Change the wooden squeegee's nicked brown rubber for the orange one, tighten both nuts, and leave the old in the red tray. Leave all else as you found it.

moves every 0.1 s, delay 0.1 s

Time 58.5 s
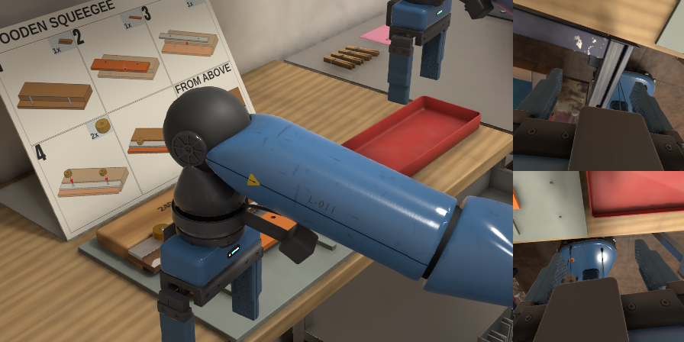C529 R557620526500600500557500582094e620587484 L490637411500600500557500582094e563593382

hold
B501500500
B504500500
R500500500 L500500500 B509499501
B514499501
B517499501
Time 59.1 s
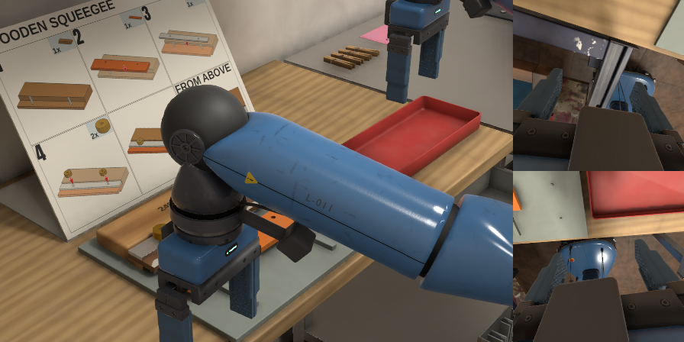C529 R556620527500600500557500582094e619587485 L489637412500600500557500582094e562593383

B521499501
B524498502
B527498502
B528498502
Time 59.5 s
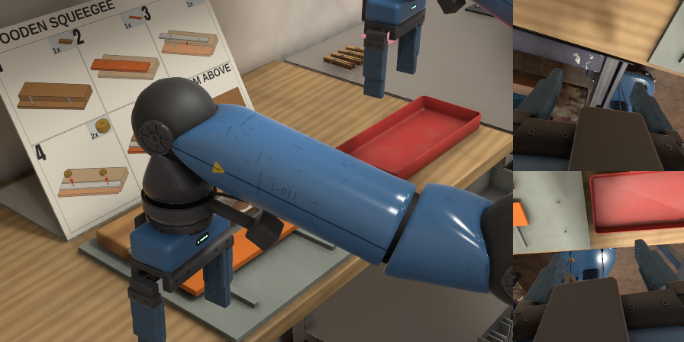C529 R548620532500600500557500582094e612587490 L481637417500600500557500582094e555593388

B530499502
B531498503
B532498502
B532498502
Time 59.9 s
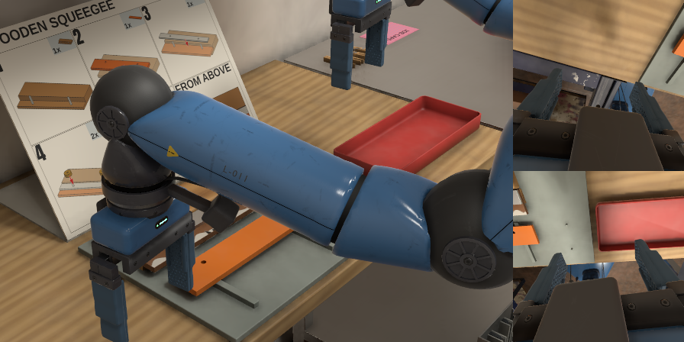C529 R537620540500600500556500583094e600587498 L471637424500600500556500583094e544593396

B531498502
B530498503
B528498502
B526499502
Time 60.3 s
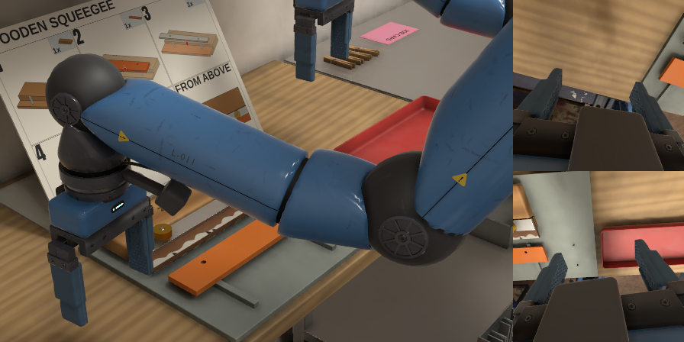C529 R525621548500600500555500583094e589587507 L460638432500600500555500583094e533593403

B522499501
B519499501
B516499501
B512499501
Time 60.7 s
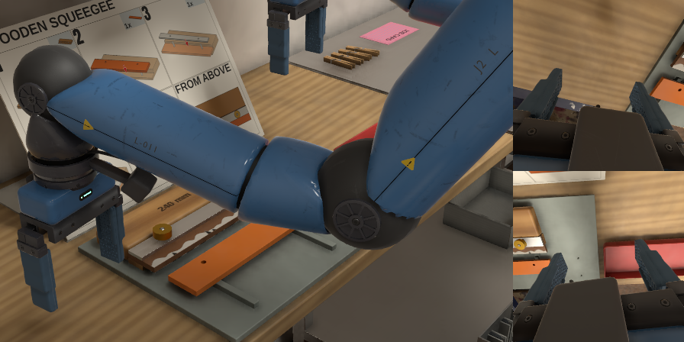C529 R516621554500600500555500583094e580587513 L451638437500600500555500583094e525593409

B508499501
hold
hold
hold
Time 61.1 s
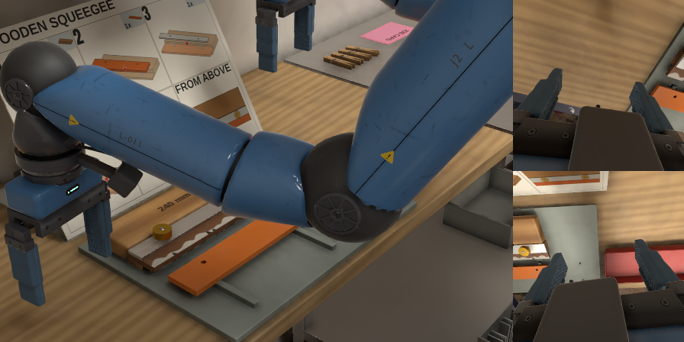C529 R512621556500600500555500584094e577587515 L448638439500600500555500584094e522593411

hold
hold
hold
R498503497500501500460 L501501504500507500460
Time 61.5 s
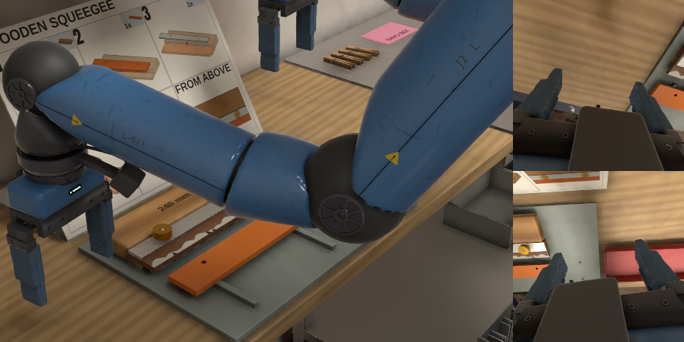C529 R513620555500600500555500584094e577587515 L449637439500600500555500584094e522593411

R496506491500503500460 L504502509500516500460
R493510483500505500460 L508504516500529500460
R491513477500507500500 L511506521500540500500
R489516474500509500500 L512507525500547500460
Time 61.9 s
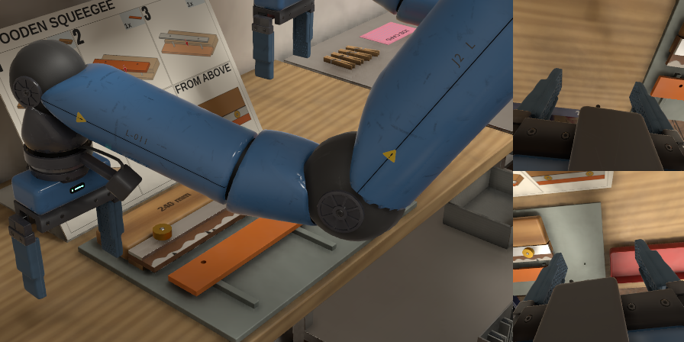C529 R511623552500600500558500581094e577587513 L450639443500600500574500567090e523593413

R488517473500509500500 L512507526500549500466
R487517472500509500500 L512507526500550500500
R488517473500509501460 L512507526500550500500
R488518473500509501466 L512507527500550500500
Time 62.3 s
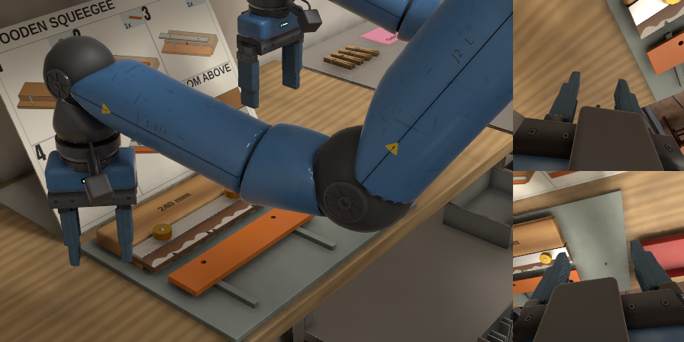C529 R505631540501600500569499572076e576589507 L456642454500600500600500499042e525593417

R488517472500509500500 L513506527500550500500
R488516472499509500500 L513506526501550500500
R488517473499509501500 L512507526501550500500
R488517473500509501500 L512507527500550500500
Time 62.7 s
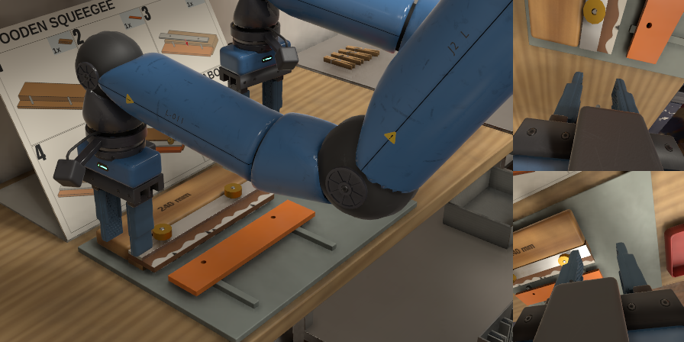C529 R500638527501600500579500562042e575589502 L461645466500600500571500430042e527593421

R488517473500509500500 L512507527500549500500
R488516474500508500500 L512506525500548500500
R489515476500508500500 L511506523500544500500
R492511481500506501500 L508504517500533500500
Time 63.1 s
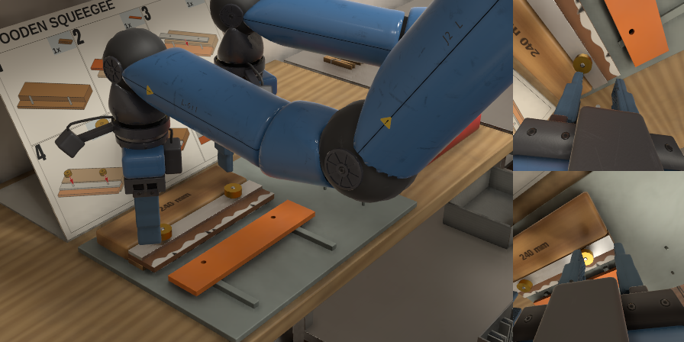C529 R495646516501600500586499551042e572588497 L467648478500600500504500400042e528591426

R495506488500503501500 L505502511501521500500
R499503495 L503501505501510500500
R500500498 L501500501500503500500
L500500500
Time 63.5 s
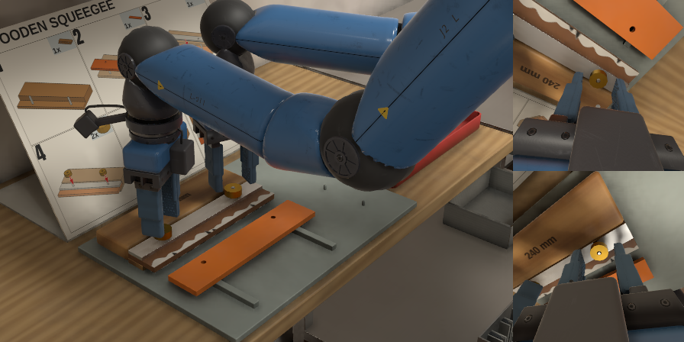C529 R492650510500600500589500545042e571587495 L469650483500600500469500405041e528590429

hold
R500501501
R500503501 L500503499
R500506500 L500506499
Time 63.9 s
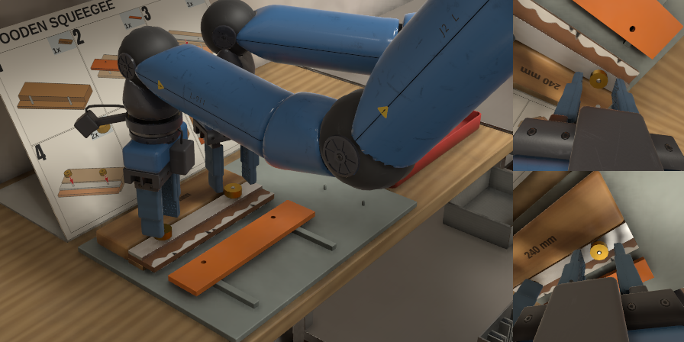C529 R492650510500600500589500545042e571588495 L469650484500600500468500405041e528590429

R500507500 L500508500
R501507500 L500507500
L501504500
R500501500
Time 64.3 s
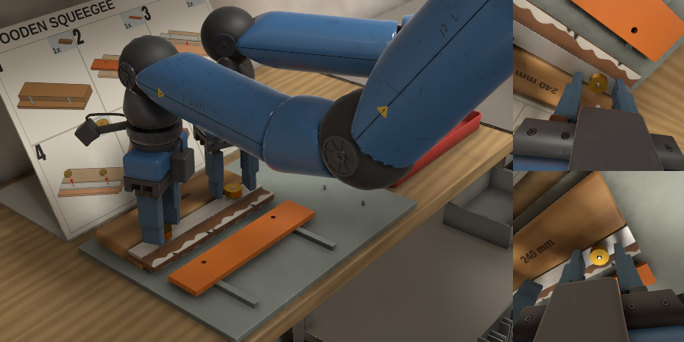C529 R492653510500600500589500545042e571587495 L469653483500600500468500405041e528590429

R500500500
R500500500500500500460 L500500500500500500460
R501500500500500500460 L500500500500500500460
R500499500500500500460 L500499500500500500460
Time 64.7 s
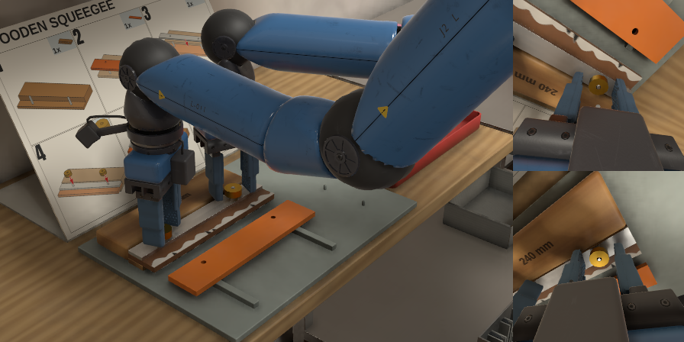C529 R492653510500600500589500545042e570587495 L469653483500600500468500405039e528590429

R500500500500500500462 L500499500500500500468
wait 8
L501499500
hold
hold
R500499500500492500500 L501499500500492500500
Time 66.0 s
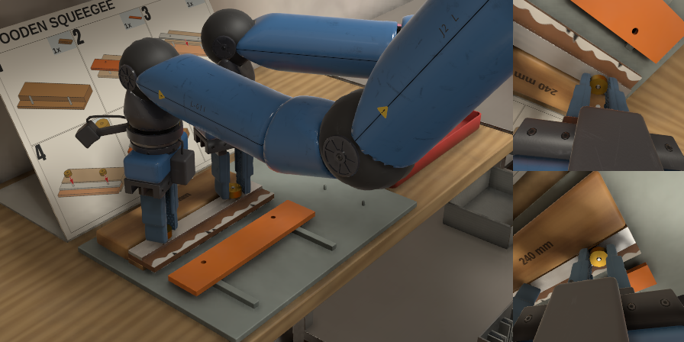C529 R492653510500600500589500545023e570587495 L469653483500600500469500405023e528590429

R500499500500481500500 L501499500500481500500
R500499499500467500500 L500499500500467500500
R501499499500454500500 L500499500500455500500
R501499499500449500500 L500499500500450500500
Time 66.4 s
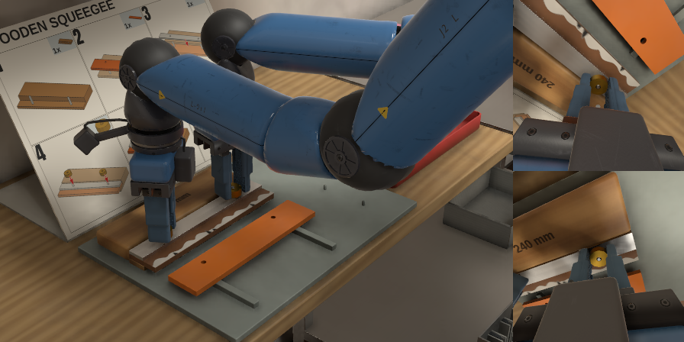C529 R492653510500600500573500569023e570587495 L469653483500600500496500400023e528590429

R500499499500448500500 L500499500500449500500
R500499500500448500500 L500499500500448500500
R500499500500449500500 L500499500500448500500
R501499500500449500500 L500499500500449500500
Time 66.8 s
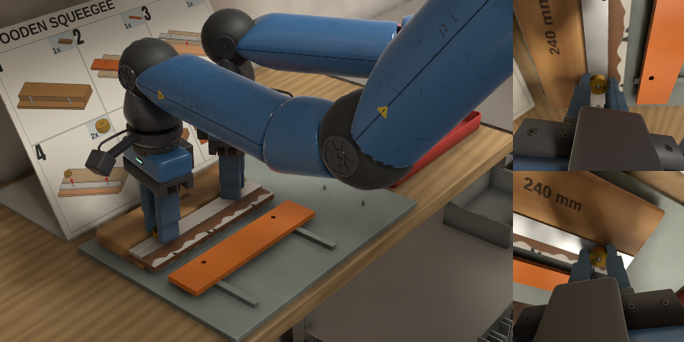C529 R492653510500600500503500600023e570587495 L469653483500600500567500426023e528590429

R501499500500448500500 L500499500500449500500
R501499500500448500500 L500499500500449500500
R501499500500448500500 L500499500500449500500
R501499500500448500500 L500499500500449500500
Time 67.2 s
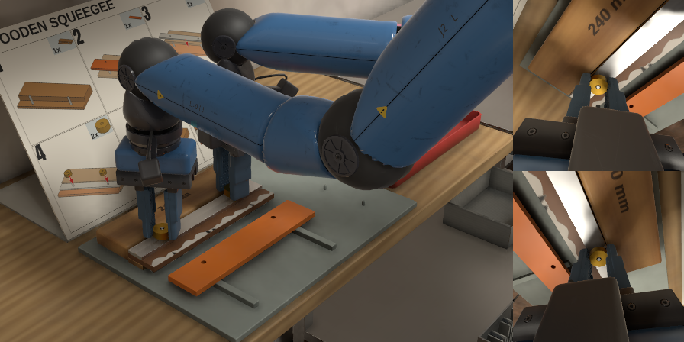C529 R492653510500600500431500572023e570587495 L469653483500600500600500495023e528590429

R500499500500449500500 L500499500500449500500
R500499500500449500500 L500499500500449500500
R500499500500448500500 L500499499500449500500
R501499500500448500500 L500499499500448500500
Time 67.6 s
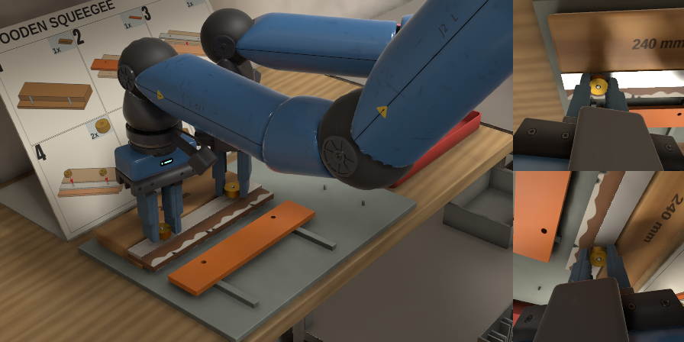C529 R492653510500600500400500502023e570587496 L469653484500600500575500567023e528590429

R501499500500449500500 L501499499500448500500
R501499500500448500500 L501499499500449500500
R501499500500452500510 L500499499500453500510
R500499500500470500509 L500499499500471500509
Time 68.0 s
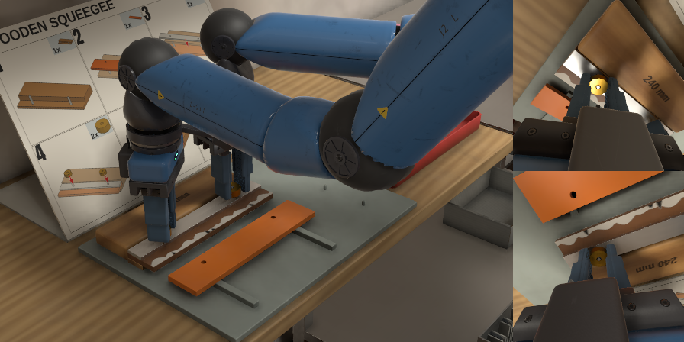C529 R492653510500600500428500430023e570587495 L469653484500600500505500600023e528590429

L500499499500490500500
hold
hold
L501500500500500500500
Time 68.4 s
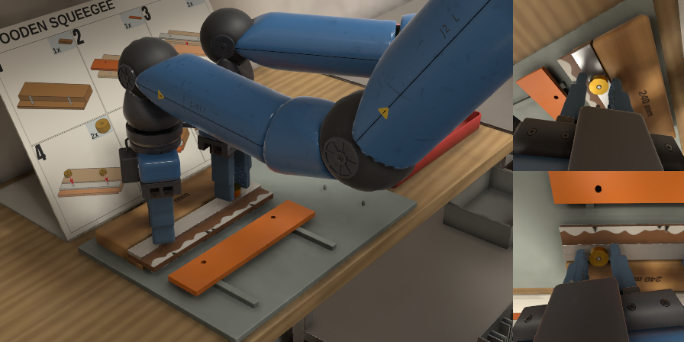C529 R492653510500600500449500414032e570587495 L469653483500600500479500598032e528590429

R501500500500503501500 L501500500500504500500
R501500500500522500500 L500499500500523500500
R501500500500544500500 L500499500500543500500
R500499500500553500500 L500499500500552500500
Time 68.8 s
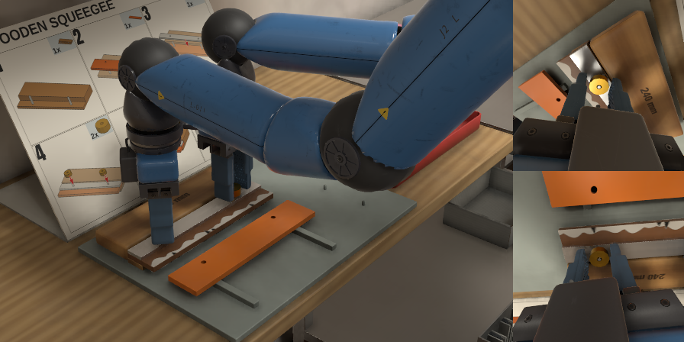C529 R492653510500600500437500422032e570587495 L469653483500600500494500600032e528590429

R500500499500553500500 L500500500500554500500
R500500500500553500500 L500500500500555500500
R500500500500554500500 L500500500500555500500
R500500500500554500500 L501499500500554500500
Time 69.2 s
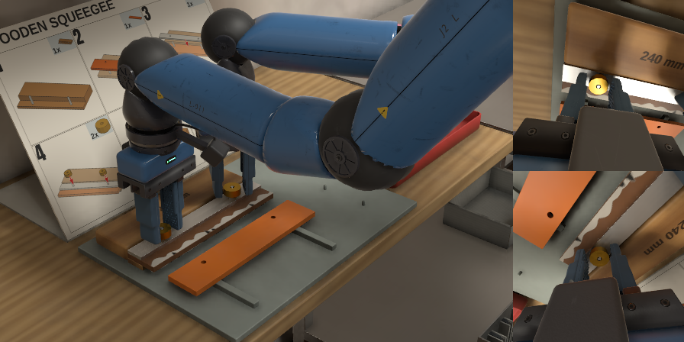C529 R492653510500600500400500492032e570587495 L469653483500600500569500572032e528590429

R500499500500554500500 L501499500500554500500
R501499500500554500500 L500500500500554501500
R501500500500554500500 L500500500500554501500
R500500499500554500500 L500500500500554500500
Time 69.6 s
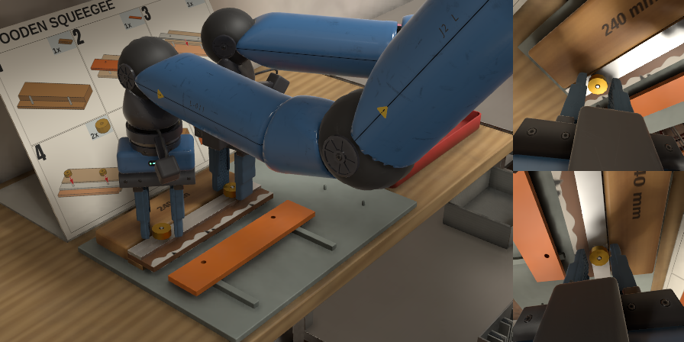C529 R492653510500600500427500568032e571587495 L469653483500600500600500498032e528590429

R500499499500553500500 L500500500500554500500
R500499500500553500500 L500499500500554500500
R500500500499554500500 L501499500500555500500
R500500500499554500500 L500500500500555500500
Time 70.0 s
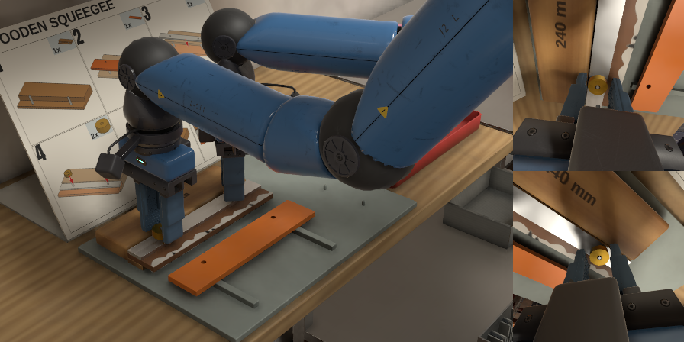C529 R492653510500600500500500600032e570587495 L469653483500600500566500425032e528590429

R500500500500554500500 L500500499500554500500
R500500500500554500500 L500499500500554500500
R501500500500550500500 L500500500500551500500
R501499500500531500500 L500500500500531500500
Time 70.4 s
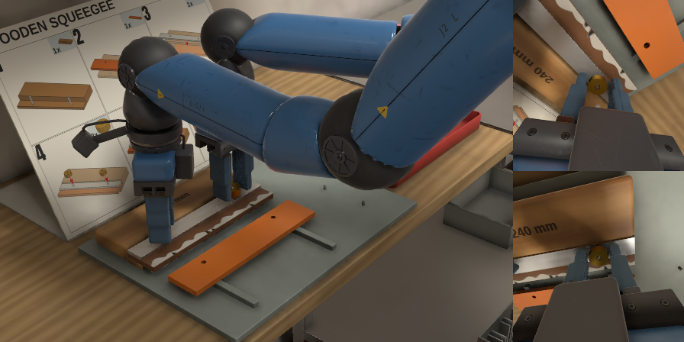C529 R492653510500600500573500568032e570587495 L469653483500600500489500401032e528590429

R500499500500511500500 L500499500500510500500
L501499500
R500500500500500500468 L501500500500500500468
hold
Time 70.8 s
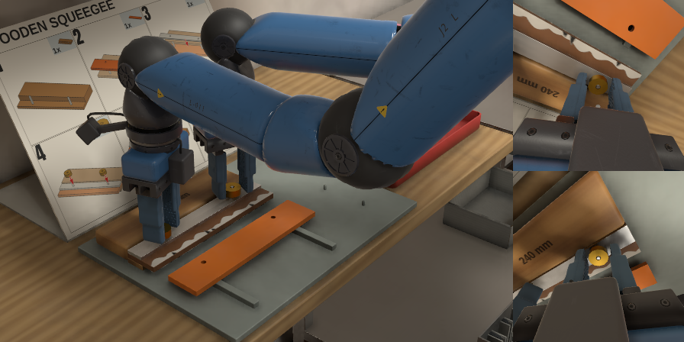C529 R492653510500600500589500545032e570587495 L469653483500600500462500407032e528590429

hold
hold
hold
hold
R500499500500477500500 L500499499500477500500
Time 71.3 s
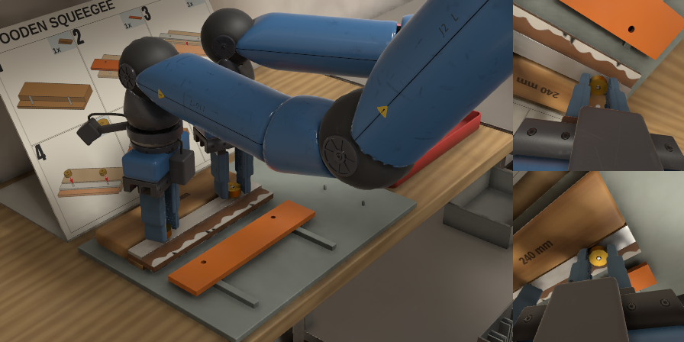C529 R492653510500600500589500545025e570587495 L469653483500600500462500407024e528590429

R500499500500454500500 L500499499500454501500
R501499500500446500500 L500499500500446501500
R501499500500446500500 L500499500500446500500
R501499500500446500500 L500499499500446500500
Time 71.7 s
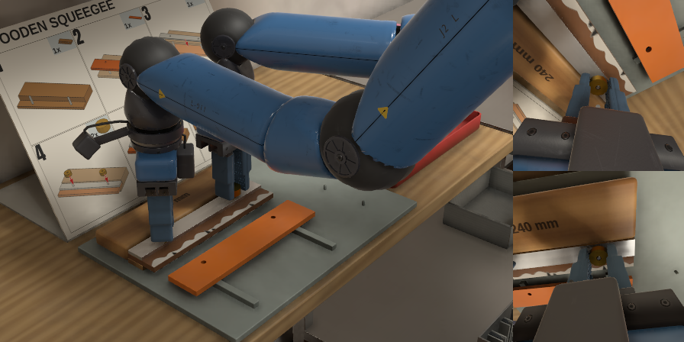C529 R492653510500600500553500585025e570587495 L469653483500600500516500401024e528590429

R501499500500446500500 L500499499500446500500
R501499500500447500500 L500499499500445500500
R501499499500446500500 L500499499500445500500
R501499499500446500500 L500499499500446500500
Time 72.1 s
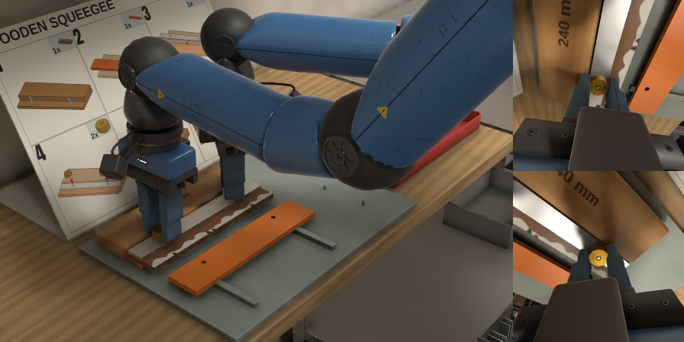C529 R492653510500600500464500593025e570587495 L469653484500600500589500455024e528590429

R500499500500446500500 L500499499500446500500
R500499500500446500500 L500499499500445500500
R500499500500446500500 L500499500500445500500
R501499500500446500500 L500499500500446500500
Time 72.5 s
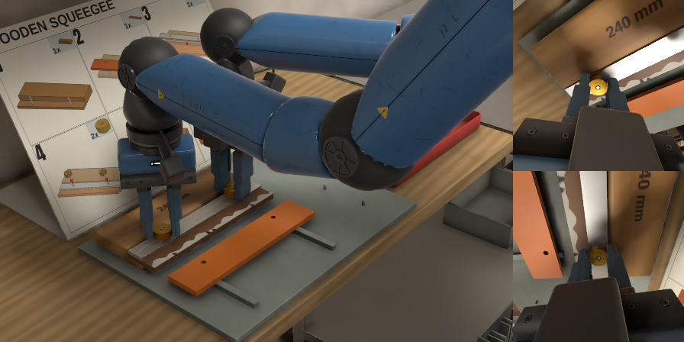C529 R492653510500600500411500546025e570587495 L469653483500600500597500525024e528590429

R501499500500446500500 L500499500500446500500
R501499500500446500500 L501499500500445500500
R501499500500446500500 L501499500500446500500
R501499500500446500500 L501499500500446500500
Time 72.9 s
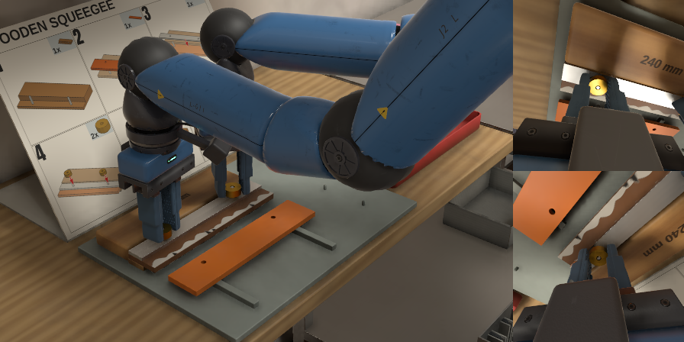C529 R492653510500600500406500466025e570587495 L469653483500600500546500589024e528590429

R500499499500450500510 L500499500500449500510
R500499499500469500508 L500499500500469500508
L500499500500489500500
hold
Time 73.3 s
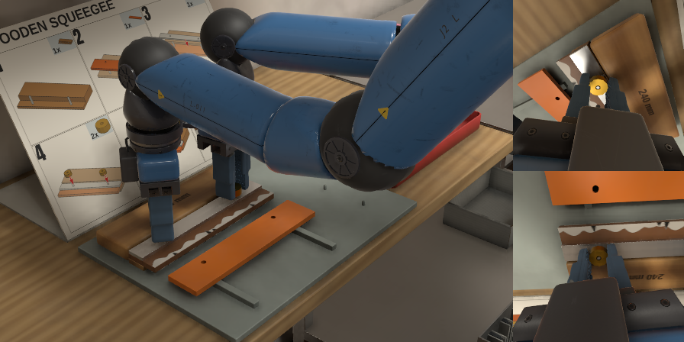C529 R492653510500600500448500415027e570587495 L469653483500600500481500598024e528590429

R501500500500504500500 L501500500500504500500
R501500500500523500500 L501500500500524500500
R500500500500543500500 L500500500500544500500
R500500500500552500500 L500500500500553500500
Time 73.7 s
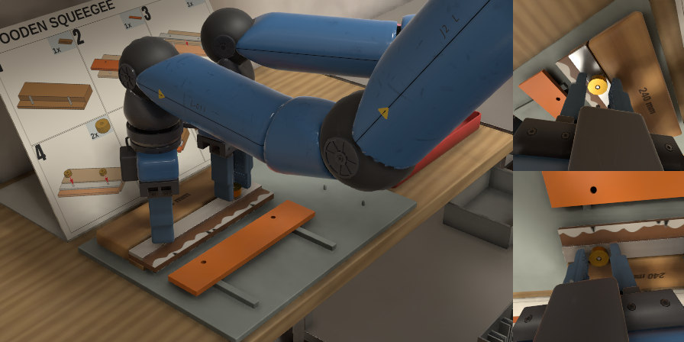C529 R492653510500600500437500423033e570587495 L469653483500600500494500600032e528590429

R500500500500554500500 L500500500500554500500
R500500500500554500500 L500500500500554500500
R500499500500553500500 L500499500500554500500
R501499500500554500500 L501499499500554500500
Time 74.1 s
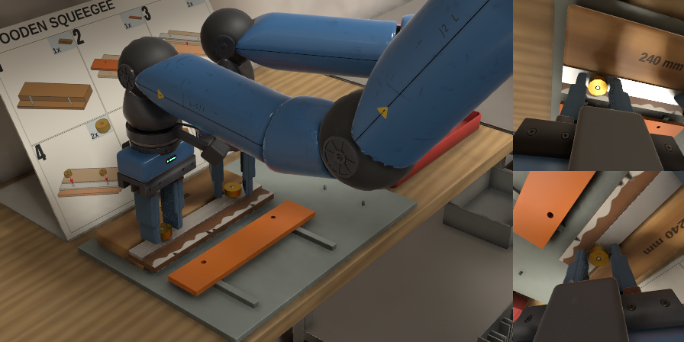C529 R492653510500600500400500492033e570587495 L469653483500600500569500573032e528590429

R501500500500554500500 L501500499500554500500
R500500500500554500500 L500500500500555500500
R500499500500554500500 L500499500500554501500
R500499500500554500500 L500499500500554501500
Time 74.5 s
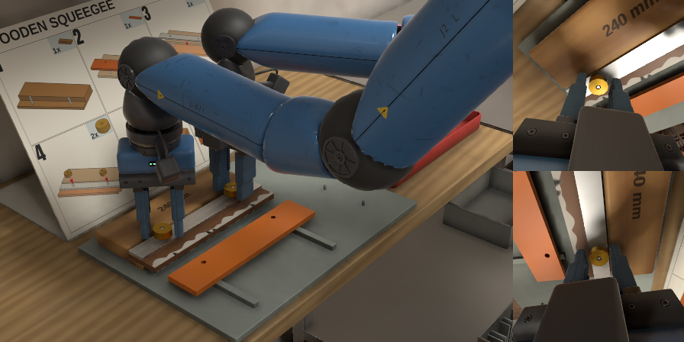C529 R492653510500600500427500568033e570587495 L469653483501600500600499498032e528590429

R500500500500554500500 L500500500500555500500
R500500500500554500500 L500500500500555500500
R500500500500554500500 L500500500500554500500
R501500499500553500500 L501500500500554500500
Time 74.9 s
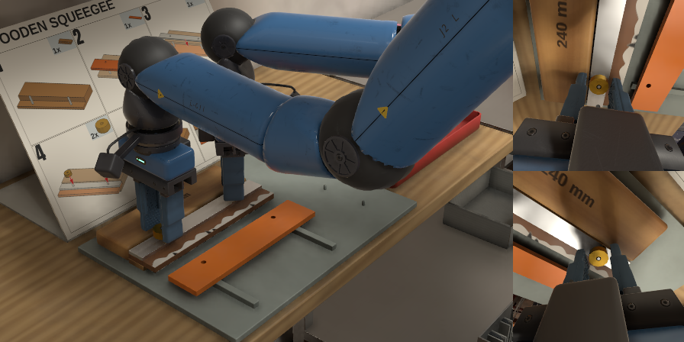C529 R492653510500600500500500600033e570587495 L469653483500600500566500425032e528590429

R501499499500553500500 L500499500500554500500
R500499500500554500500 L500499500500554500500
R500500500500550500500 L500500500500550500500
R500500500500531500500 L501500500500531500500
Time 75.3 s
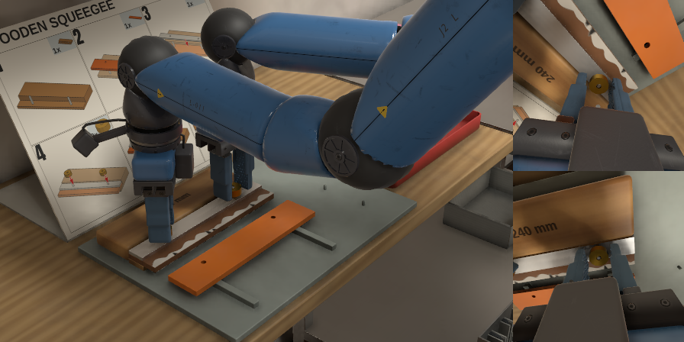C529 R492653510500600500574500568033e570587495 L469653483500600500489500401032e528590429

L500499500500511500500
hold
R500500500500500500468 L500500499500500500468
hold
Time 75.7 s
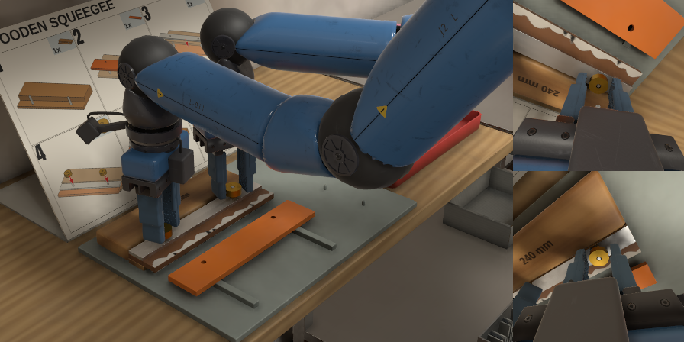C529 R492653510500600500589500545033e570587495 L469653483500600500462500408032e528590429

hold
hold
hold
hold
R501499500500496500500 L500500500500496500500
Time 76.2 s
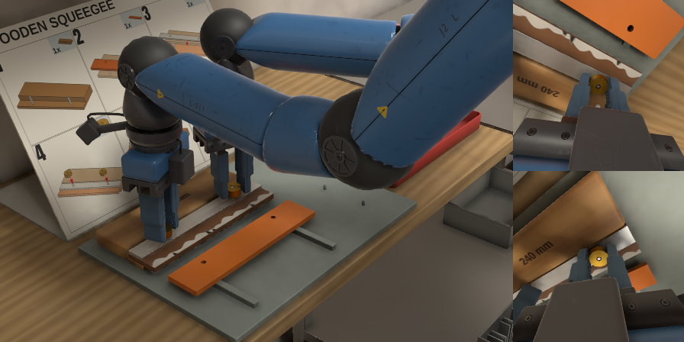C529 R492653510500600500589500545025e570587495 L469653483500600500462500408025e528590429

R501499500500477500500 L500499500500477500500
R500499500499457500500 L500499500500456501500
R500499500499448500500 L500499500500447501500
R501499500500446500500 L501499500500446500500
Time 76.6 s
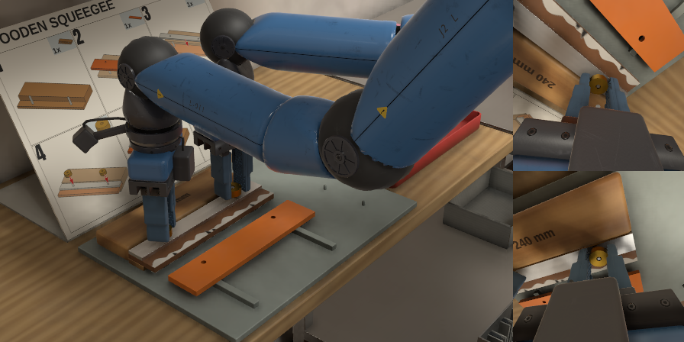C529 R492653510501600500561500579025e570587496 L469653483500600500506500400025e528590429

R501499500500446501500 L501499500500446500500
R500499500500446501500 L500499500500446500500
R500499500500446500500 L500499500500445500500
R500499500500447500500 L500499500500445500500
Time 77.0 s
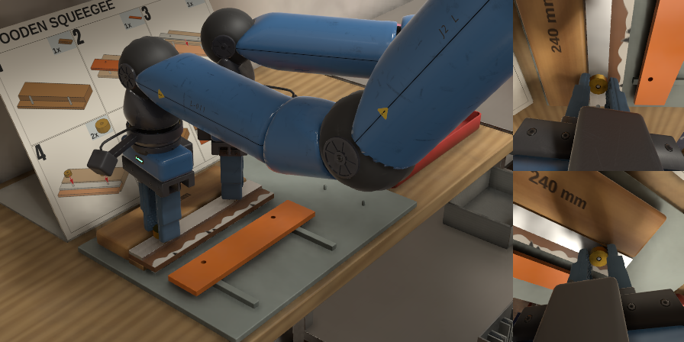C529 R492653510500600500493500600025e570587495 L469653483500600500571500429025e528590429

R500499500500446500500 L500499501500446500500
R501499500500446500500 L500499500500446500500
R501499500500446500500 L500499500500446500500
R501499500500446500500 L500499500500445500500
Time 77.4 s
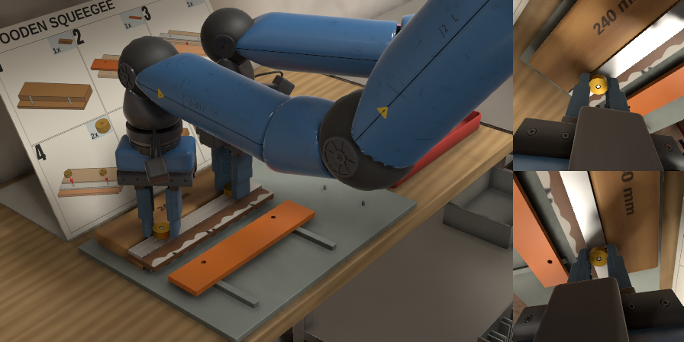C529 R492653510500600500423500563025e570587495 L469653483500600500600500504025e528590429

R501499500500446500500 L500499500500445500500
R501499500500446500500 L500499500500446500500
R501499500500446500500 L500499500500446500500
R501499500500446500500 L500499500500445500500
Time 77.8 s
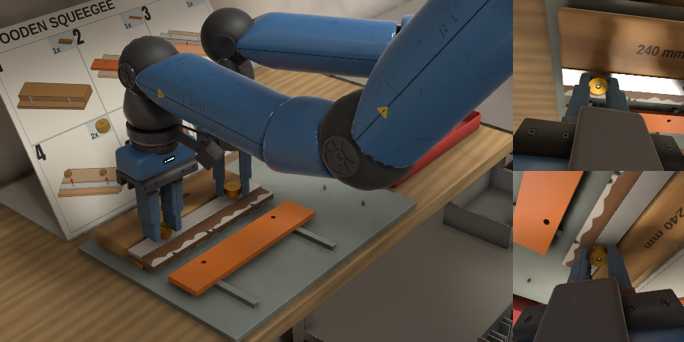C529 R492653510500600500401500486025e570587495 L469653483500600500564500577025e528590429

R500499500500446500500 L500499499500445500500
R500499500500450500510 L500499499500450500510
R501499500500469500507 L500500499500469500507
R501499500500489500500 L500500499500489500500
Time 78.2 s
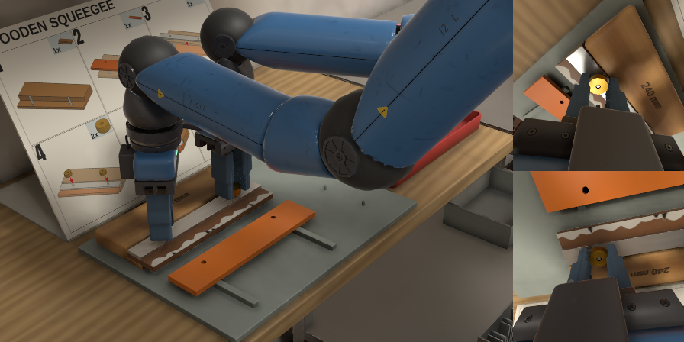C529 R492653510500600500441500419025e570587495 L469653484500600500489500599025e528590429

hold
L501499500
hold
hold
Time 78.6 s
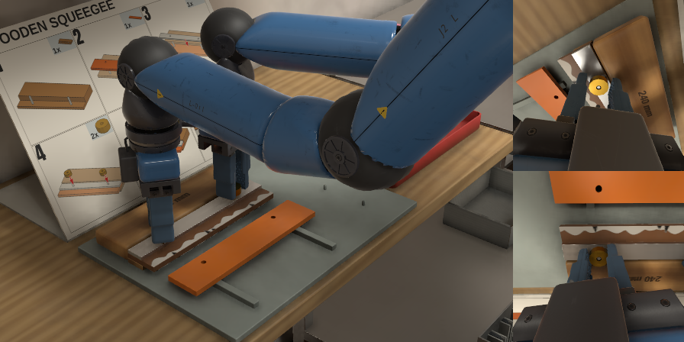C529 R492653510500600500449500414029e570587496 L469653483500600500479500598032e528590429

hold
hold
hold
R500500500500523500500 L500500500500523500500
R500500500500546500500 L500500500500546500500
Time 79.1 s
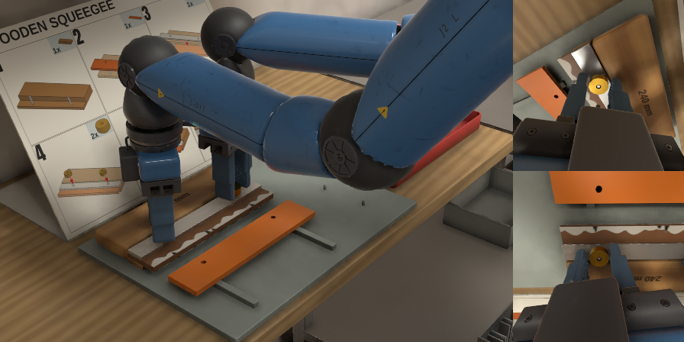C529 R492653510500600500445500416032e570587495 L469653483500600500484500599032e528590429

R500500500500553500500 L500500500500553500500
R500499499500553500500 L501499500500554500500
R500499499500554500500 L501499500500554500500
R501500500500554500500 L500500499500554500500
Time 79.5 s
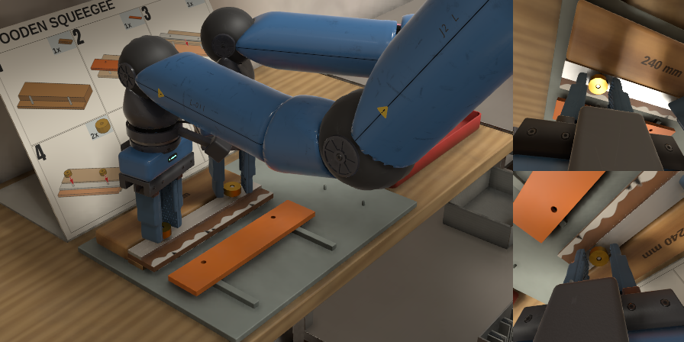C529 R492653510500600500402500482032e570587495 L469653483500600500561500579032e528590429

R501500500500554500500 L500500499500554500500
R500500500500554500500 L500500500500555500500
R500500500500554500500 L500500500500555500500
R500499500500554500500 L500499500500554500500
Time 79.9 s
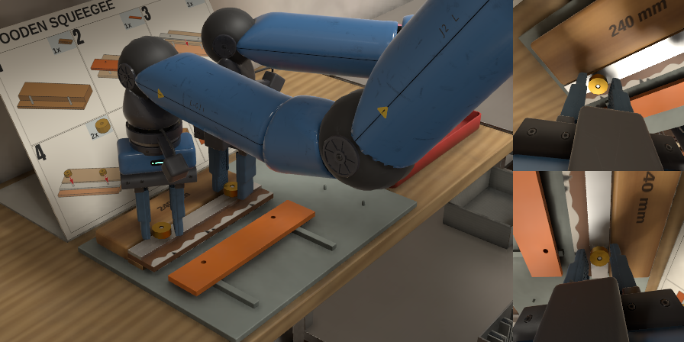C529 R492653510500600500420500560032e571587495 L469653483500600500600500508032e528590429

R500499500500554500500 L500499500500554500500
R500500500500554500500 L500499500500554500500
R500500500500553500500 L501500500500554500500
R500499500500553500500 L501500500500555500500
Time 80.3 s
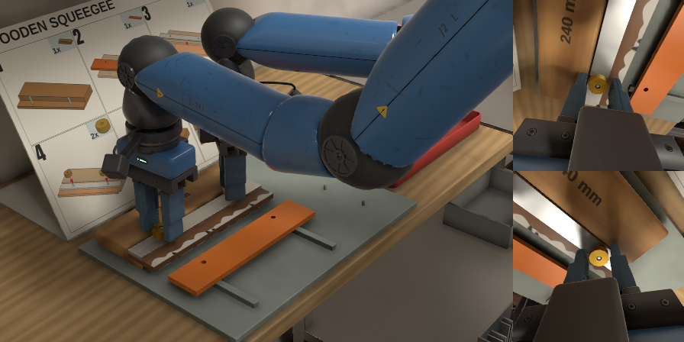C529 R492653510500600500490500599032e570587495 L469653483500600500574500432032e528590429

R501499499499554500500 L500500500500555500500
R501500499499554500500 L500500500500554500500
R500500500500554500500 L500499500500554500500
R500499500500550500500 L500499500500551500500
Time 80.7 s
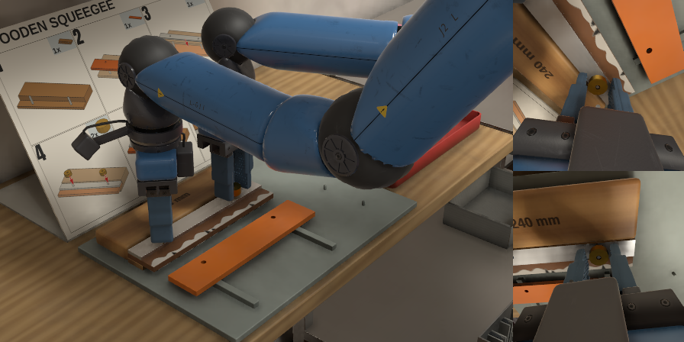C529 R492653510500600500566500575032e571587495 L469653483500600500499500400032e528590429

R500500500500531500500 L500500500501531500500
hold
L500500499500501500500
R500499500500500500468 L500499500500500500468
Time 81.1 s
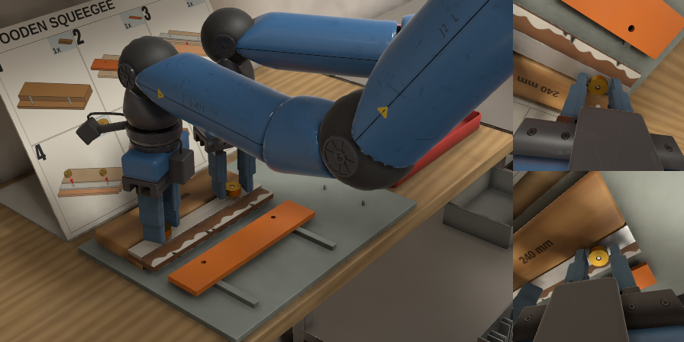C529 R492653510500600500589500545032e570587495 L469653483500600500462500407032e528590429

hold
hold
hold
hold
hold
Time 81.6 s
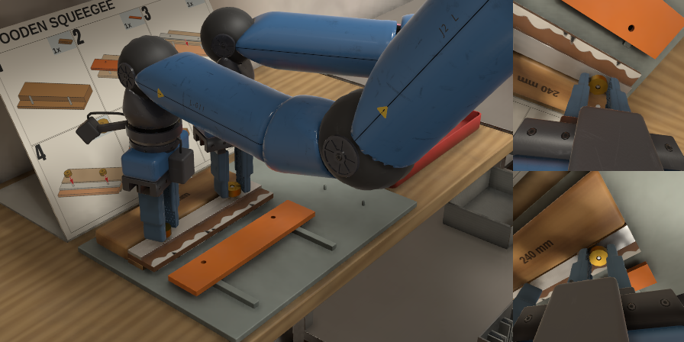C529 R492653510500600500589500545024e570587495 L469653484500600500462500407025e528590429

R501500500500496500500 L501500499500496500500
R501500500500477500500 L501500499500477500500
R501500500500457500500 L500500499500457500500
R501500500500448500500 L500500499499448500500
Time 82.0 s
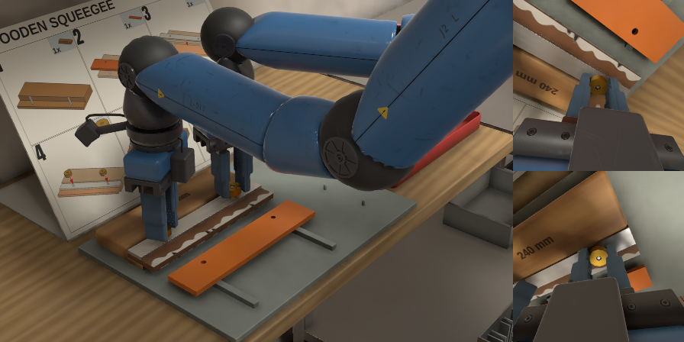C529 R492653510500600500581500558024e570587495 L469653483500600500477500403023e528590429

R501500500500447500500 L500500499499445500500
R501500500500446500500 L500500499499445500500
R501500500500446500500 L500500499499446500500
R501500500500446500500 L500500499499446500500
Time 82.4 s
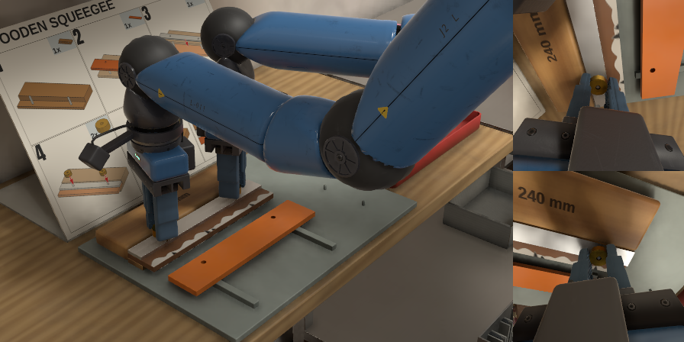C529 R492653510500600500514500599024e570587496 L469653484500600500555500416023e528590429

R501500500500446500500 L500500499499445500500
R501500499500446500500 L500500499500445500500
R501500499500446500500 L500500498500446500500
R501500499500446500500 L501500498500446500500
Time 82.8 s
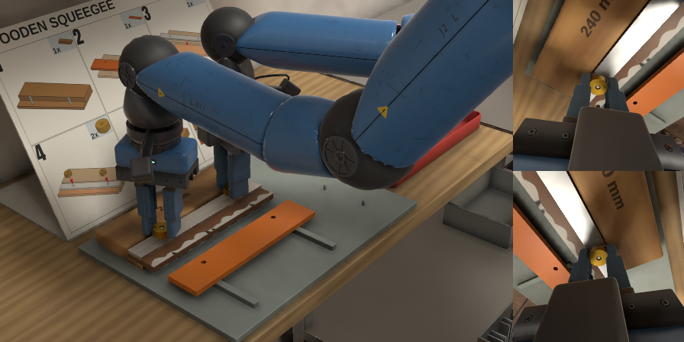C529 R492653510500600500437500578023e570587495 L469653484500600500599500484023e528590429

R500500500500446500500 L501500499500445500500
R500500500500446500500 L500500499500445500500
R500500500500446500500 L500500500500446500500
R500500500500446500500 L500500500500446499500
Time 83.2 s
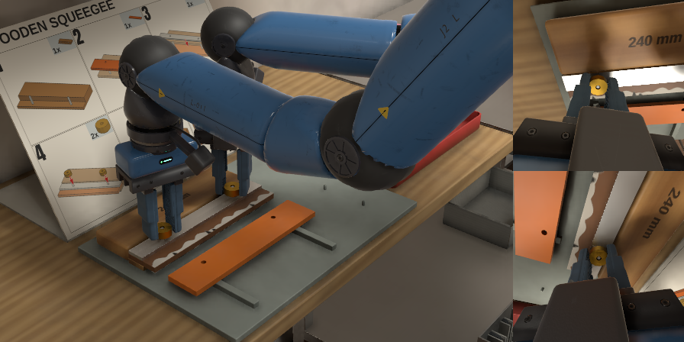C529 R492653510500600500400500507023e570587496 L469653483500600500578500562023e528590429

R500500500500446500500 L500500500500446500500
R500500500500446500500 L501500500500445500500
R500500500500450500510 L501500500500449500510
R500500500500469500509 L501500500500469500509
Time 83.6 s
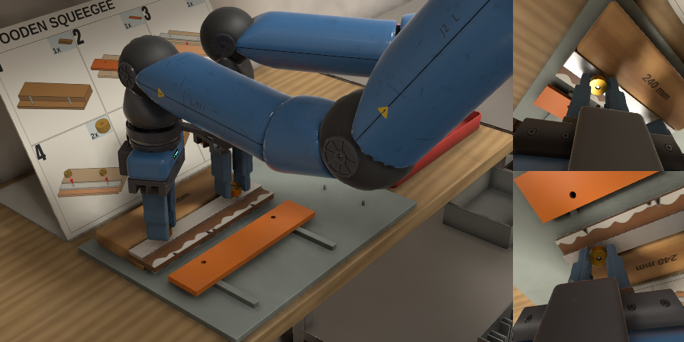C529 R492653510500600500427500431023e570587495 L469652483500600500507500600023e528590429

R500500500500489500500 L501500500500489500500
hold
R500499500500504501500 L499499500500504500500
R500499500500523501500 L499499500500524500500
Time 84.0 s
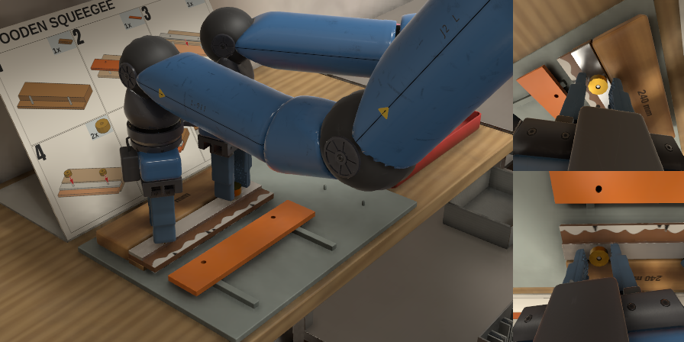C529 R492653510500600500449500414032e570587495 L469653483500600500479500598033e528590429

R501500500500543500500 L500499500500544500500
R500500500500552500500 L501500500500552500500
R500500499500554500500 L501500500500554500500
R500499499500554500500 L500500500500555500500
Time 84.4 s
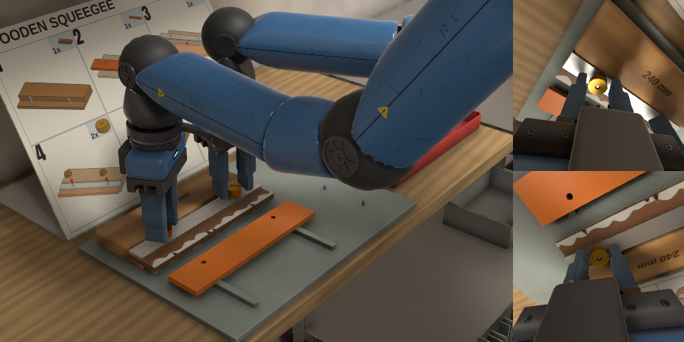C529 R492653510500600500412500453032e571587495 L469653483500600500533500594032e528590429

R501499500500554500500 L500500500500555500500
R500500500500554500500 L500499500500554500500
R500500500500554500500 L500499500500554500500
R500499500500554500500 L500500500500554500500
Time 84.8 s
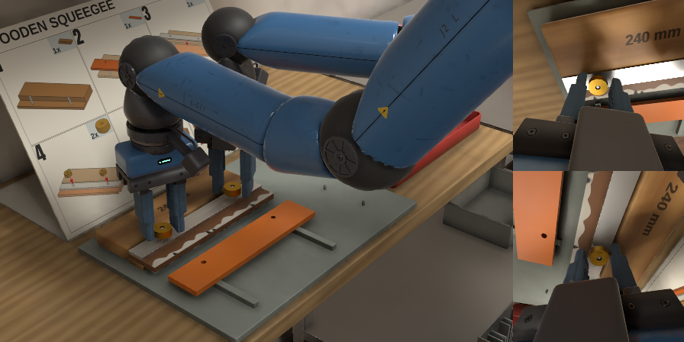C529 R492653510500600500406500533032e571587495 L469653483500600500592500539032e528590429

R501500500499554500500 L500500500500554500500
R500500500499554500500 L500499500500554500500
R500500500500553500500 L500499500500554500500
R500499500500554500500 L500500499500555500500
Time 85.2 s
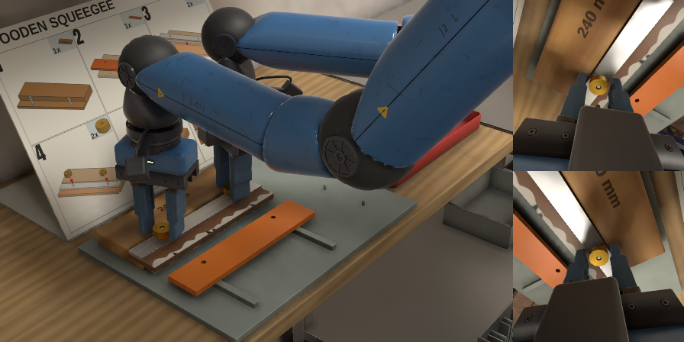C529 R492653510500600500460500592032e570587496 L469652483500600500591500458032e528590429

R501499500500554500500 L500500499500555500500
R500500500500554500500 L501500500500554500500
R500500499500553500500 L501500500500554500500
R500499499500554500500 L500500500500554500500
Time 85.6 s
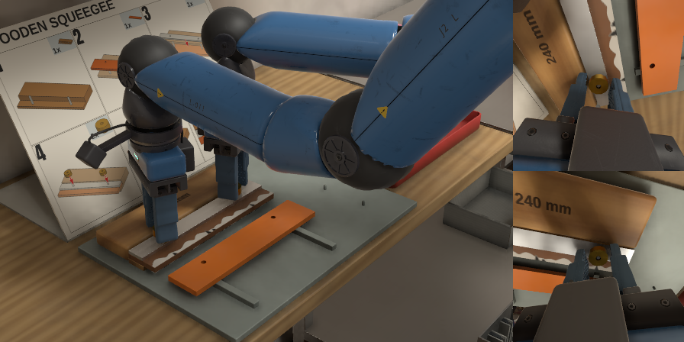C529 R492653510500600500540500592032e570587495 L469653483500600500530500405032e528590429

R500500500500550500500 L500499500500550500500
R500500500500531500500 L500499500500531500500
L500500500500511500500
hold
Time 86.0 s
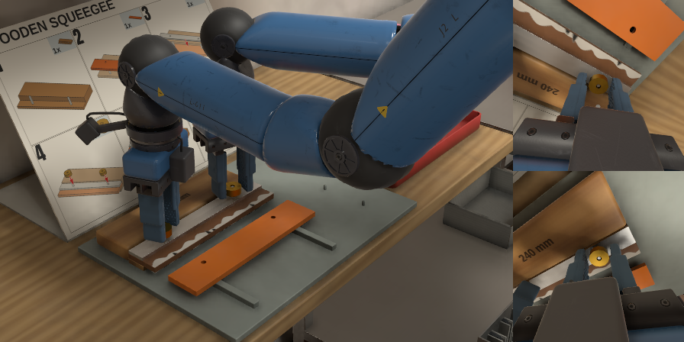C529 R492653510500600500589500546032e570587495 L469652483500600500464500407032e528590429

R501500500499500500468 L500500500500500500468
hold
hold
hold
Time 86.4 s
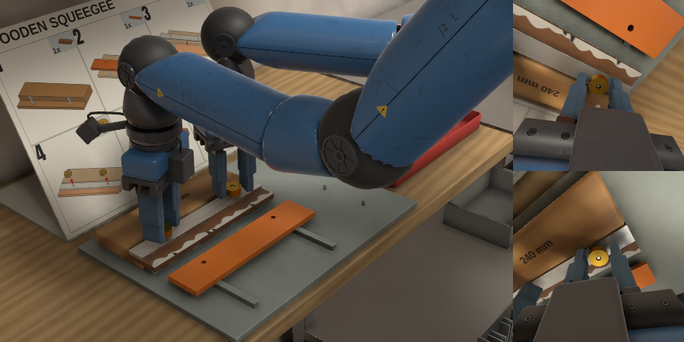C529 R492653510500600499589500545032e570587496 L469653483500600500462500408032e528590429

hold
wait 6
R501499500
hold
hold
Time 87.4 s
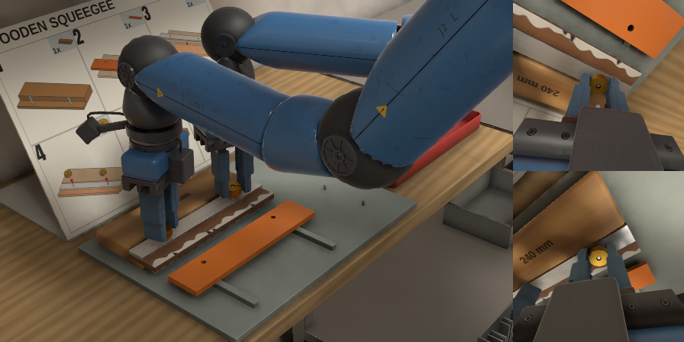C529 R492653510500600499589500545025e570587496 L469653483500600500462500408024e528590429

R500499500501477500500 L501499500500477501500
R500499500501454500500 L501499500500454501500
R500499500500447500500 L501499500501446500500
R500499499500447500500 L501499500501446500500
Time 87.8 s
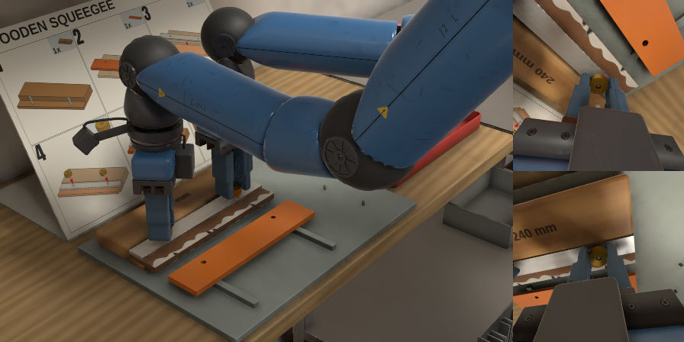C529 R492653510500600500561500579025e571587495 L469653483500600500506500400024e528590429

R500499499500446500500 L500499500500445500500
R500499499500446500500 L500499500500446500500
R500499499500446500500 L500499501500446500500
R501499499500446500500 L501499501500445500500
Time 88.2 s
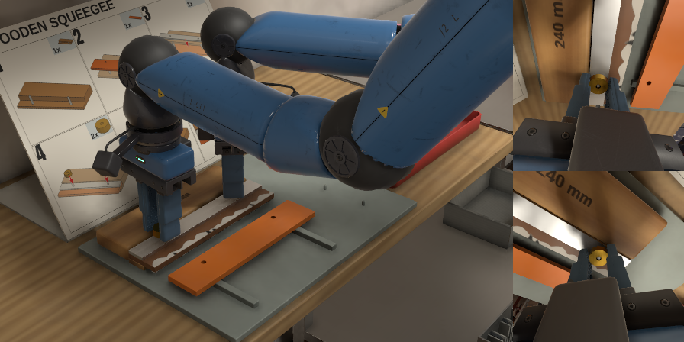C529 R492653510500600500484500599025e570587495 L469653483500600499577500437024e528590429

R500499499500446500500 L501499501500445500500
R500499499500446500500 L501499501501446500500
R500499499500446500500 L500499501501446500500
R500499499500445500500 L500499501500445500500
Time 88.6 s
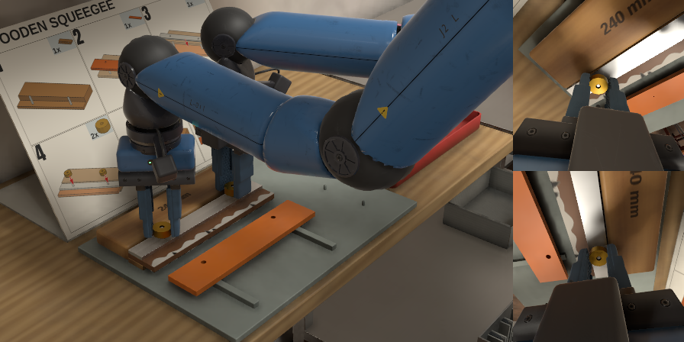C529 R492653510500600500417500555025e570587495 L469653483500600500599500515024e528590429

R500499499500445500500 L500499500500445500500
R500499499500446500500 L500499500500446500500
R500499500500446500500 L500499500500446500500
R501499500500446500500 L500499500500446500500
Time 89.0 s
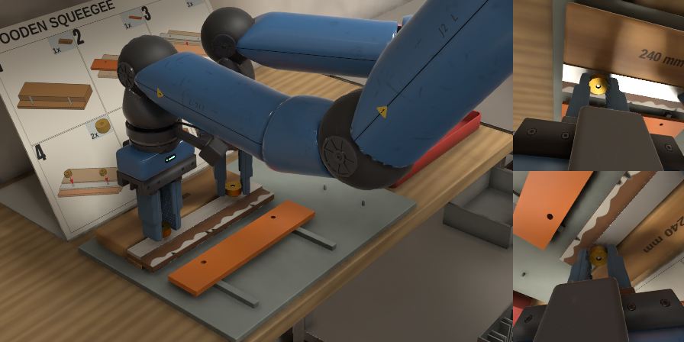C529 R492653510500600501403500476025e571587495 L469653483501600500556500583024e528590429

R501499500500447500500 L500499500500446500500
R501499500500450500510 L500499499500449501510
R501499500500469500508 L500499499500468501508
R501499500500490500500
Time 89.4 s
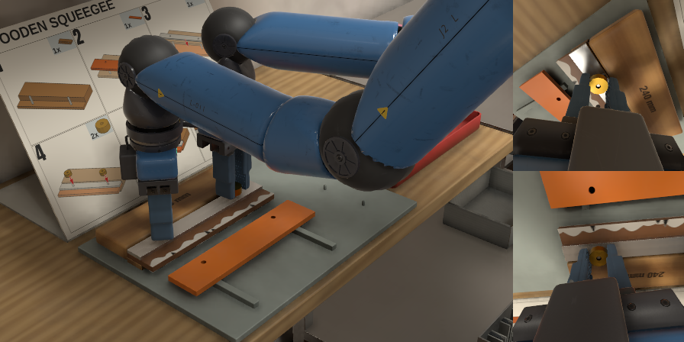C529 R492653510500600500446500416025e571588495 L469652484500600500483500599024e528590429

hold
L500499499500500500500
hold
R500500500500504500500 L500500500500504500500
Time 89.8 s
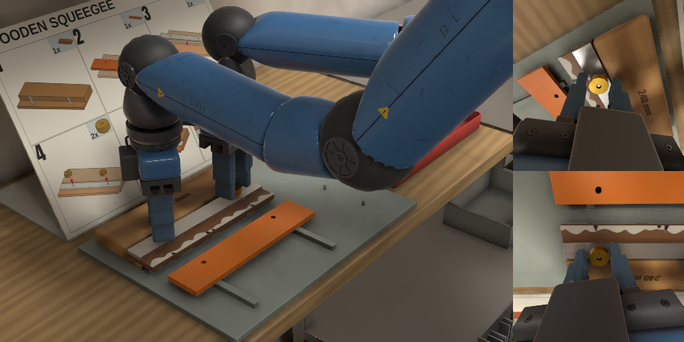C529 R492652510500600500449500414033e571588495 L469652483500600500479500598032e528590429

R500500500500523500500 L500500500500523500500
R500500500500543500500 L500500500500544500500
R500500500500552500500 L501500500500553500500
R500499500500553500500 L501500500500554500500
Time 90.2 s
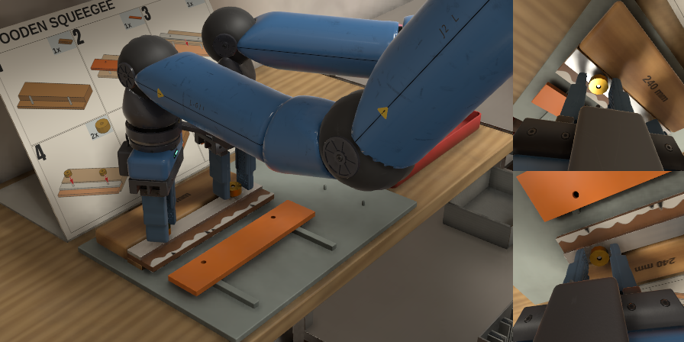C529 R492653510500600500417500444033e571588495 L469652483500600500524500597032e528590429

R500499500500554500500 L501499500500554500500
R500500500500554500500 L500499500500554500500
R500500500500553500500 L500500500500554500500
R500499500500554500500 L500500500500554500500
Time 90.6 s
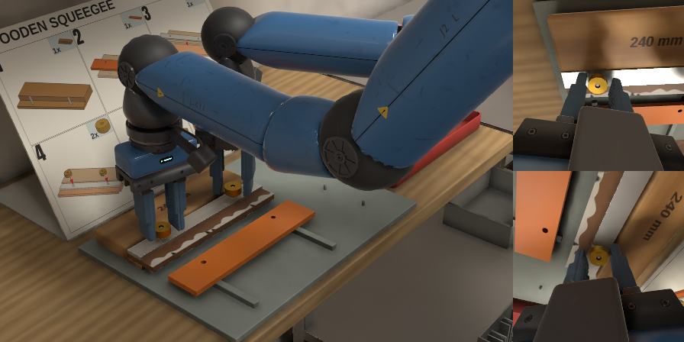C529 R492653510500600500403500523033e571587495 L469652483500600500588500548032e528590429

R501499500500554500500 L500499500500555500500
R501500499500554500500 L500499500500555501500
R500500499500554500500 L500500500500554501500
R500500500500554500500 L501500499500554500500
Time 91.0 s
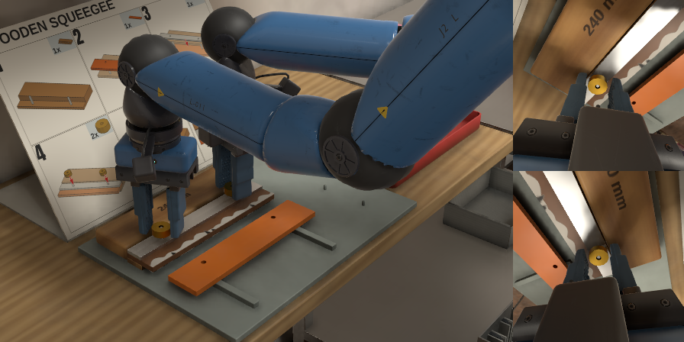C529 R492653510500600500451500587033e571587495 L469652483500600500595500468032e528590429

R500499500500554500500 L500500499500554500500
R500500500500554500500 L500500500500554500500
R500500500500553500500 L500500500500554500500
R501500500500553500500 L500499500500554500500
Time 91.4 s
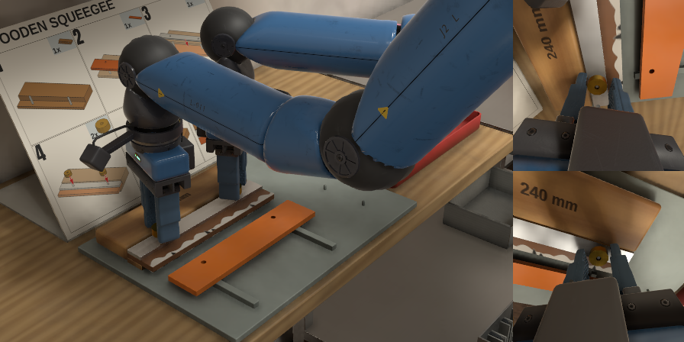C529 R492653510501600500540500592033e570587495 L469652483500600500530500405032e528590429

R501499500500554501500 L500499500500554500500
R500499500500550501500 L500499500500551500500
R500500500500531500500 L501500500500532500500
hold
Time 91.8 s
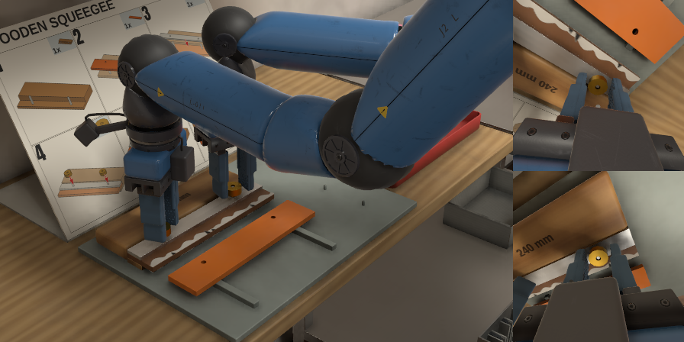C529 R492652510500600500587500549033e571588495 L469652483500600500466500406032e528590429

hold
R500499500500500500468 L500499500500500500468
hold
hold
hold
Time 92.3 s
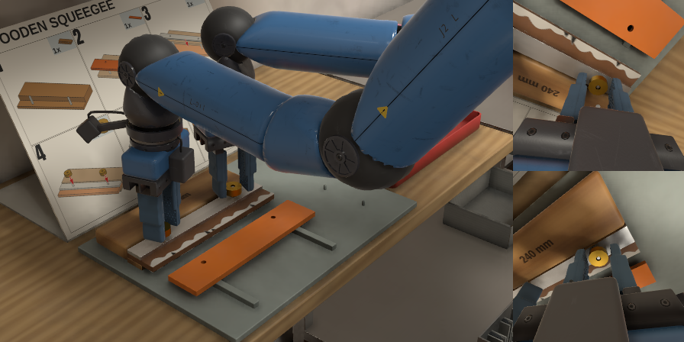C529 R492652510500600500589500545033e571587495 L469652483500600500462500408032e528590429

hold
hold
R500500500500496500500 L500500500500496500500
R500500500500477500500 L500500500500477500500
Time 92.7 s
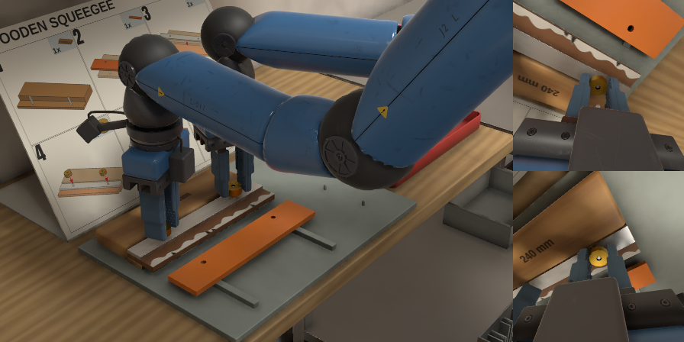C529 R492652510500600500589500546025e571587495 L469652483500600500463500407025e528590429

R500500500500457500500 L500500499500456500500
R500500500500448500500 L500500499500447500500
R501500500500447500500 L500500499500446500500
R501500500500446500500 L500500499500446500500
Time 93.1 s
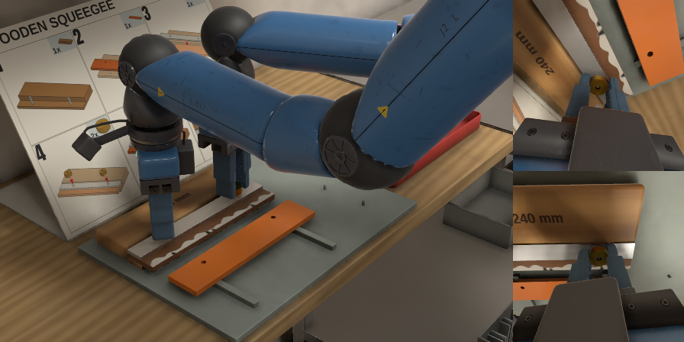C529 R492652510500600500544500590025e570587495 L469652484500600500526500404025e528590429

R501500500500446500500 L500500499500446500500
R501500500500446500500 L500500499500445500500
R501500500500446500500 L500500498499445500500
R501500500500446500500 L500500498499446500500
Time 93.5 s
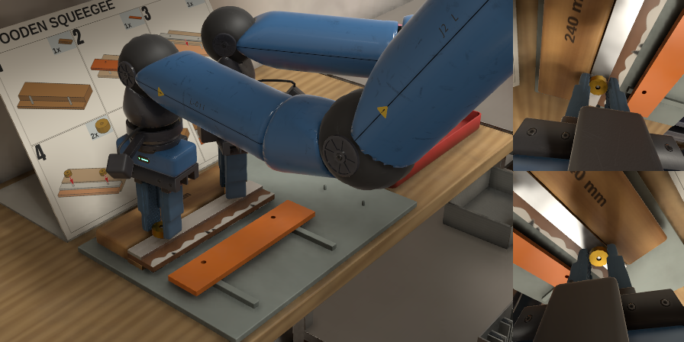C529 R492652510500600500464500593025e571587495 L469652484500600500589500455025e528590429

R501500501500446500500 L500500499500446500500
R500500501500446500500 L500500499500445500500
R500500501500446500500 L500500498499445500500
R500500501500446500500 L500500499499446500500
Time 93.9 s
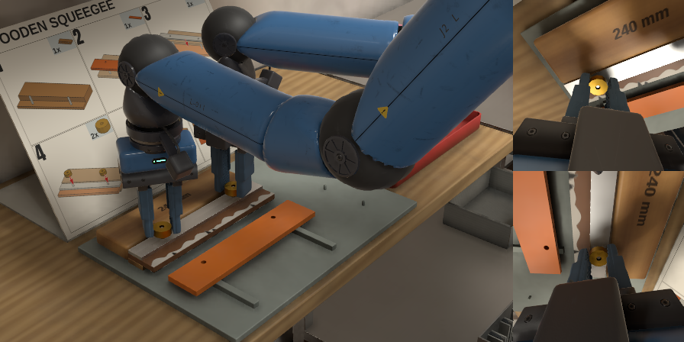C529 R492652510500600500407500536025e571588495 L469652484500600500594500535025e528590429

R500500501501446500500 L500500499500446500500
R500500501501446500500 L501500499500445500500
R500500500500446500500 L501500499500445500500
R500500500500446500500 L501500500500446499500
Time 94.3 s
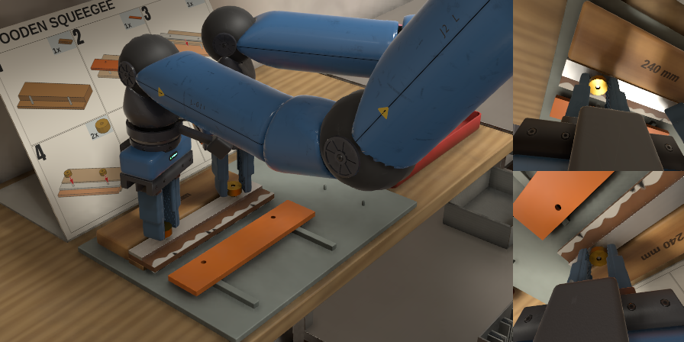C529 R492652510500600500410500456025e571587495 L469652483500600500537500593025e528590429

R500500500500450500510 L501500500500450499510
R500500500500469500507 L501500500500469500507
L501500500500489500500
hold
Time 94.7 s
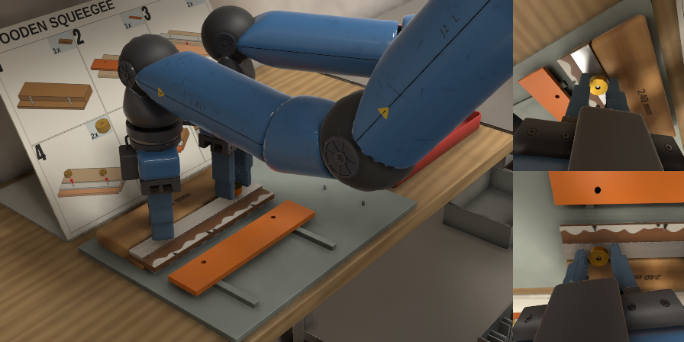C529 R492652510500600500449500414034e571587495 L469652483500600500479500598026e528590429

hold
hold
hold
hold
R500499500500523500500 L499500500500523500500
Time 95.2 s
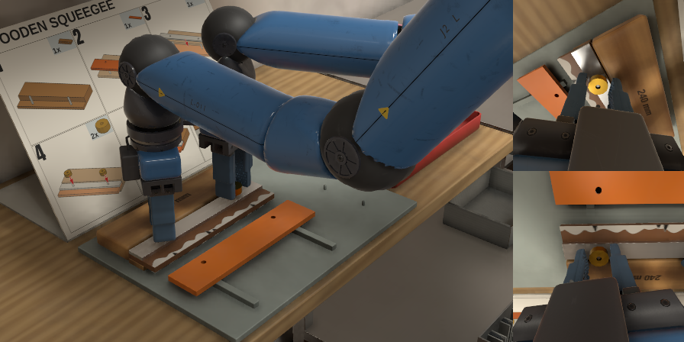C529 R492652510500600500449500414032e571587495 L469652483500600500479500598032e528590429

R500499500500545500500 L500500500500546500500
R500500500500553500500 L500499500500554500500
R500500500500554500500 L500499500500555500500
R500500500500554500500 L500499500500555500500
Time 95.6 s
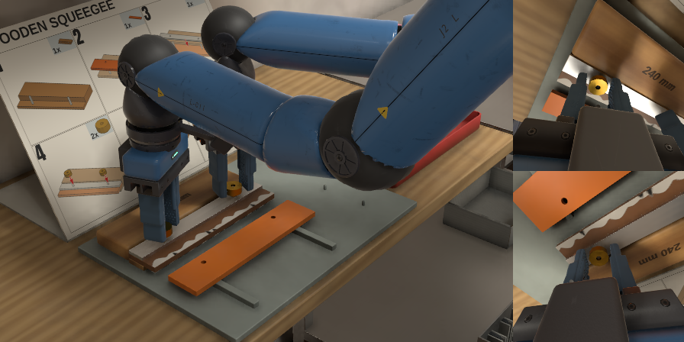C529 R492652510500600500407500462032e571587495 L469652483500600500543500590032e528590429

R500500500500554500500 L501500500500554500500
R501500500500554500500 L500500500500554500500
R501499500500554500500 L500500500500554500500
R500499500500554500500 L500499500500554500500
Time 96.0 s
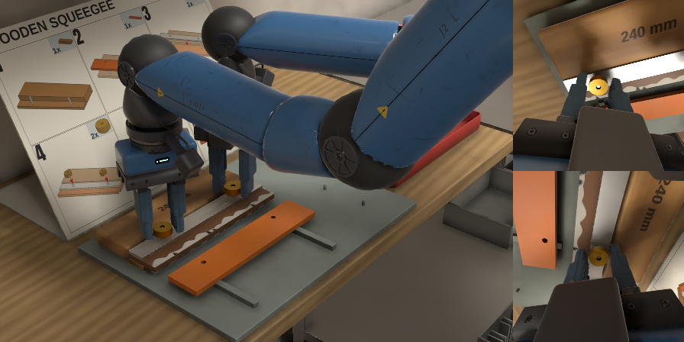C529 R492652510500600500409500543032e571588495 L469652483500600500596500529032e528590429

R500500500500553500500 L501499500500554500500
R500500500500554500500 L500500500500554500500
R500500499500554500500 L500500499500555500500
R500499499500554500500 L500500500500554500500
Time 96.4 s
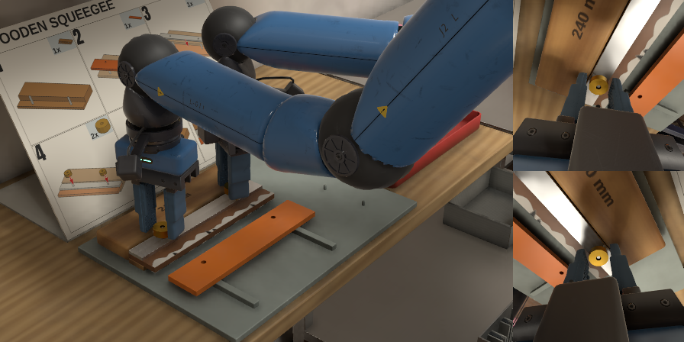C529 R492652510500600500470500595032e571588495 L469652483500600500586500449032e528590429

R500499500500554500500 L500500500500554500500
R500500500499554500500 L500499500500555500500
R501500500499554500500 L500499500500555500500
R501500500500554500500 L501500500500554500500
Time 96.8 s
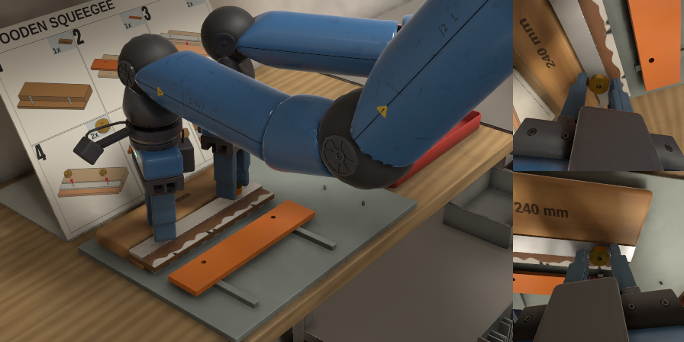C529 R492652510500600500550500587032e571587495 L469652483500600500520499402032e528590429

R500500500500550500500 L501500500501550500500
R500500500500530500500 L500500500501531500500
R500499500500510500500 L500500499500511500500
hold
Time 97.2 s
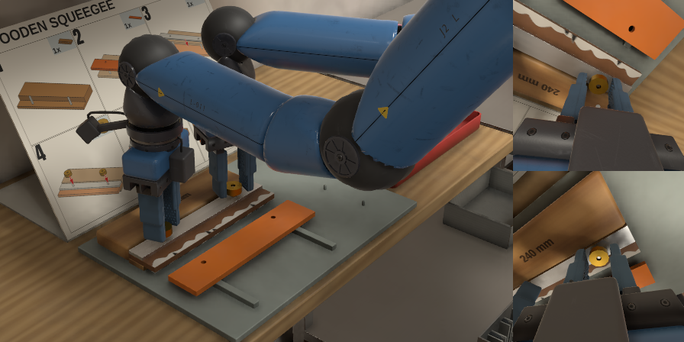C529 R492652510500600500589500546032e571587495 L469652483500600500462500407032e528590429

R500499500500500500468 L500499500500500500468
hold
hold
hold
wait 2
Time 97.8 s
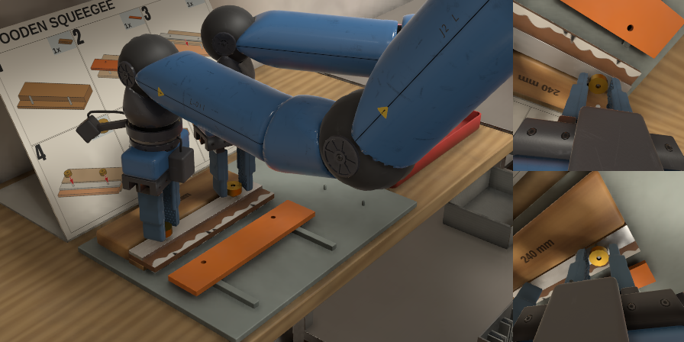C529 R492652510500600500589500545025e571587495 L469652483500600500462500408025e528590429

R500500500500496500500 L500500500500496500500
R500500500500479500500 L500500500500479500500
R500500500500460500500 L500500500500461500500
R500500500500451500500 L500500500500453500500
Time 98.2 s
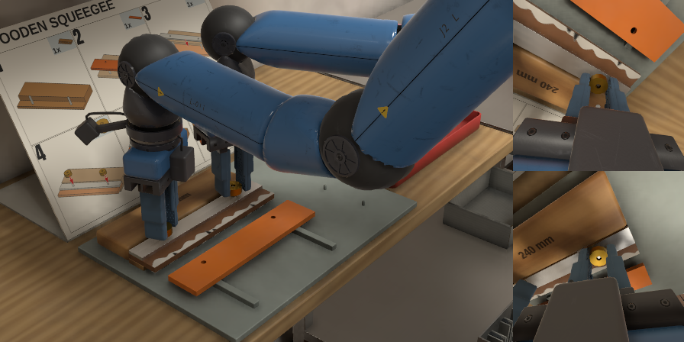C529 R492652510500600500582500557024e570587495 L469652483500600500475500403024e528590429

R500500500500450500500 L500500500500451500500
R501500500500450500500 L500500500500451500500
R501500500500450500500 L500500500500451500500
R501500500500449500500 L500500500500451500500
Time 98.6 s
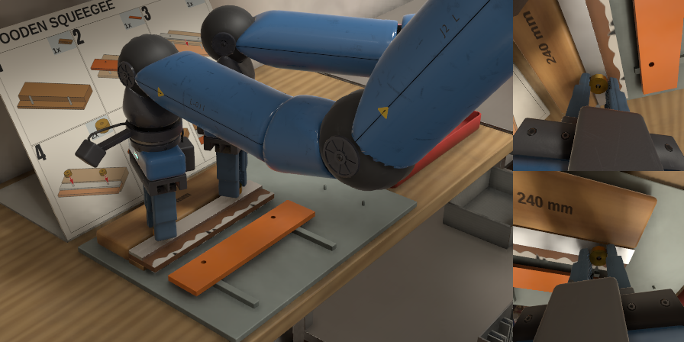C529 R492652510500600500521500598023e571587495 L469652483500600500546500411024e528590429

R501500500500449500500 L500500501500451500500
R500500500500450500500 L500500501500451500500
R500500500500450500500 L500500501500451500500
R500500500500449500500 L500500501500451500500
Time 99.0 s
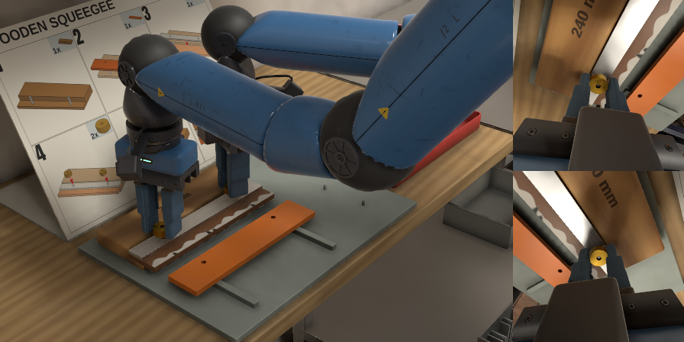C529 R492652510500600500446500584023e571587495 L469652483500600500594500467024e528590429

R500500500500449500500 L500500501500452500500
R500500500500449500500 L500500501500451500500
R500500500500449500500 L500500501500451500500
R500500500500450500500 L499500501500451500500
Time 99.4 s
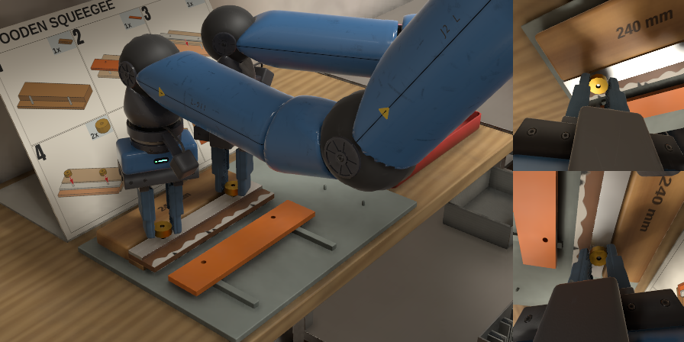C529 R492652510500600500403500523023e571587495 L469652483500600500592500540024e528590429

R500500500500450500500 L499500501500451500500
R500500500500449500500 L499500501500451500500
R500500500500450500500 L499500500500451500500
R500500500500450500500 L499500500500451500500
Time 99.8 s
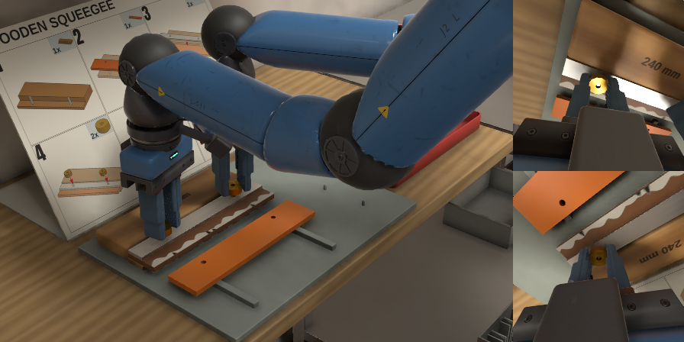C529 R492652510500600500414500448023e571587495 L469652483500600500541500591024e528590429

R500500500500453500500 L500500500500455500500
R500499500500471500500 L500499500500472501500
R500497500500490500500 L500497500
R500494500 L500494500500499500500
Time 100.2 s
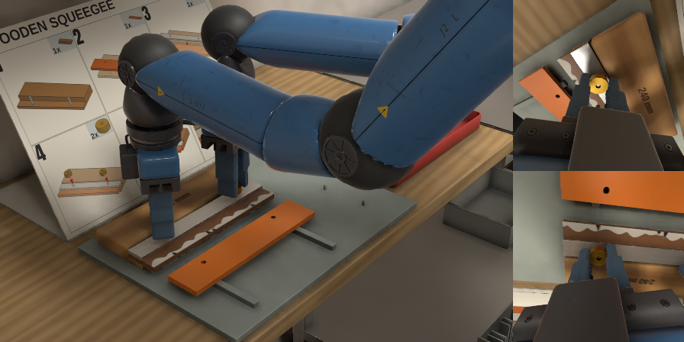C529 R492652510500600500461500408023e571587495 L469652483500600500480500598024e528590429

R501492500 L500492499
R501493500 L500493499
R500495500 L500495500
hold
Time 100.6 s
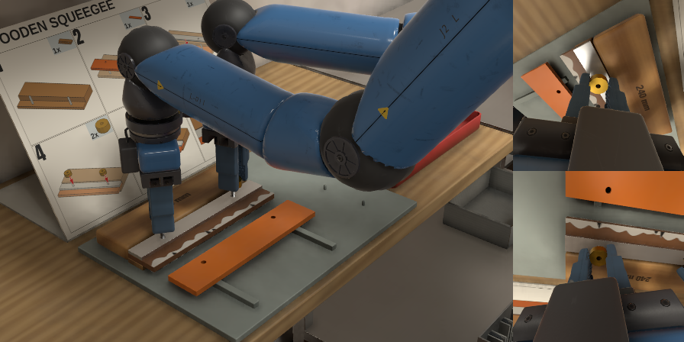C529 R492649510500600500463500407023e571588495 L469649483500600500479500598024e528590429

hold
hold
R499499501500507500500 L499500501500505500500
R497499503500516500500 L497499503500511500500
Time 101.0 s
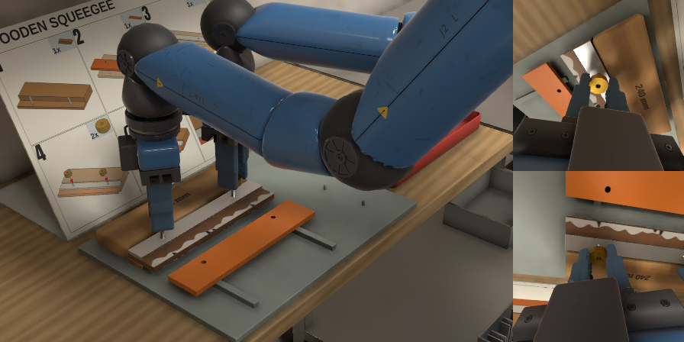C529 R492649510500600500461500408023e571588495 L469649483500600500481500598024e528590429

R494500505500528500500 L494499505500519500500
R492500507500539500500 L491499507500527500500
R490499509500545500500 L490499508500532500500
R490499509500547500500 L490499509500534500500
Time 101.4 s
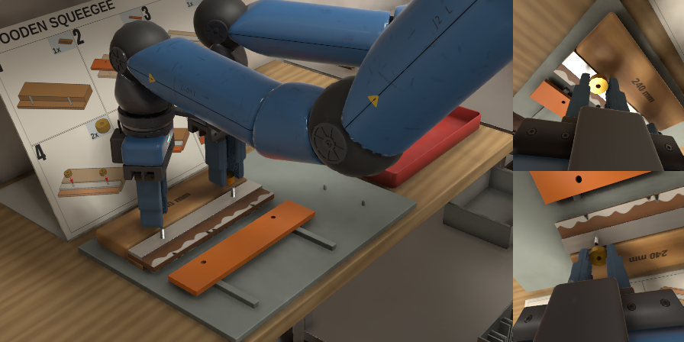C529 R489649513500600500423500437023e568585497 L466649486500600500514500599024e525588431

R490499508501547500500 L491499509500533500500
R491499508501544500500 L491499508501530500500
R493500506500533501500 L494501505501523500500
R496503503500520501500 L496503503500515500500
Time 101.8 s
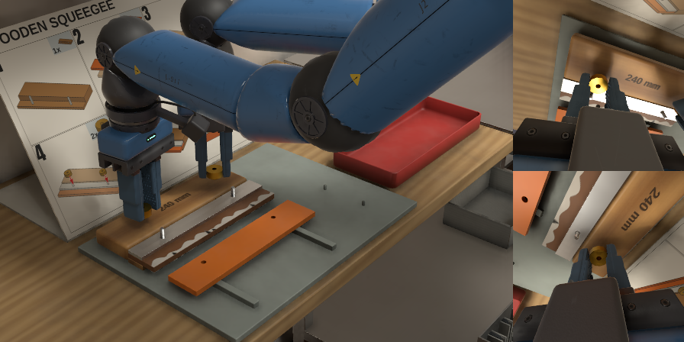C529 R485649516500600500400500499023e563581499 L462649490500600500558500582024e521583435

R499506501500510500500 L498505502500507501500
R500507500 L500507501
R501506500 L501507499500500500500
R500504500500500500519 L501504499500500500518
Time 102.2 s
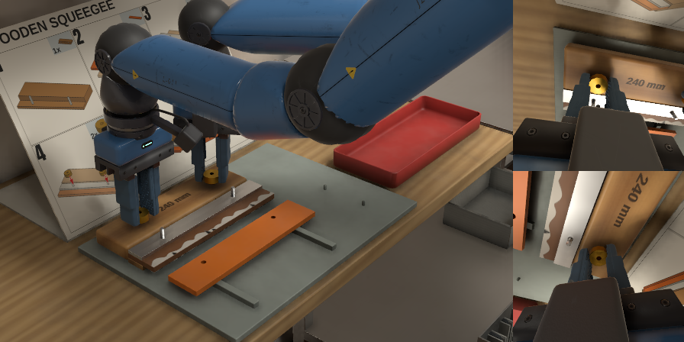C529 R484652517500600500401500512023e561579499 L461652490500600500565500576024e520582437

L500502500500500500500
hold
L500500500
hold
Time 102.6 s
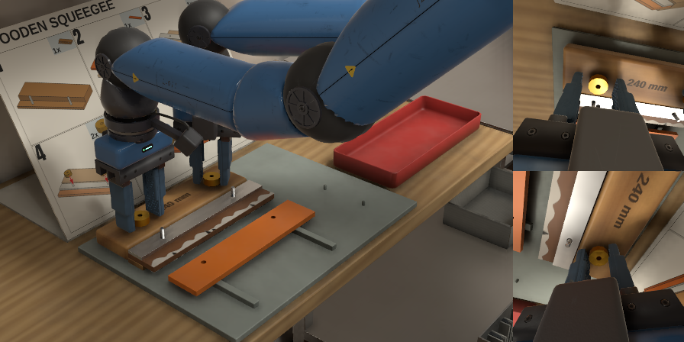C529 R484652517500600500401500512036e561578500 L461652490500600500566500575042e519581437

hold
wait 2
R500498500 L500498500
R500497500 L500496500
R500494500 L500494500
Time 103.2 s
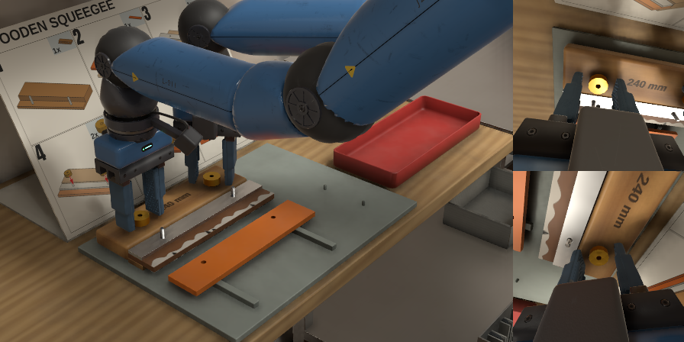C529 R484652517500600500401500512042e561579500 L461652490500600500566500576042e519581437

R501492500500501500540 L501492499500500500540
R502493499500507500540 L502493498500500500540
R504495498500516499540 L502495497501500499540
R506497497499529497540 L503496496502500498540
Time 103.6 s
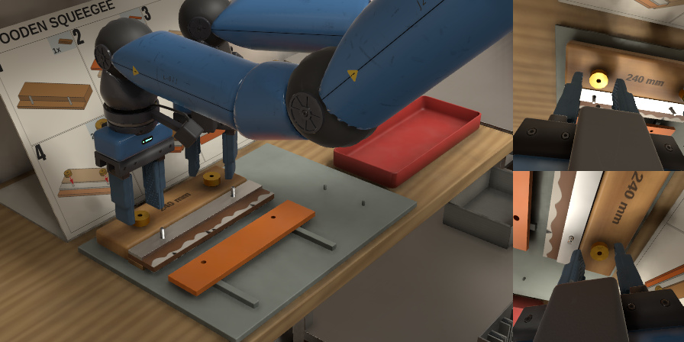C529 R485649517500600500402500520044e562579499 L462649490500600500566500575042e520582436

R508498496498541497540 L505498494503500498540
R509499496498548497529 L506499492503500498538
R511499496497551497500 L506499492503500497500
R510498495496551498500 L505498492503500497500
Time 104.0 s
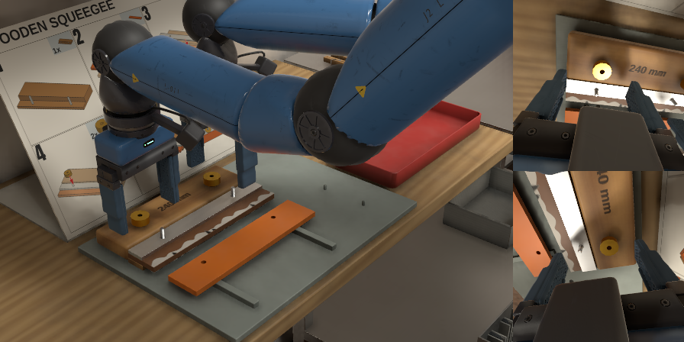C529 R488649515504600496433505574094e563581499 L464648487504600505565494575083e522585433

R510498495496551498500 L506498492503500497500
R508498495496551499500 L506499492503500497500
R508499495495551499500 L506499492503500497500
R507499496495549500500 L505498492503500498500
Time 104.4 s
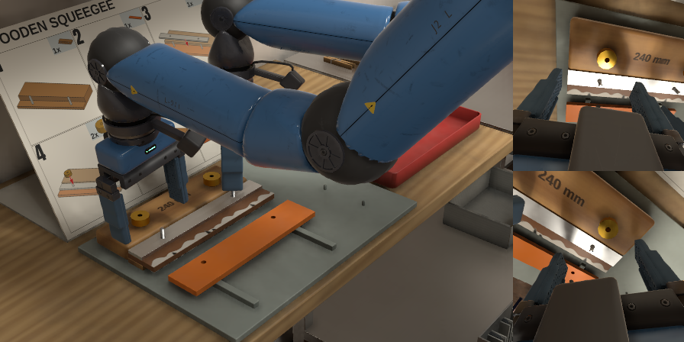C529 R492648513499599488506512599094e569586500 L466648484508599509565488575094e523588429

R506498497497546501500 L505499493503500498500
R505499498498535501500 L504499495502500498500
R504499498498521501500 L503499496
R502500499499510501500
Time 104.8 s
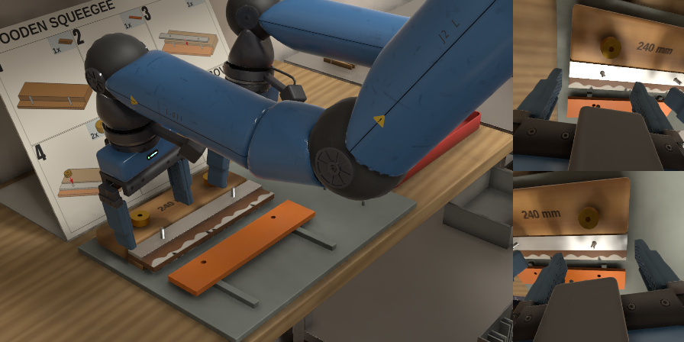C529 R495647512490599487560517578094e577591498 L468647481511599513565483574094e525591425

hold
hold
hold
R500503500 L500503500
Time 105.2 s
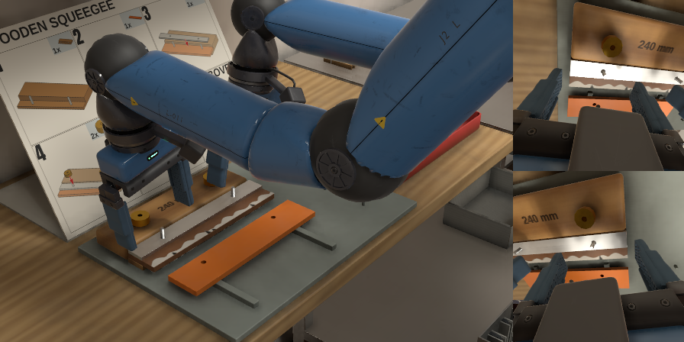C529 R495648512488598487564517575094e579592498 L468647481511599513565483574094e525591425

R500507499 L501508500
R500512499 L501513500
R500516499 L501516501
R499515499 L501514502
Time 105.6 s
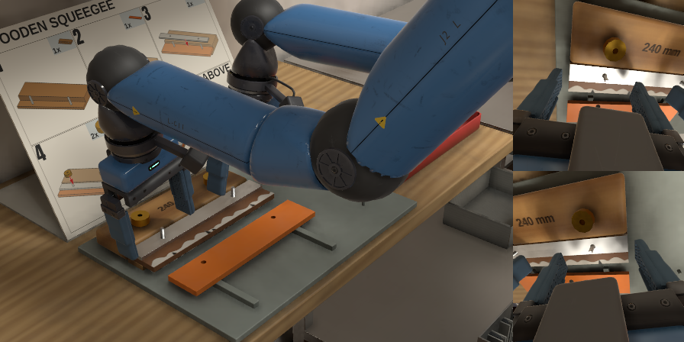C529 R495652511489598487564517575094e579592498 L468652481511599513565483574094e525591425

R498510498 L502509502
R497504497 L503504503
R497500495500501500500 L504501504
R497499496 L504499504
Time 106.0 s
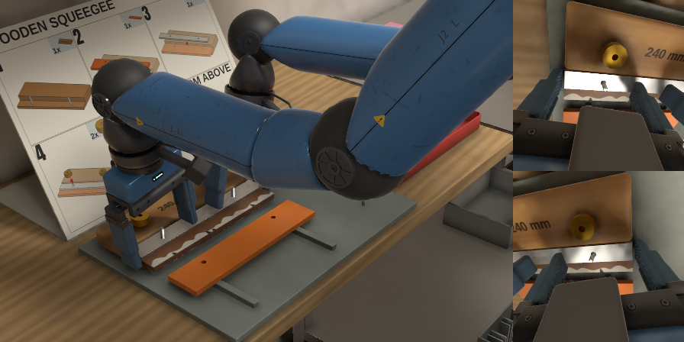C529 R494656510489598487564517575094e578592498 L469655482511599513565483574094e526591425

R498499497500500500500 L503499503
L503499503501500499500
hold
hold
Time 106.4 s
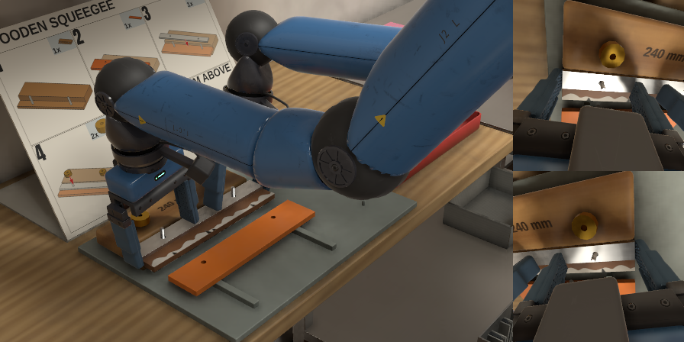C529 R494656510490599488565516574094e577591497 L469655482511599512564484575094e526591426

R498496498 L503497503
R498494498 L503494503
R498490497 L503490503
R498486497 L503487502
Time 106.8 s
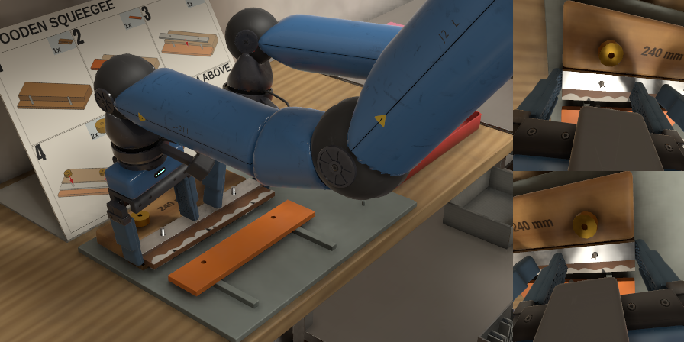C529 R494654510490599488565516574094e577591497 L469654482511599512564484575094e526591426

R497484497 L503486502
R497485497 L503486503
R498488497 L502488503
R498491498 L503492503
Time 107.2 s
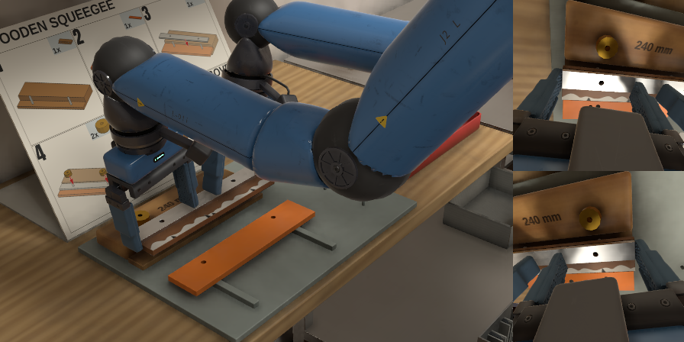C529 R493649510490599488565516574094e577591497 L469648482511599512564484575094e526591426

L503496503
hold
hold
R502498493 L507499499
R508499488 L513500494
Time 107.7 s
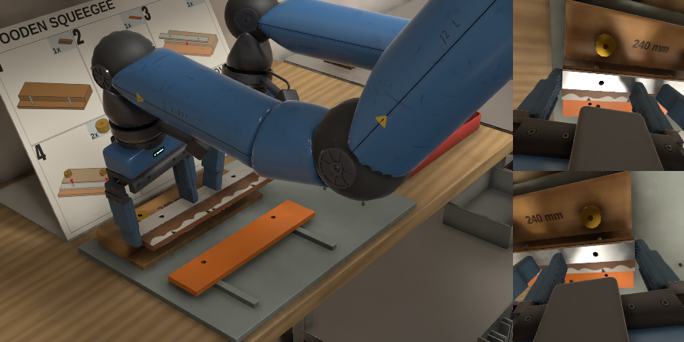C529 R494647510490599488565516574094e577591497 L469647482511599512564484575094e526591426

R517501480 L522501486
R525501474 L530502479
R529502470 L534503475
R530502469 L535504474
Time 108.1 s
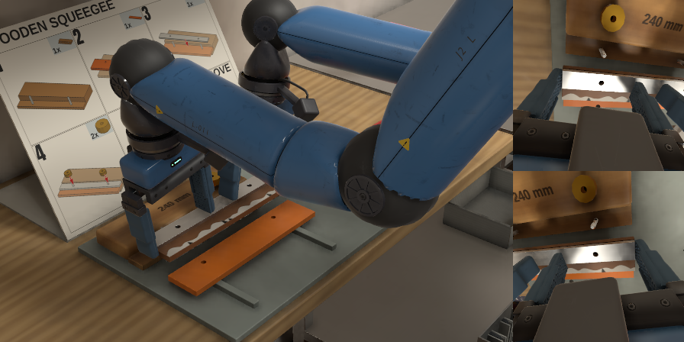C529 R501648503490599488565516574094e585596494 L477648476511599512564484575094e534596419

R530503470 L535504475
R527503472 L532504478
R519504479 L524505484
R511505486 L516506491
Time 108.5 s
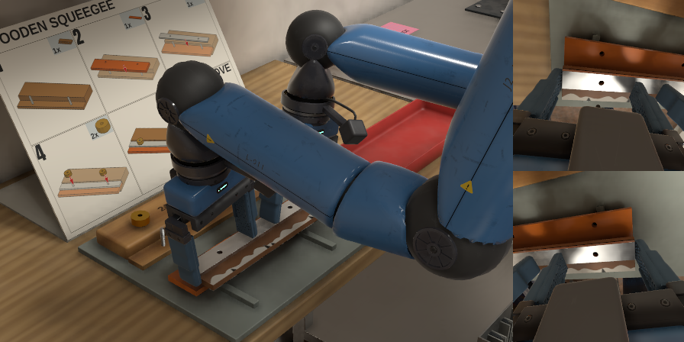C529 R515650491490599488565516574094e599602489 L490650464510599512564484575094e547602409

R504508491 L509509497
R499510495 L504511500
R497509497 L503509502
R498505498 L503506503
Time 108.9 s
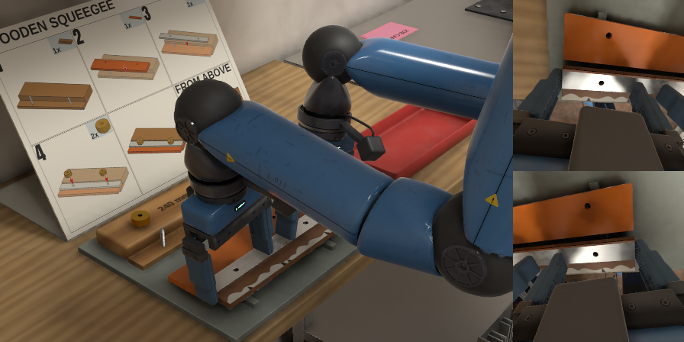C529 R518654488490599488565516574094e604603488 L494654461511599512565484575094e551604405

R498501497
hold
hold
hold
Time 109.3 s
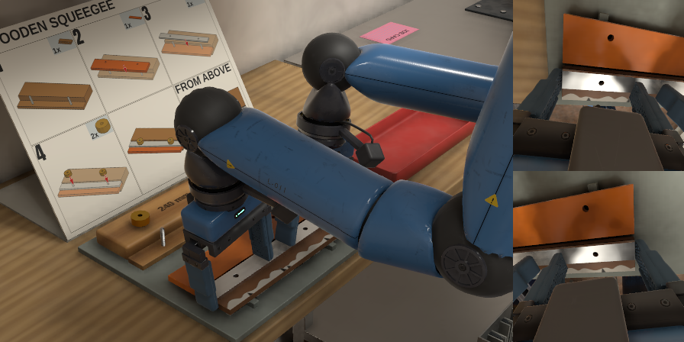C529 R518656488490599488565516574094e604603488 L494655461511599512565484575094e551604405

R499498500 L500500501
R500498502 L499499499
R503496503 L497496496
R504494505 L496494496
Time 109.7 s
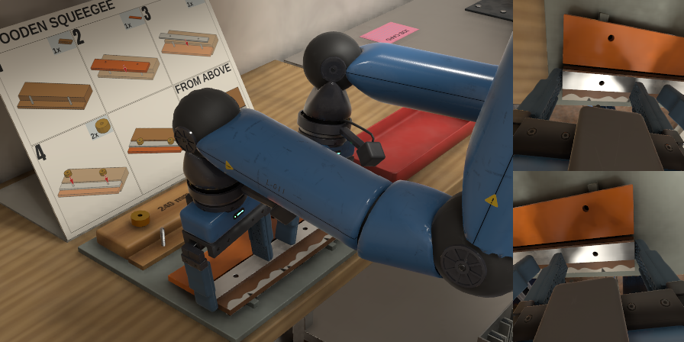C529 R518655489489599487565517574094e604603488 L494655460511599513565483574094e551604405

R498493507 L493493501
R491493509 L489493507
R482496515 L482496515
R477499520 L477499519
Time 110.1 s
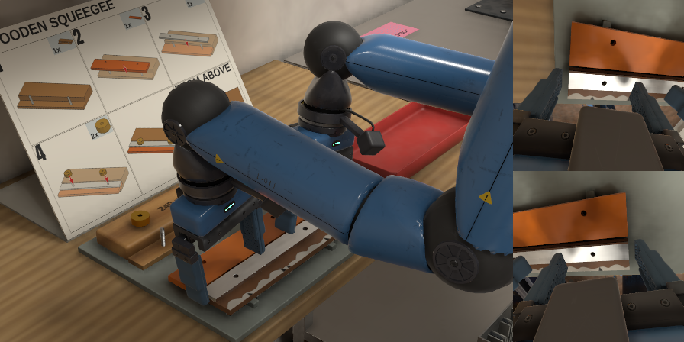C529 R517652491488598487565517574094e603603488 L491652461512598513564482574094e549603407

R480500518 L480500517
R487500512 L486499511
R495499505 L494499505
hold
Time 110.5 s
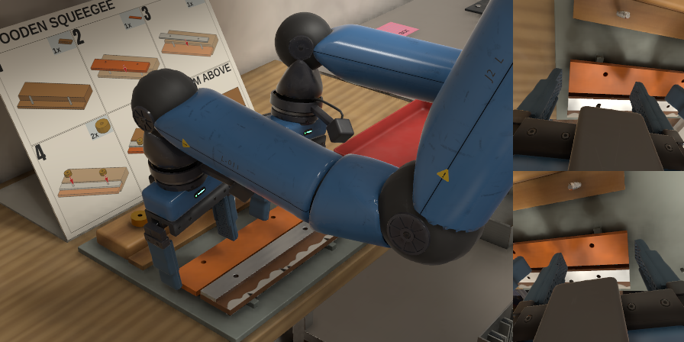C529 R509653499489598487565517574094e594600491 L482652468512598513564482574094e540600413

hold
hold
R499503500 L500503500
R499506500 L500506501
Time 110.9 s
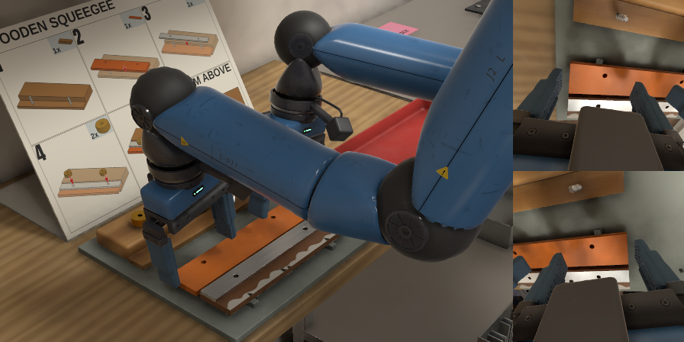C529 R509652499489598487565517574094e594600491 L482652468512598513564482574094e540600413

R499507499 L501507502
R499506497 L503506502
R497503496 L504503503
R496500495 L505500504
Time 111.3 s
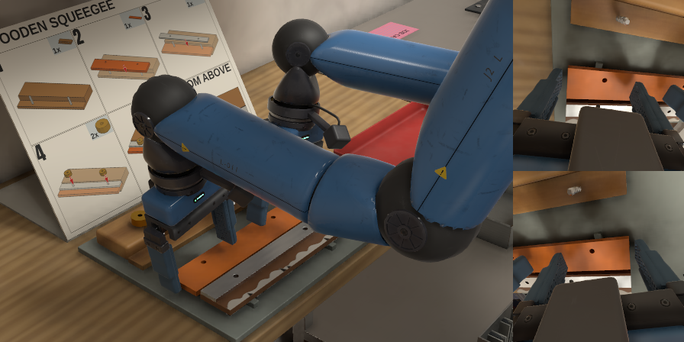C529 R509655498489598487565517574094e594600491 L483655469512598513564482574094e540600413

R497500496 L504499504
R498500497 L502500503
L502500503
hold
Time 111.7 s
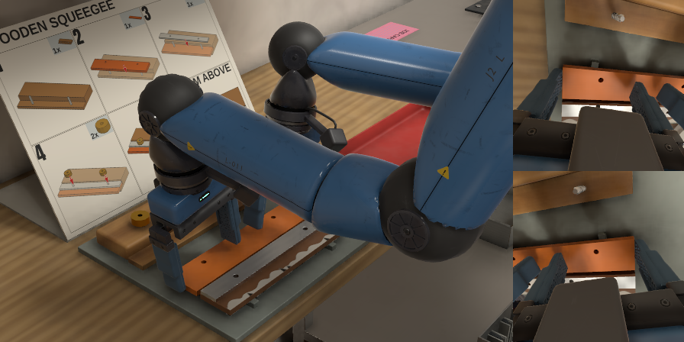C529 R508655497489599488565516574094e593599491 L484655470511599512564483575094e541600414

hold
R498497497 L503497503
R498494497 L503494503
R498489497 L502490503
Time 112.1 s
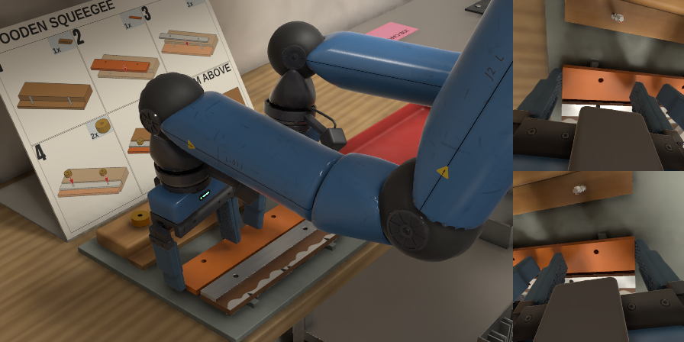C529 R508655498490599488565516574094e593599491 L484655470511599512564484575094e541600414

R497486498 L502487503
R492486502 L497487508
R485489508 L489488514
R474490518 L479490523
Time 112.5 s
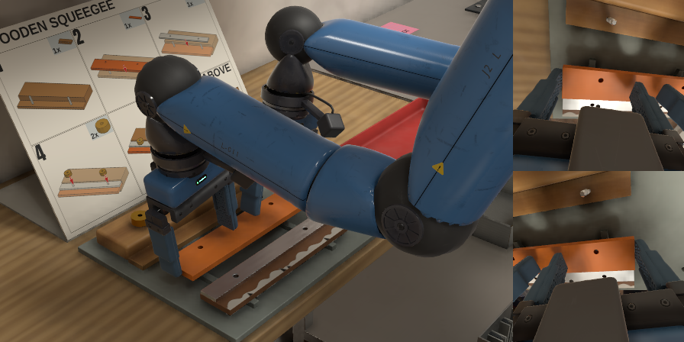C529 R506650499490599488565516574094e591599491 L482650471511599512564484575094e539599415

R466490525 L471491530
R470493522 L475494527
R479498513 L484498519
R490500504 L494501510
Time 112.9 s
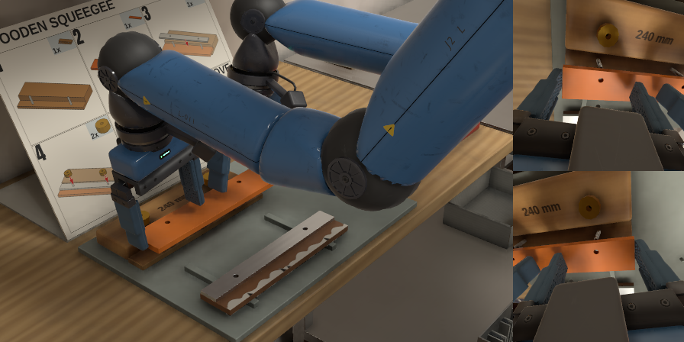C529 R495647509490599488565516574094e579593496 L471647481511599512564484575094e528593424

R497500499 L501501504
L504500502
hold
hold
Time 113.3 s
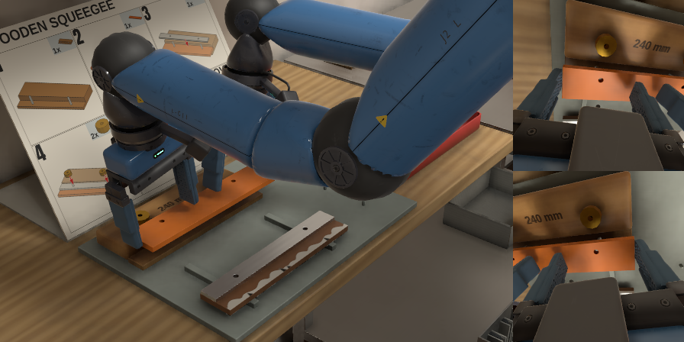C529 R494648510490599488565516574094e577591497 L470648482511599512564484575094e526591426

hold
hold
hold
hold
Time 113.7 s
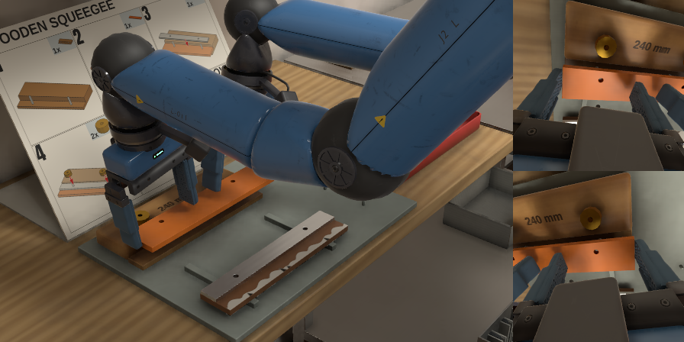C529 R493648510490599488565516574094e577591497 L469648482511599512564484575094e526591426

R498498496 L503499502
R498499497 L503501502
R497501497 L502503503
R497503497 L502504503
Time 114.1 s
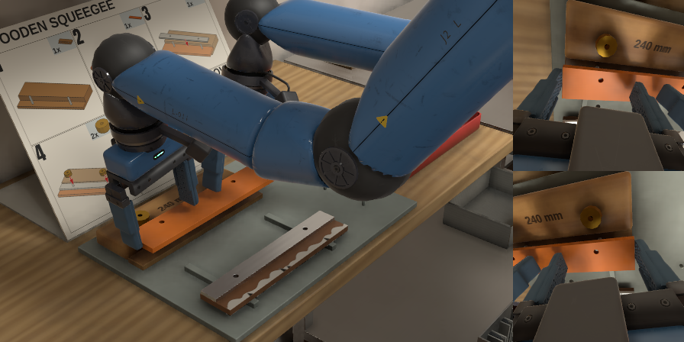C529 R493648510490599488565516574094e577591497 L470648482511599512564484575094e526591426

R497503497 L502503503
R498502497 L503502503
L503501503
R498499497
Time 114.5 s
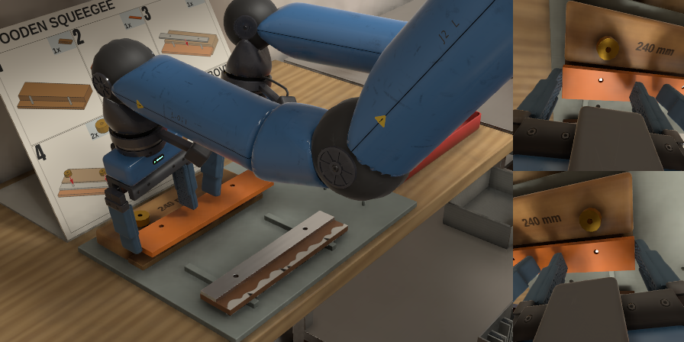C529 R493650510490599488565516574094e577591497 L469650482511599512564484575094e526591426

hold
hold
R498500497 L503501503
R498502497 L503503503
R498505497 L503505503
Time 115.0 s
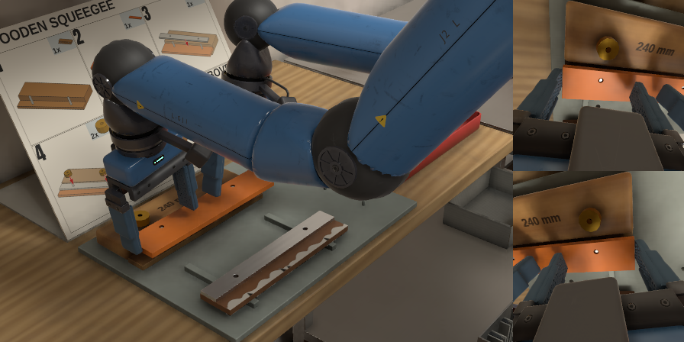C529 R493650510490599488565516574094e577591497 L469650482511599512564484575094e526591426

R498507497 L503507503
R498508497 L503509503
R497507497 L503508502
R497505497 L503506502
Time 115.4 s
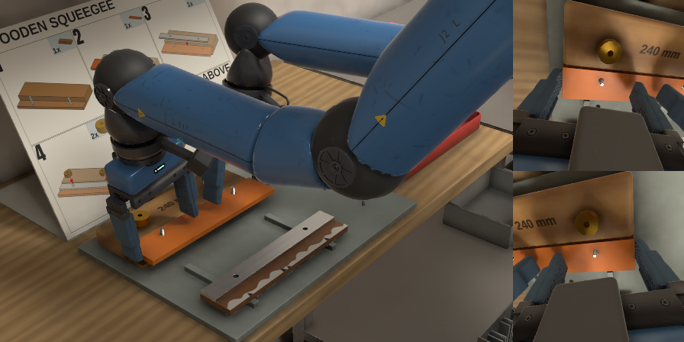C529 R493654510490599488565516574094e577591497 L469653482511599512565484575094e526591426

R498503497 L503504503
L503502503
hold
hold
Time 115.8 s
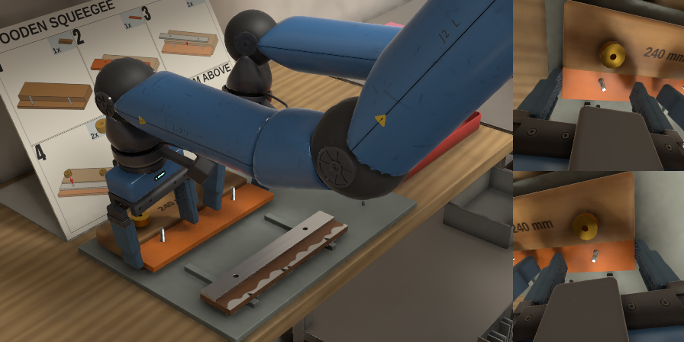C529 R493655510490599488565516574094e577591497 L469655482511599512565484575094e526591426

R500499499 L501500501
R501499501 L499499499
R503498504 L498498497
R505496504 L498496495
R507495499 L502495492
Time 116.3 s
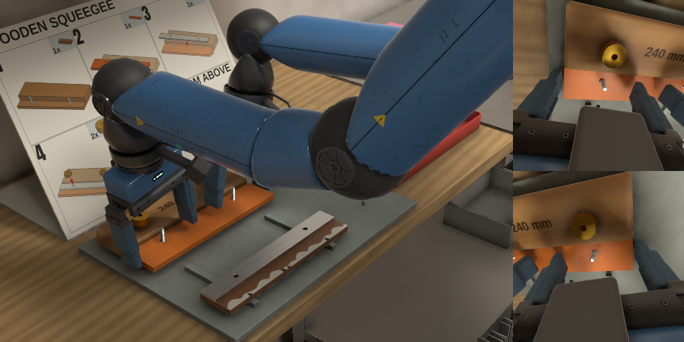C529 R494655511489599487565517574094e578592498 L469655482511599513564483574094e525591425

R512495492 L509494489
R520495483500499500500 L519495483
R527496476 L528497477500501500500
R532497473500499500500 L532497473
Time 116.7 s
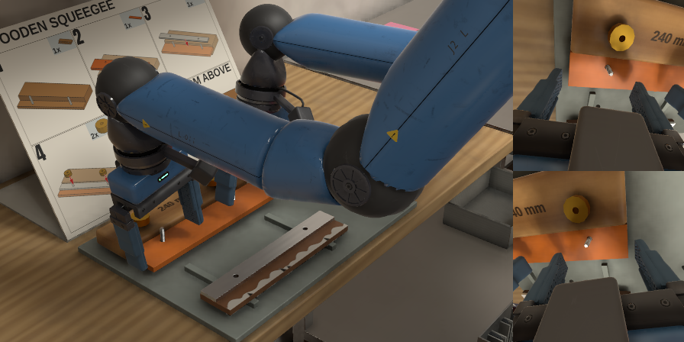C529 R499653507489598487564517575094e584595496 L473653477512598513564482574094e530594421

R533497472 L533497471500501500500
R532498473 L532497472
R529498475500499500500 L529498475
R522499481 L521499482
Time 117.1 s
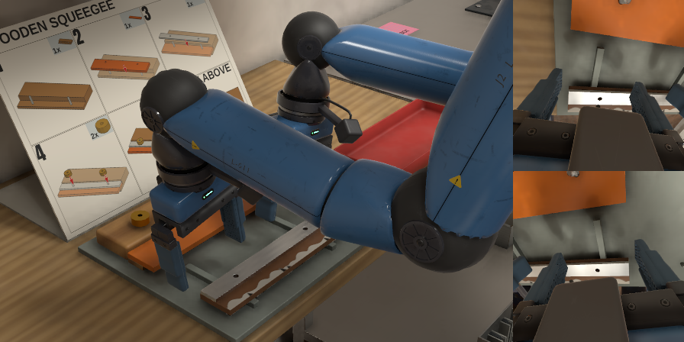C529 R513652495488598487564517575094e599601490 L487652464511598513566483573094e545602410

R513500489 L513499488
R506500496 L505500495
R501500499 L501500499
L499500500500501500500
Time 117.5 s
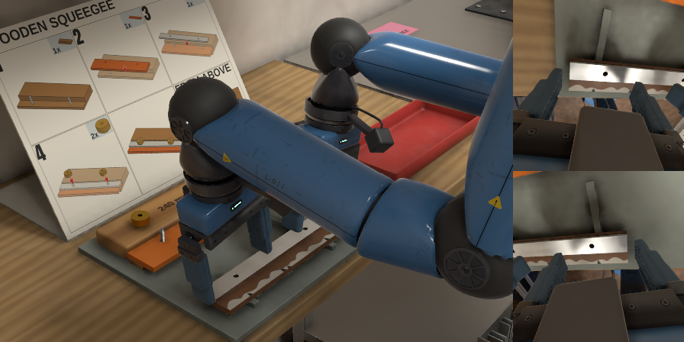C529 R520651489488598487563517576094e606603488 L494651458511598513566482574094e551604405

hold
hold
R501501499 L501502500
R500504499 L501504501
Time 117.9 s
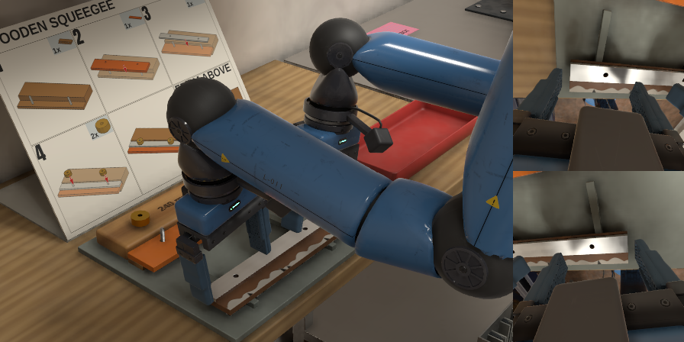C529 R520651489489598487563517576094e606603488 L493651458512598513566482573094e551604405

R499505499 L502505502
R498504498 L502504503
R497503496 L503503503
R496501495 L504501504
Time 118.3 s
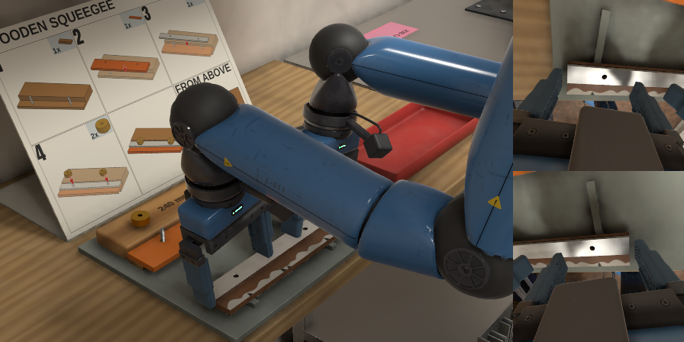C529 R520653489489598487563517576094e605603488 L494653459512598513566482573094e552604405

R497499496 L504500504
R498499497 L503499503
hold
hold
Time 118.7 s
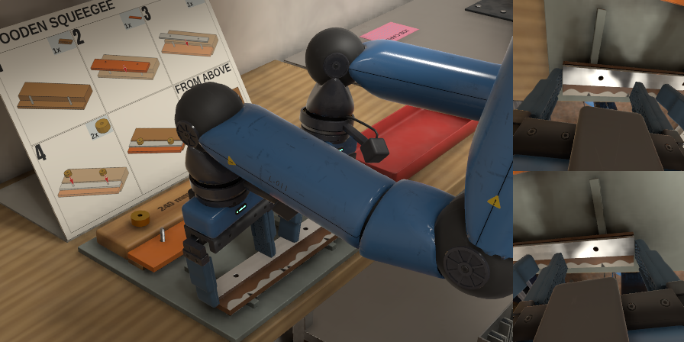C529 R519654488490599488563516576094e605603487 L495653460511599512566483573094e552604405

R497498498
hold
R497498497
R497495497 L503496502
R497491498 L502492503
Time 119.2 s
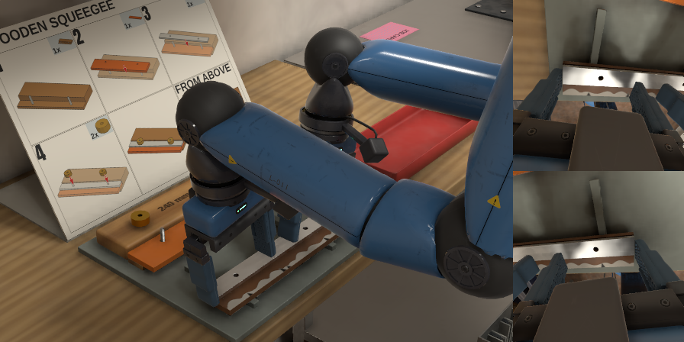C529 R519654488490599488564516576094e604603487 L495653460511599512566484574094e552604405

R493488501 L498490507
R487487506 L492489511
R478489514 L484490519
R470492521 L476492526
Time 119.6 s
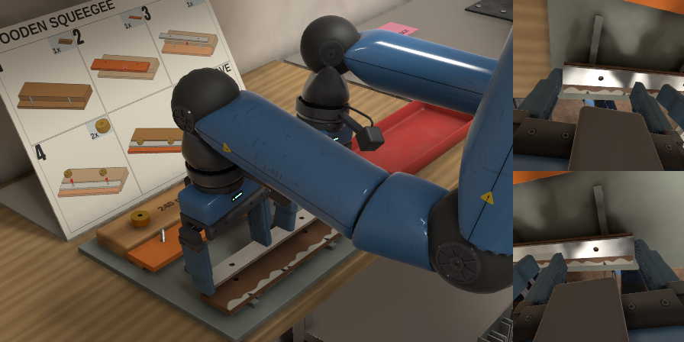C529 R517650489490599488564516576094e602602488 L493650462510599512566484574094e549603407

R466492524 L471493530
R465492525 L470493531
R466492525 L471492530
R469492522 L474492528
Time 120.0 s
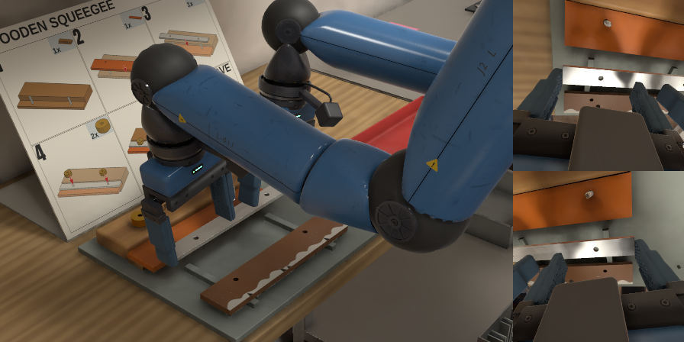C529 R502647502490599488564516576094e585596494 L478646474511599512566484574094e533596420

R476494516 L481495522
R484498509 L489499515
R491500503 L497501508
R496501499 L502502504
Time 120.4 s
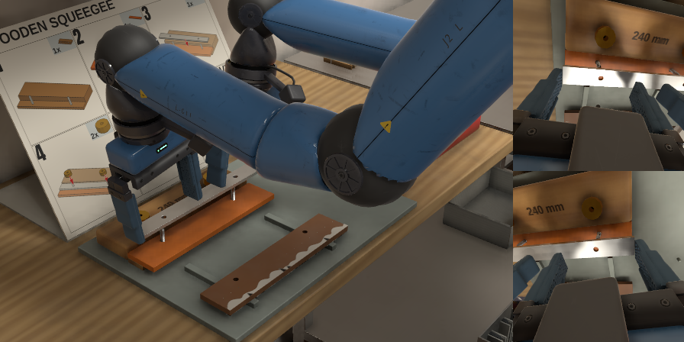C529 R494645509490599488564516576094e578592497 L470645481511599512566484574094e527592425

L503501503
hold
hold
hold
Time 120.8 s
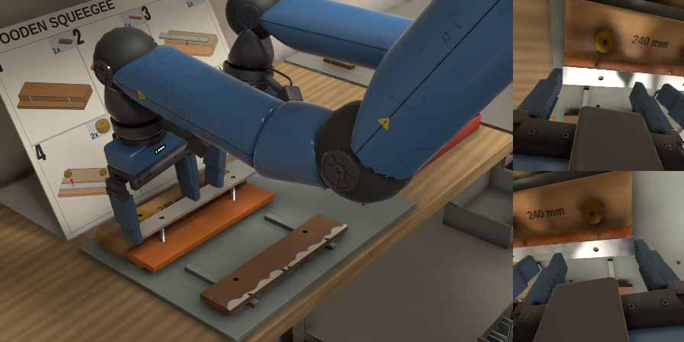C529 R494646509490599488564516576094e578592497 L470646482511599512566484574094e527591425

R498501497 L502502503
R498503497 L503504503501501499500
R498505497 L503505503
R498505497 L503505503
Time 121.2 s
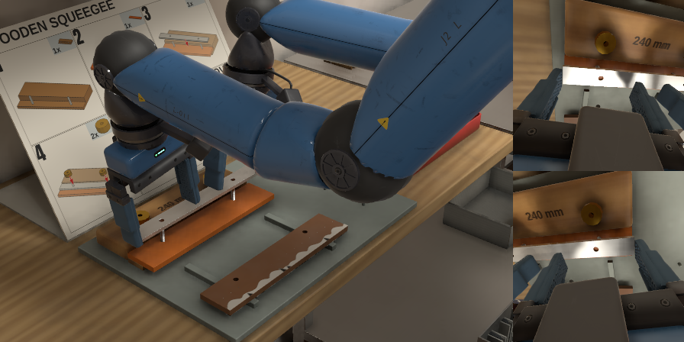C529 R494647509490599488564516576094e578592497 L470647482511599512566484574094e527591425

R498504497 L503504503
R498503497 L503504503
R498503497 L502503503
R498502497 L502502503
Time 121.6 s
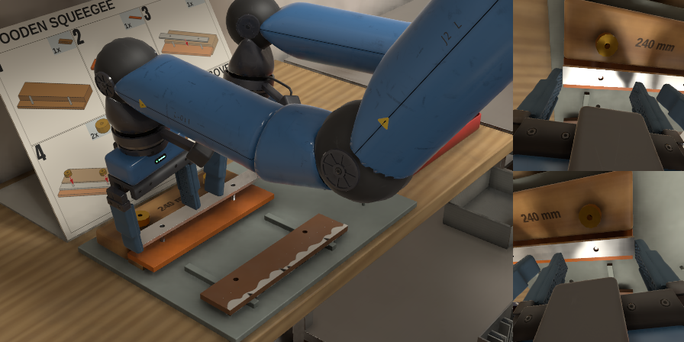C529 R494650509490599488564516576094e578592497 L470650482511599512566484574094e527591425

L503501503
hold
hold
hold
R497501497 L503501503
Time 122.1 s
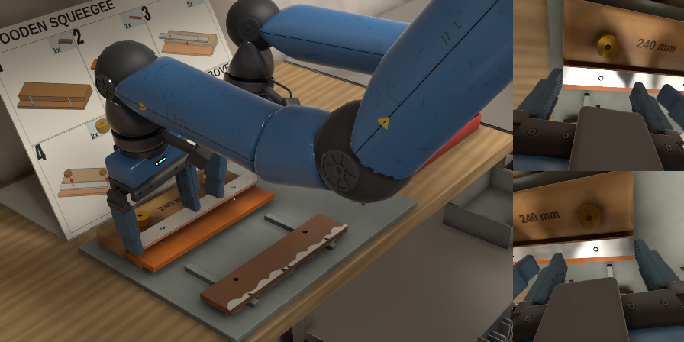C529 R494650509490599488564516576094e578592497 L470650482511599512566484573094e527591425

R497503497 L502503503
R498505497 L503506503
R498506497 L503507503
R498505497 L503506503
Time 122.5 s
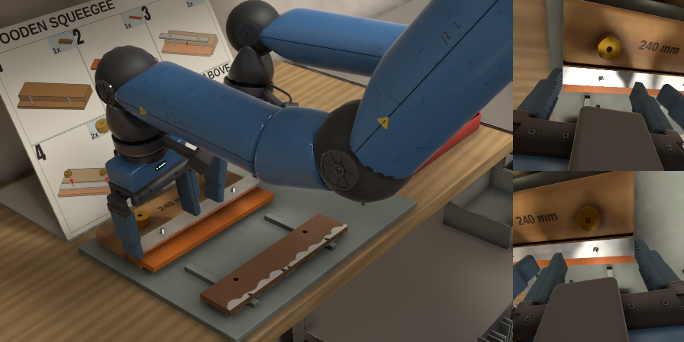C529 R494652509490599488564516576094e578592497 L470652482511599512566484574094e526591425

R498503497 L503503503
L503501503
hold
hold
R499499499 L501500501
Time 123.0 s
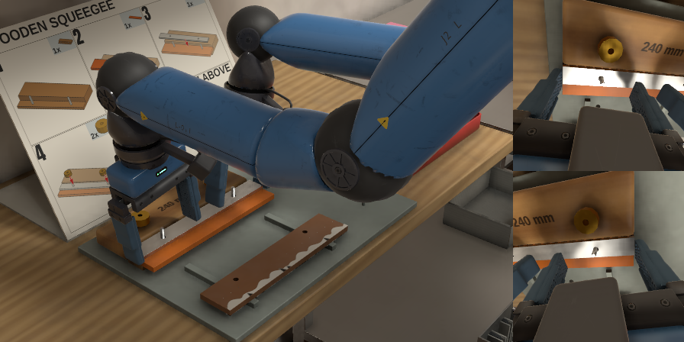C529 R494654509490599488564516576094e578592497 L470654482511599512566484574094e526591425

R501499501 L499499499
R503496503 L497496497
R504492504499500500500 L496492496
R503487503 L498487497
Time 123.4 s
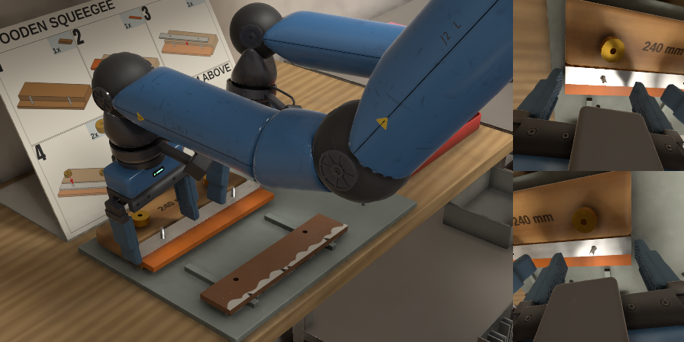C529 R495653510489599487563517576094e579592497 L469653481511599513566483573094e526591425

R501483501500499500460 L499483499500500500460
R498486501501493500460 L499486501499498500460
R496492502502484499460 L497491504498494501460
R493498504503471498460 L494498508497490502500
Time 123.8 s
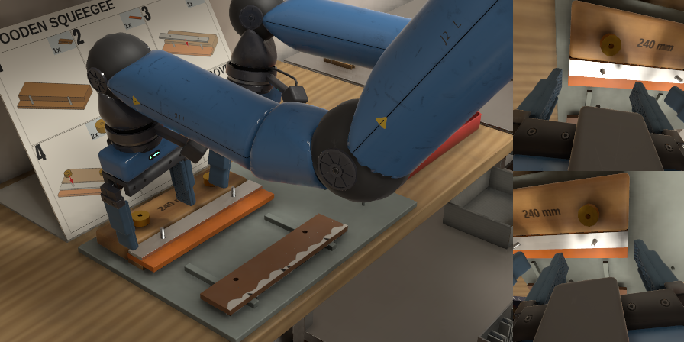C529 R495647511490599487557516581084e578592498 L468647481511599512564484575094e526591425

R488502506505459498465 L491502511496486503500
R486504508506453498500 L490504513495484504462
R486503508506451499500 L490504513495483504500
R487503508506451501500 L491504512495483503500
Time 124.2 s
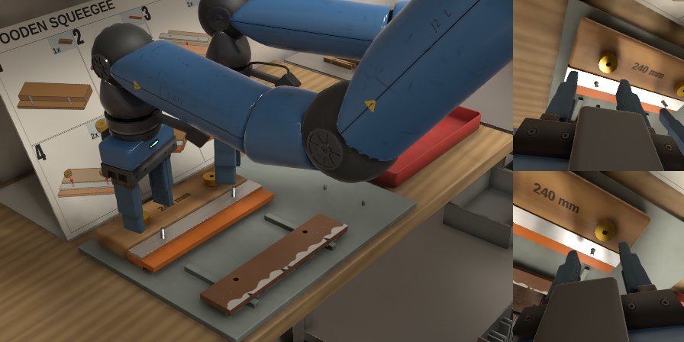C529 R490648514500600491499509600050e568585499 L464648486504600507547492588054e524588429

R487503507506455503500 L492502511495485502500
R490502505504466502500 L495501508496489502500
R494500503503478501500 L497501505497493501500
R498500502502490501500 L499500502499496500500
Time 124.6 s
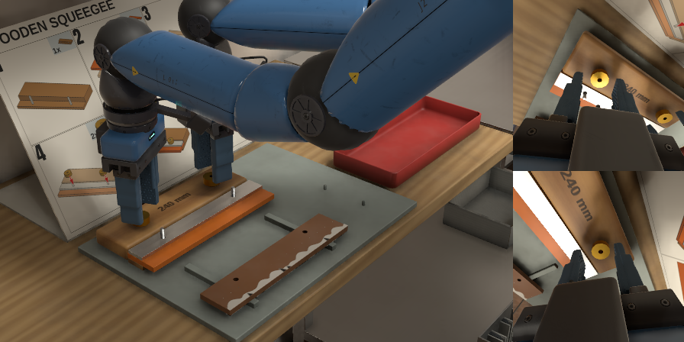C529 R485649517501600499443501582042e561579500 L462649490500600500529500596042e520583436

hold
hold
hold
R500503500 L500503500
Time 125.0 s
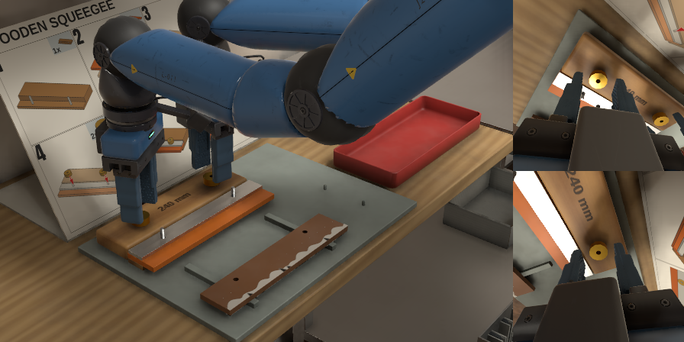C529 R484649517500600500439500579042e561579499 L461649490500600500526500596042e520582437

R500506500 L500507500
R500507500 L500508500
R500507499 L500507500
R500504499 L500504500
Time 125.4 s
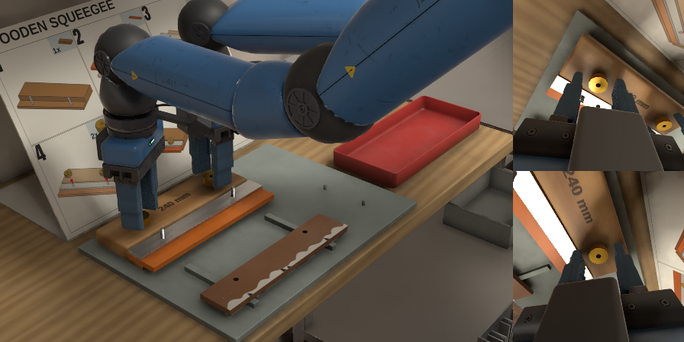C529 R484652517500600500439500579042e561578500 L461652490500600500526500596042e519581437

hold
hold
R501500500500499500460 L500499500500500500460
R500500500500499500460 L500499500500500500460
R500500500500500500460 L500499500500500500460
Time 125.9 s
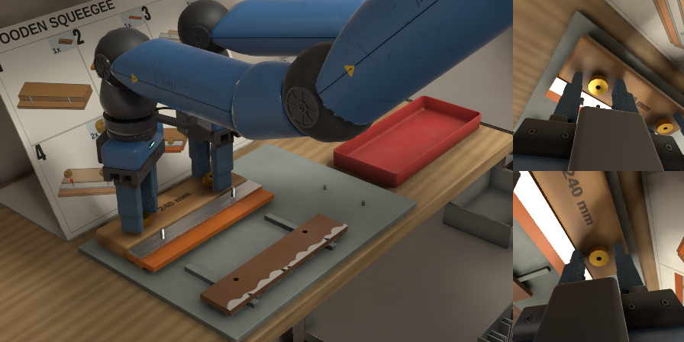C529 R484653517500600500438500579042e561578500 L461653490500600500526500596042e519581437

hold
R501500500500500500466 L500500499500500500469
hold
hold
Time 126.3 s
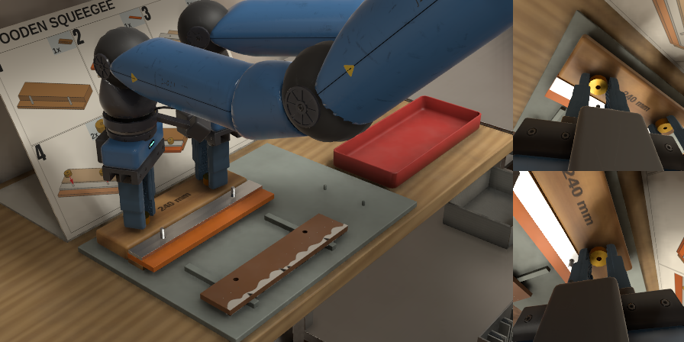C529 R484653517500600500438500579024e561578500 L461652490500600500526500596024e519581437

L501500500
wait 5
L500500500
R500499500
R500498500 L500499500
R499497500 L500497500
R500495500 L500495500
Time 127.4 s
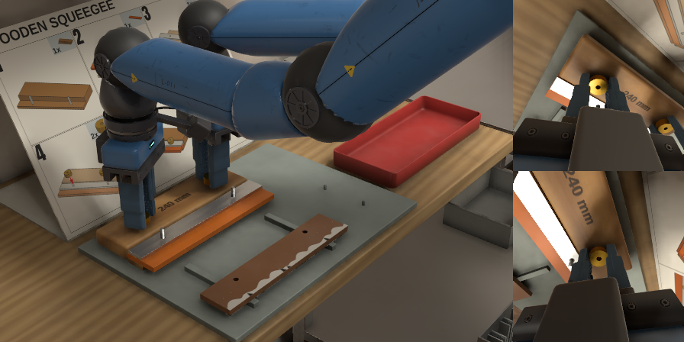C529 R484652517500600500438500579023e561578500 L461652490500600500526500596024e519581437

R501493499500499500500 L501493500
R502494498500492500500 L502493499500498500500
R503495497500483500500 L504495497500496500500
R506496495500468500500 L506496494500493500500
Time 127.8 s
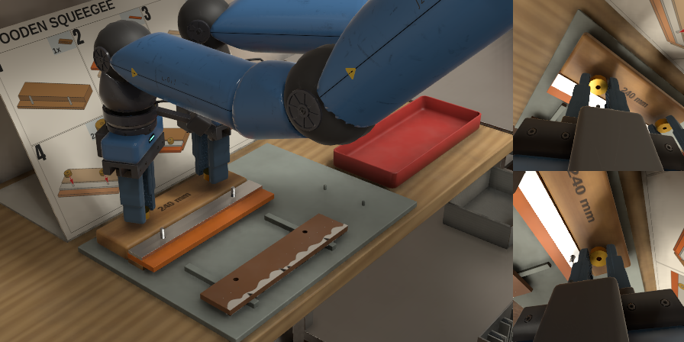C529 R484650517500600500434500575023e562579499 L461650490500600500525500597024e520582436

R509497492500455500500 L509497492500490500500
R511497491500448500500 L510497491500488500500
R511497491500445500500 L511497491500488500500
R510497491500446500500 L511497492500488500500
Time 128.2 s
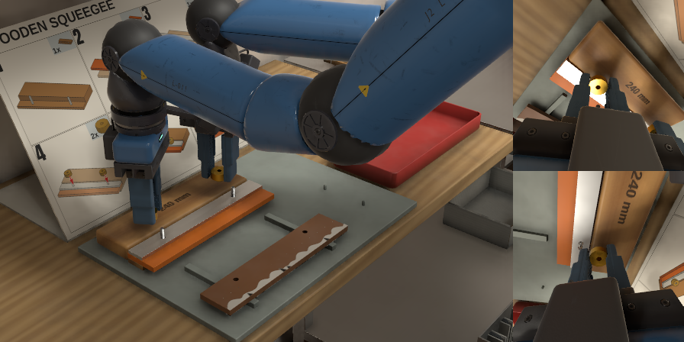C529 R488649514500600500403500522023e566584497 L465649487500600500511500599024e524586433

R509497492500450500500 L510498492499489500500
R507498494500463500500 L507498494499492500500
R504499496500477500500 L504499496500495500500
R502500498500489500500 L501499499500497500500
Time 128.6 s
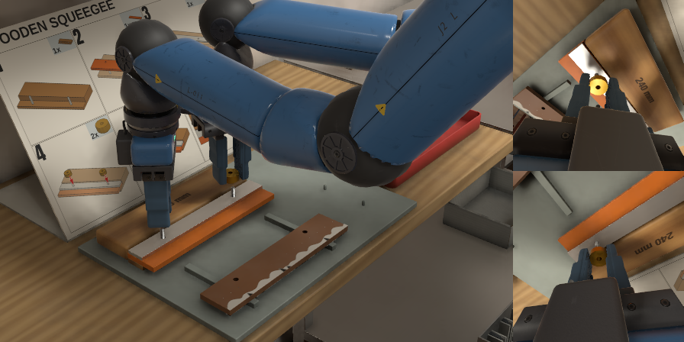C529 R492648510500600500412500453023e570587495 L469648484500600500495500600024e528590430

hold
R500500500500499500500
hold
hold
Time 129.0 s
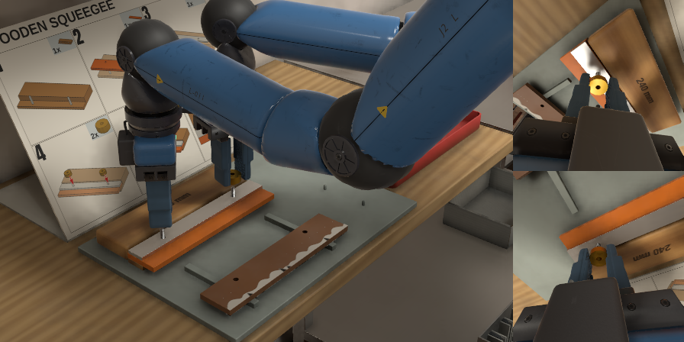C529 R492648510500600500417500444023e571588495 L469648483500600500493500600024e528590429

R501500500 L501501499
R501502499 L500503499
R500503499 L500503500
R500504500 L500503500
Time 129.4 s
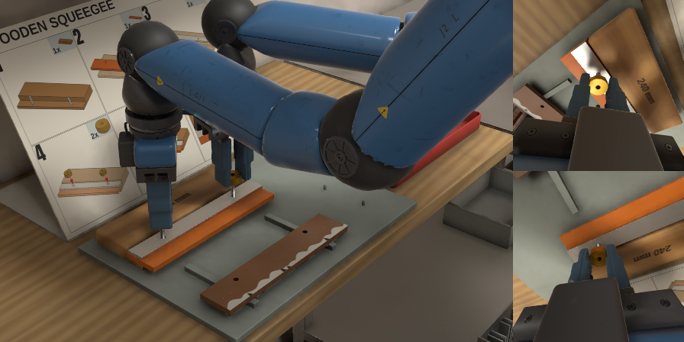C529 R492648510500600500417500444023e571588495 L469648483500600500493500600024e528590429

R500503500 L500504500
R500503500 L500504500
R500503500 L501503500
R501503500 L501502500
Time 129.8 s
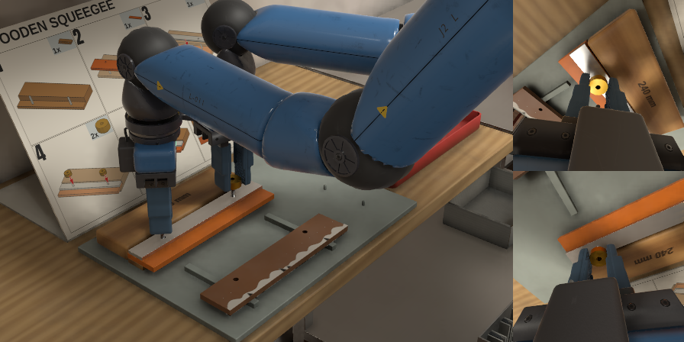C529 R492650510500600500417500444023e571588495 L469650483500600500493500600024e528590429

hold
L500500500
hold
hold
R500500500 L500500500
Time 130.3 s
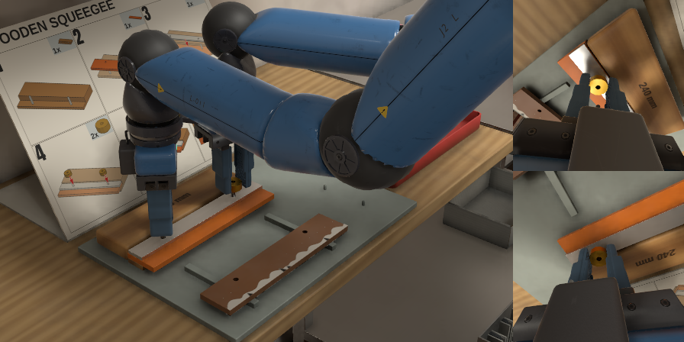C529 R492651510500600500417500444023e571588495 L469651483500600500493500600024e528590429

R500501500 L500501499
R500502500 L500502499
R500503500 L501503500
L501502500
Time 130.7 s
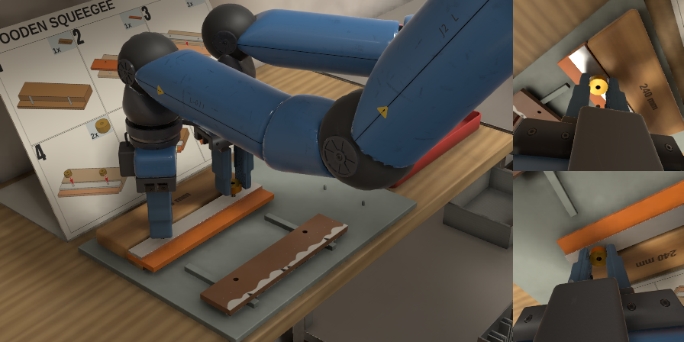C529 R492652510500600500417500444023e571588495 L469652483500600500493500600024e528590429

R500501500500504500500 L500501500500504500500
R500501500500523500500 L500501500500523500500
R500500499500543500500 L500501500500543500500
R500500500500551500500 L500501500500551500500
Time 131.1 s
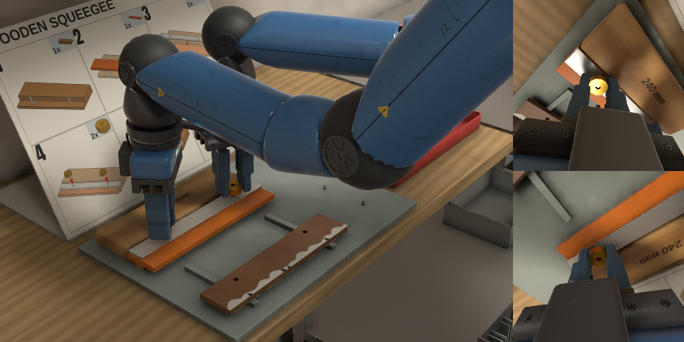C529 R492652510500600500406500465023e571588495 L469652483500600500517500599024e528590429

R500500500499553500500 L500501500500553500500
R500500500499553500500 L500501500500553500500
R500500500500553500500 L500501500500553500500
R501500500500553500500 L500501500500554500500
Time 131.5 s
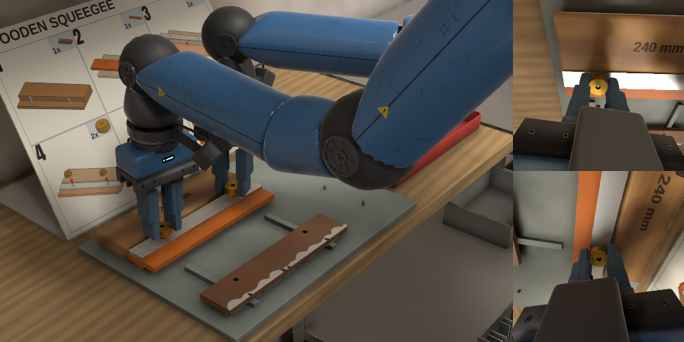C529 R492652510500600500410500543023e571587495 L469652483500600500583500556024e528590429

R501500500499554500500 L500501500500554500500
R501500500499553500500 L500501500500553500500
R501500500500553499500 L500501500500553500500
R501500500500553499500 L500501500500553500500
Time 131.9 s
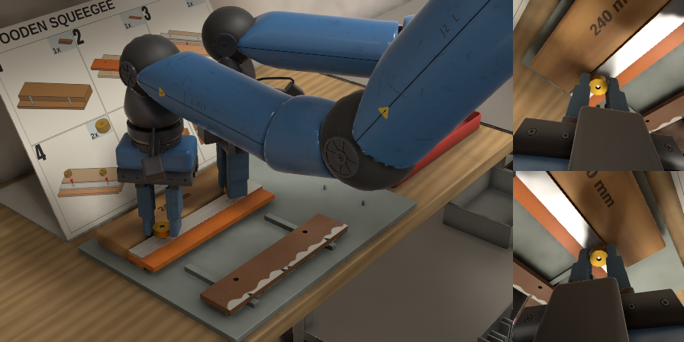C529 R492652510500600500470500595023e571588495 L469652483500600500598500478024e528590429

R501500499499553500500 L500501500500554500500
R501500499499553500500 L499501500500554500500
R500500500499554500500 L499501500500553500500
R500500500499554500500 L500501500500553500500
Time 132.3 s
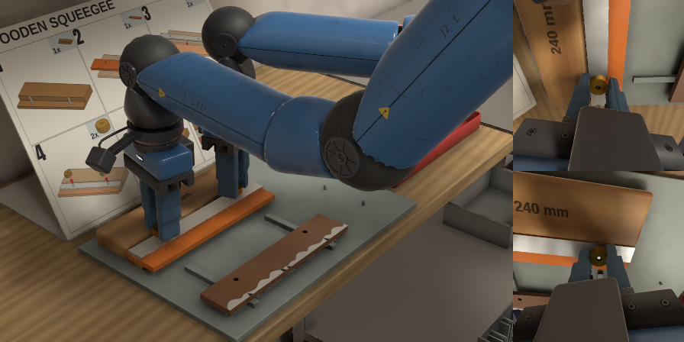C529 R492652510500600500558500582023e571587495 L469652483500600500542500409024e528590429

R500500500499553500500 L500501500500553500500
R500500500500553500500 L500501500500553500500
R500500500500550500510 L500501500500550500510
R500500500500531500509 L500501500500531500508
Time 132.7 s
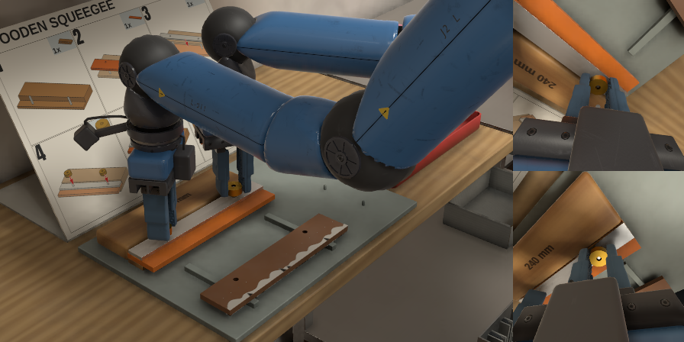C529 R492652510500600500597500525023e571587495 L469652483500600500473500404024e528590429

hold
hold
R500500499500496500500 L500499500500496500500
R500500499500477500500 L500499500500478500500
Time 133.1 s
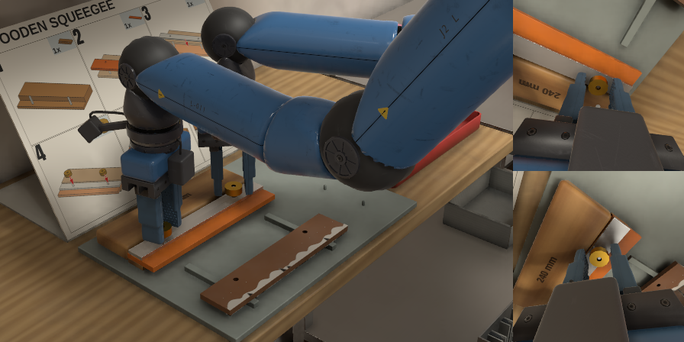C529 R492653510500600500600500508032e571587495 L469653483500600500457500410033e528590429

R500499500500457500500 L500499500500458500500
R500499500500449500500 L500500500500448500500
R500500500500447500500 L500500500500446500500
R500500500500447500500 L500499500500447500500
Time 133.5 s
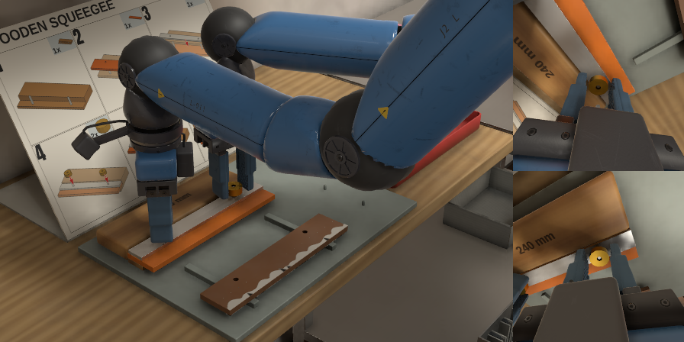C529 R492653510500600500569500573032e571587495 L469653483500600500529500404032e528590429

R500499500500447500500 L500499500500447500500
R501499500500447500500 L501500500500447500500
R501500500500446500500 L501500500500447500500
R500500500500447500500 L500500500500447500500
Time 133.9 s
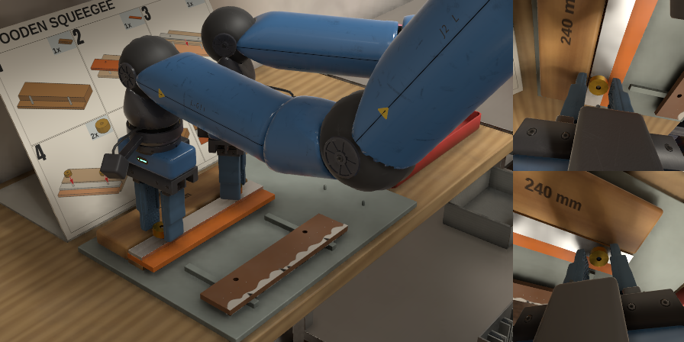C529 R492653510500600500505500600032e571588495 L469653483500600500584500446032e528590429

R500499500500447500500 L500499500500446500500
R500499500500446500500 L500499499500446500500
R500500500500447500500 L500500499500447500500
R500500500500447500500 L500500500500447499500
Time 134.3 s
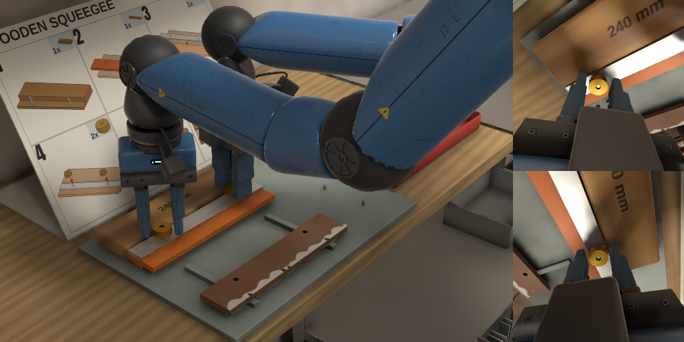C529 R492652510500600500430500571032e571587495 L469652483500600500597500525032e528590429

R500500500500447500500 L500499500500447499500
R500500500500447500500 L500499500500447500500
R501499500500447500500 L501500500500447500500
R501499500500446500500 L501500500500447500500
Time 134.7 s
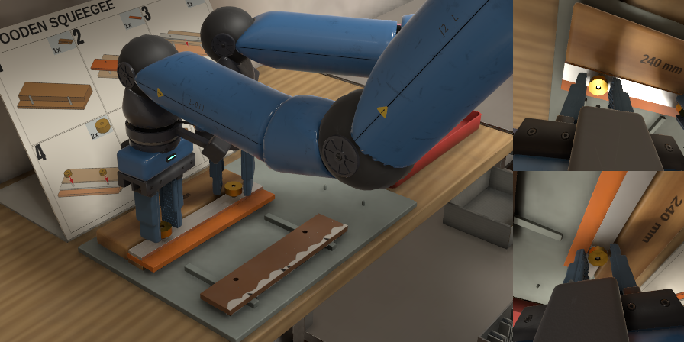C529 R492653510500600500400500499032e570587495 L469652483500600500549500587032e528590429

R500500499500450501500 L500500500500450500500
R500500499500469501500 L500499500500469500500
L500499500500490500500
hold
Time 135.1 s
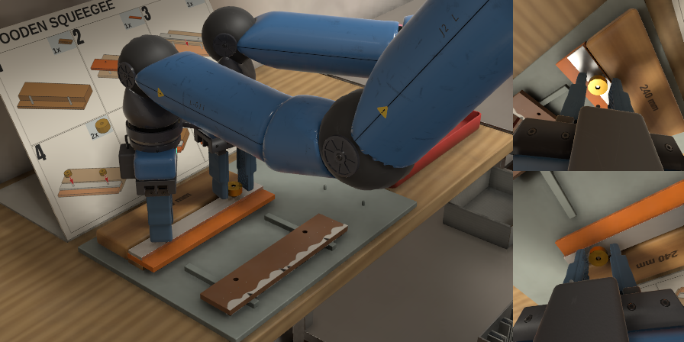C529 R492652510500600500417500444032e571588495 L469652483500600500493500600032e528590429

R500499500500500500468 L500500500500500500468
hold
hold
R500500500
R500500500
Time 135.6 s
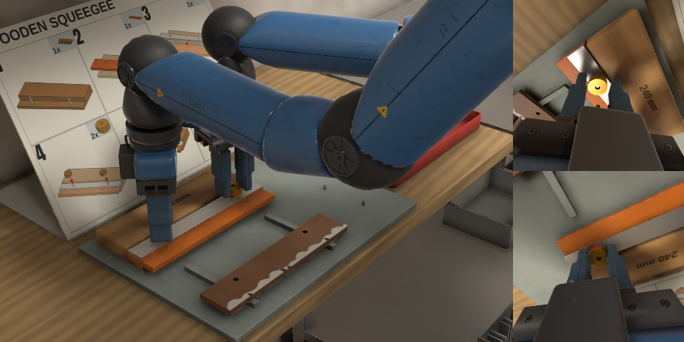C529 R492652510500600500417500444025e571588495 L469652483500600500493500600028e528590429

hold
hold
hold
R500500500500523500500 L501500500500523500500
R500500500500546500500 L501500500500545500500
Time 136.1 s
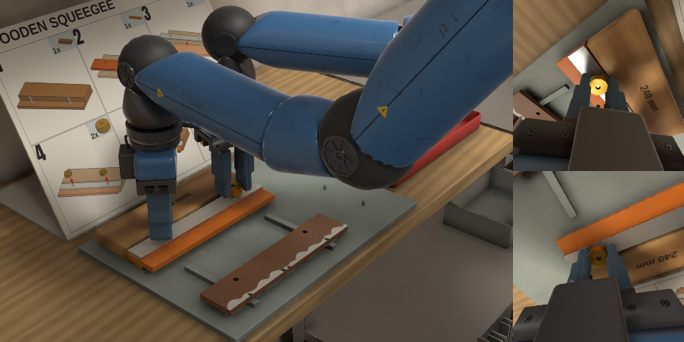C529 R492652510500600500415500448025e571588495 L469652483500600500497500600023e528590429

R500500500500553500500 L501500500500552500500
R500500500500553500500 L501500500500553500500
R500500500500553500500 L501500500500554500500
R500500500500553500500 L501500500500554500500
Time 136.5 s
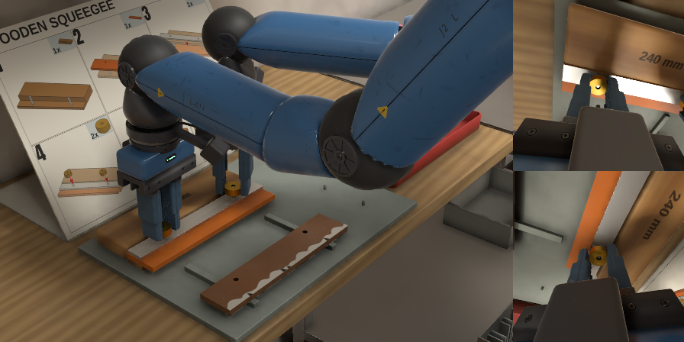C529 R492652510500600500406500535025e571588495 L469652483500600500577500564023e528590429

R500500500500553500500 L501500500500553500500
R500500500500553500500 L501500500500553500500
R500500500500553500500 L501500500500553500500
R500500500500553500500 L501500500500553500500
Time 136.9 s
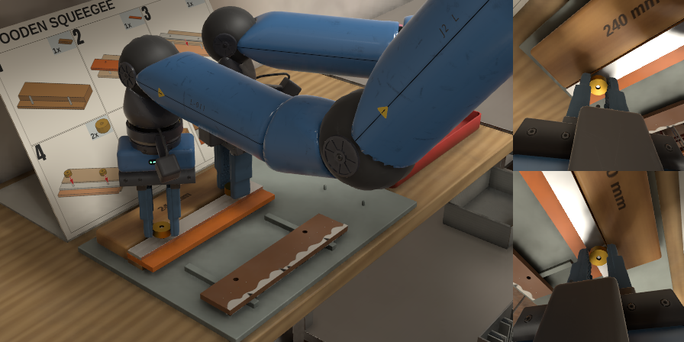C529 R492652510500600500451500587025e571588495 L469653483500600500600500498023e528590429

R500500500500553500500 L500500500500553500500
R500500500499553500500 L500500500500553500500
R500500500499554500500 L500500500500554500500
R500500500500554500500 L500500500500554500500
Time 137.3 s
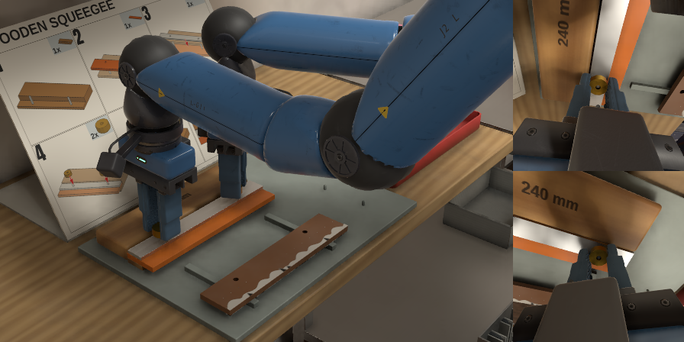C529 R492652510500600500540500592025e571587495 L469653483500600500559500419023e528590429

R500500500500553500500 L500500500500553500500
R500500500500553500500 L500500500500553500500
R500500500500553500500 L500500500500553500500
R500500500500549500510 L500500500500549500510
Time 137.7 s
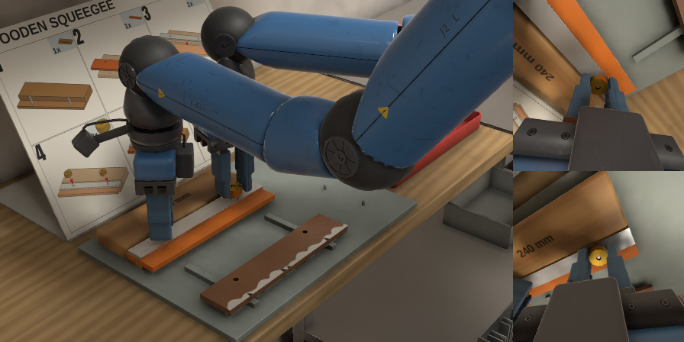C529 R492652510500600500590500543025e571587495 L469653483500600500492500400023e528590429

R500500500500531500507 L500500500500531500509
hold
hold
R500500500500496500500 L501499500500496500500
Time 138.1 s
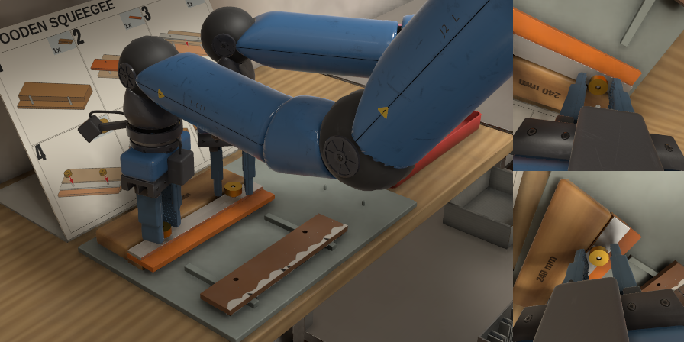C529 R492653510500600500600500507032e570587495 L469653483500600500456500410032e528590429

R500500500500478500500 L501499500500477500500
R500499500500457500500 L500500500500457500500
R500499500500448500500 L500500500500449500500
R500500500500447500500 L500499499500447500500
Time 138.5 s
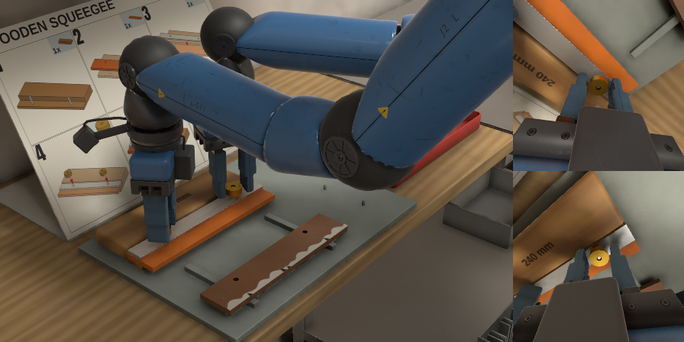C529 R492653510500600500587500549032e570587495 L469653483500600500499500400032e528590429

R501500500500447500500 L500499499500447500500
R501500500500447500500 L500500500500447500500
R500500500500447500500 L501500500500447500500
R500500500500447500500 L501499500500447500500
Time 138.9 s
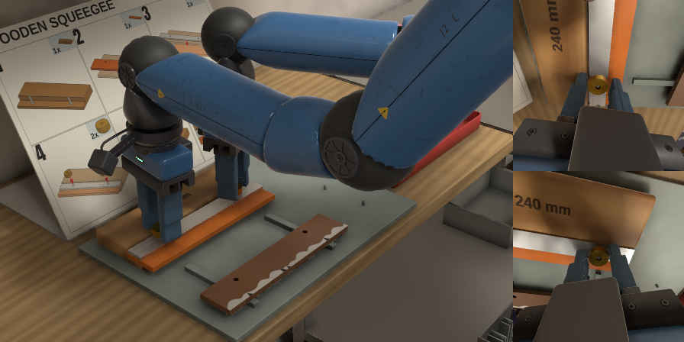C529 R492653510500600500524500597032e571587495 L469653483500600500572500430032e528590429

R500499500500447500500 L500500500500447500500
R500499500500447500500 L500500500500447500500
R500499500500447500500 L500500500500447500500
R500500500500447500500 L500499500500447500500
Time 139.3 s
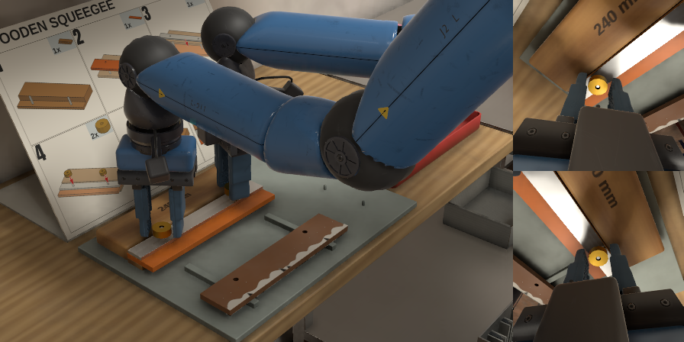C529 R492653510500600500446500584032e571587495 L469653483500600500600500504032e528590429

R501500499500446500500 L500499500500446500500
R501500499500447500500 L500500500500446500500
R500500500500447500500 L501500500500447500500
R500499500500447500500 L500499500500447500500
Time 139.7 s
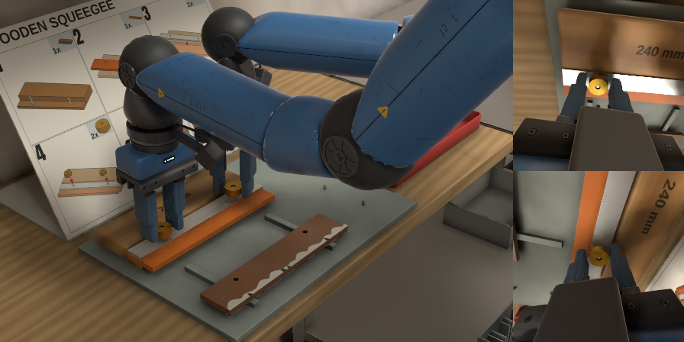C529 R492653510500600500402500519032e571588495 L469653483500600500565500576032e528590429

R500499500500447500500 L500500500500447500500
R500500500500450500500 L500500500500451500500
R500500500500469500500 L501500500500469500500
R500500500500490500500
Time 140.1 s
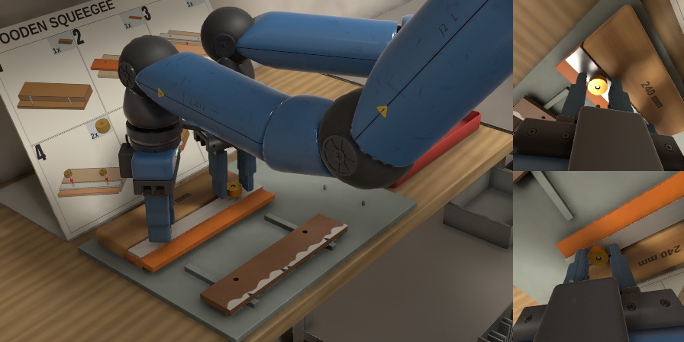C529 R492653510500600500415500447032e570587495 L469653483500600500497500600032e528590429

L500499499
R501499500500500500468 L500499499501500500468
hold
hold
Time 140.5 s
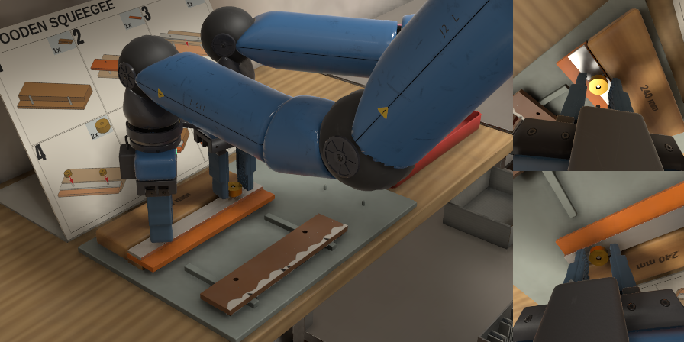C529 R492653510500600500417500444032e570587495 L469653483500600500492500600032e528590429

R500500500
R500500500
hold
R500500500500504500500 L500500500499504500500
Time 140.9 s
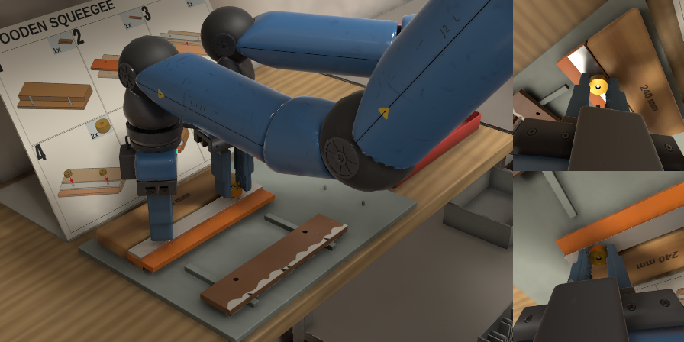C529 R492652510500600500417500444025e570587495 L469653483500600500493500600025e528590429

R500500500500523500500 L500500500499523500500
R500500500500543500500 L500500500500543500500
R500500500500551500500 L500500500500551500500
R500500500500553500500 L500500500500553500500
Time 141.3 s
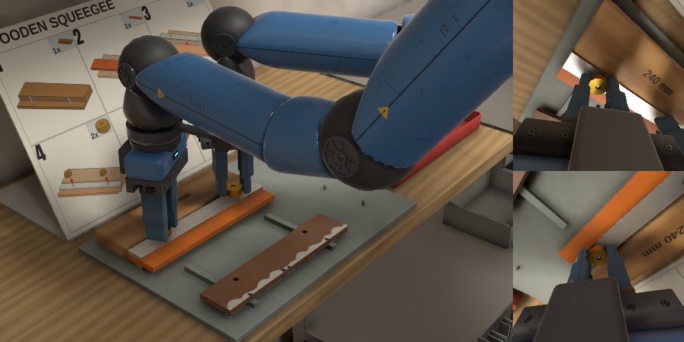C529 R492653510500600500400500494025e571587495 L469653483500600500545500589025e528590429

R500500500500553500500 L500500500500554500500
R500500500500553500500 L500500500500553500500
R500500500500554500500 L500500500500553500500
R500500500500553500500 L500500500500553500500
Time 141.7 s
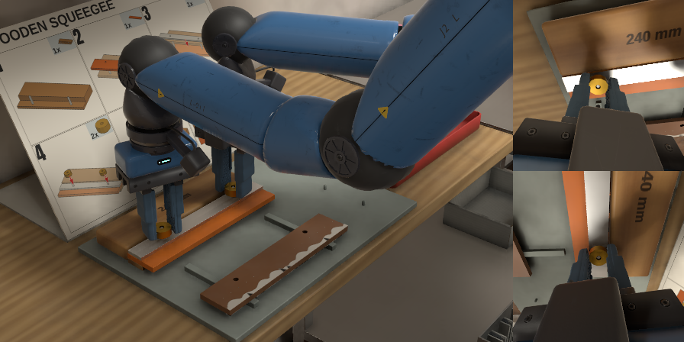C529 R492653510500600500421500561025e571587495 L469653483500600500592500538025e528590429

R500500500500553500500 L500500500500553500500
R499500500500553500500 L500500500500553500500
R499500500500553500500 L500500500500554500500
R499500500500554500500 L500500500500554500500
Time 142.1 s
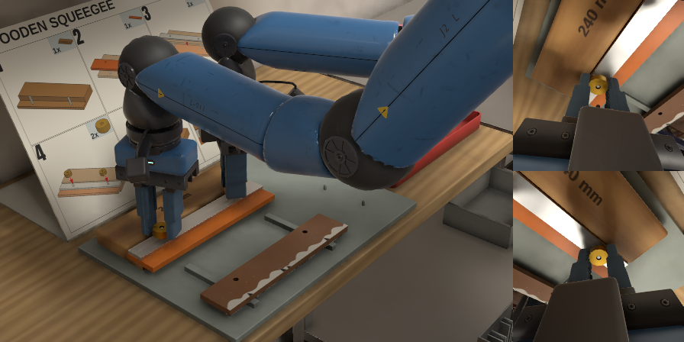C529 R492653510500600500490500599025e571588495 L469653483500600500591500459025e528590429

R499500500500554500500 L501500500500553500500
R499500500500553500500 L501500500500553500500
R499500500500553500500 L501500500500553500500
R500500501500553500500 L501500500500553500500
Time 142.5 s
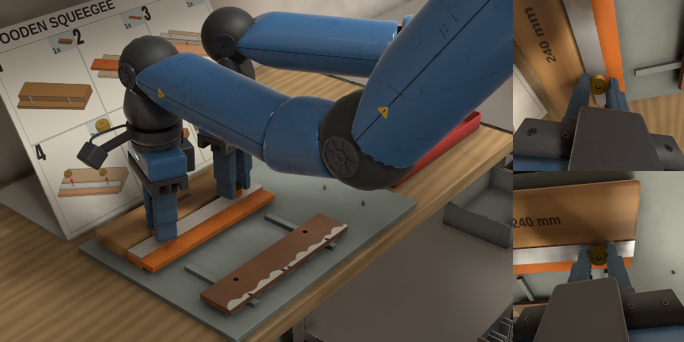C529 R492653510500600500566500575025e571587495 L469653483500600500533500405025e528590429

R500500501500553500500 L501500500500553500500
R500500501500550500510 L501500500500550500510
R500500500501531500508 L500500500500531500507
R500500500501510500500 L500500500500510500500
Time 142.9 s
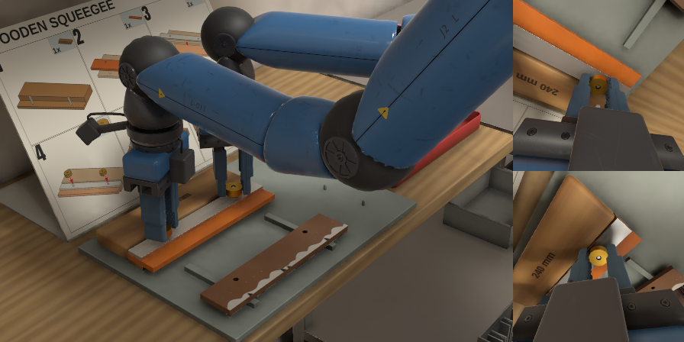C529 R492653510500600499599500511025e570587495 L469653483500600500460500408025e528590429

hold
hold
L500500500500500500500
hold
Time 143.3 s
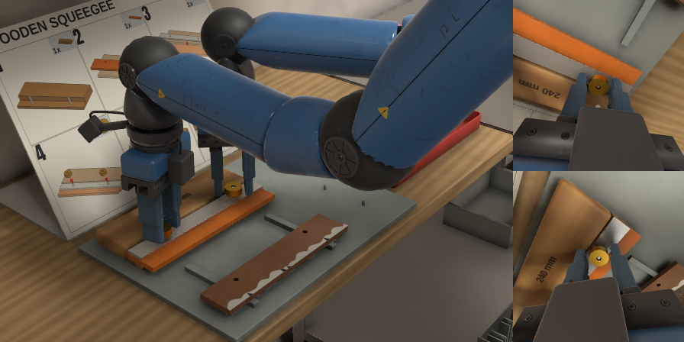C529 R492653510500600500600500507033e571587495 L469653483500600500456500410032e528590429

hold
R500500500500478500500 L501499500500477500500
R500500500500455500500 L501499500500455500500
R500499500500447500500 L500500500500448500500
R500499500500447500500 L500500500500447500500
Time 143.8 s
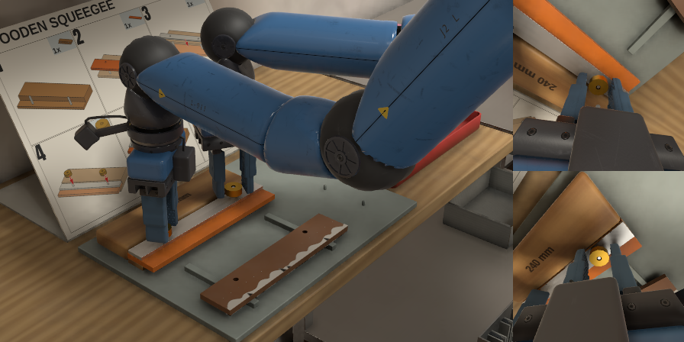C529 R492653510500600500592500540033e570587495 L469653483500600500489500401032e528590429

R500500500500447500500 L500499500500447500500
R501500500500447500500 L500499500500446500500
R501500500500447500500 L500500500500447500500
R500500500500447500500 L500500499500447500500
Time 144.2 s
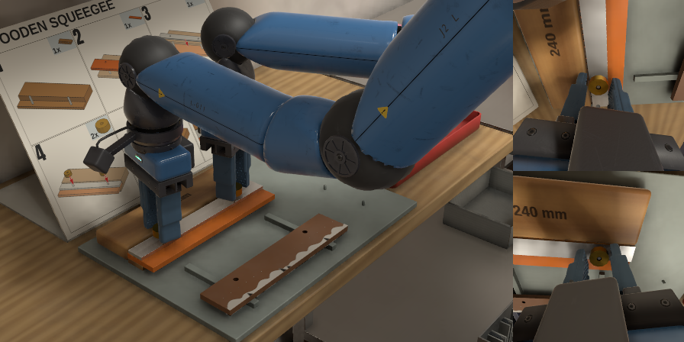C529 R492653510500600500534500594033e571587495 L469653483500600500564500424032e528590429

R500500500500446500500 L500499499500447500500
R500499500500446500500 L501500500500446500500
R500499500500447500500 L501500500500447500500
R500500500500447500500 L500500500500447500500
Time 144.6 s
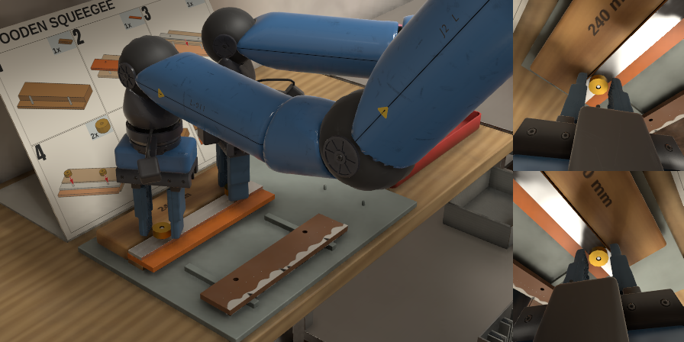C529 R492653510500600500455500589033e571588495 L469653483500600500600500494032e528590429

R500500500500447500500 L500499500500447500500
R500499500500447500500 L500499500500446500500
R501499500500447500500 L500500500500446500500
R501500500500447500500 L500500500500447500500
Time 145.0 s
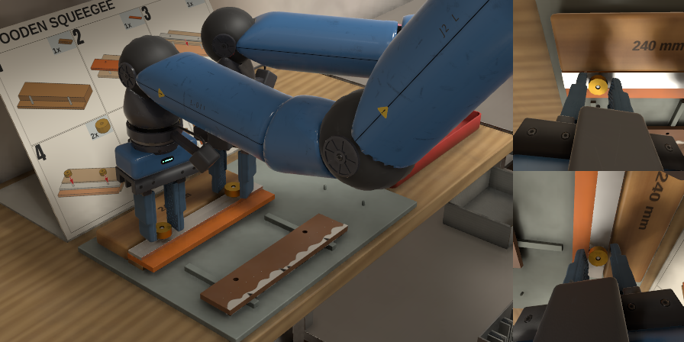C529 R492653510500600500404500529033e570587495 L469653483500600500572500569032e528590429

R500500500500447500500 L500499500500447500500
R500500500500450500500 L501499500500451500500
R500500499500469500500 L501500500500469500500
hold
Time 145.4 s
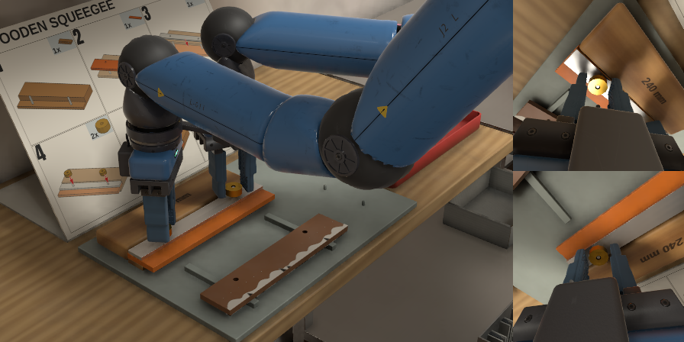C529 R492653510500600500412500452033e570587495 L469653483500600500502500600032e528590429

R500499500500499501500
R500499500500500501468 L500499500500500500468
R501500500500500500500
hold
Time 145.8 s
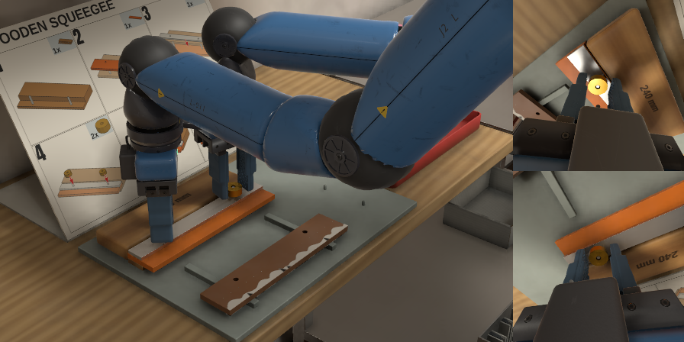C529 R492653510500600500417500444033e571588495 L469653483500600500492500600032e528590429

L500500499
hold
hold
R500500500500504500500 L500500500500504500500
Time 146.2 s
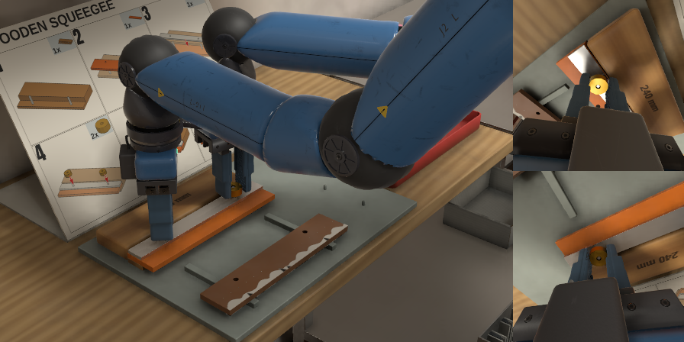C529 R492653510500600500417500444023e571588495 L469653483500600500492500600024e528590429

R500500500500522500500 L500500500500523500500
R500500500500542500500 L500500500501543500500
R500500500500552500500 L500500500501551500500
R500500500500554500500 L500500500500553500500
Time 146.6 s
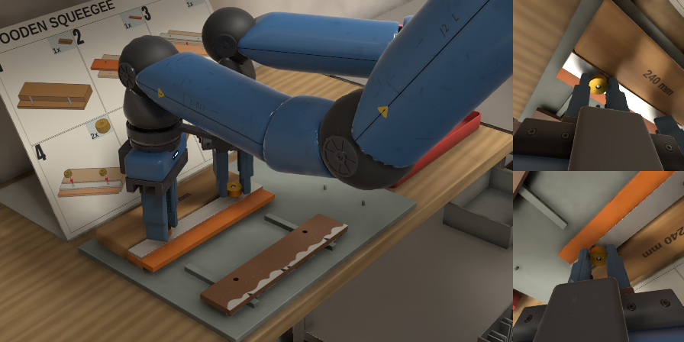C529 R492653510500600500401500484023e571588495 L469653483500600500536500593024e528590429

R500500500500553500500 L500500500500554500500
R500500500500553500500 L500500500500554500500
R500500500500553500500 L500500500500553500500
R500500500500553500500 L500500500500553500500
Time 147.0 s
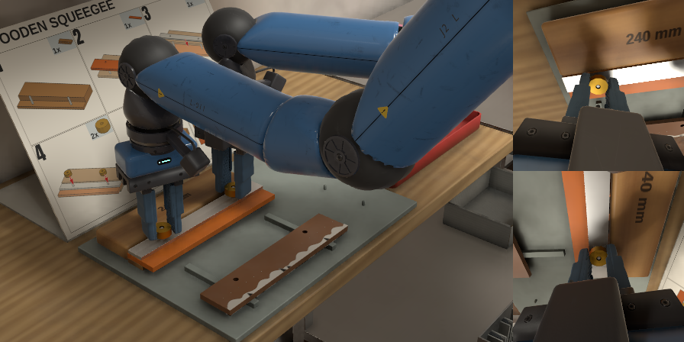C529 R492653510500600500421500561023e571588495 L469653483500600500593500538024e528590429

R500500500500554500500 L500500500500553500500
R500500500500554500500 L500500500500553500500
R500500500500553500500 L500500500500553500500
R500500500499553500500 L500500500500554500500
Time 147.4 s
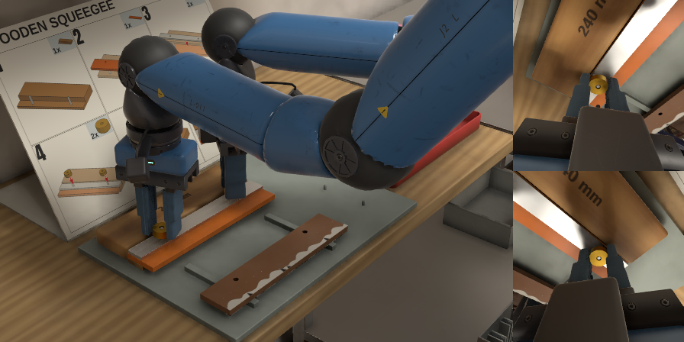C529 R492653510500600500490500600023e571587495 L469653483500600500591500459024e528590429

R500500500499553500500 L501500500500554500500
R500500500500553500500 L501500500500553500500
R500500500500553500500 L501500500500553500500
R500500500500554500500 L501500500500553500500
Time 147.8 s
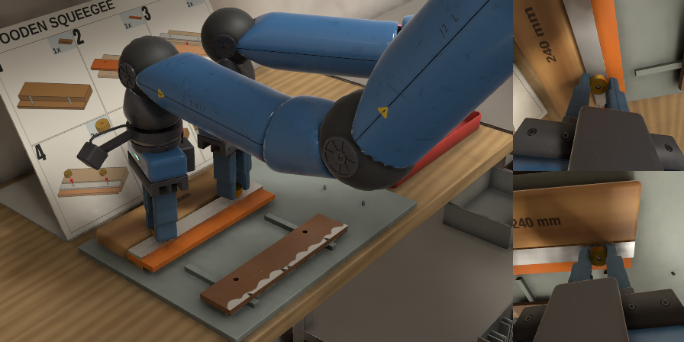C529 R492653510500600500565500576023e571587495 L469653483500600500533500405024e528590429

R500500500500553500500 L501500500500553500500
R500500500500549500510 L501500500500550500510
R500500500500531500509 L501500500500531500508
R500500500500511500500
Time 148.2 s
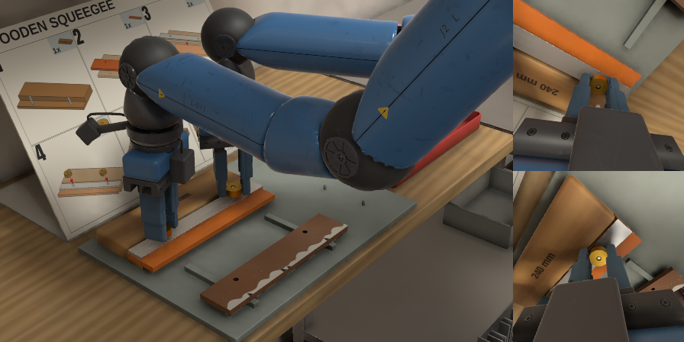C529 R492653510500600500600500509023e571587495 L469653483499600500458500409024e528590429

hold
L500500500500500500500
hold
R500499500500496500500 L500499500500496500500
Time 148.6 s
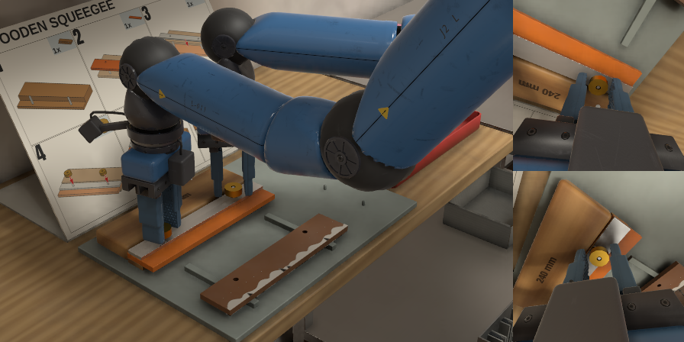C529 R492653510500600500600500507032e570587495 L469653483500600500456500410032e528590429

R500499500500477500500 L500499499500477500500
R500500500500457500500 L500500500500458500500
R501500499500449500500 L500500500500449500500
R501500499500447500500 L500499500500447500500
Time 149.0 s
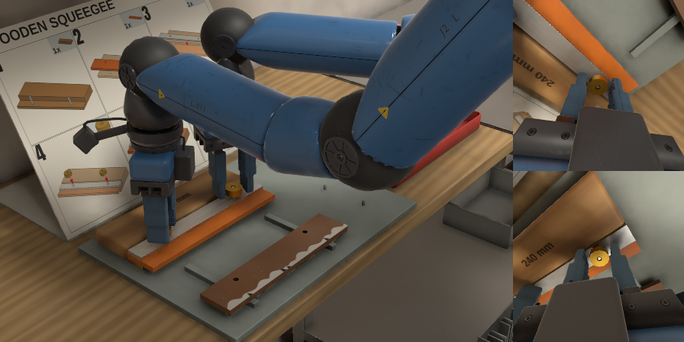C529 R492653510500600500587500549032e570587495 L469653483500600500498500400032e528590429

R500500500500447500500 L501500500500446500500
R500499500500447500500 L501500500500447500500
R500499500500447500500 L500500500500447500500
R500500500500447500500 L500499500500447500500
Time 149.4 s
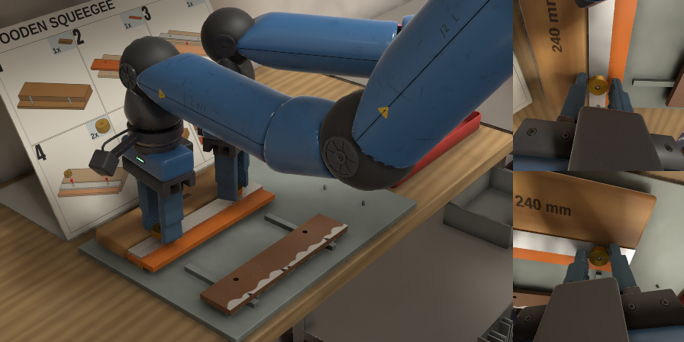C529 R492653510500600500524500597032e570587495 L469653483500600500572500430032e528590429

R500500500500447500500 L500499499500447500500
R500500500500447500500 L500500499500447500500
R501500500500446500500 L500500500500447500500
R501499500500447500500 L500500500500447500500
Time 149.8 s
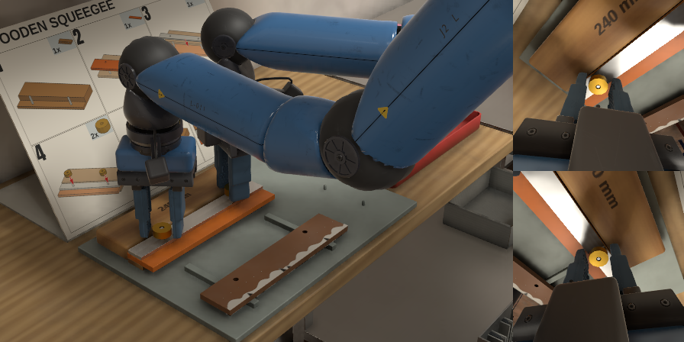C529 R492653510500600500446500584032e570587495 L469653483500600500600500504032e528590429

R500499500500447500500 L501500500500446500500
R500500500500447500500 L501500500500446500500
R500500500500447500500 L500499500500447500500
R500500500500447500500 L500499500500447500500
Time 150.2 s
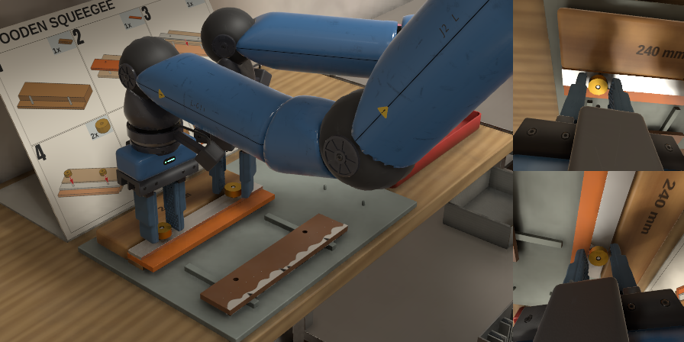C529 R492653510500600500402500519032e570587495 L469653483500600500565500576032e528590429

R500499500500446500500 L500500500500447500500
R500499500500450500500 L500500500500451500500
R500500499500469500500 L500499500500469500500
hold
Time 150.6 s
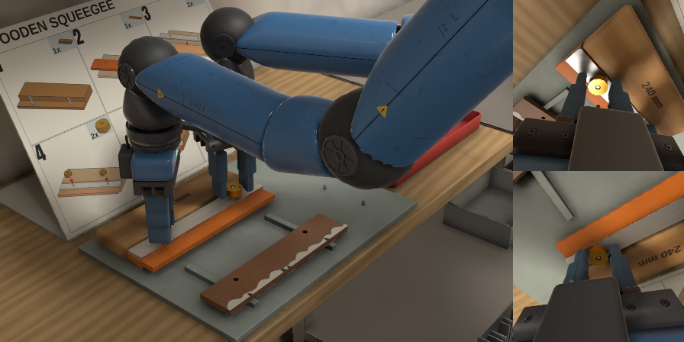C529 R492653510500600500415500447032e570587495 L469653483500600500497500600032e528590429

R501500500
R501499500500500501468 L501500500500500500468
hold
R500500500
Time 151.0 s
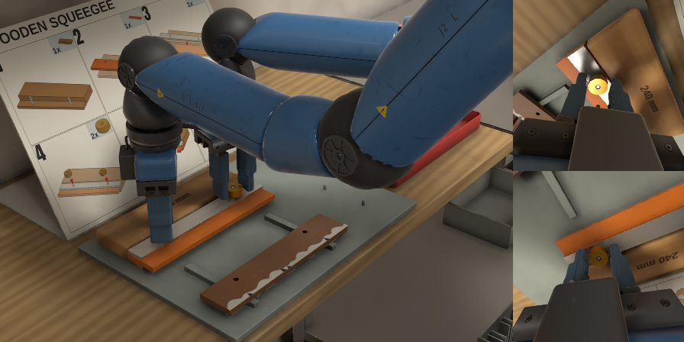C529 R492653510500600500417500444032e571588495 L469653483500600500492500600032e528590429

hold
hold
hold
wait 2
R500500500500523500500 L500500500500523500500
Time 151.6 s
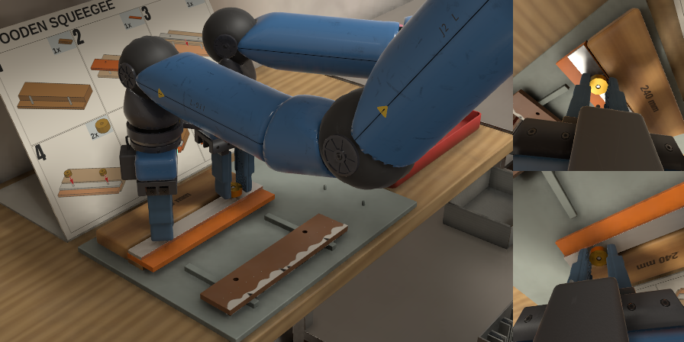C529 R492653510500600500417500444025e571588495 L469653483500600500493500600023e528590429

R500500500500546500500 L500500500500545500500
R500500500500552500500 L500500500500552500500
R500500500500553500500 L500500500500553500500
R500500500500553500500 L500500500500553500500
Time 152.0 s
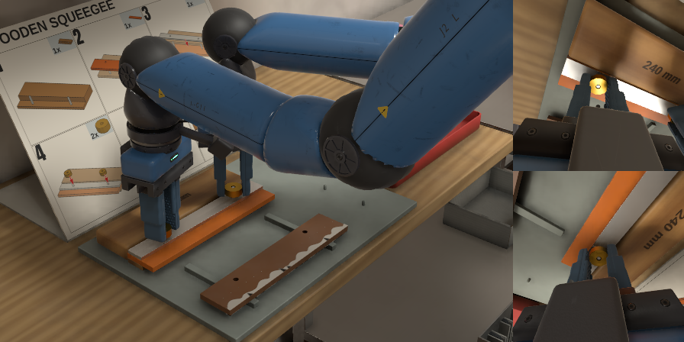C529 R492653510500600500400500505025e571588495 L469653483500600500554500584023e528590429

R500500500500553500500 L500500500500554500500
R500500500499553500500 L500500500500554500500
R500500500499553500500 L500500500500553500500
R500500500500553500500 L500500500500553499500
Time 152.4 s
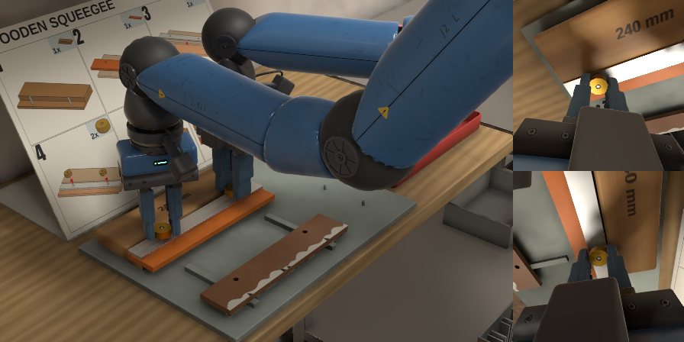C529 R492653510500600500435500576025e571588495 L469653483500600500598500518023e528590429

R500500500500554500500 L500500500500553499500
R500500500500554500500 L500500500500553500500
R500500500500553500500 L501500500500553500500
R500500500499553500500 L501500500500553500500
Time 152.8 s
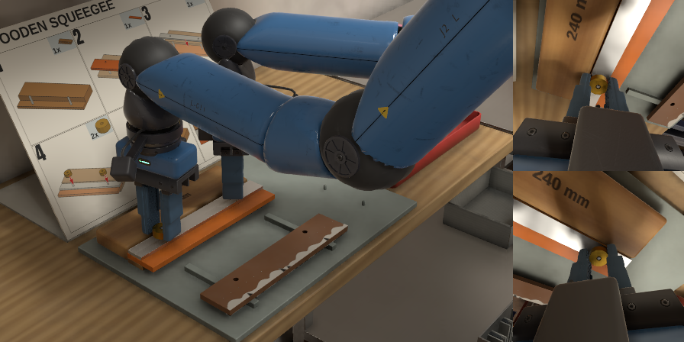C529 R492653510500600500511500599025e571587495 L469653483500600500581500441023e528590429

R500500500499553500500 L501500500500554500500
R500500500500553500500 L501500500500554500500
R500500500500553500500 L501500500500553500500
R500500500500554500500 L501500500500553500500
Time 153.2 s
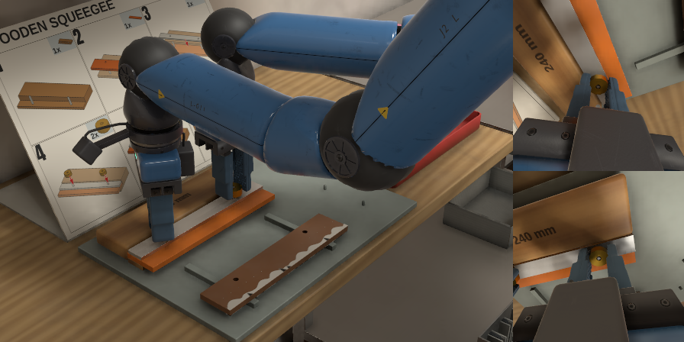C529 R492653510500600500579500561025e570587495 L469653483500600500513500401023e528590429

R500500500500550500510 L501500500500550500510
R500500500500531500508 L501500500500531500509
hold
hold
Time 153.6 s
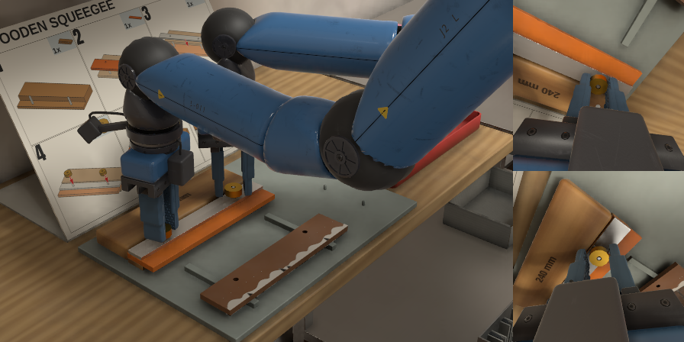C529 R492653510500600500600500507034e571587495 L469653483500600500457500410024e528590429

L500499500500500500500
R501499499500500500500 L500499500
R500499499500496500500 L500500500500496500500
R500500500500477500500 L500500499500477500500
R500500500500458500500 L500499500500458500500
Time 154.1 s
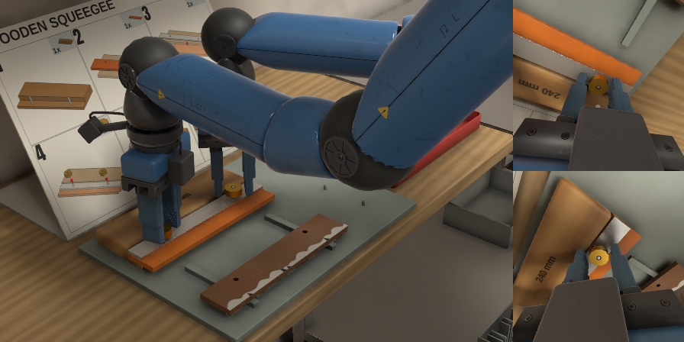C529 R492653510500600500600500510033e570587495 L469653483500600500458500409032e528590429

R501500500500449500500 L500500500500449500500
R501500500500447500500 L501500500500447500500
R500500500500446500500 L501499500500446500500
R500499500500447500500 L500499500500447500500
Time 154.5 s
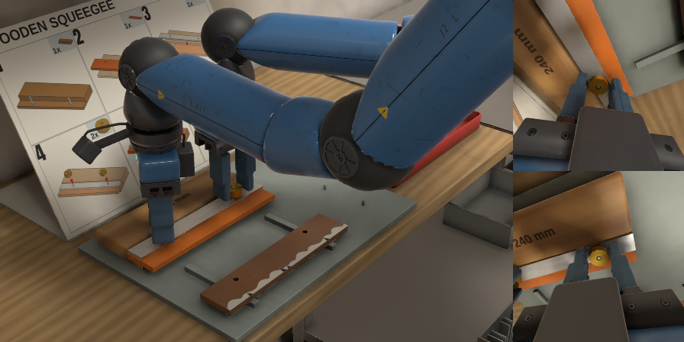C529 R492653510500600500569500573033e571587495 L469653483500600500529500404032e528590429

R500499500500447500500 L500500500500447500500
R500500500500447500500 L500500499500447500500
R500500500500447500500 L500500500500447500500
R500500500500447500500 L500500500500446500500
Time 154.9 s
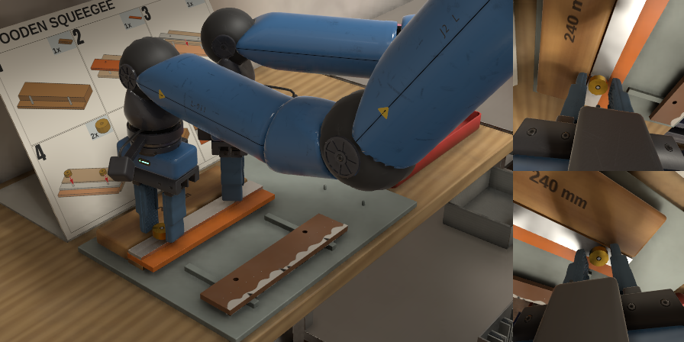C529 R492653510500600500494500600033e570587495 L469653483500600500589500455032e528590429

R500500500500446500500 L500499500500446500500
R501499500500446500500 L501499500500447500500
R501499500500447500500 L500500500500447500500
R500500500500447500500 L500500500500447500500
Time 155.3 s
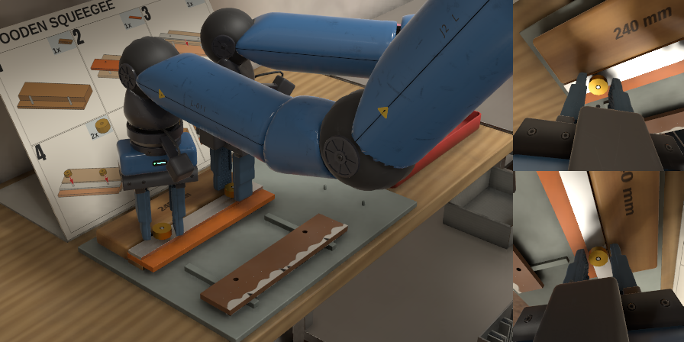C529 R492653510500600500423500564033e570587495 L469653483500600500594500535032e528590429

R500500500500447500500 L500499500500447500500
R500500499500447500500 L500500500500447500500
R500500499500447500500 L500500500500447500500
R500499500500451500500 L501500499500451500500
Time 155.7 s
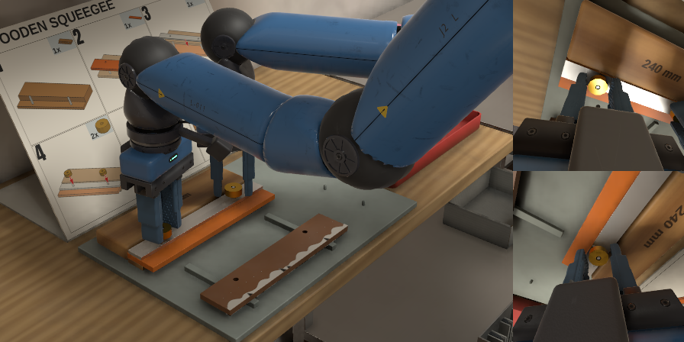C529 R492653510500600500401500488033e570587495 L469653483500600500539500592032e528590429

R500499500500469500500 L501499499501469500500
hold
L500500500500499500500
R501500500500500501468 L500500500500500500468
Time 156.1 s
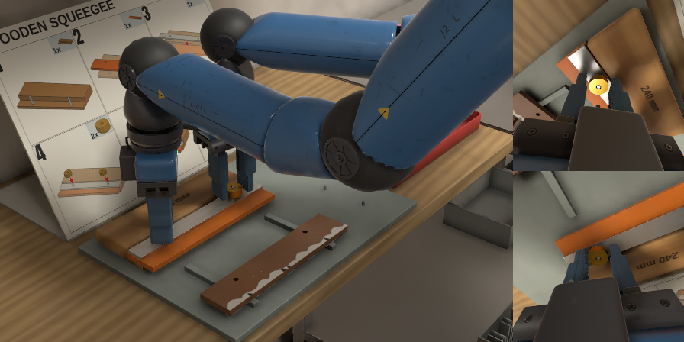C529 R492653510500600500417501444033e570587495 L469653483500600500493500600032e528590429

hold
hold
hold
hold
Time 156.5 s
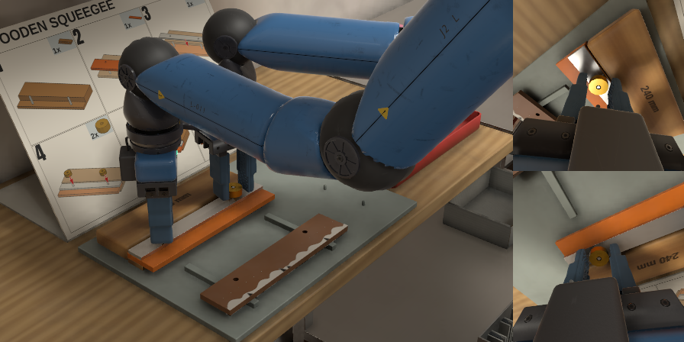C529 R492653510500600500417500444026e571588495 L469653483500600500493500600025e528590429

hold
R500499500500504500500 L500500500500504500500
R500499500500523500500 L500500500500523500500
R500499500500543500500 L500500500500543500500
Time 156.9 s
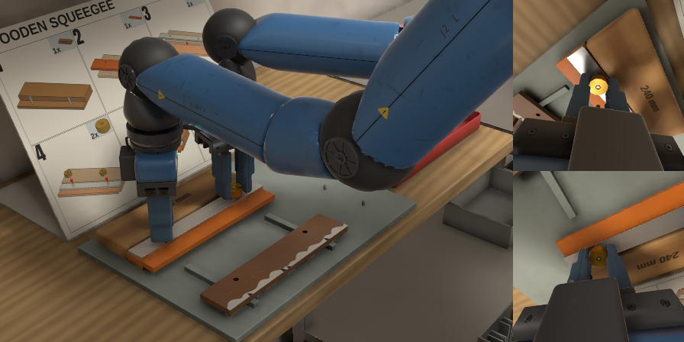C529 R492653510500600500416500446025e571588495 L469653483500600500495500600024e528590429

R500499500500551500500 L500500500500551500500
R500499500500553500500 L500500500500553500500
R500499500499553500500 L500500500500553500500
R500499500499553500500 L500500500500553500500
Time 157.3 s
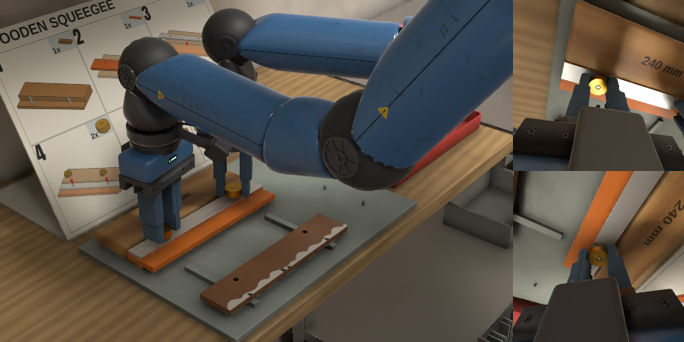C529 R492653510500600501401500515025e571588495 L469653483500600500562500578024e528590429

R500499500500554500500 L500500500500553500500
R500499500500553500500 L500500500500553500500
R500499500500553500500 L500500500500554500500
R500499500500553500500 L500500500500554500500
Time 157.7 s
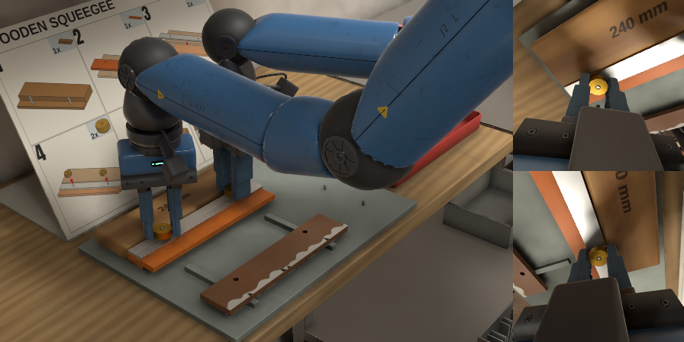C529 R492653510500600500443500582025e571588495 L469653483500600500600500509024e528590429

R500499500500553500500 L500500500500553500500
R500499500500554500500 L500500500500553500500
R500499500500553500500 L500500500500553500500
R500499500500553500500 L500500500500553500500
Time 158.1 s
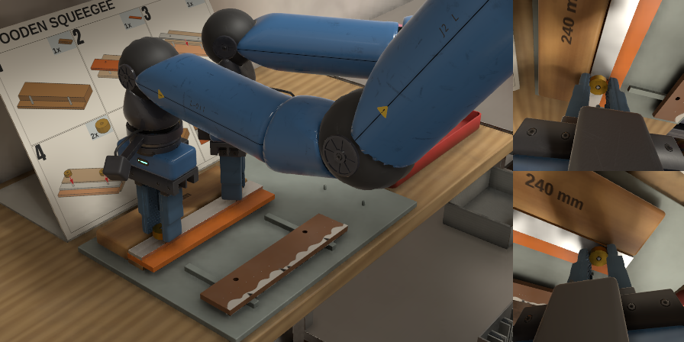C529 R492653510500600500521500598025e571587495 L469653483500600500575500433024e528590429

R500499500500553500500 L500500500500553500500
R500499500500553500500 L500500500500553500500
R500499500500554500500 L500500500500554500500
R500499500500550500510 L500500500500550500510
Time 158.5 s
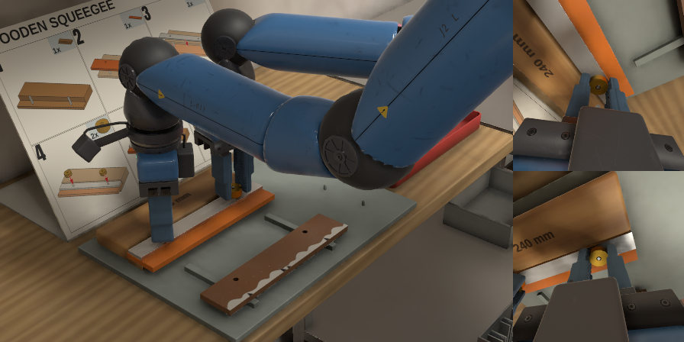C529 R492653510500600500585500553025e571587495 L469653483500600500503500400024e528590429

R500499500500530500508 L500500500500530500507
R500499500500510500500 L500500500500510500500
R500499500500502500500 L500500500500502500500
hold
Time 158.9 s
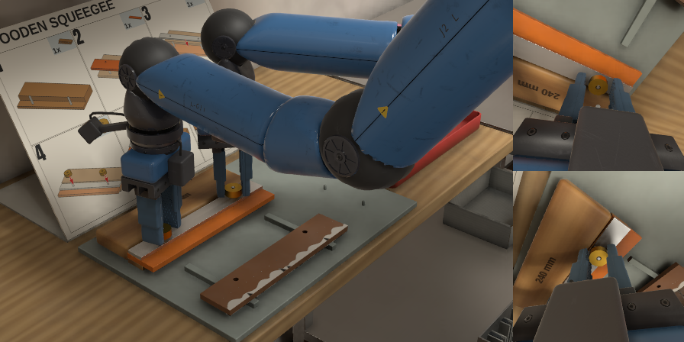C529 R492653510500600500600500507025e570587495 L469653483500600500457500410034e528590429

R501500499
hold
hold
hold
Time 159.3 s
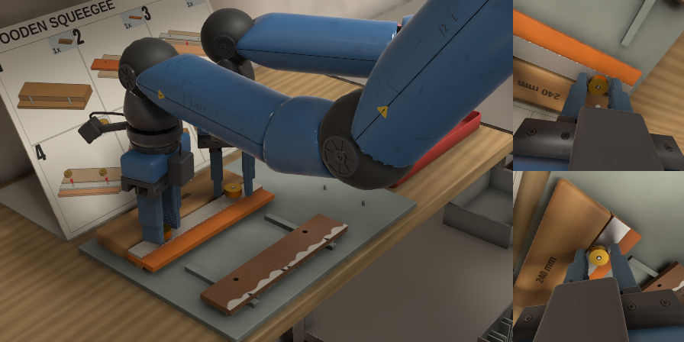C529 R492653510500600500600500507033e570587495 L469653483500600500456500410031e528590429

R500500500500477500500 L501499500500477500500
R500500500500455500500 L501499500500455500500
R500500500500448500500 L500500499500448500500
R501500500500447500500 L500500499500447500500
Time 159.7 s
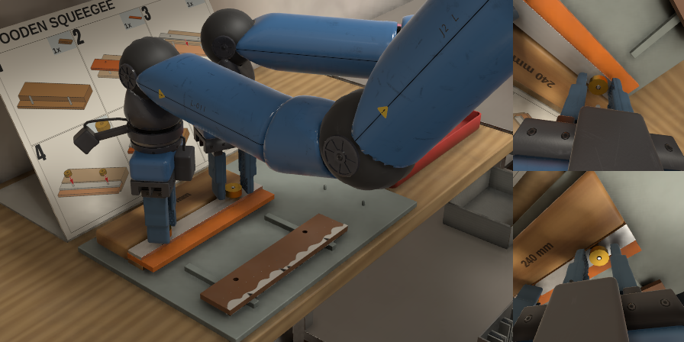C529 R492653510500600500587500549033e570587495 L469653483500600500498500400031e528590429

R501499500500446500500 L500500500500446500500
R500499500500447500500 L501499500500447500500
R500500500500447500500 L500499500500447500500
R500500500500447500500 L500500500500446500500
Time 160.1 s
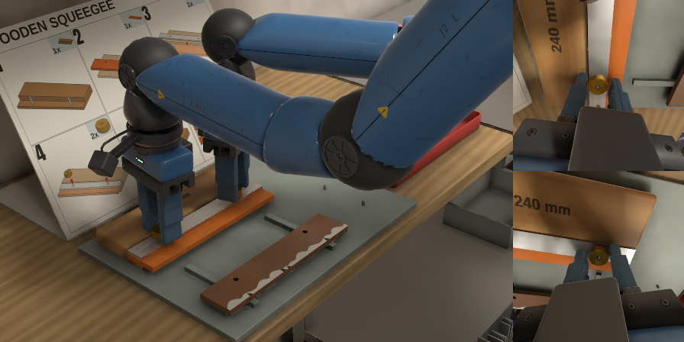C529 R492653510500600500525500597033e571587495 L469653483500600500572500430031e528590429

R500500500500447500500 L500500500500447500500
R500499500500446500500 L501500500500447500500
R500499500500446500500 L500500500500447500500
R500500500500447500500 L500499500500447500500
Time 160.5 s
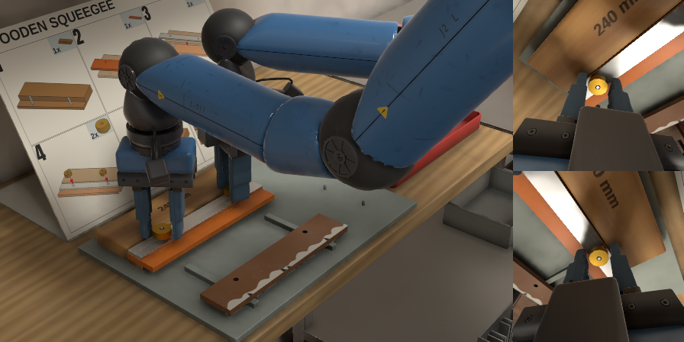C529 R492653510500600500446500584033e571587495 L469653483500600500600500504031e528590429

R501500500500447500500 L500499500500446500500
R501499500500447500500 L501500500500447500500
R500500500500447500500 L501500500500447500500
R500500500500447500500 L500499500500447500500
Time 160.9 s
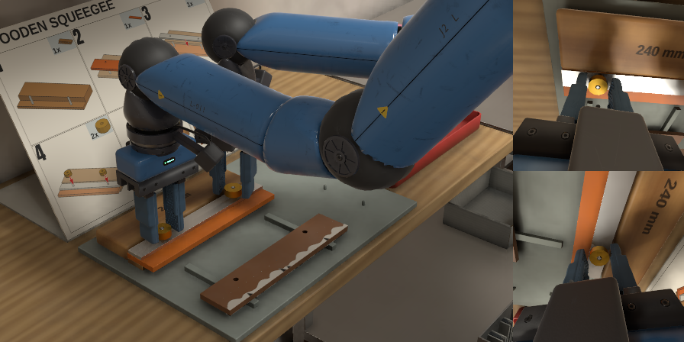C529 R492653510500600500402500519033e571587495 L469653483500600500565500576031e528590429

R500499500500447500500 L500499500500447500500
R500499499500450500500 L500500499500450500500
R500500499500469501500 L500500499500469500500
hold
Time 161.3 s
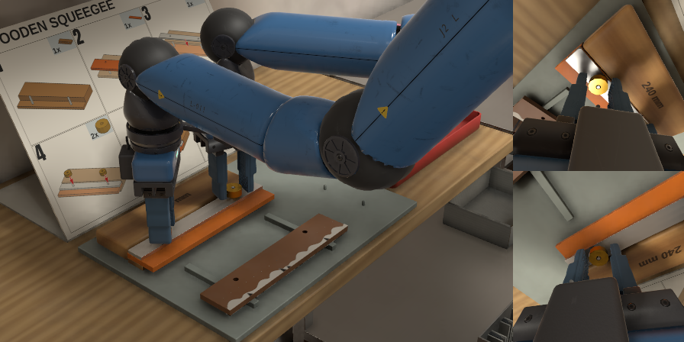C529 R492653510500600500415500447033e570587495 L469653483500600500496500600031e528590429

R501500500500499500500 L500499500500499500500
R500499500500500500467 L500500500500500500468
hold
hold
hold
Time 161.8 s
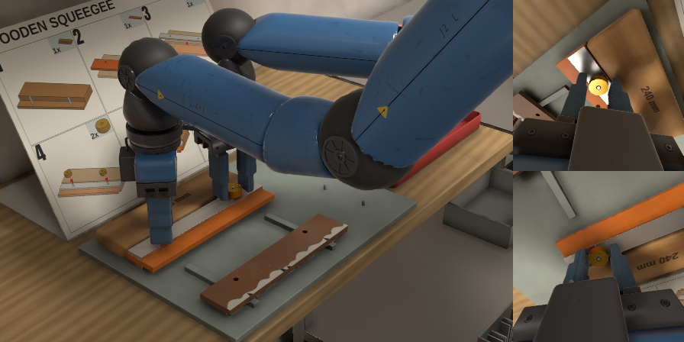C529 R492653510500600500417500444033e571587495 L469653483500600500493500600031e528590429

L501499500
hold
R500500500500504500500 L501499500500504500500
R500500500500523500500 L501499500500523500500
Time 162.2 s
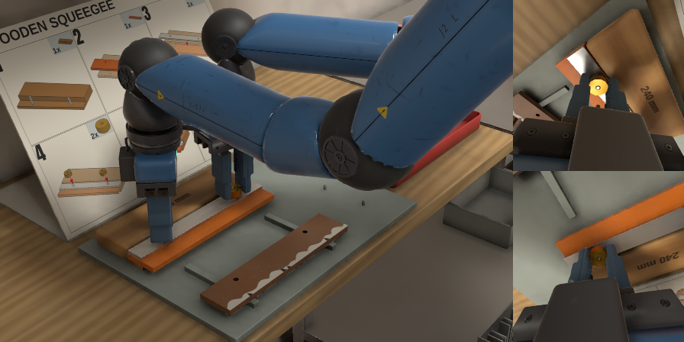C529 R492653510500600500417500444023e571588495 L469653483500600500493500600024e528590429

R500500500500544500500 L501499500500544500500
R500500500500553500500 L501499500500553500500
R500500500500554500500 L500499500500554500500
R500500500500554500500 L500499500500554500500
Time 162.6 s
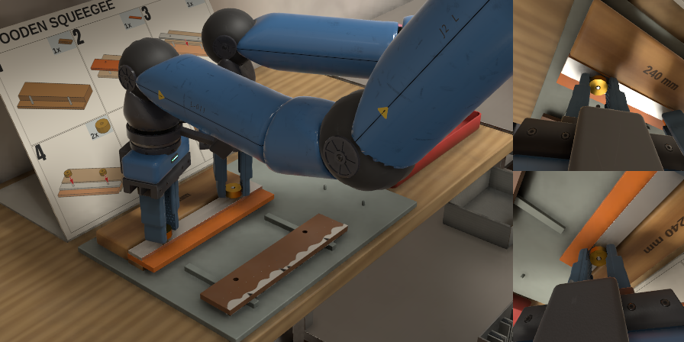C529 R492653510500600500400500496023e571588495 L469653483500600500546500589024e528590429

R501500500500555500500 L500499500500555500500
R501500500500555500500 L500499500500555500500
R501500500500555500500 L500499500500555500500
R501500500500554500500 L500499500500554500500
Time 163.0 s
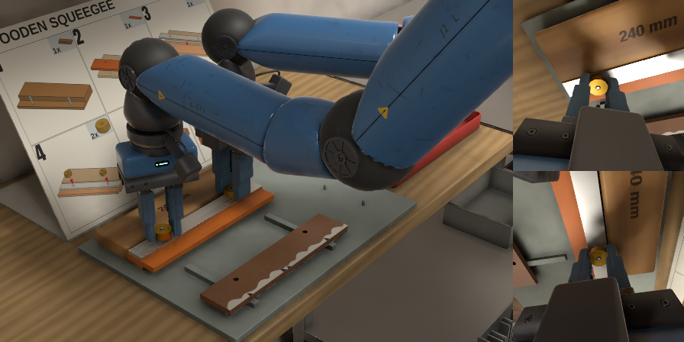C529 R492653510500600500430500571023e571588495 L469653483500600500597500525024e528590429

R501500500500554500500 L500499500500554500500
R501500500500555500500 L500499500500555500500
R501500500499555500500 L500499500500555500500
R501500500499555500500 L500499500500554500500
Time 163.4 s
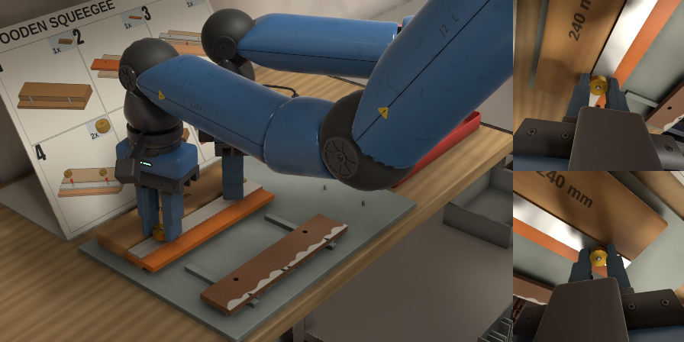C529 R492653510500600500505500600023e571587495 L469653483500600500584500445024e528590429

R501500500500554500500 L500499500500554500500
R501500500500554500500 L500499500500555500500
R501500500500553500500 L500499500500553500500
R500500500500546500500 L500499500500546500500
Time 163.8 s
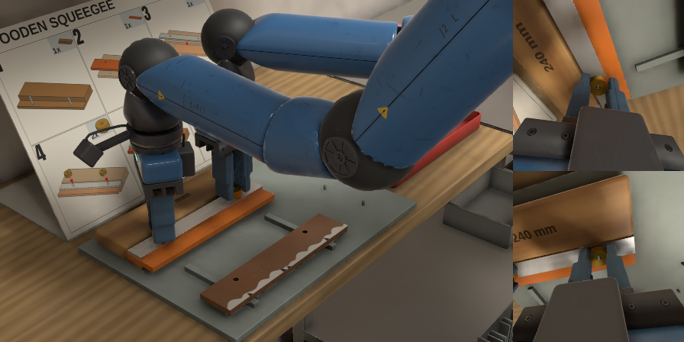C529 R492653510500600500577500563023e571587495 L469653483500600500516500401024e528590429

R500500500500538500500 L501499500500537500500
R500500500500529500500 L501499499500528500500
R500500500500521501500 L502499499500521500500
R500500500500513501500 L502499499500512500500
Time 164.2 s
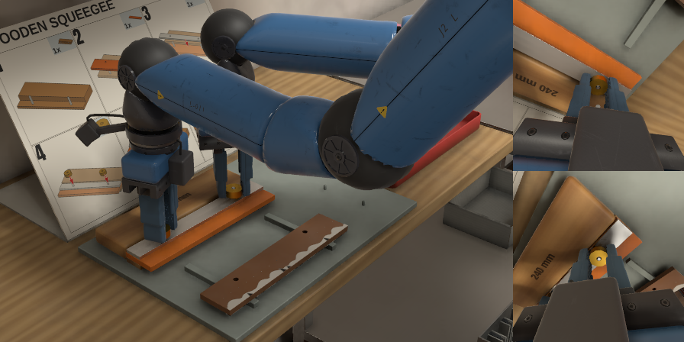C529 R492653510501600500599499511024e570587495 L469653484500600500460500409023e528590429

hold
hold
L503499499499501499500
hold
hold
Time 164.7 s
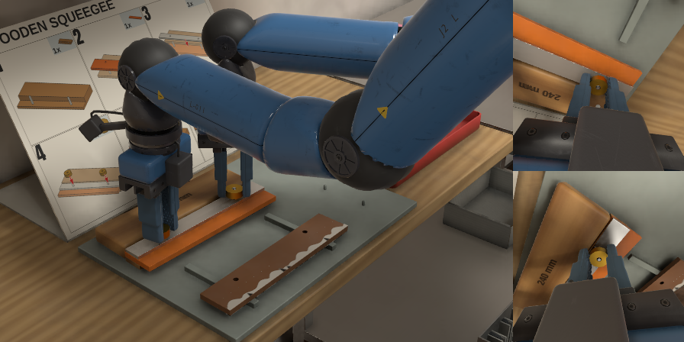C529 R493653510500600500600500501024e571588495 L469653484499600501451500413023e528590429

L503499499499501499510
L502499499499501499509
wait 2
L501500499500496500500
L501501500500478500500
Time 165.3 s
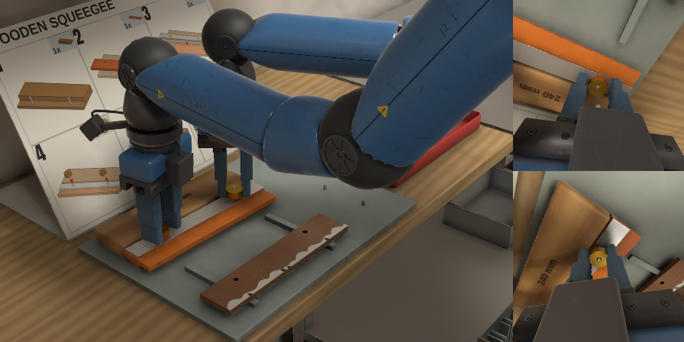C529 R493653510500600500600500501024e571587495 L469653483500600500450500413032e528590429

L500500500500459500500
L500500500500451500500
L500500500500449500500
L500500500500448500500
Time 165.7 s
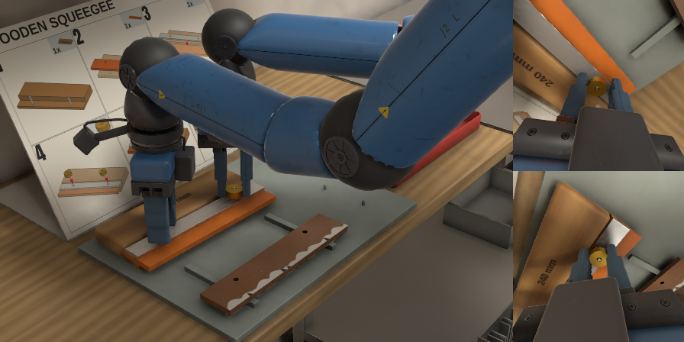C529 R493653510500600500600500500024e571587495 L469653483500600500500500400032e528590429

L500500500500449500500
L500500500500449500500
L500500500500452500500
L500500499500470500500
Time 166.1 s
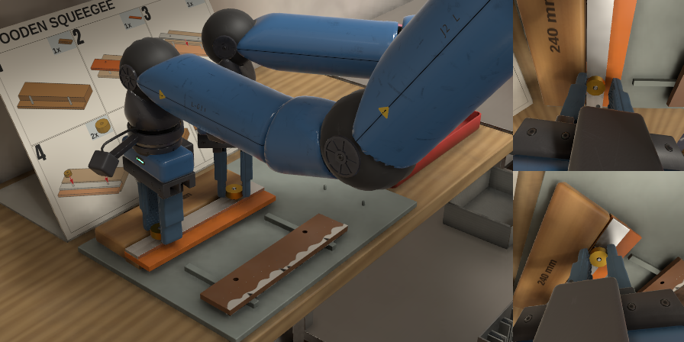C529 R493653510500600500600500500024e571587495 L469653483500600500571500429032e528590429

hold
hold
L500500500500500500468
hold
hold
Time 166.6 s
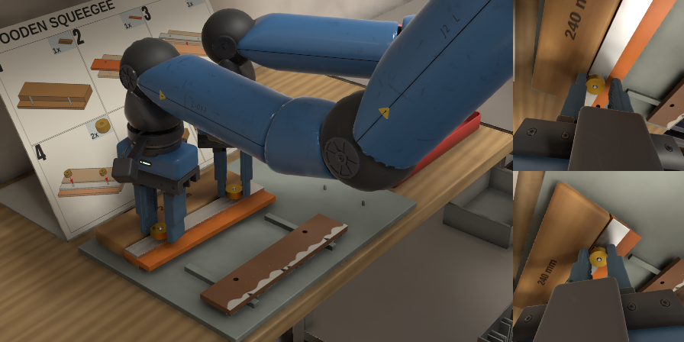C529 R492653510500600500600500500024e571587495 L469653483500600500587500451032e528590429

hold
hold
hold
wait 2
L501500500500508499500
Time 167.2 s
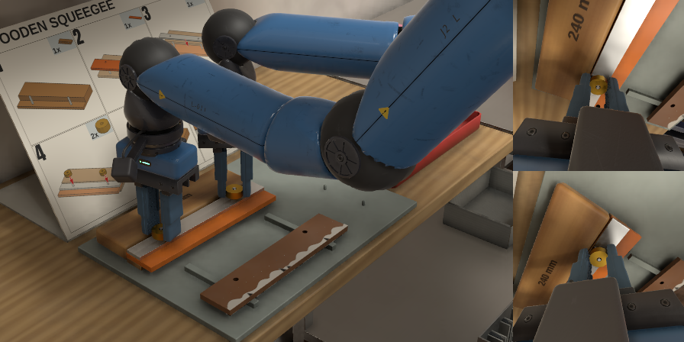C529 R493653510500600500600500501024e571587495 L469653483499600500587501451023e528590429

L501500500500515499500
L501500500499518500500
L501500499499517500500
L501500499500512499500
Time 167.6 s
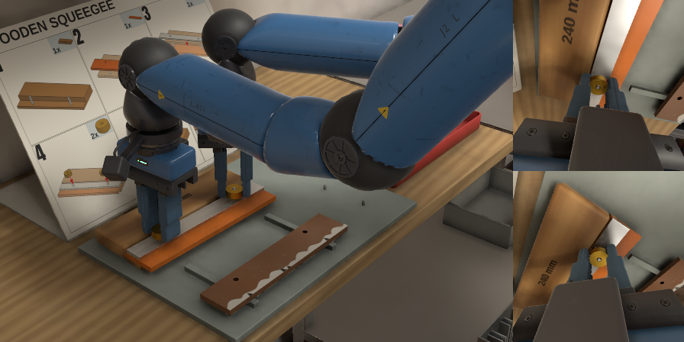C529 R493653510500600500600500501024e571587495 L469653483499600500576501436023e528590429

hold
hold
R499500501500500500512 L502500500499502500512
hold
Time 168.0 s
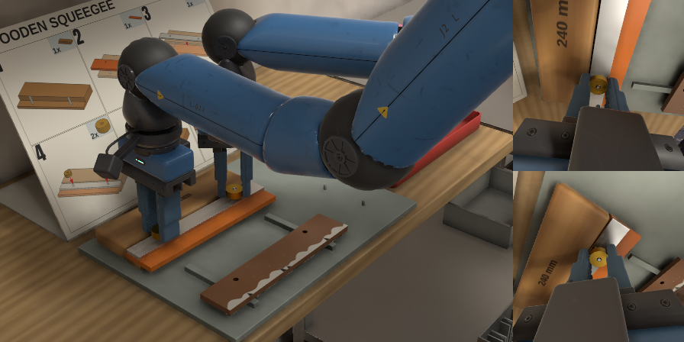C529 R493653510500600500600500501024e571587495 L469653483500600500572500431024e528590429

hold
R499500500
hold
hold
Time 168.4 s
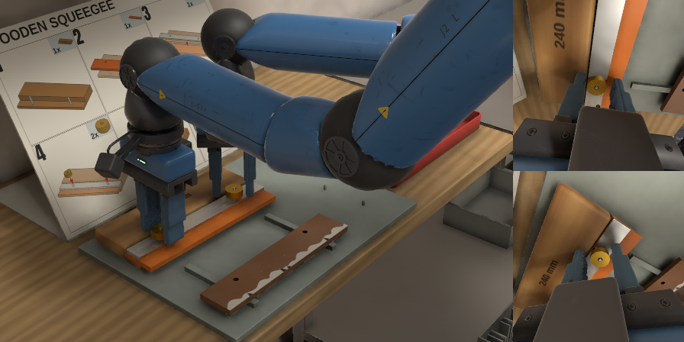C529 R492653510500600500600500501036e570587495 L469653483500600500572500430036e528590429

hold
R501498500 L500498500
R500495500 L500496500
R500492500 L500493500
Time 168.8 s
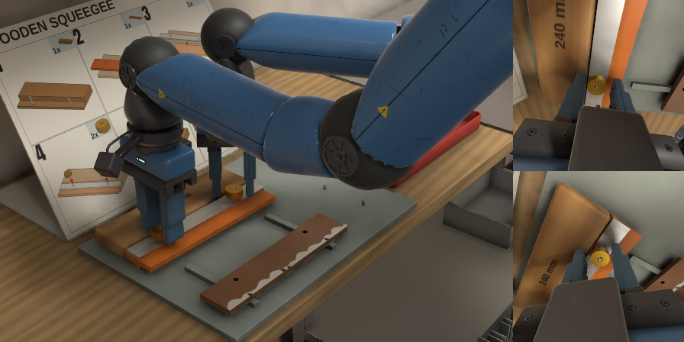C529 R492653510500600500600500501036e570587495 L469653483500600500571500430036e528590429

R501491499 L500490499
R504493493 L498489494500497500500
R506496485500501500534 L495488488500493500540
R511499472500506500500 L490485479500487500540
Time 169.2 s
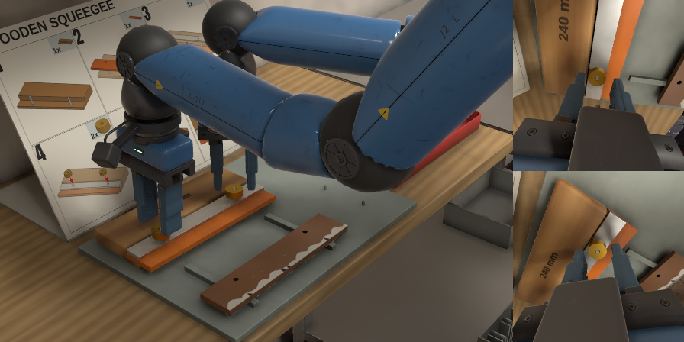C529 R493650508500600500600500500036e571588495 L468649482500600499574500432036e528591429

R516502461500512500500 L485482471500482500540
R519503455500521500500 L483479466500480500540
R520503454500530500500 L483479465500479500540
R520504455500534500500 L483480466500479500540
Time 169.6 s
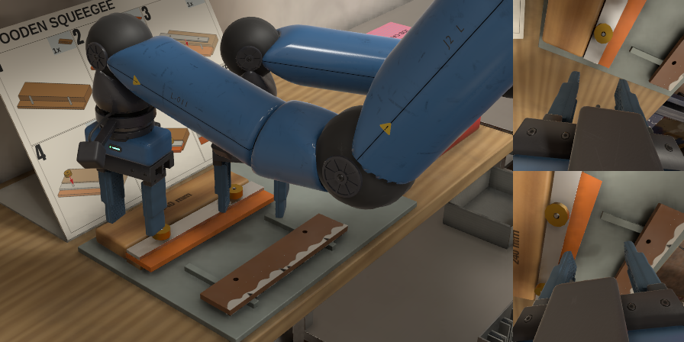C529 R500650490500600500597500475070e579593488 L462640469500600500589500455057e527592424

R518504459500533500500 L484481468500481500530
R513502469500525500500 L488486477500486500500
R508501481499516500500 L493491486500491500500
R504501491499507500500 L497496493
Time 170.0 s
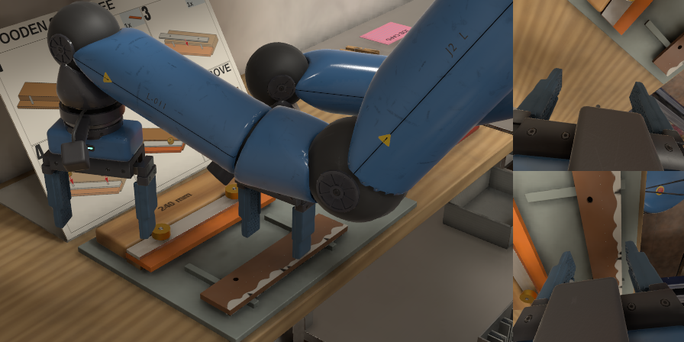C529 R507652474500600501578501437070e586597482 L456633457500600500598500479094e524592419

L499499499499499500500
R500500500500500500500
hold
R500500500
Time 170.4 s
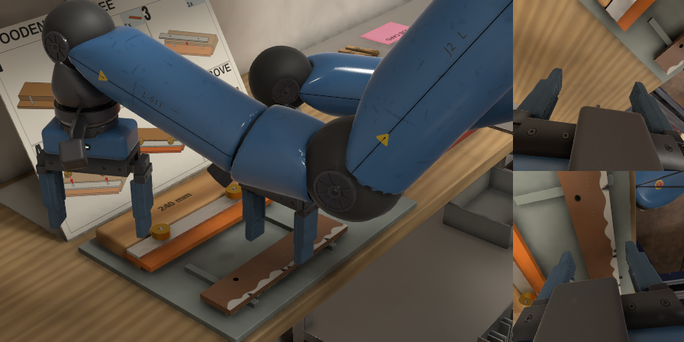C529 R508652473500600500575500434070e587597482 L455633456500600500598500481094e523592418

R500502500
R500505500
R500509501
R500512501
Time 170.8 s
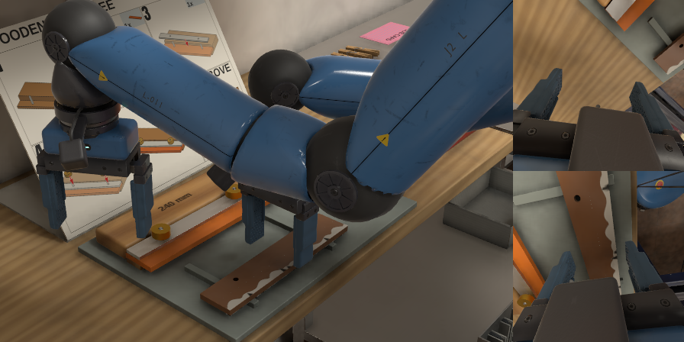C529 R507654473500600500576500435070e587597482 L455633456500600500598500481094e523592418

R500510500
R500506500
R501503500
hold
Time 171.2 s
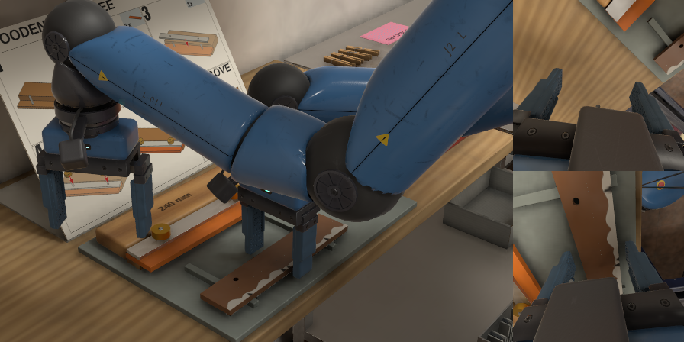C529 R507658473500600500576500435070e587597482 L455633456500600500598500481094e523592418

hold
R500500500500500500472
hold
hold
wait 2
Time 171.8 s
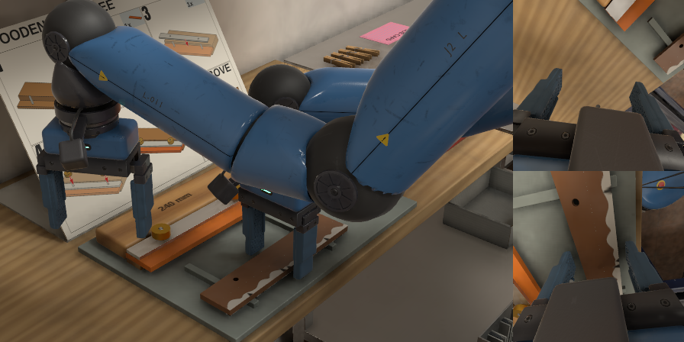C529 R507658473500600500576500435070e587597482 L455633456500600500598500481094e523592418

hold
hold
hold
hold
R500499500500500500490
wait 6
R500497499
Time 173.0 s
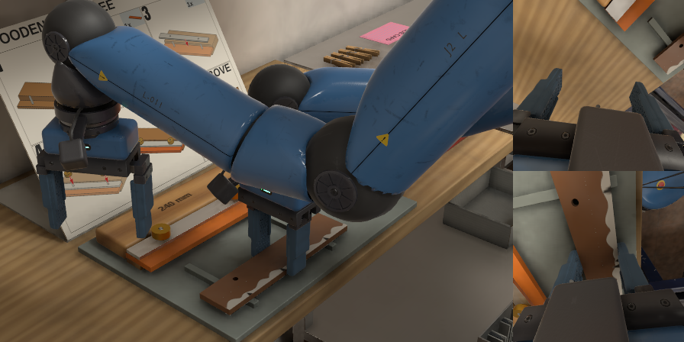C529 R507658473500600500576500435050e587597482 L455633456500600500598500481094e523592418

R500493499
R500488500
R501486501
R504488506
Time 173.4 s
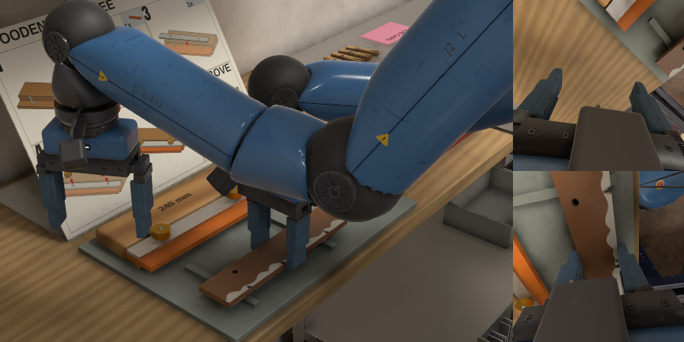C529 R507654473500600500576500435050e587597482 L455633456500600500598500481094e523592418

R509491513
R515495525
R520498535
R524499540
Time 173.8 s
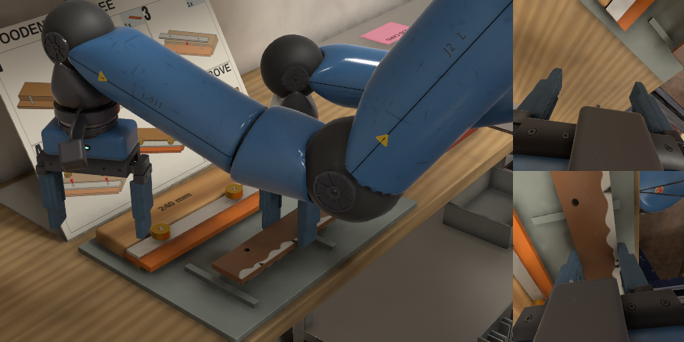C529 R512651482500600500576500435050e591599484 L455633456500600500598500481094e523592418

R525499542
R525499542
R525499542
R525499542
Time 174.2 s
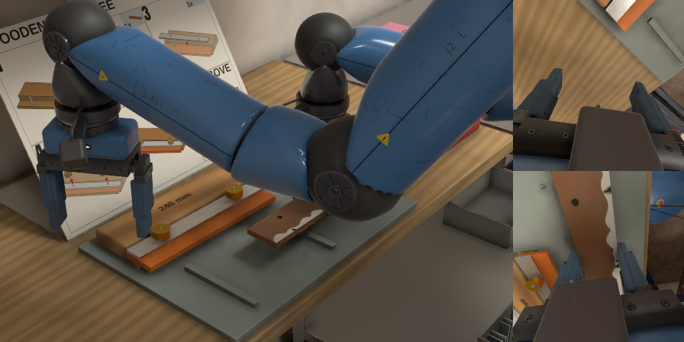C529 R523651500500600499576500435050e601602488 L455633456500600500598500481094e523592418

R524499542
R525499542
R525499542
R525499542
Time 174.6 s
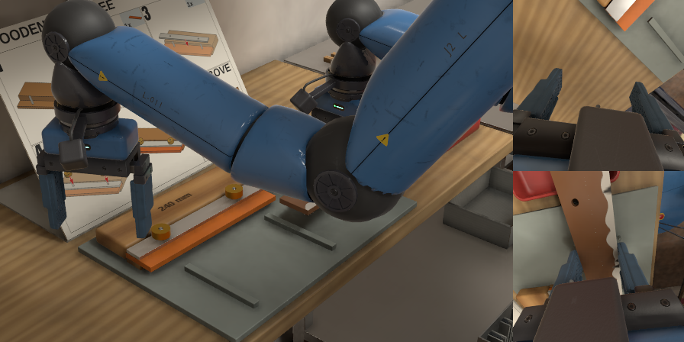C529 R534651519500600499576500435050e608604491 L455633456500600500598500481094e523592418

R524498542
R524499540
R522499537
R516499528
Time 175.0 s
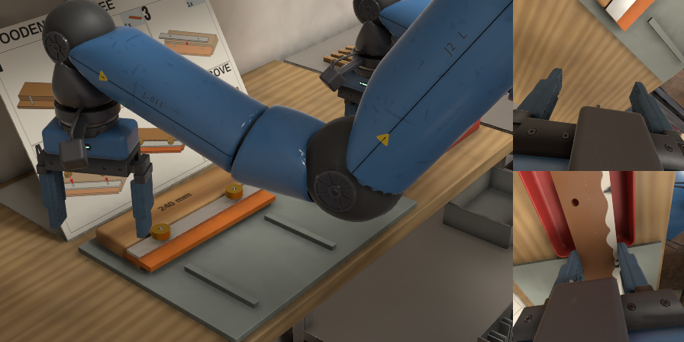C529 R545650537500600499576500435050e611604493 L455633456500600500598500481094e523592418

R510499517
R505499508
hold
hold
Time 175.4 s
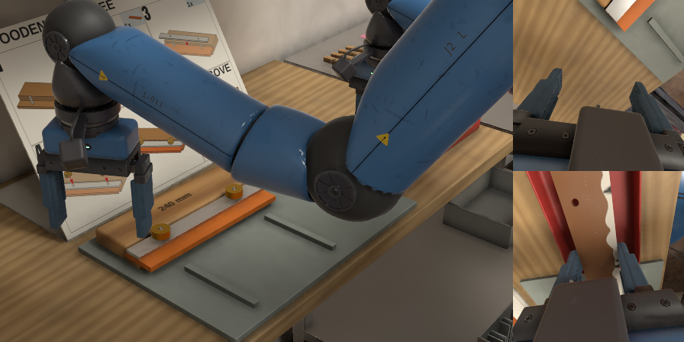C529 R549650544500600500576500435050e611604495 L455633456500600500598500481094e523592418

hold
hold
R504500505
R509501511
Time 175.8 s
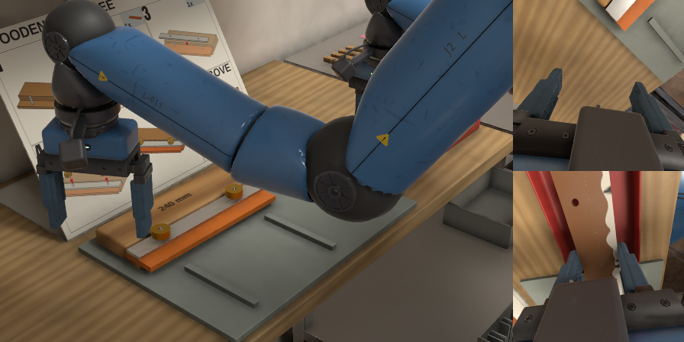C529 R549650544500600500576500435050e611604495 L455633456500600500598500481094e523592418

R516502519
R523503526500499500500
R526503530
R524503529
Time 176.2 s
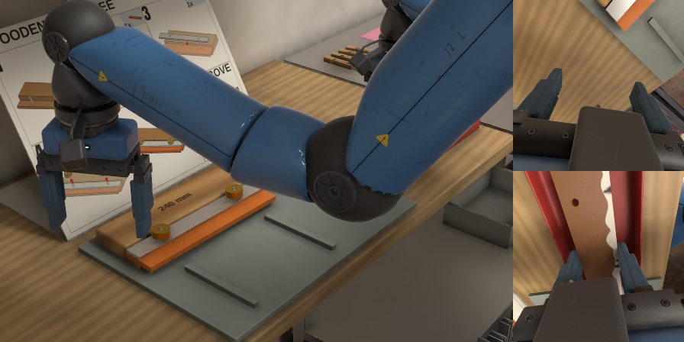C529 R557651553500600499576500435050e613604496 L455633456500600500598500481094e523592418

R518504522
R512506513
R505509506
R501512501
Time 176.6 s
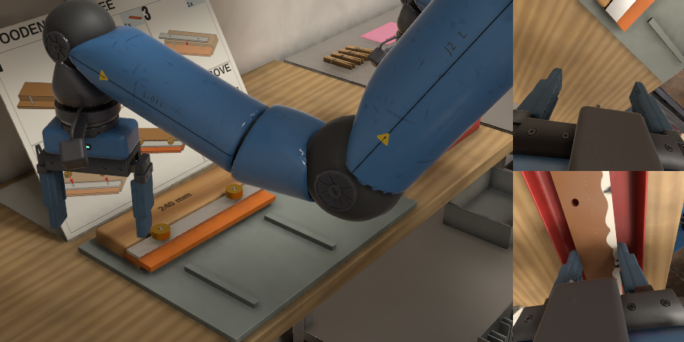C529 R564654562500600499576500435050e613603499 L455633456500600500598500481094e523592418

R500513500
R500513499
R500509499
R500506500500499500514
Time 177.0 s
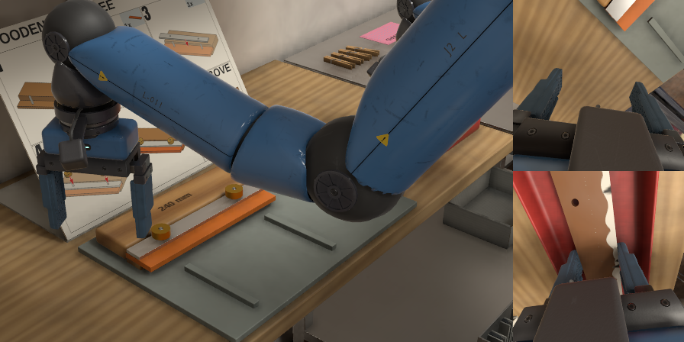C529 R564660562500600500576500435050e613603499 L455633456500600500598500481094e523592418

hold
hold
hold
hold
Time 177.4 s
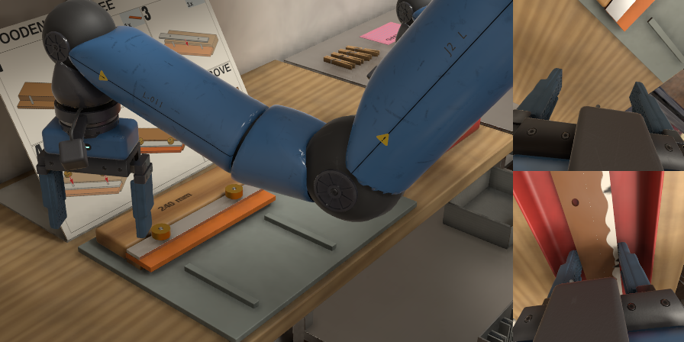C529 R564661562500600500577500436059e613603499 L455633456500600500598500481094e523592418

hold
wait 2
R500495500
R500488500501500501500
R500478500502500502500
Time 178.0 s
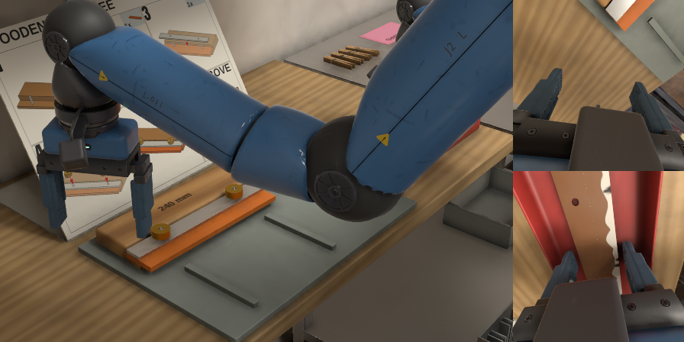C529 R564660562500600500577500436064e613603499 L455633456500600500598500481094e523592418

R500470500502500503500
R500466500502500503500
R500464500502500503531
R500465501502500502500
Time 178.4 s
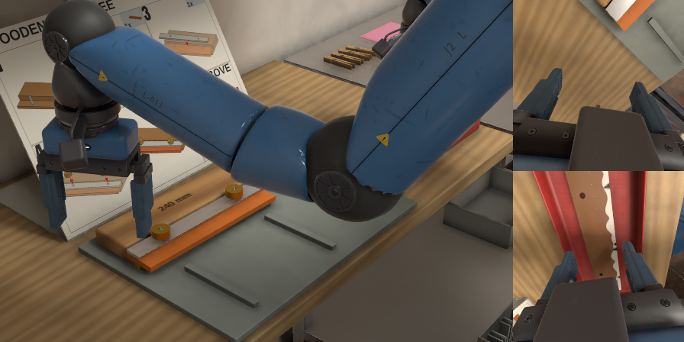C529 R564648562496600503577505436064e614604498 L455633456500600500598500481094e523592418

R499468501502501502500
R499476500502500502500
R500485500
R500493500
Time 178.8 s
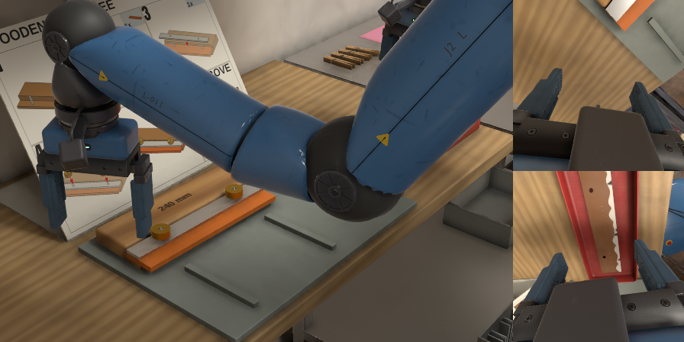C529 R564634562492599507576510436094e614604499 L455633456500600500598500481094e523592418

hold
hold
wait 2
R500499500
hold
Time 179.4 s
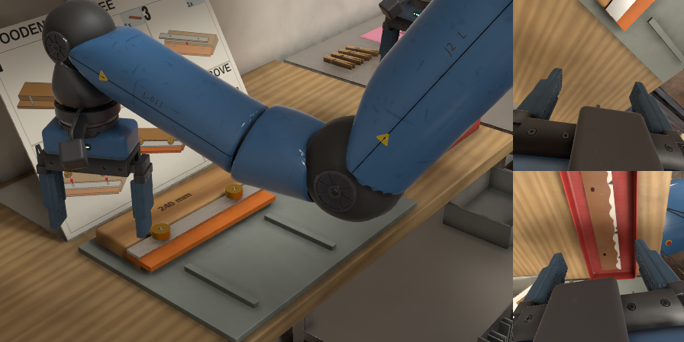C529 R564633562492599506576510436094e613603499 L455633456500600500598500481094e523592418

hold
hold
hold
hold
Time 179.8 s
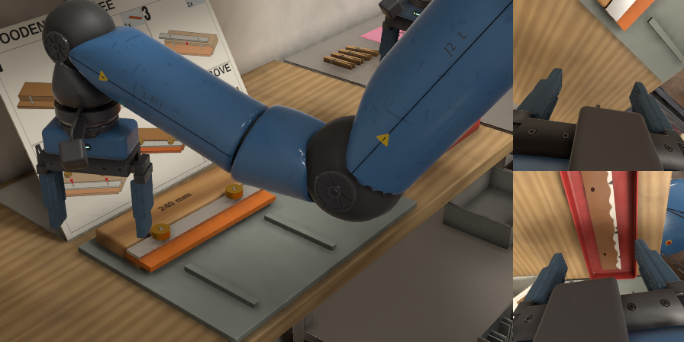C529 R564632562492599507576510436094e613603499 L455633456500600500598500481094e523592418

hold
hold
hold
hold
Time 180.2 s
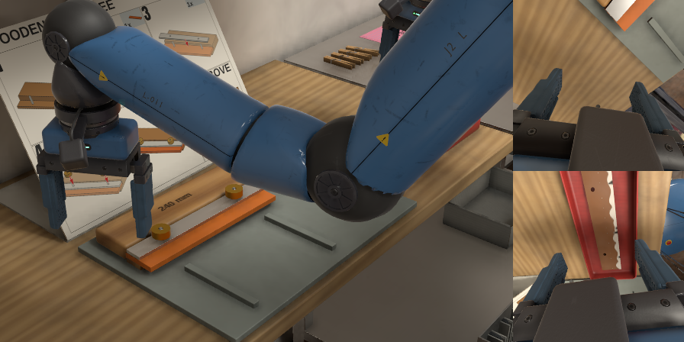C529 R564632562492599506576510436094e613603499 L455633456500600500598500481094e523592418

done
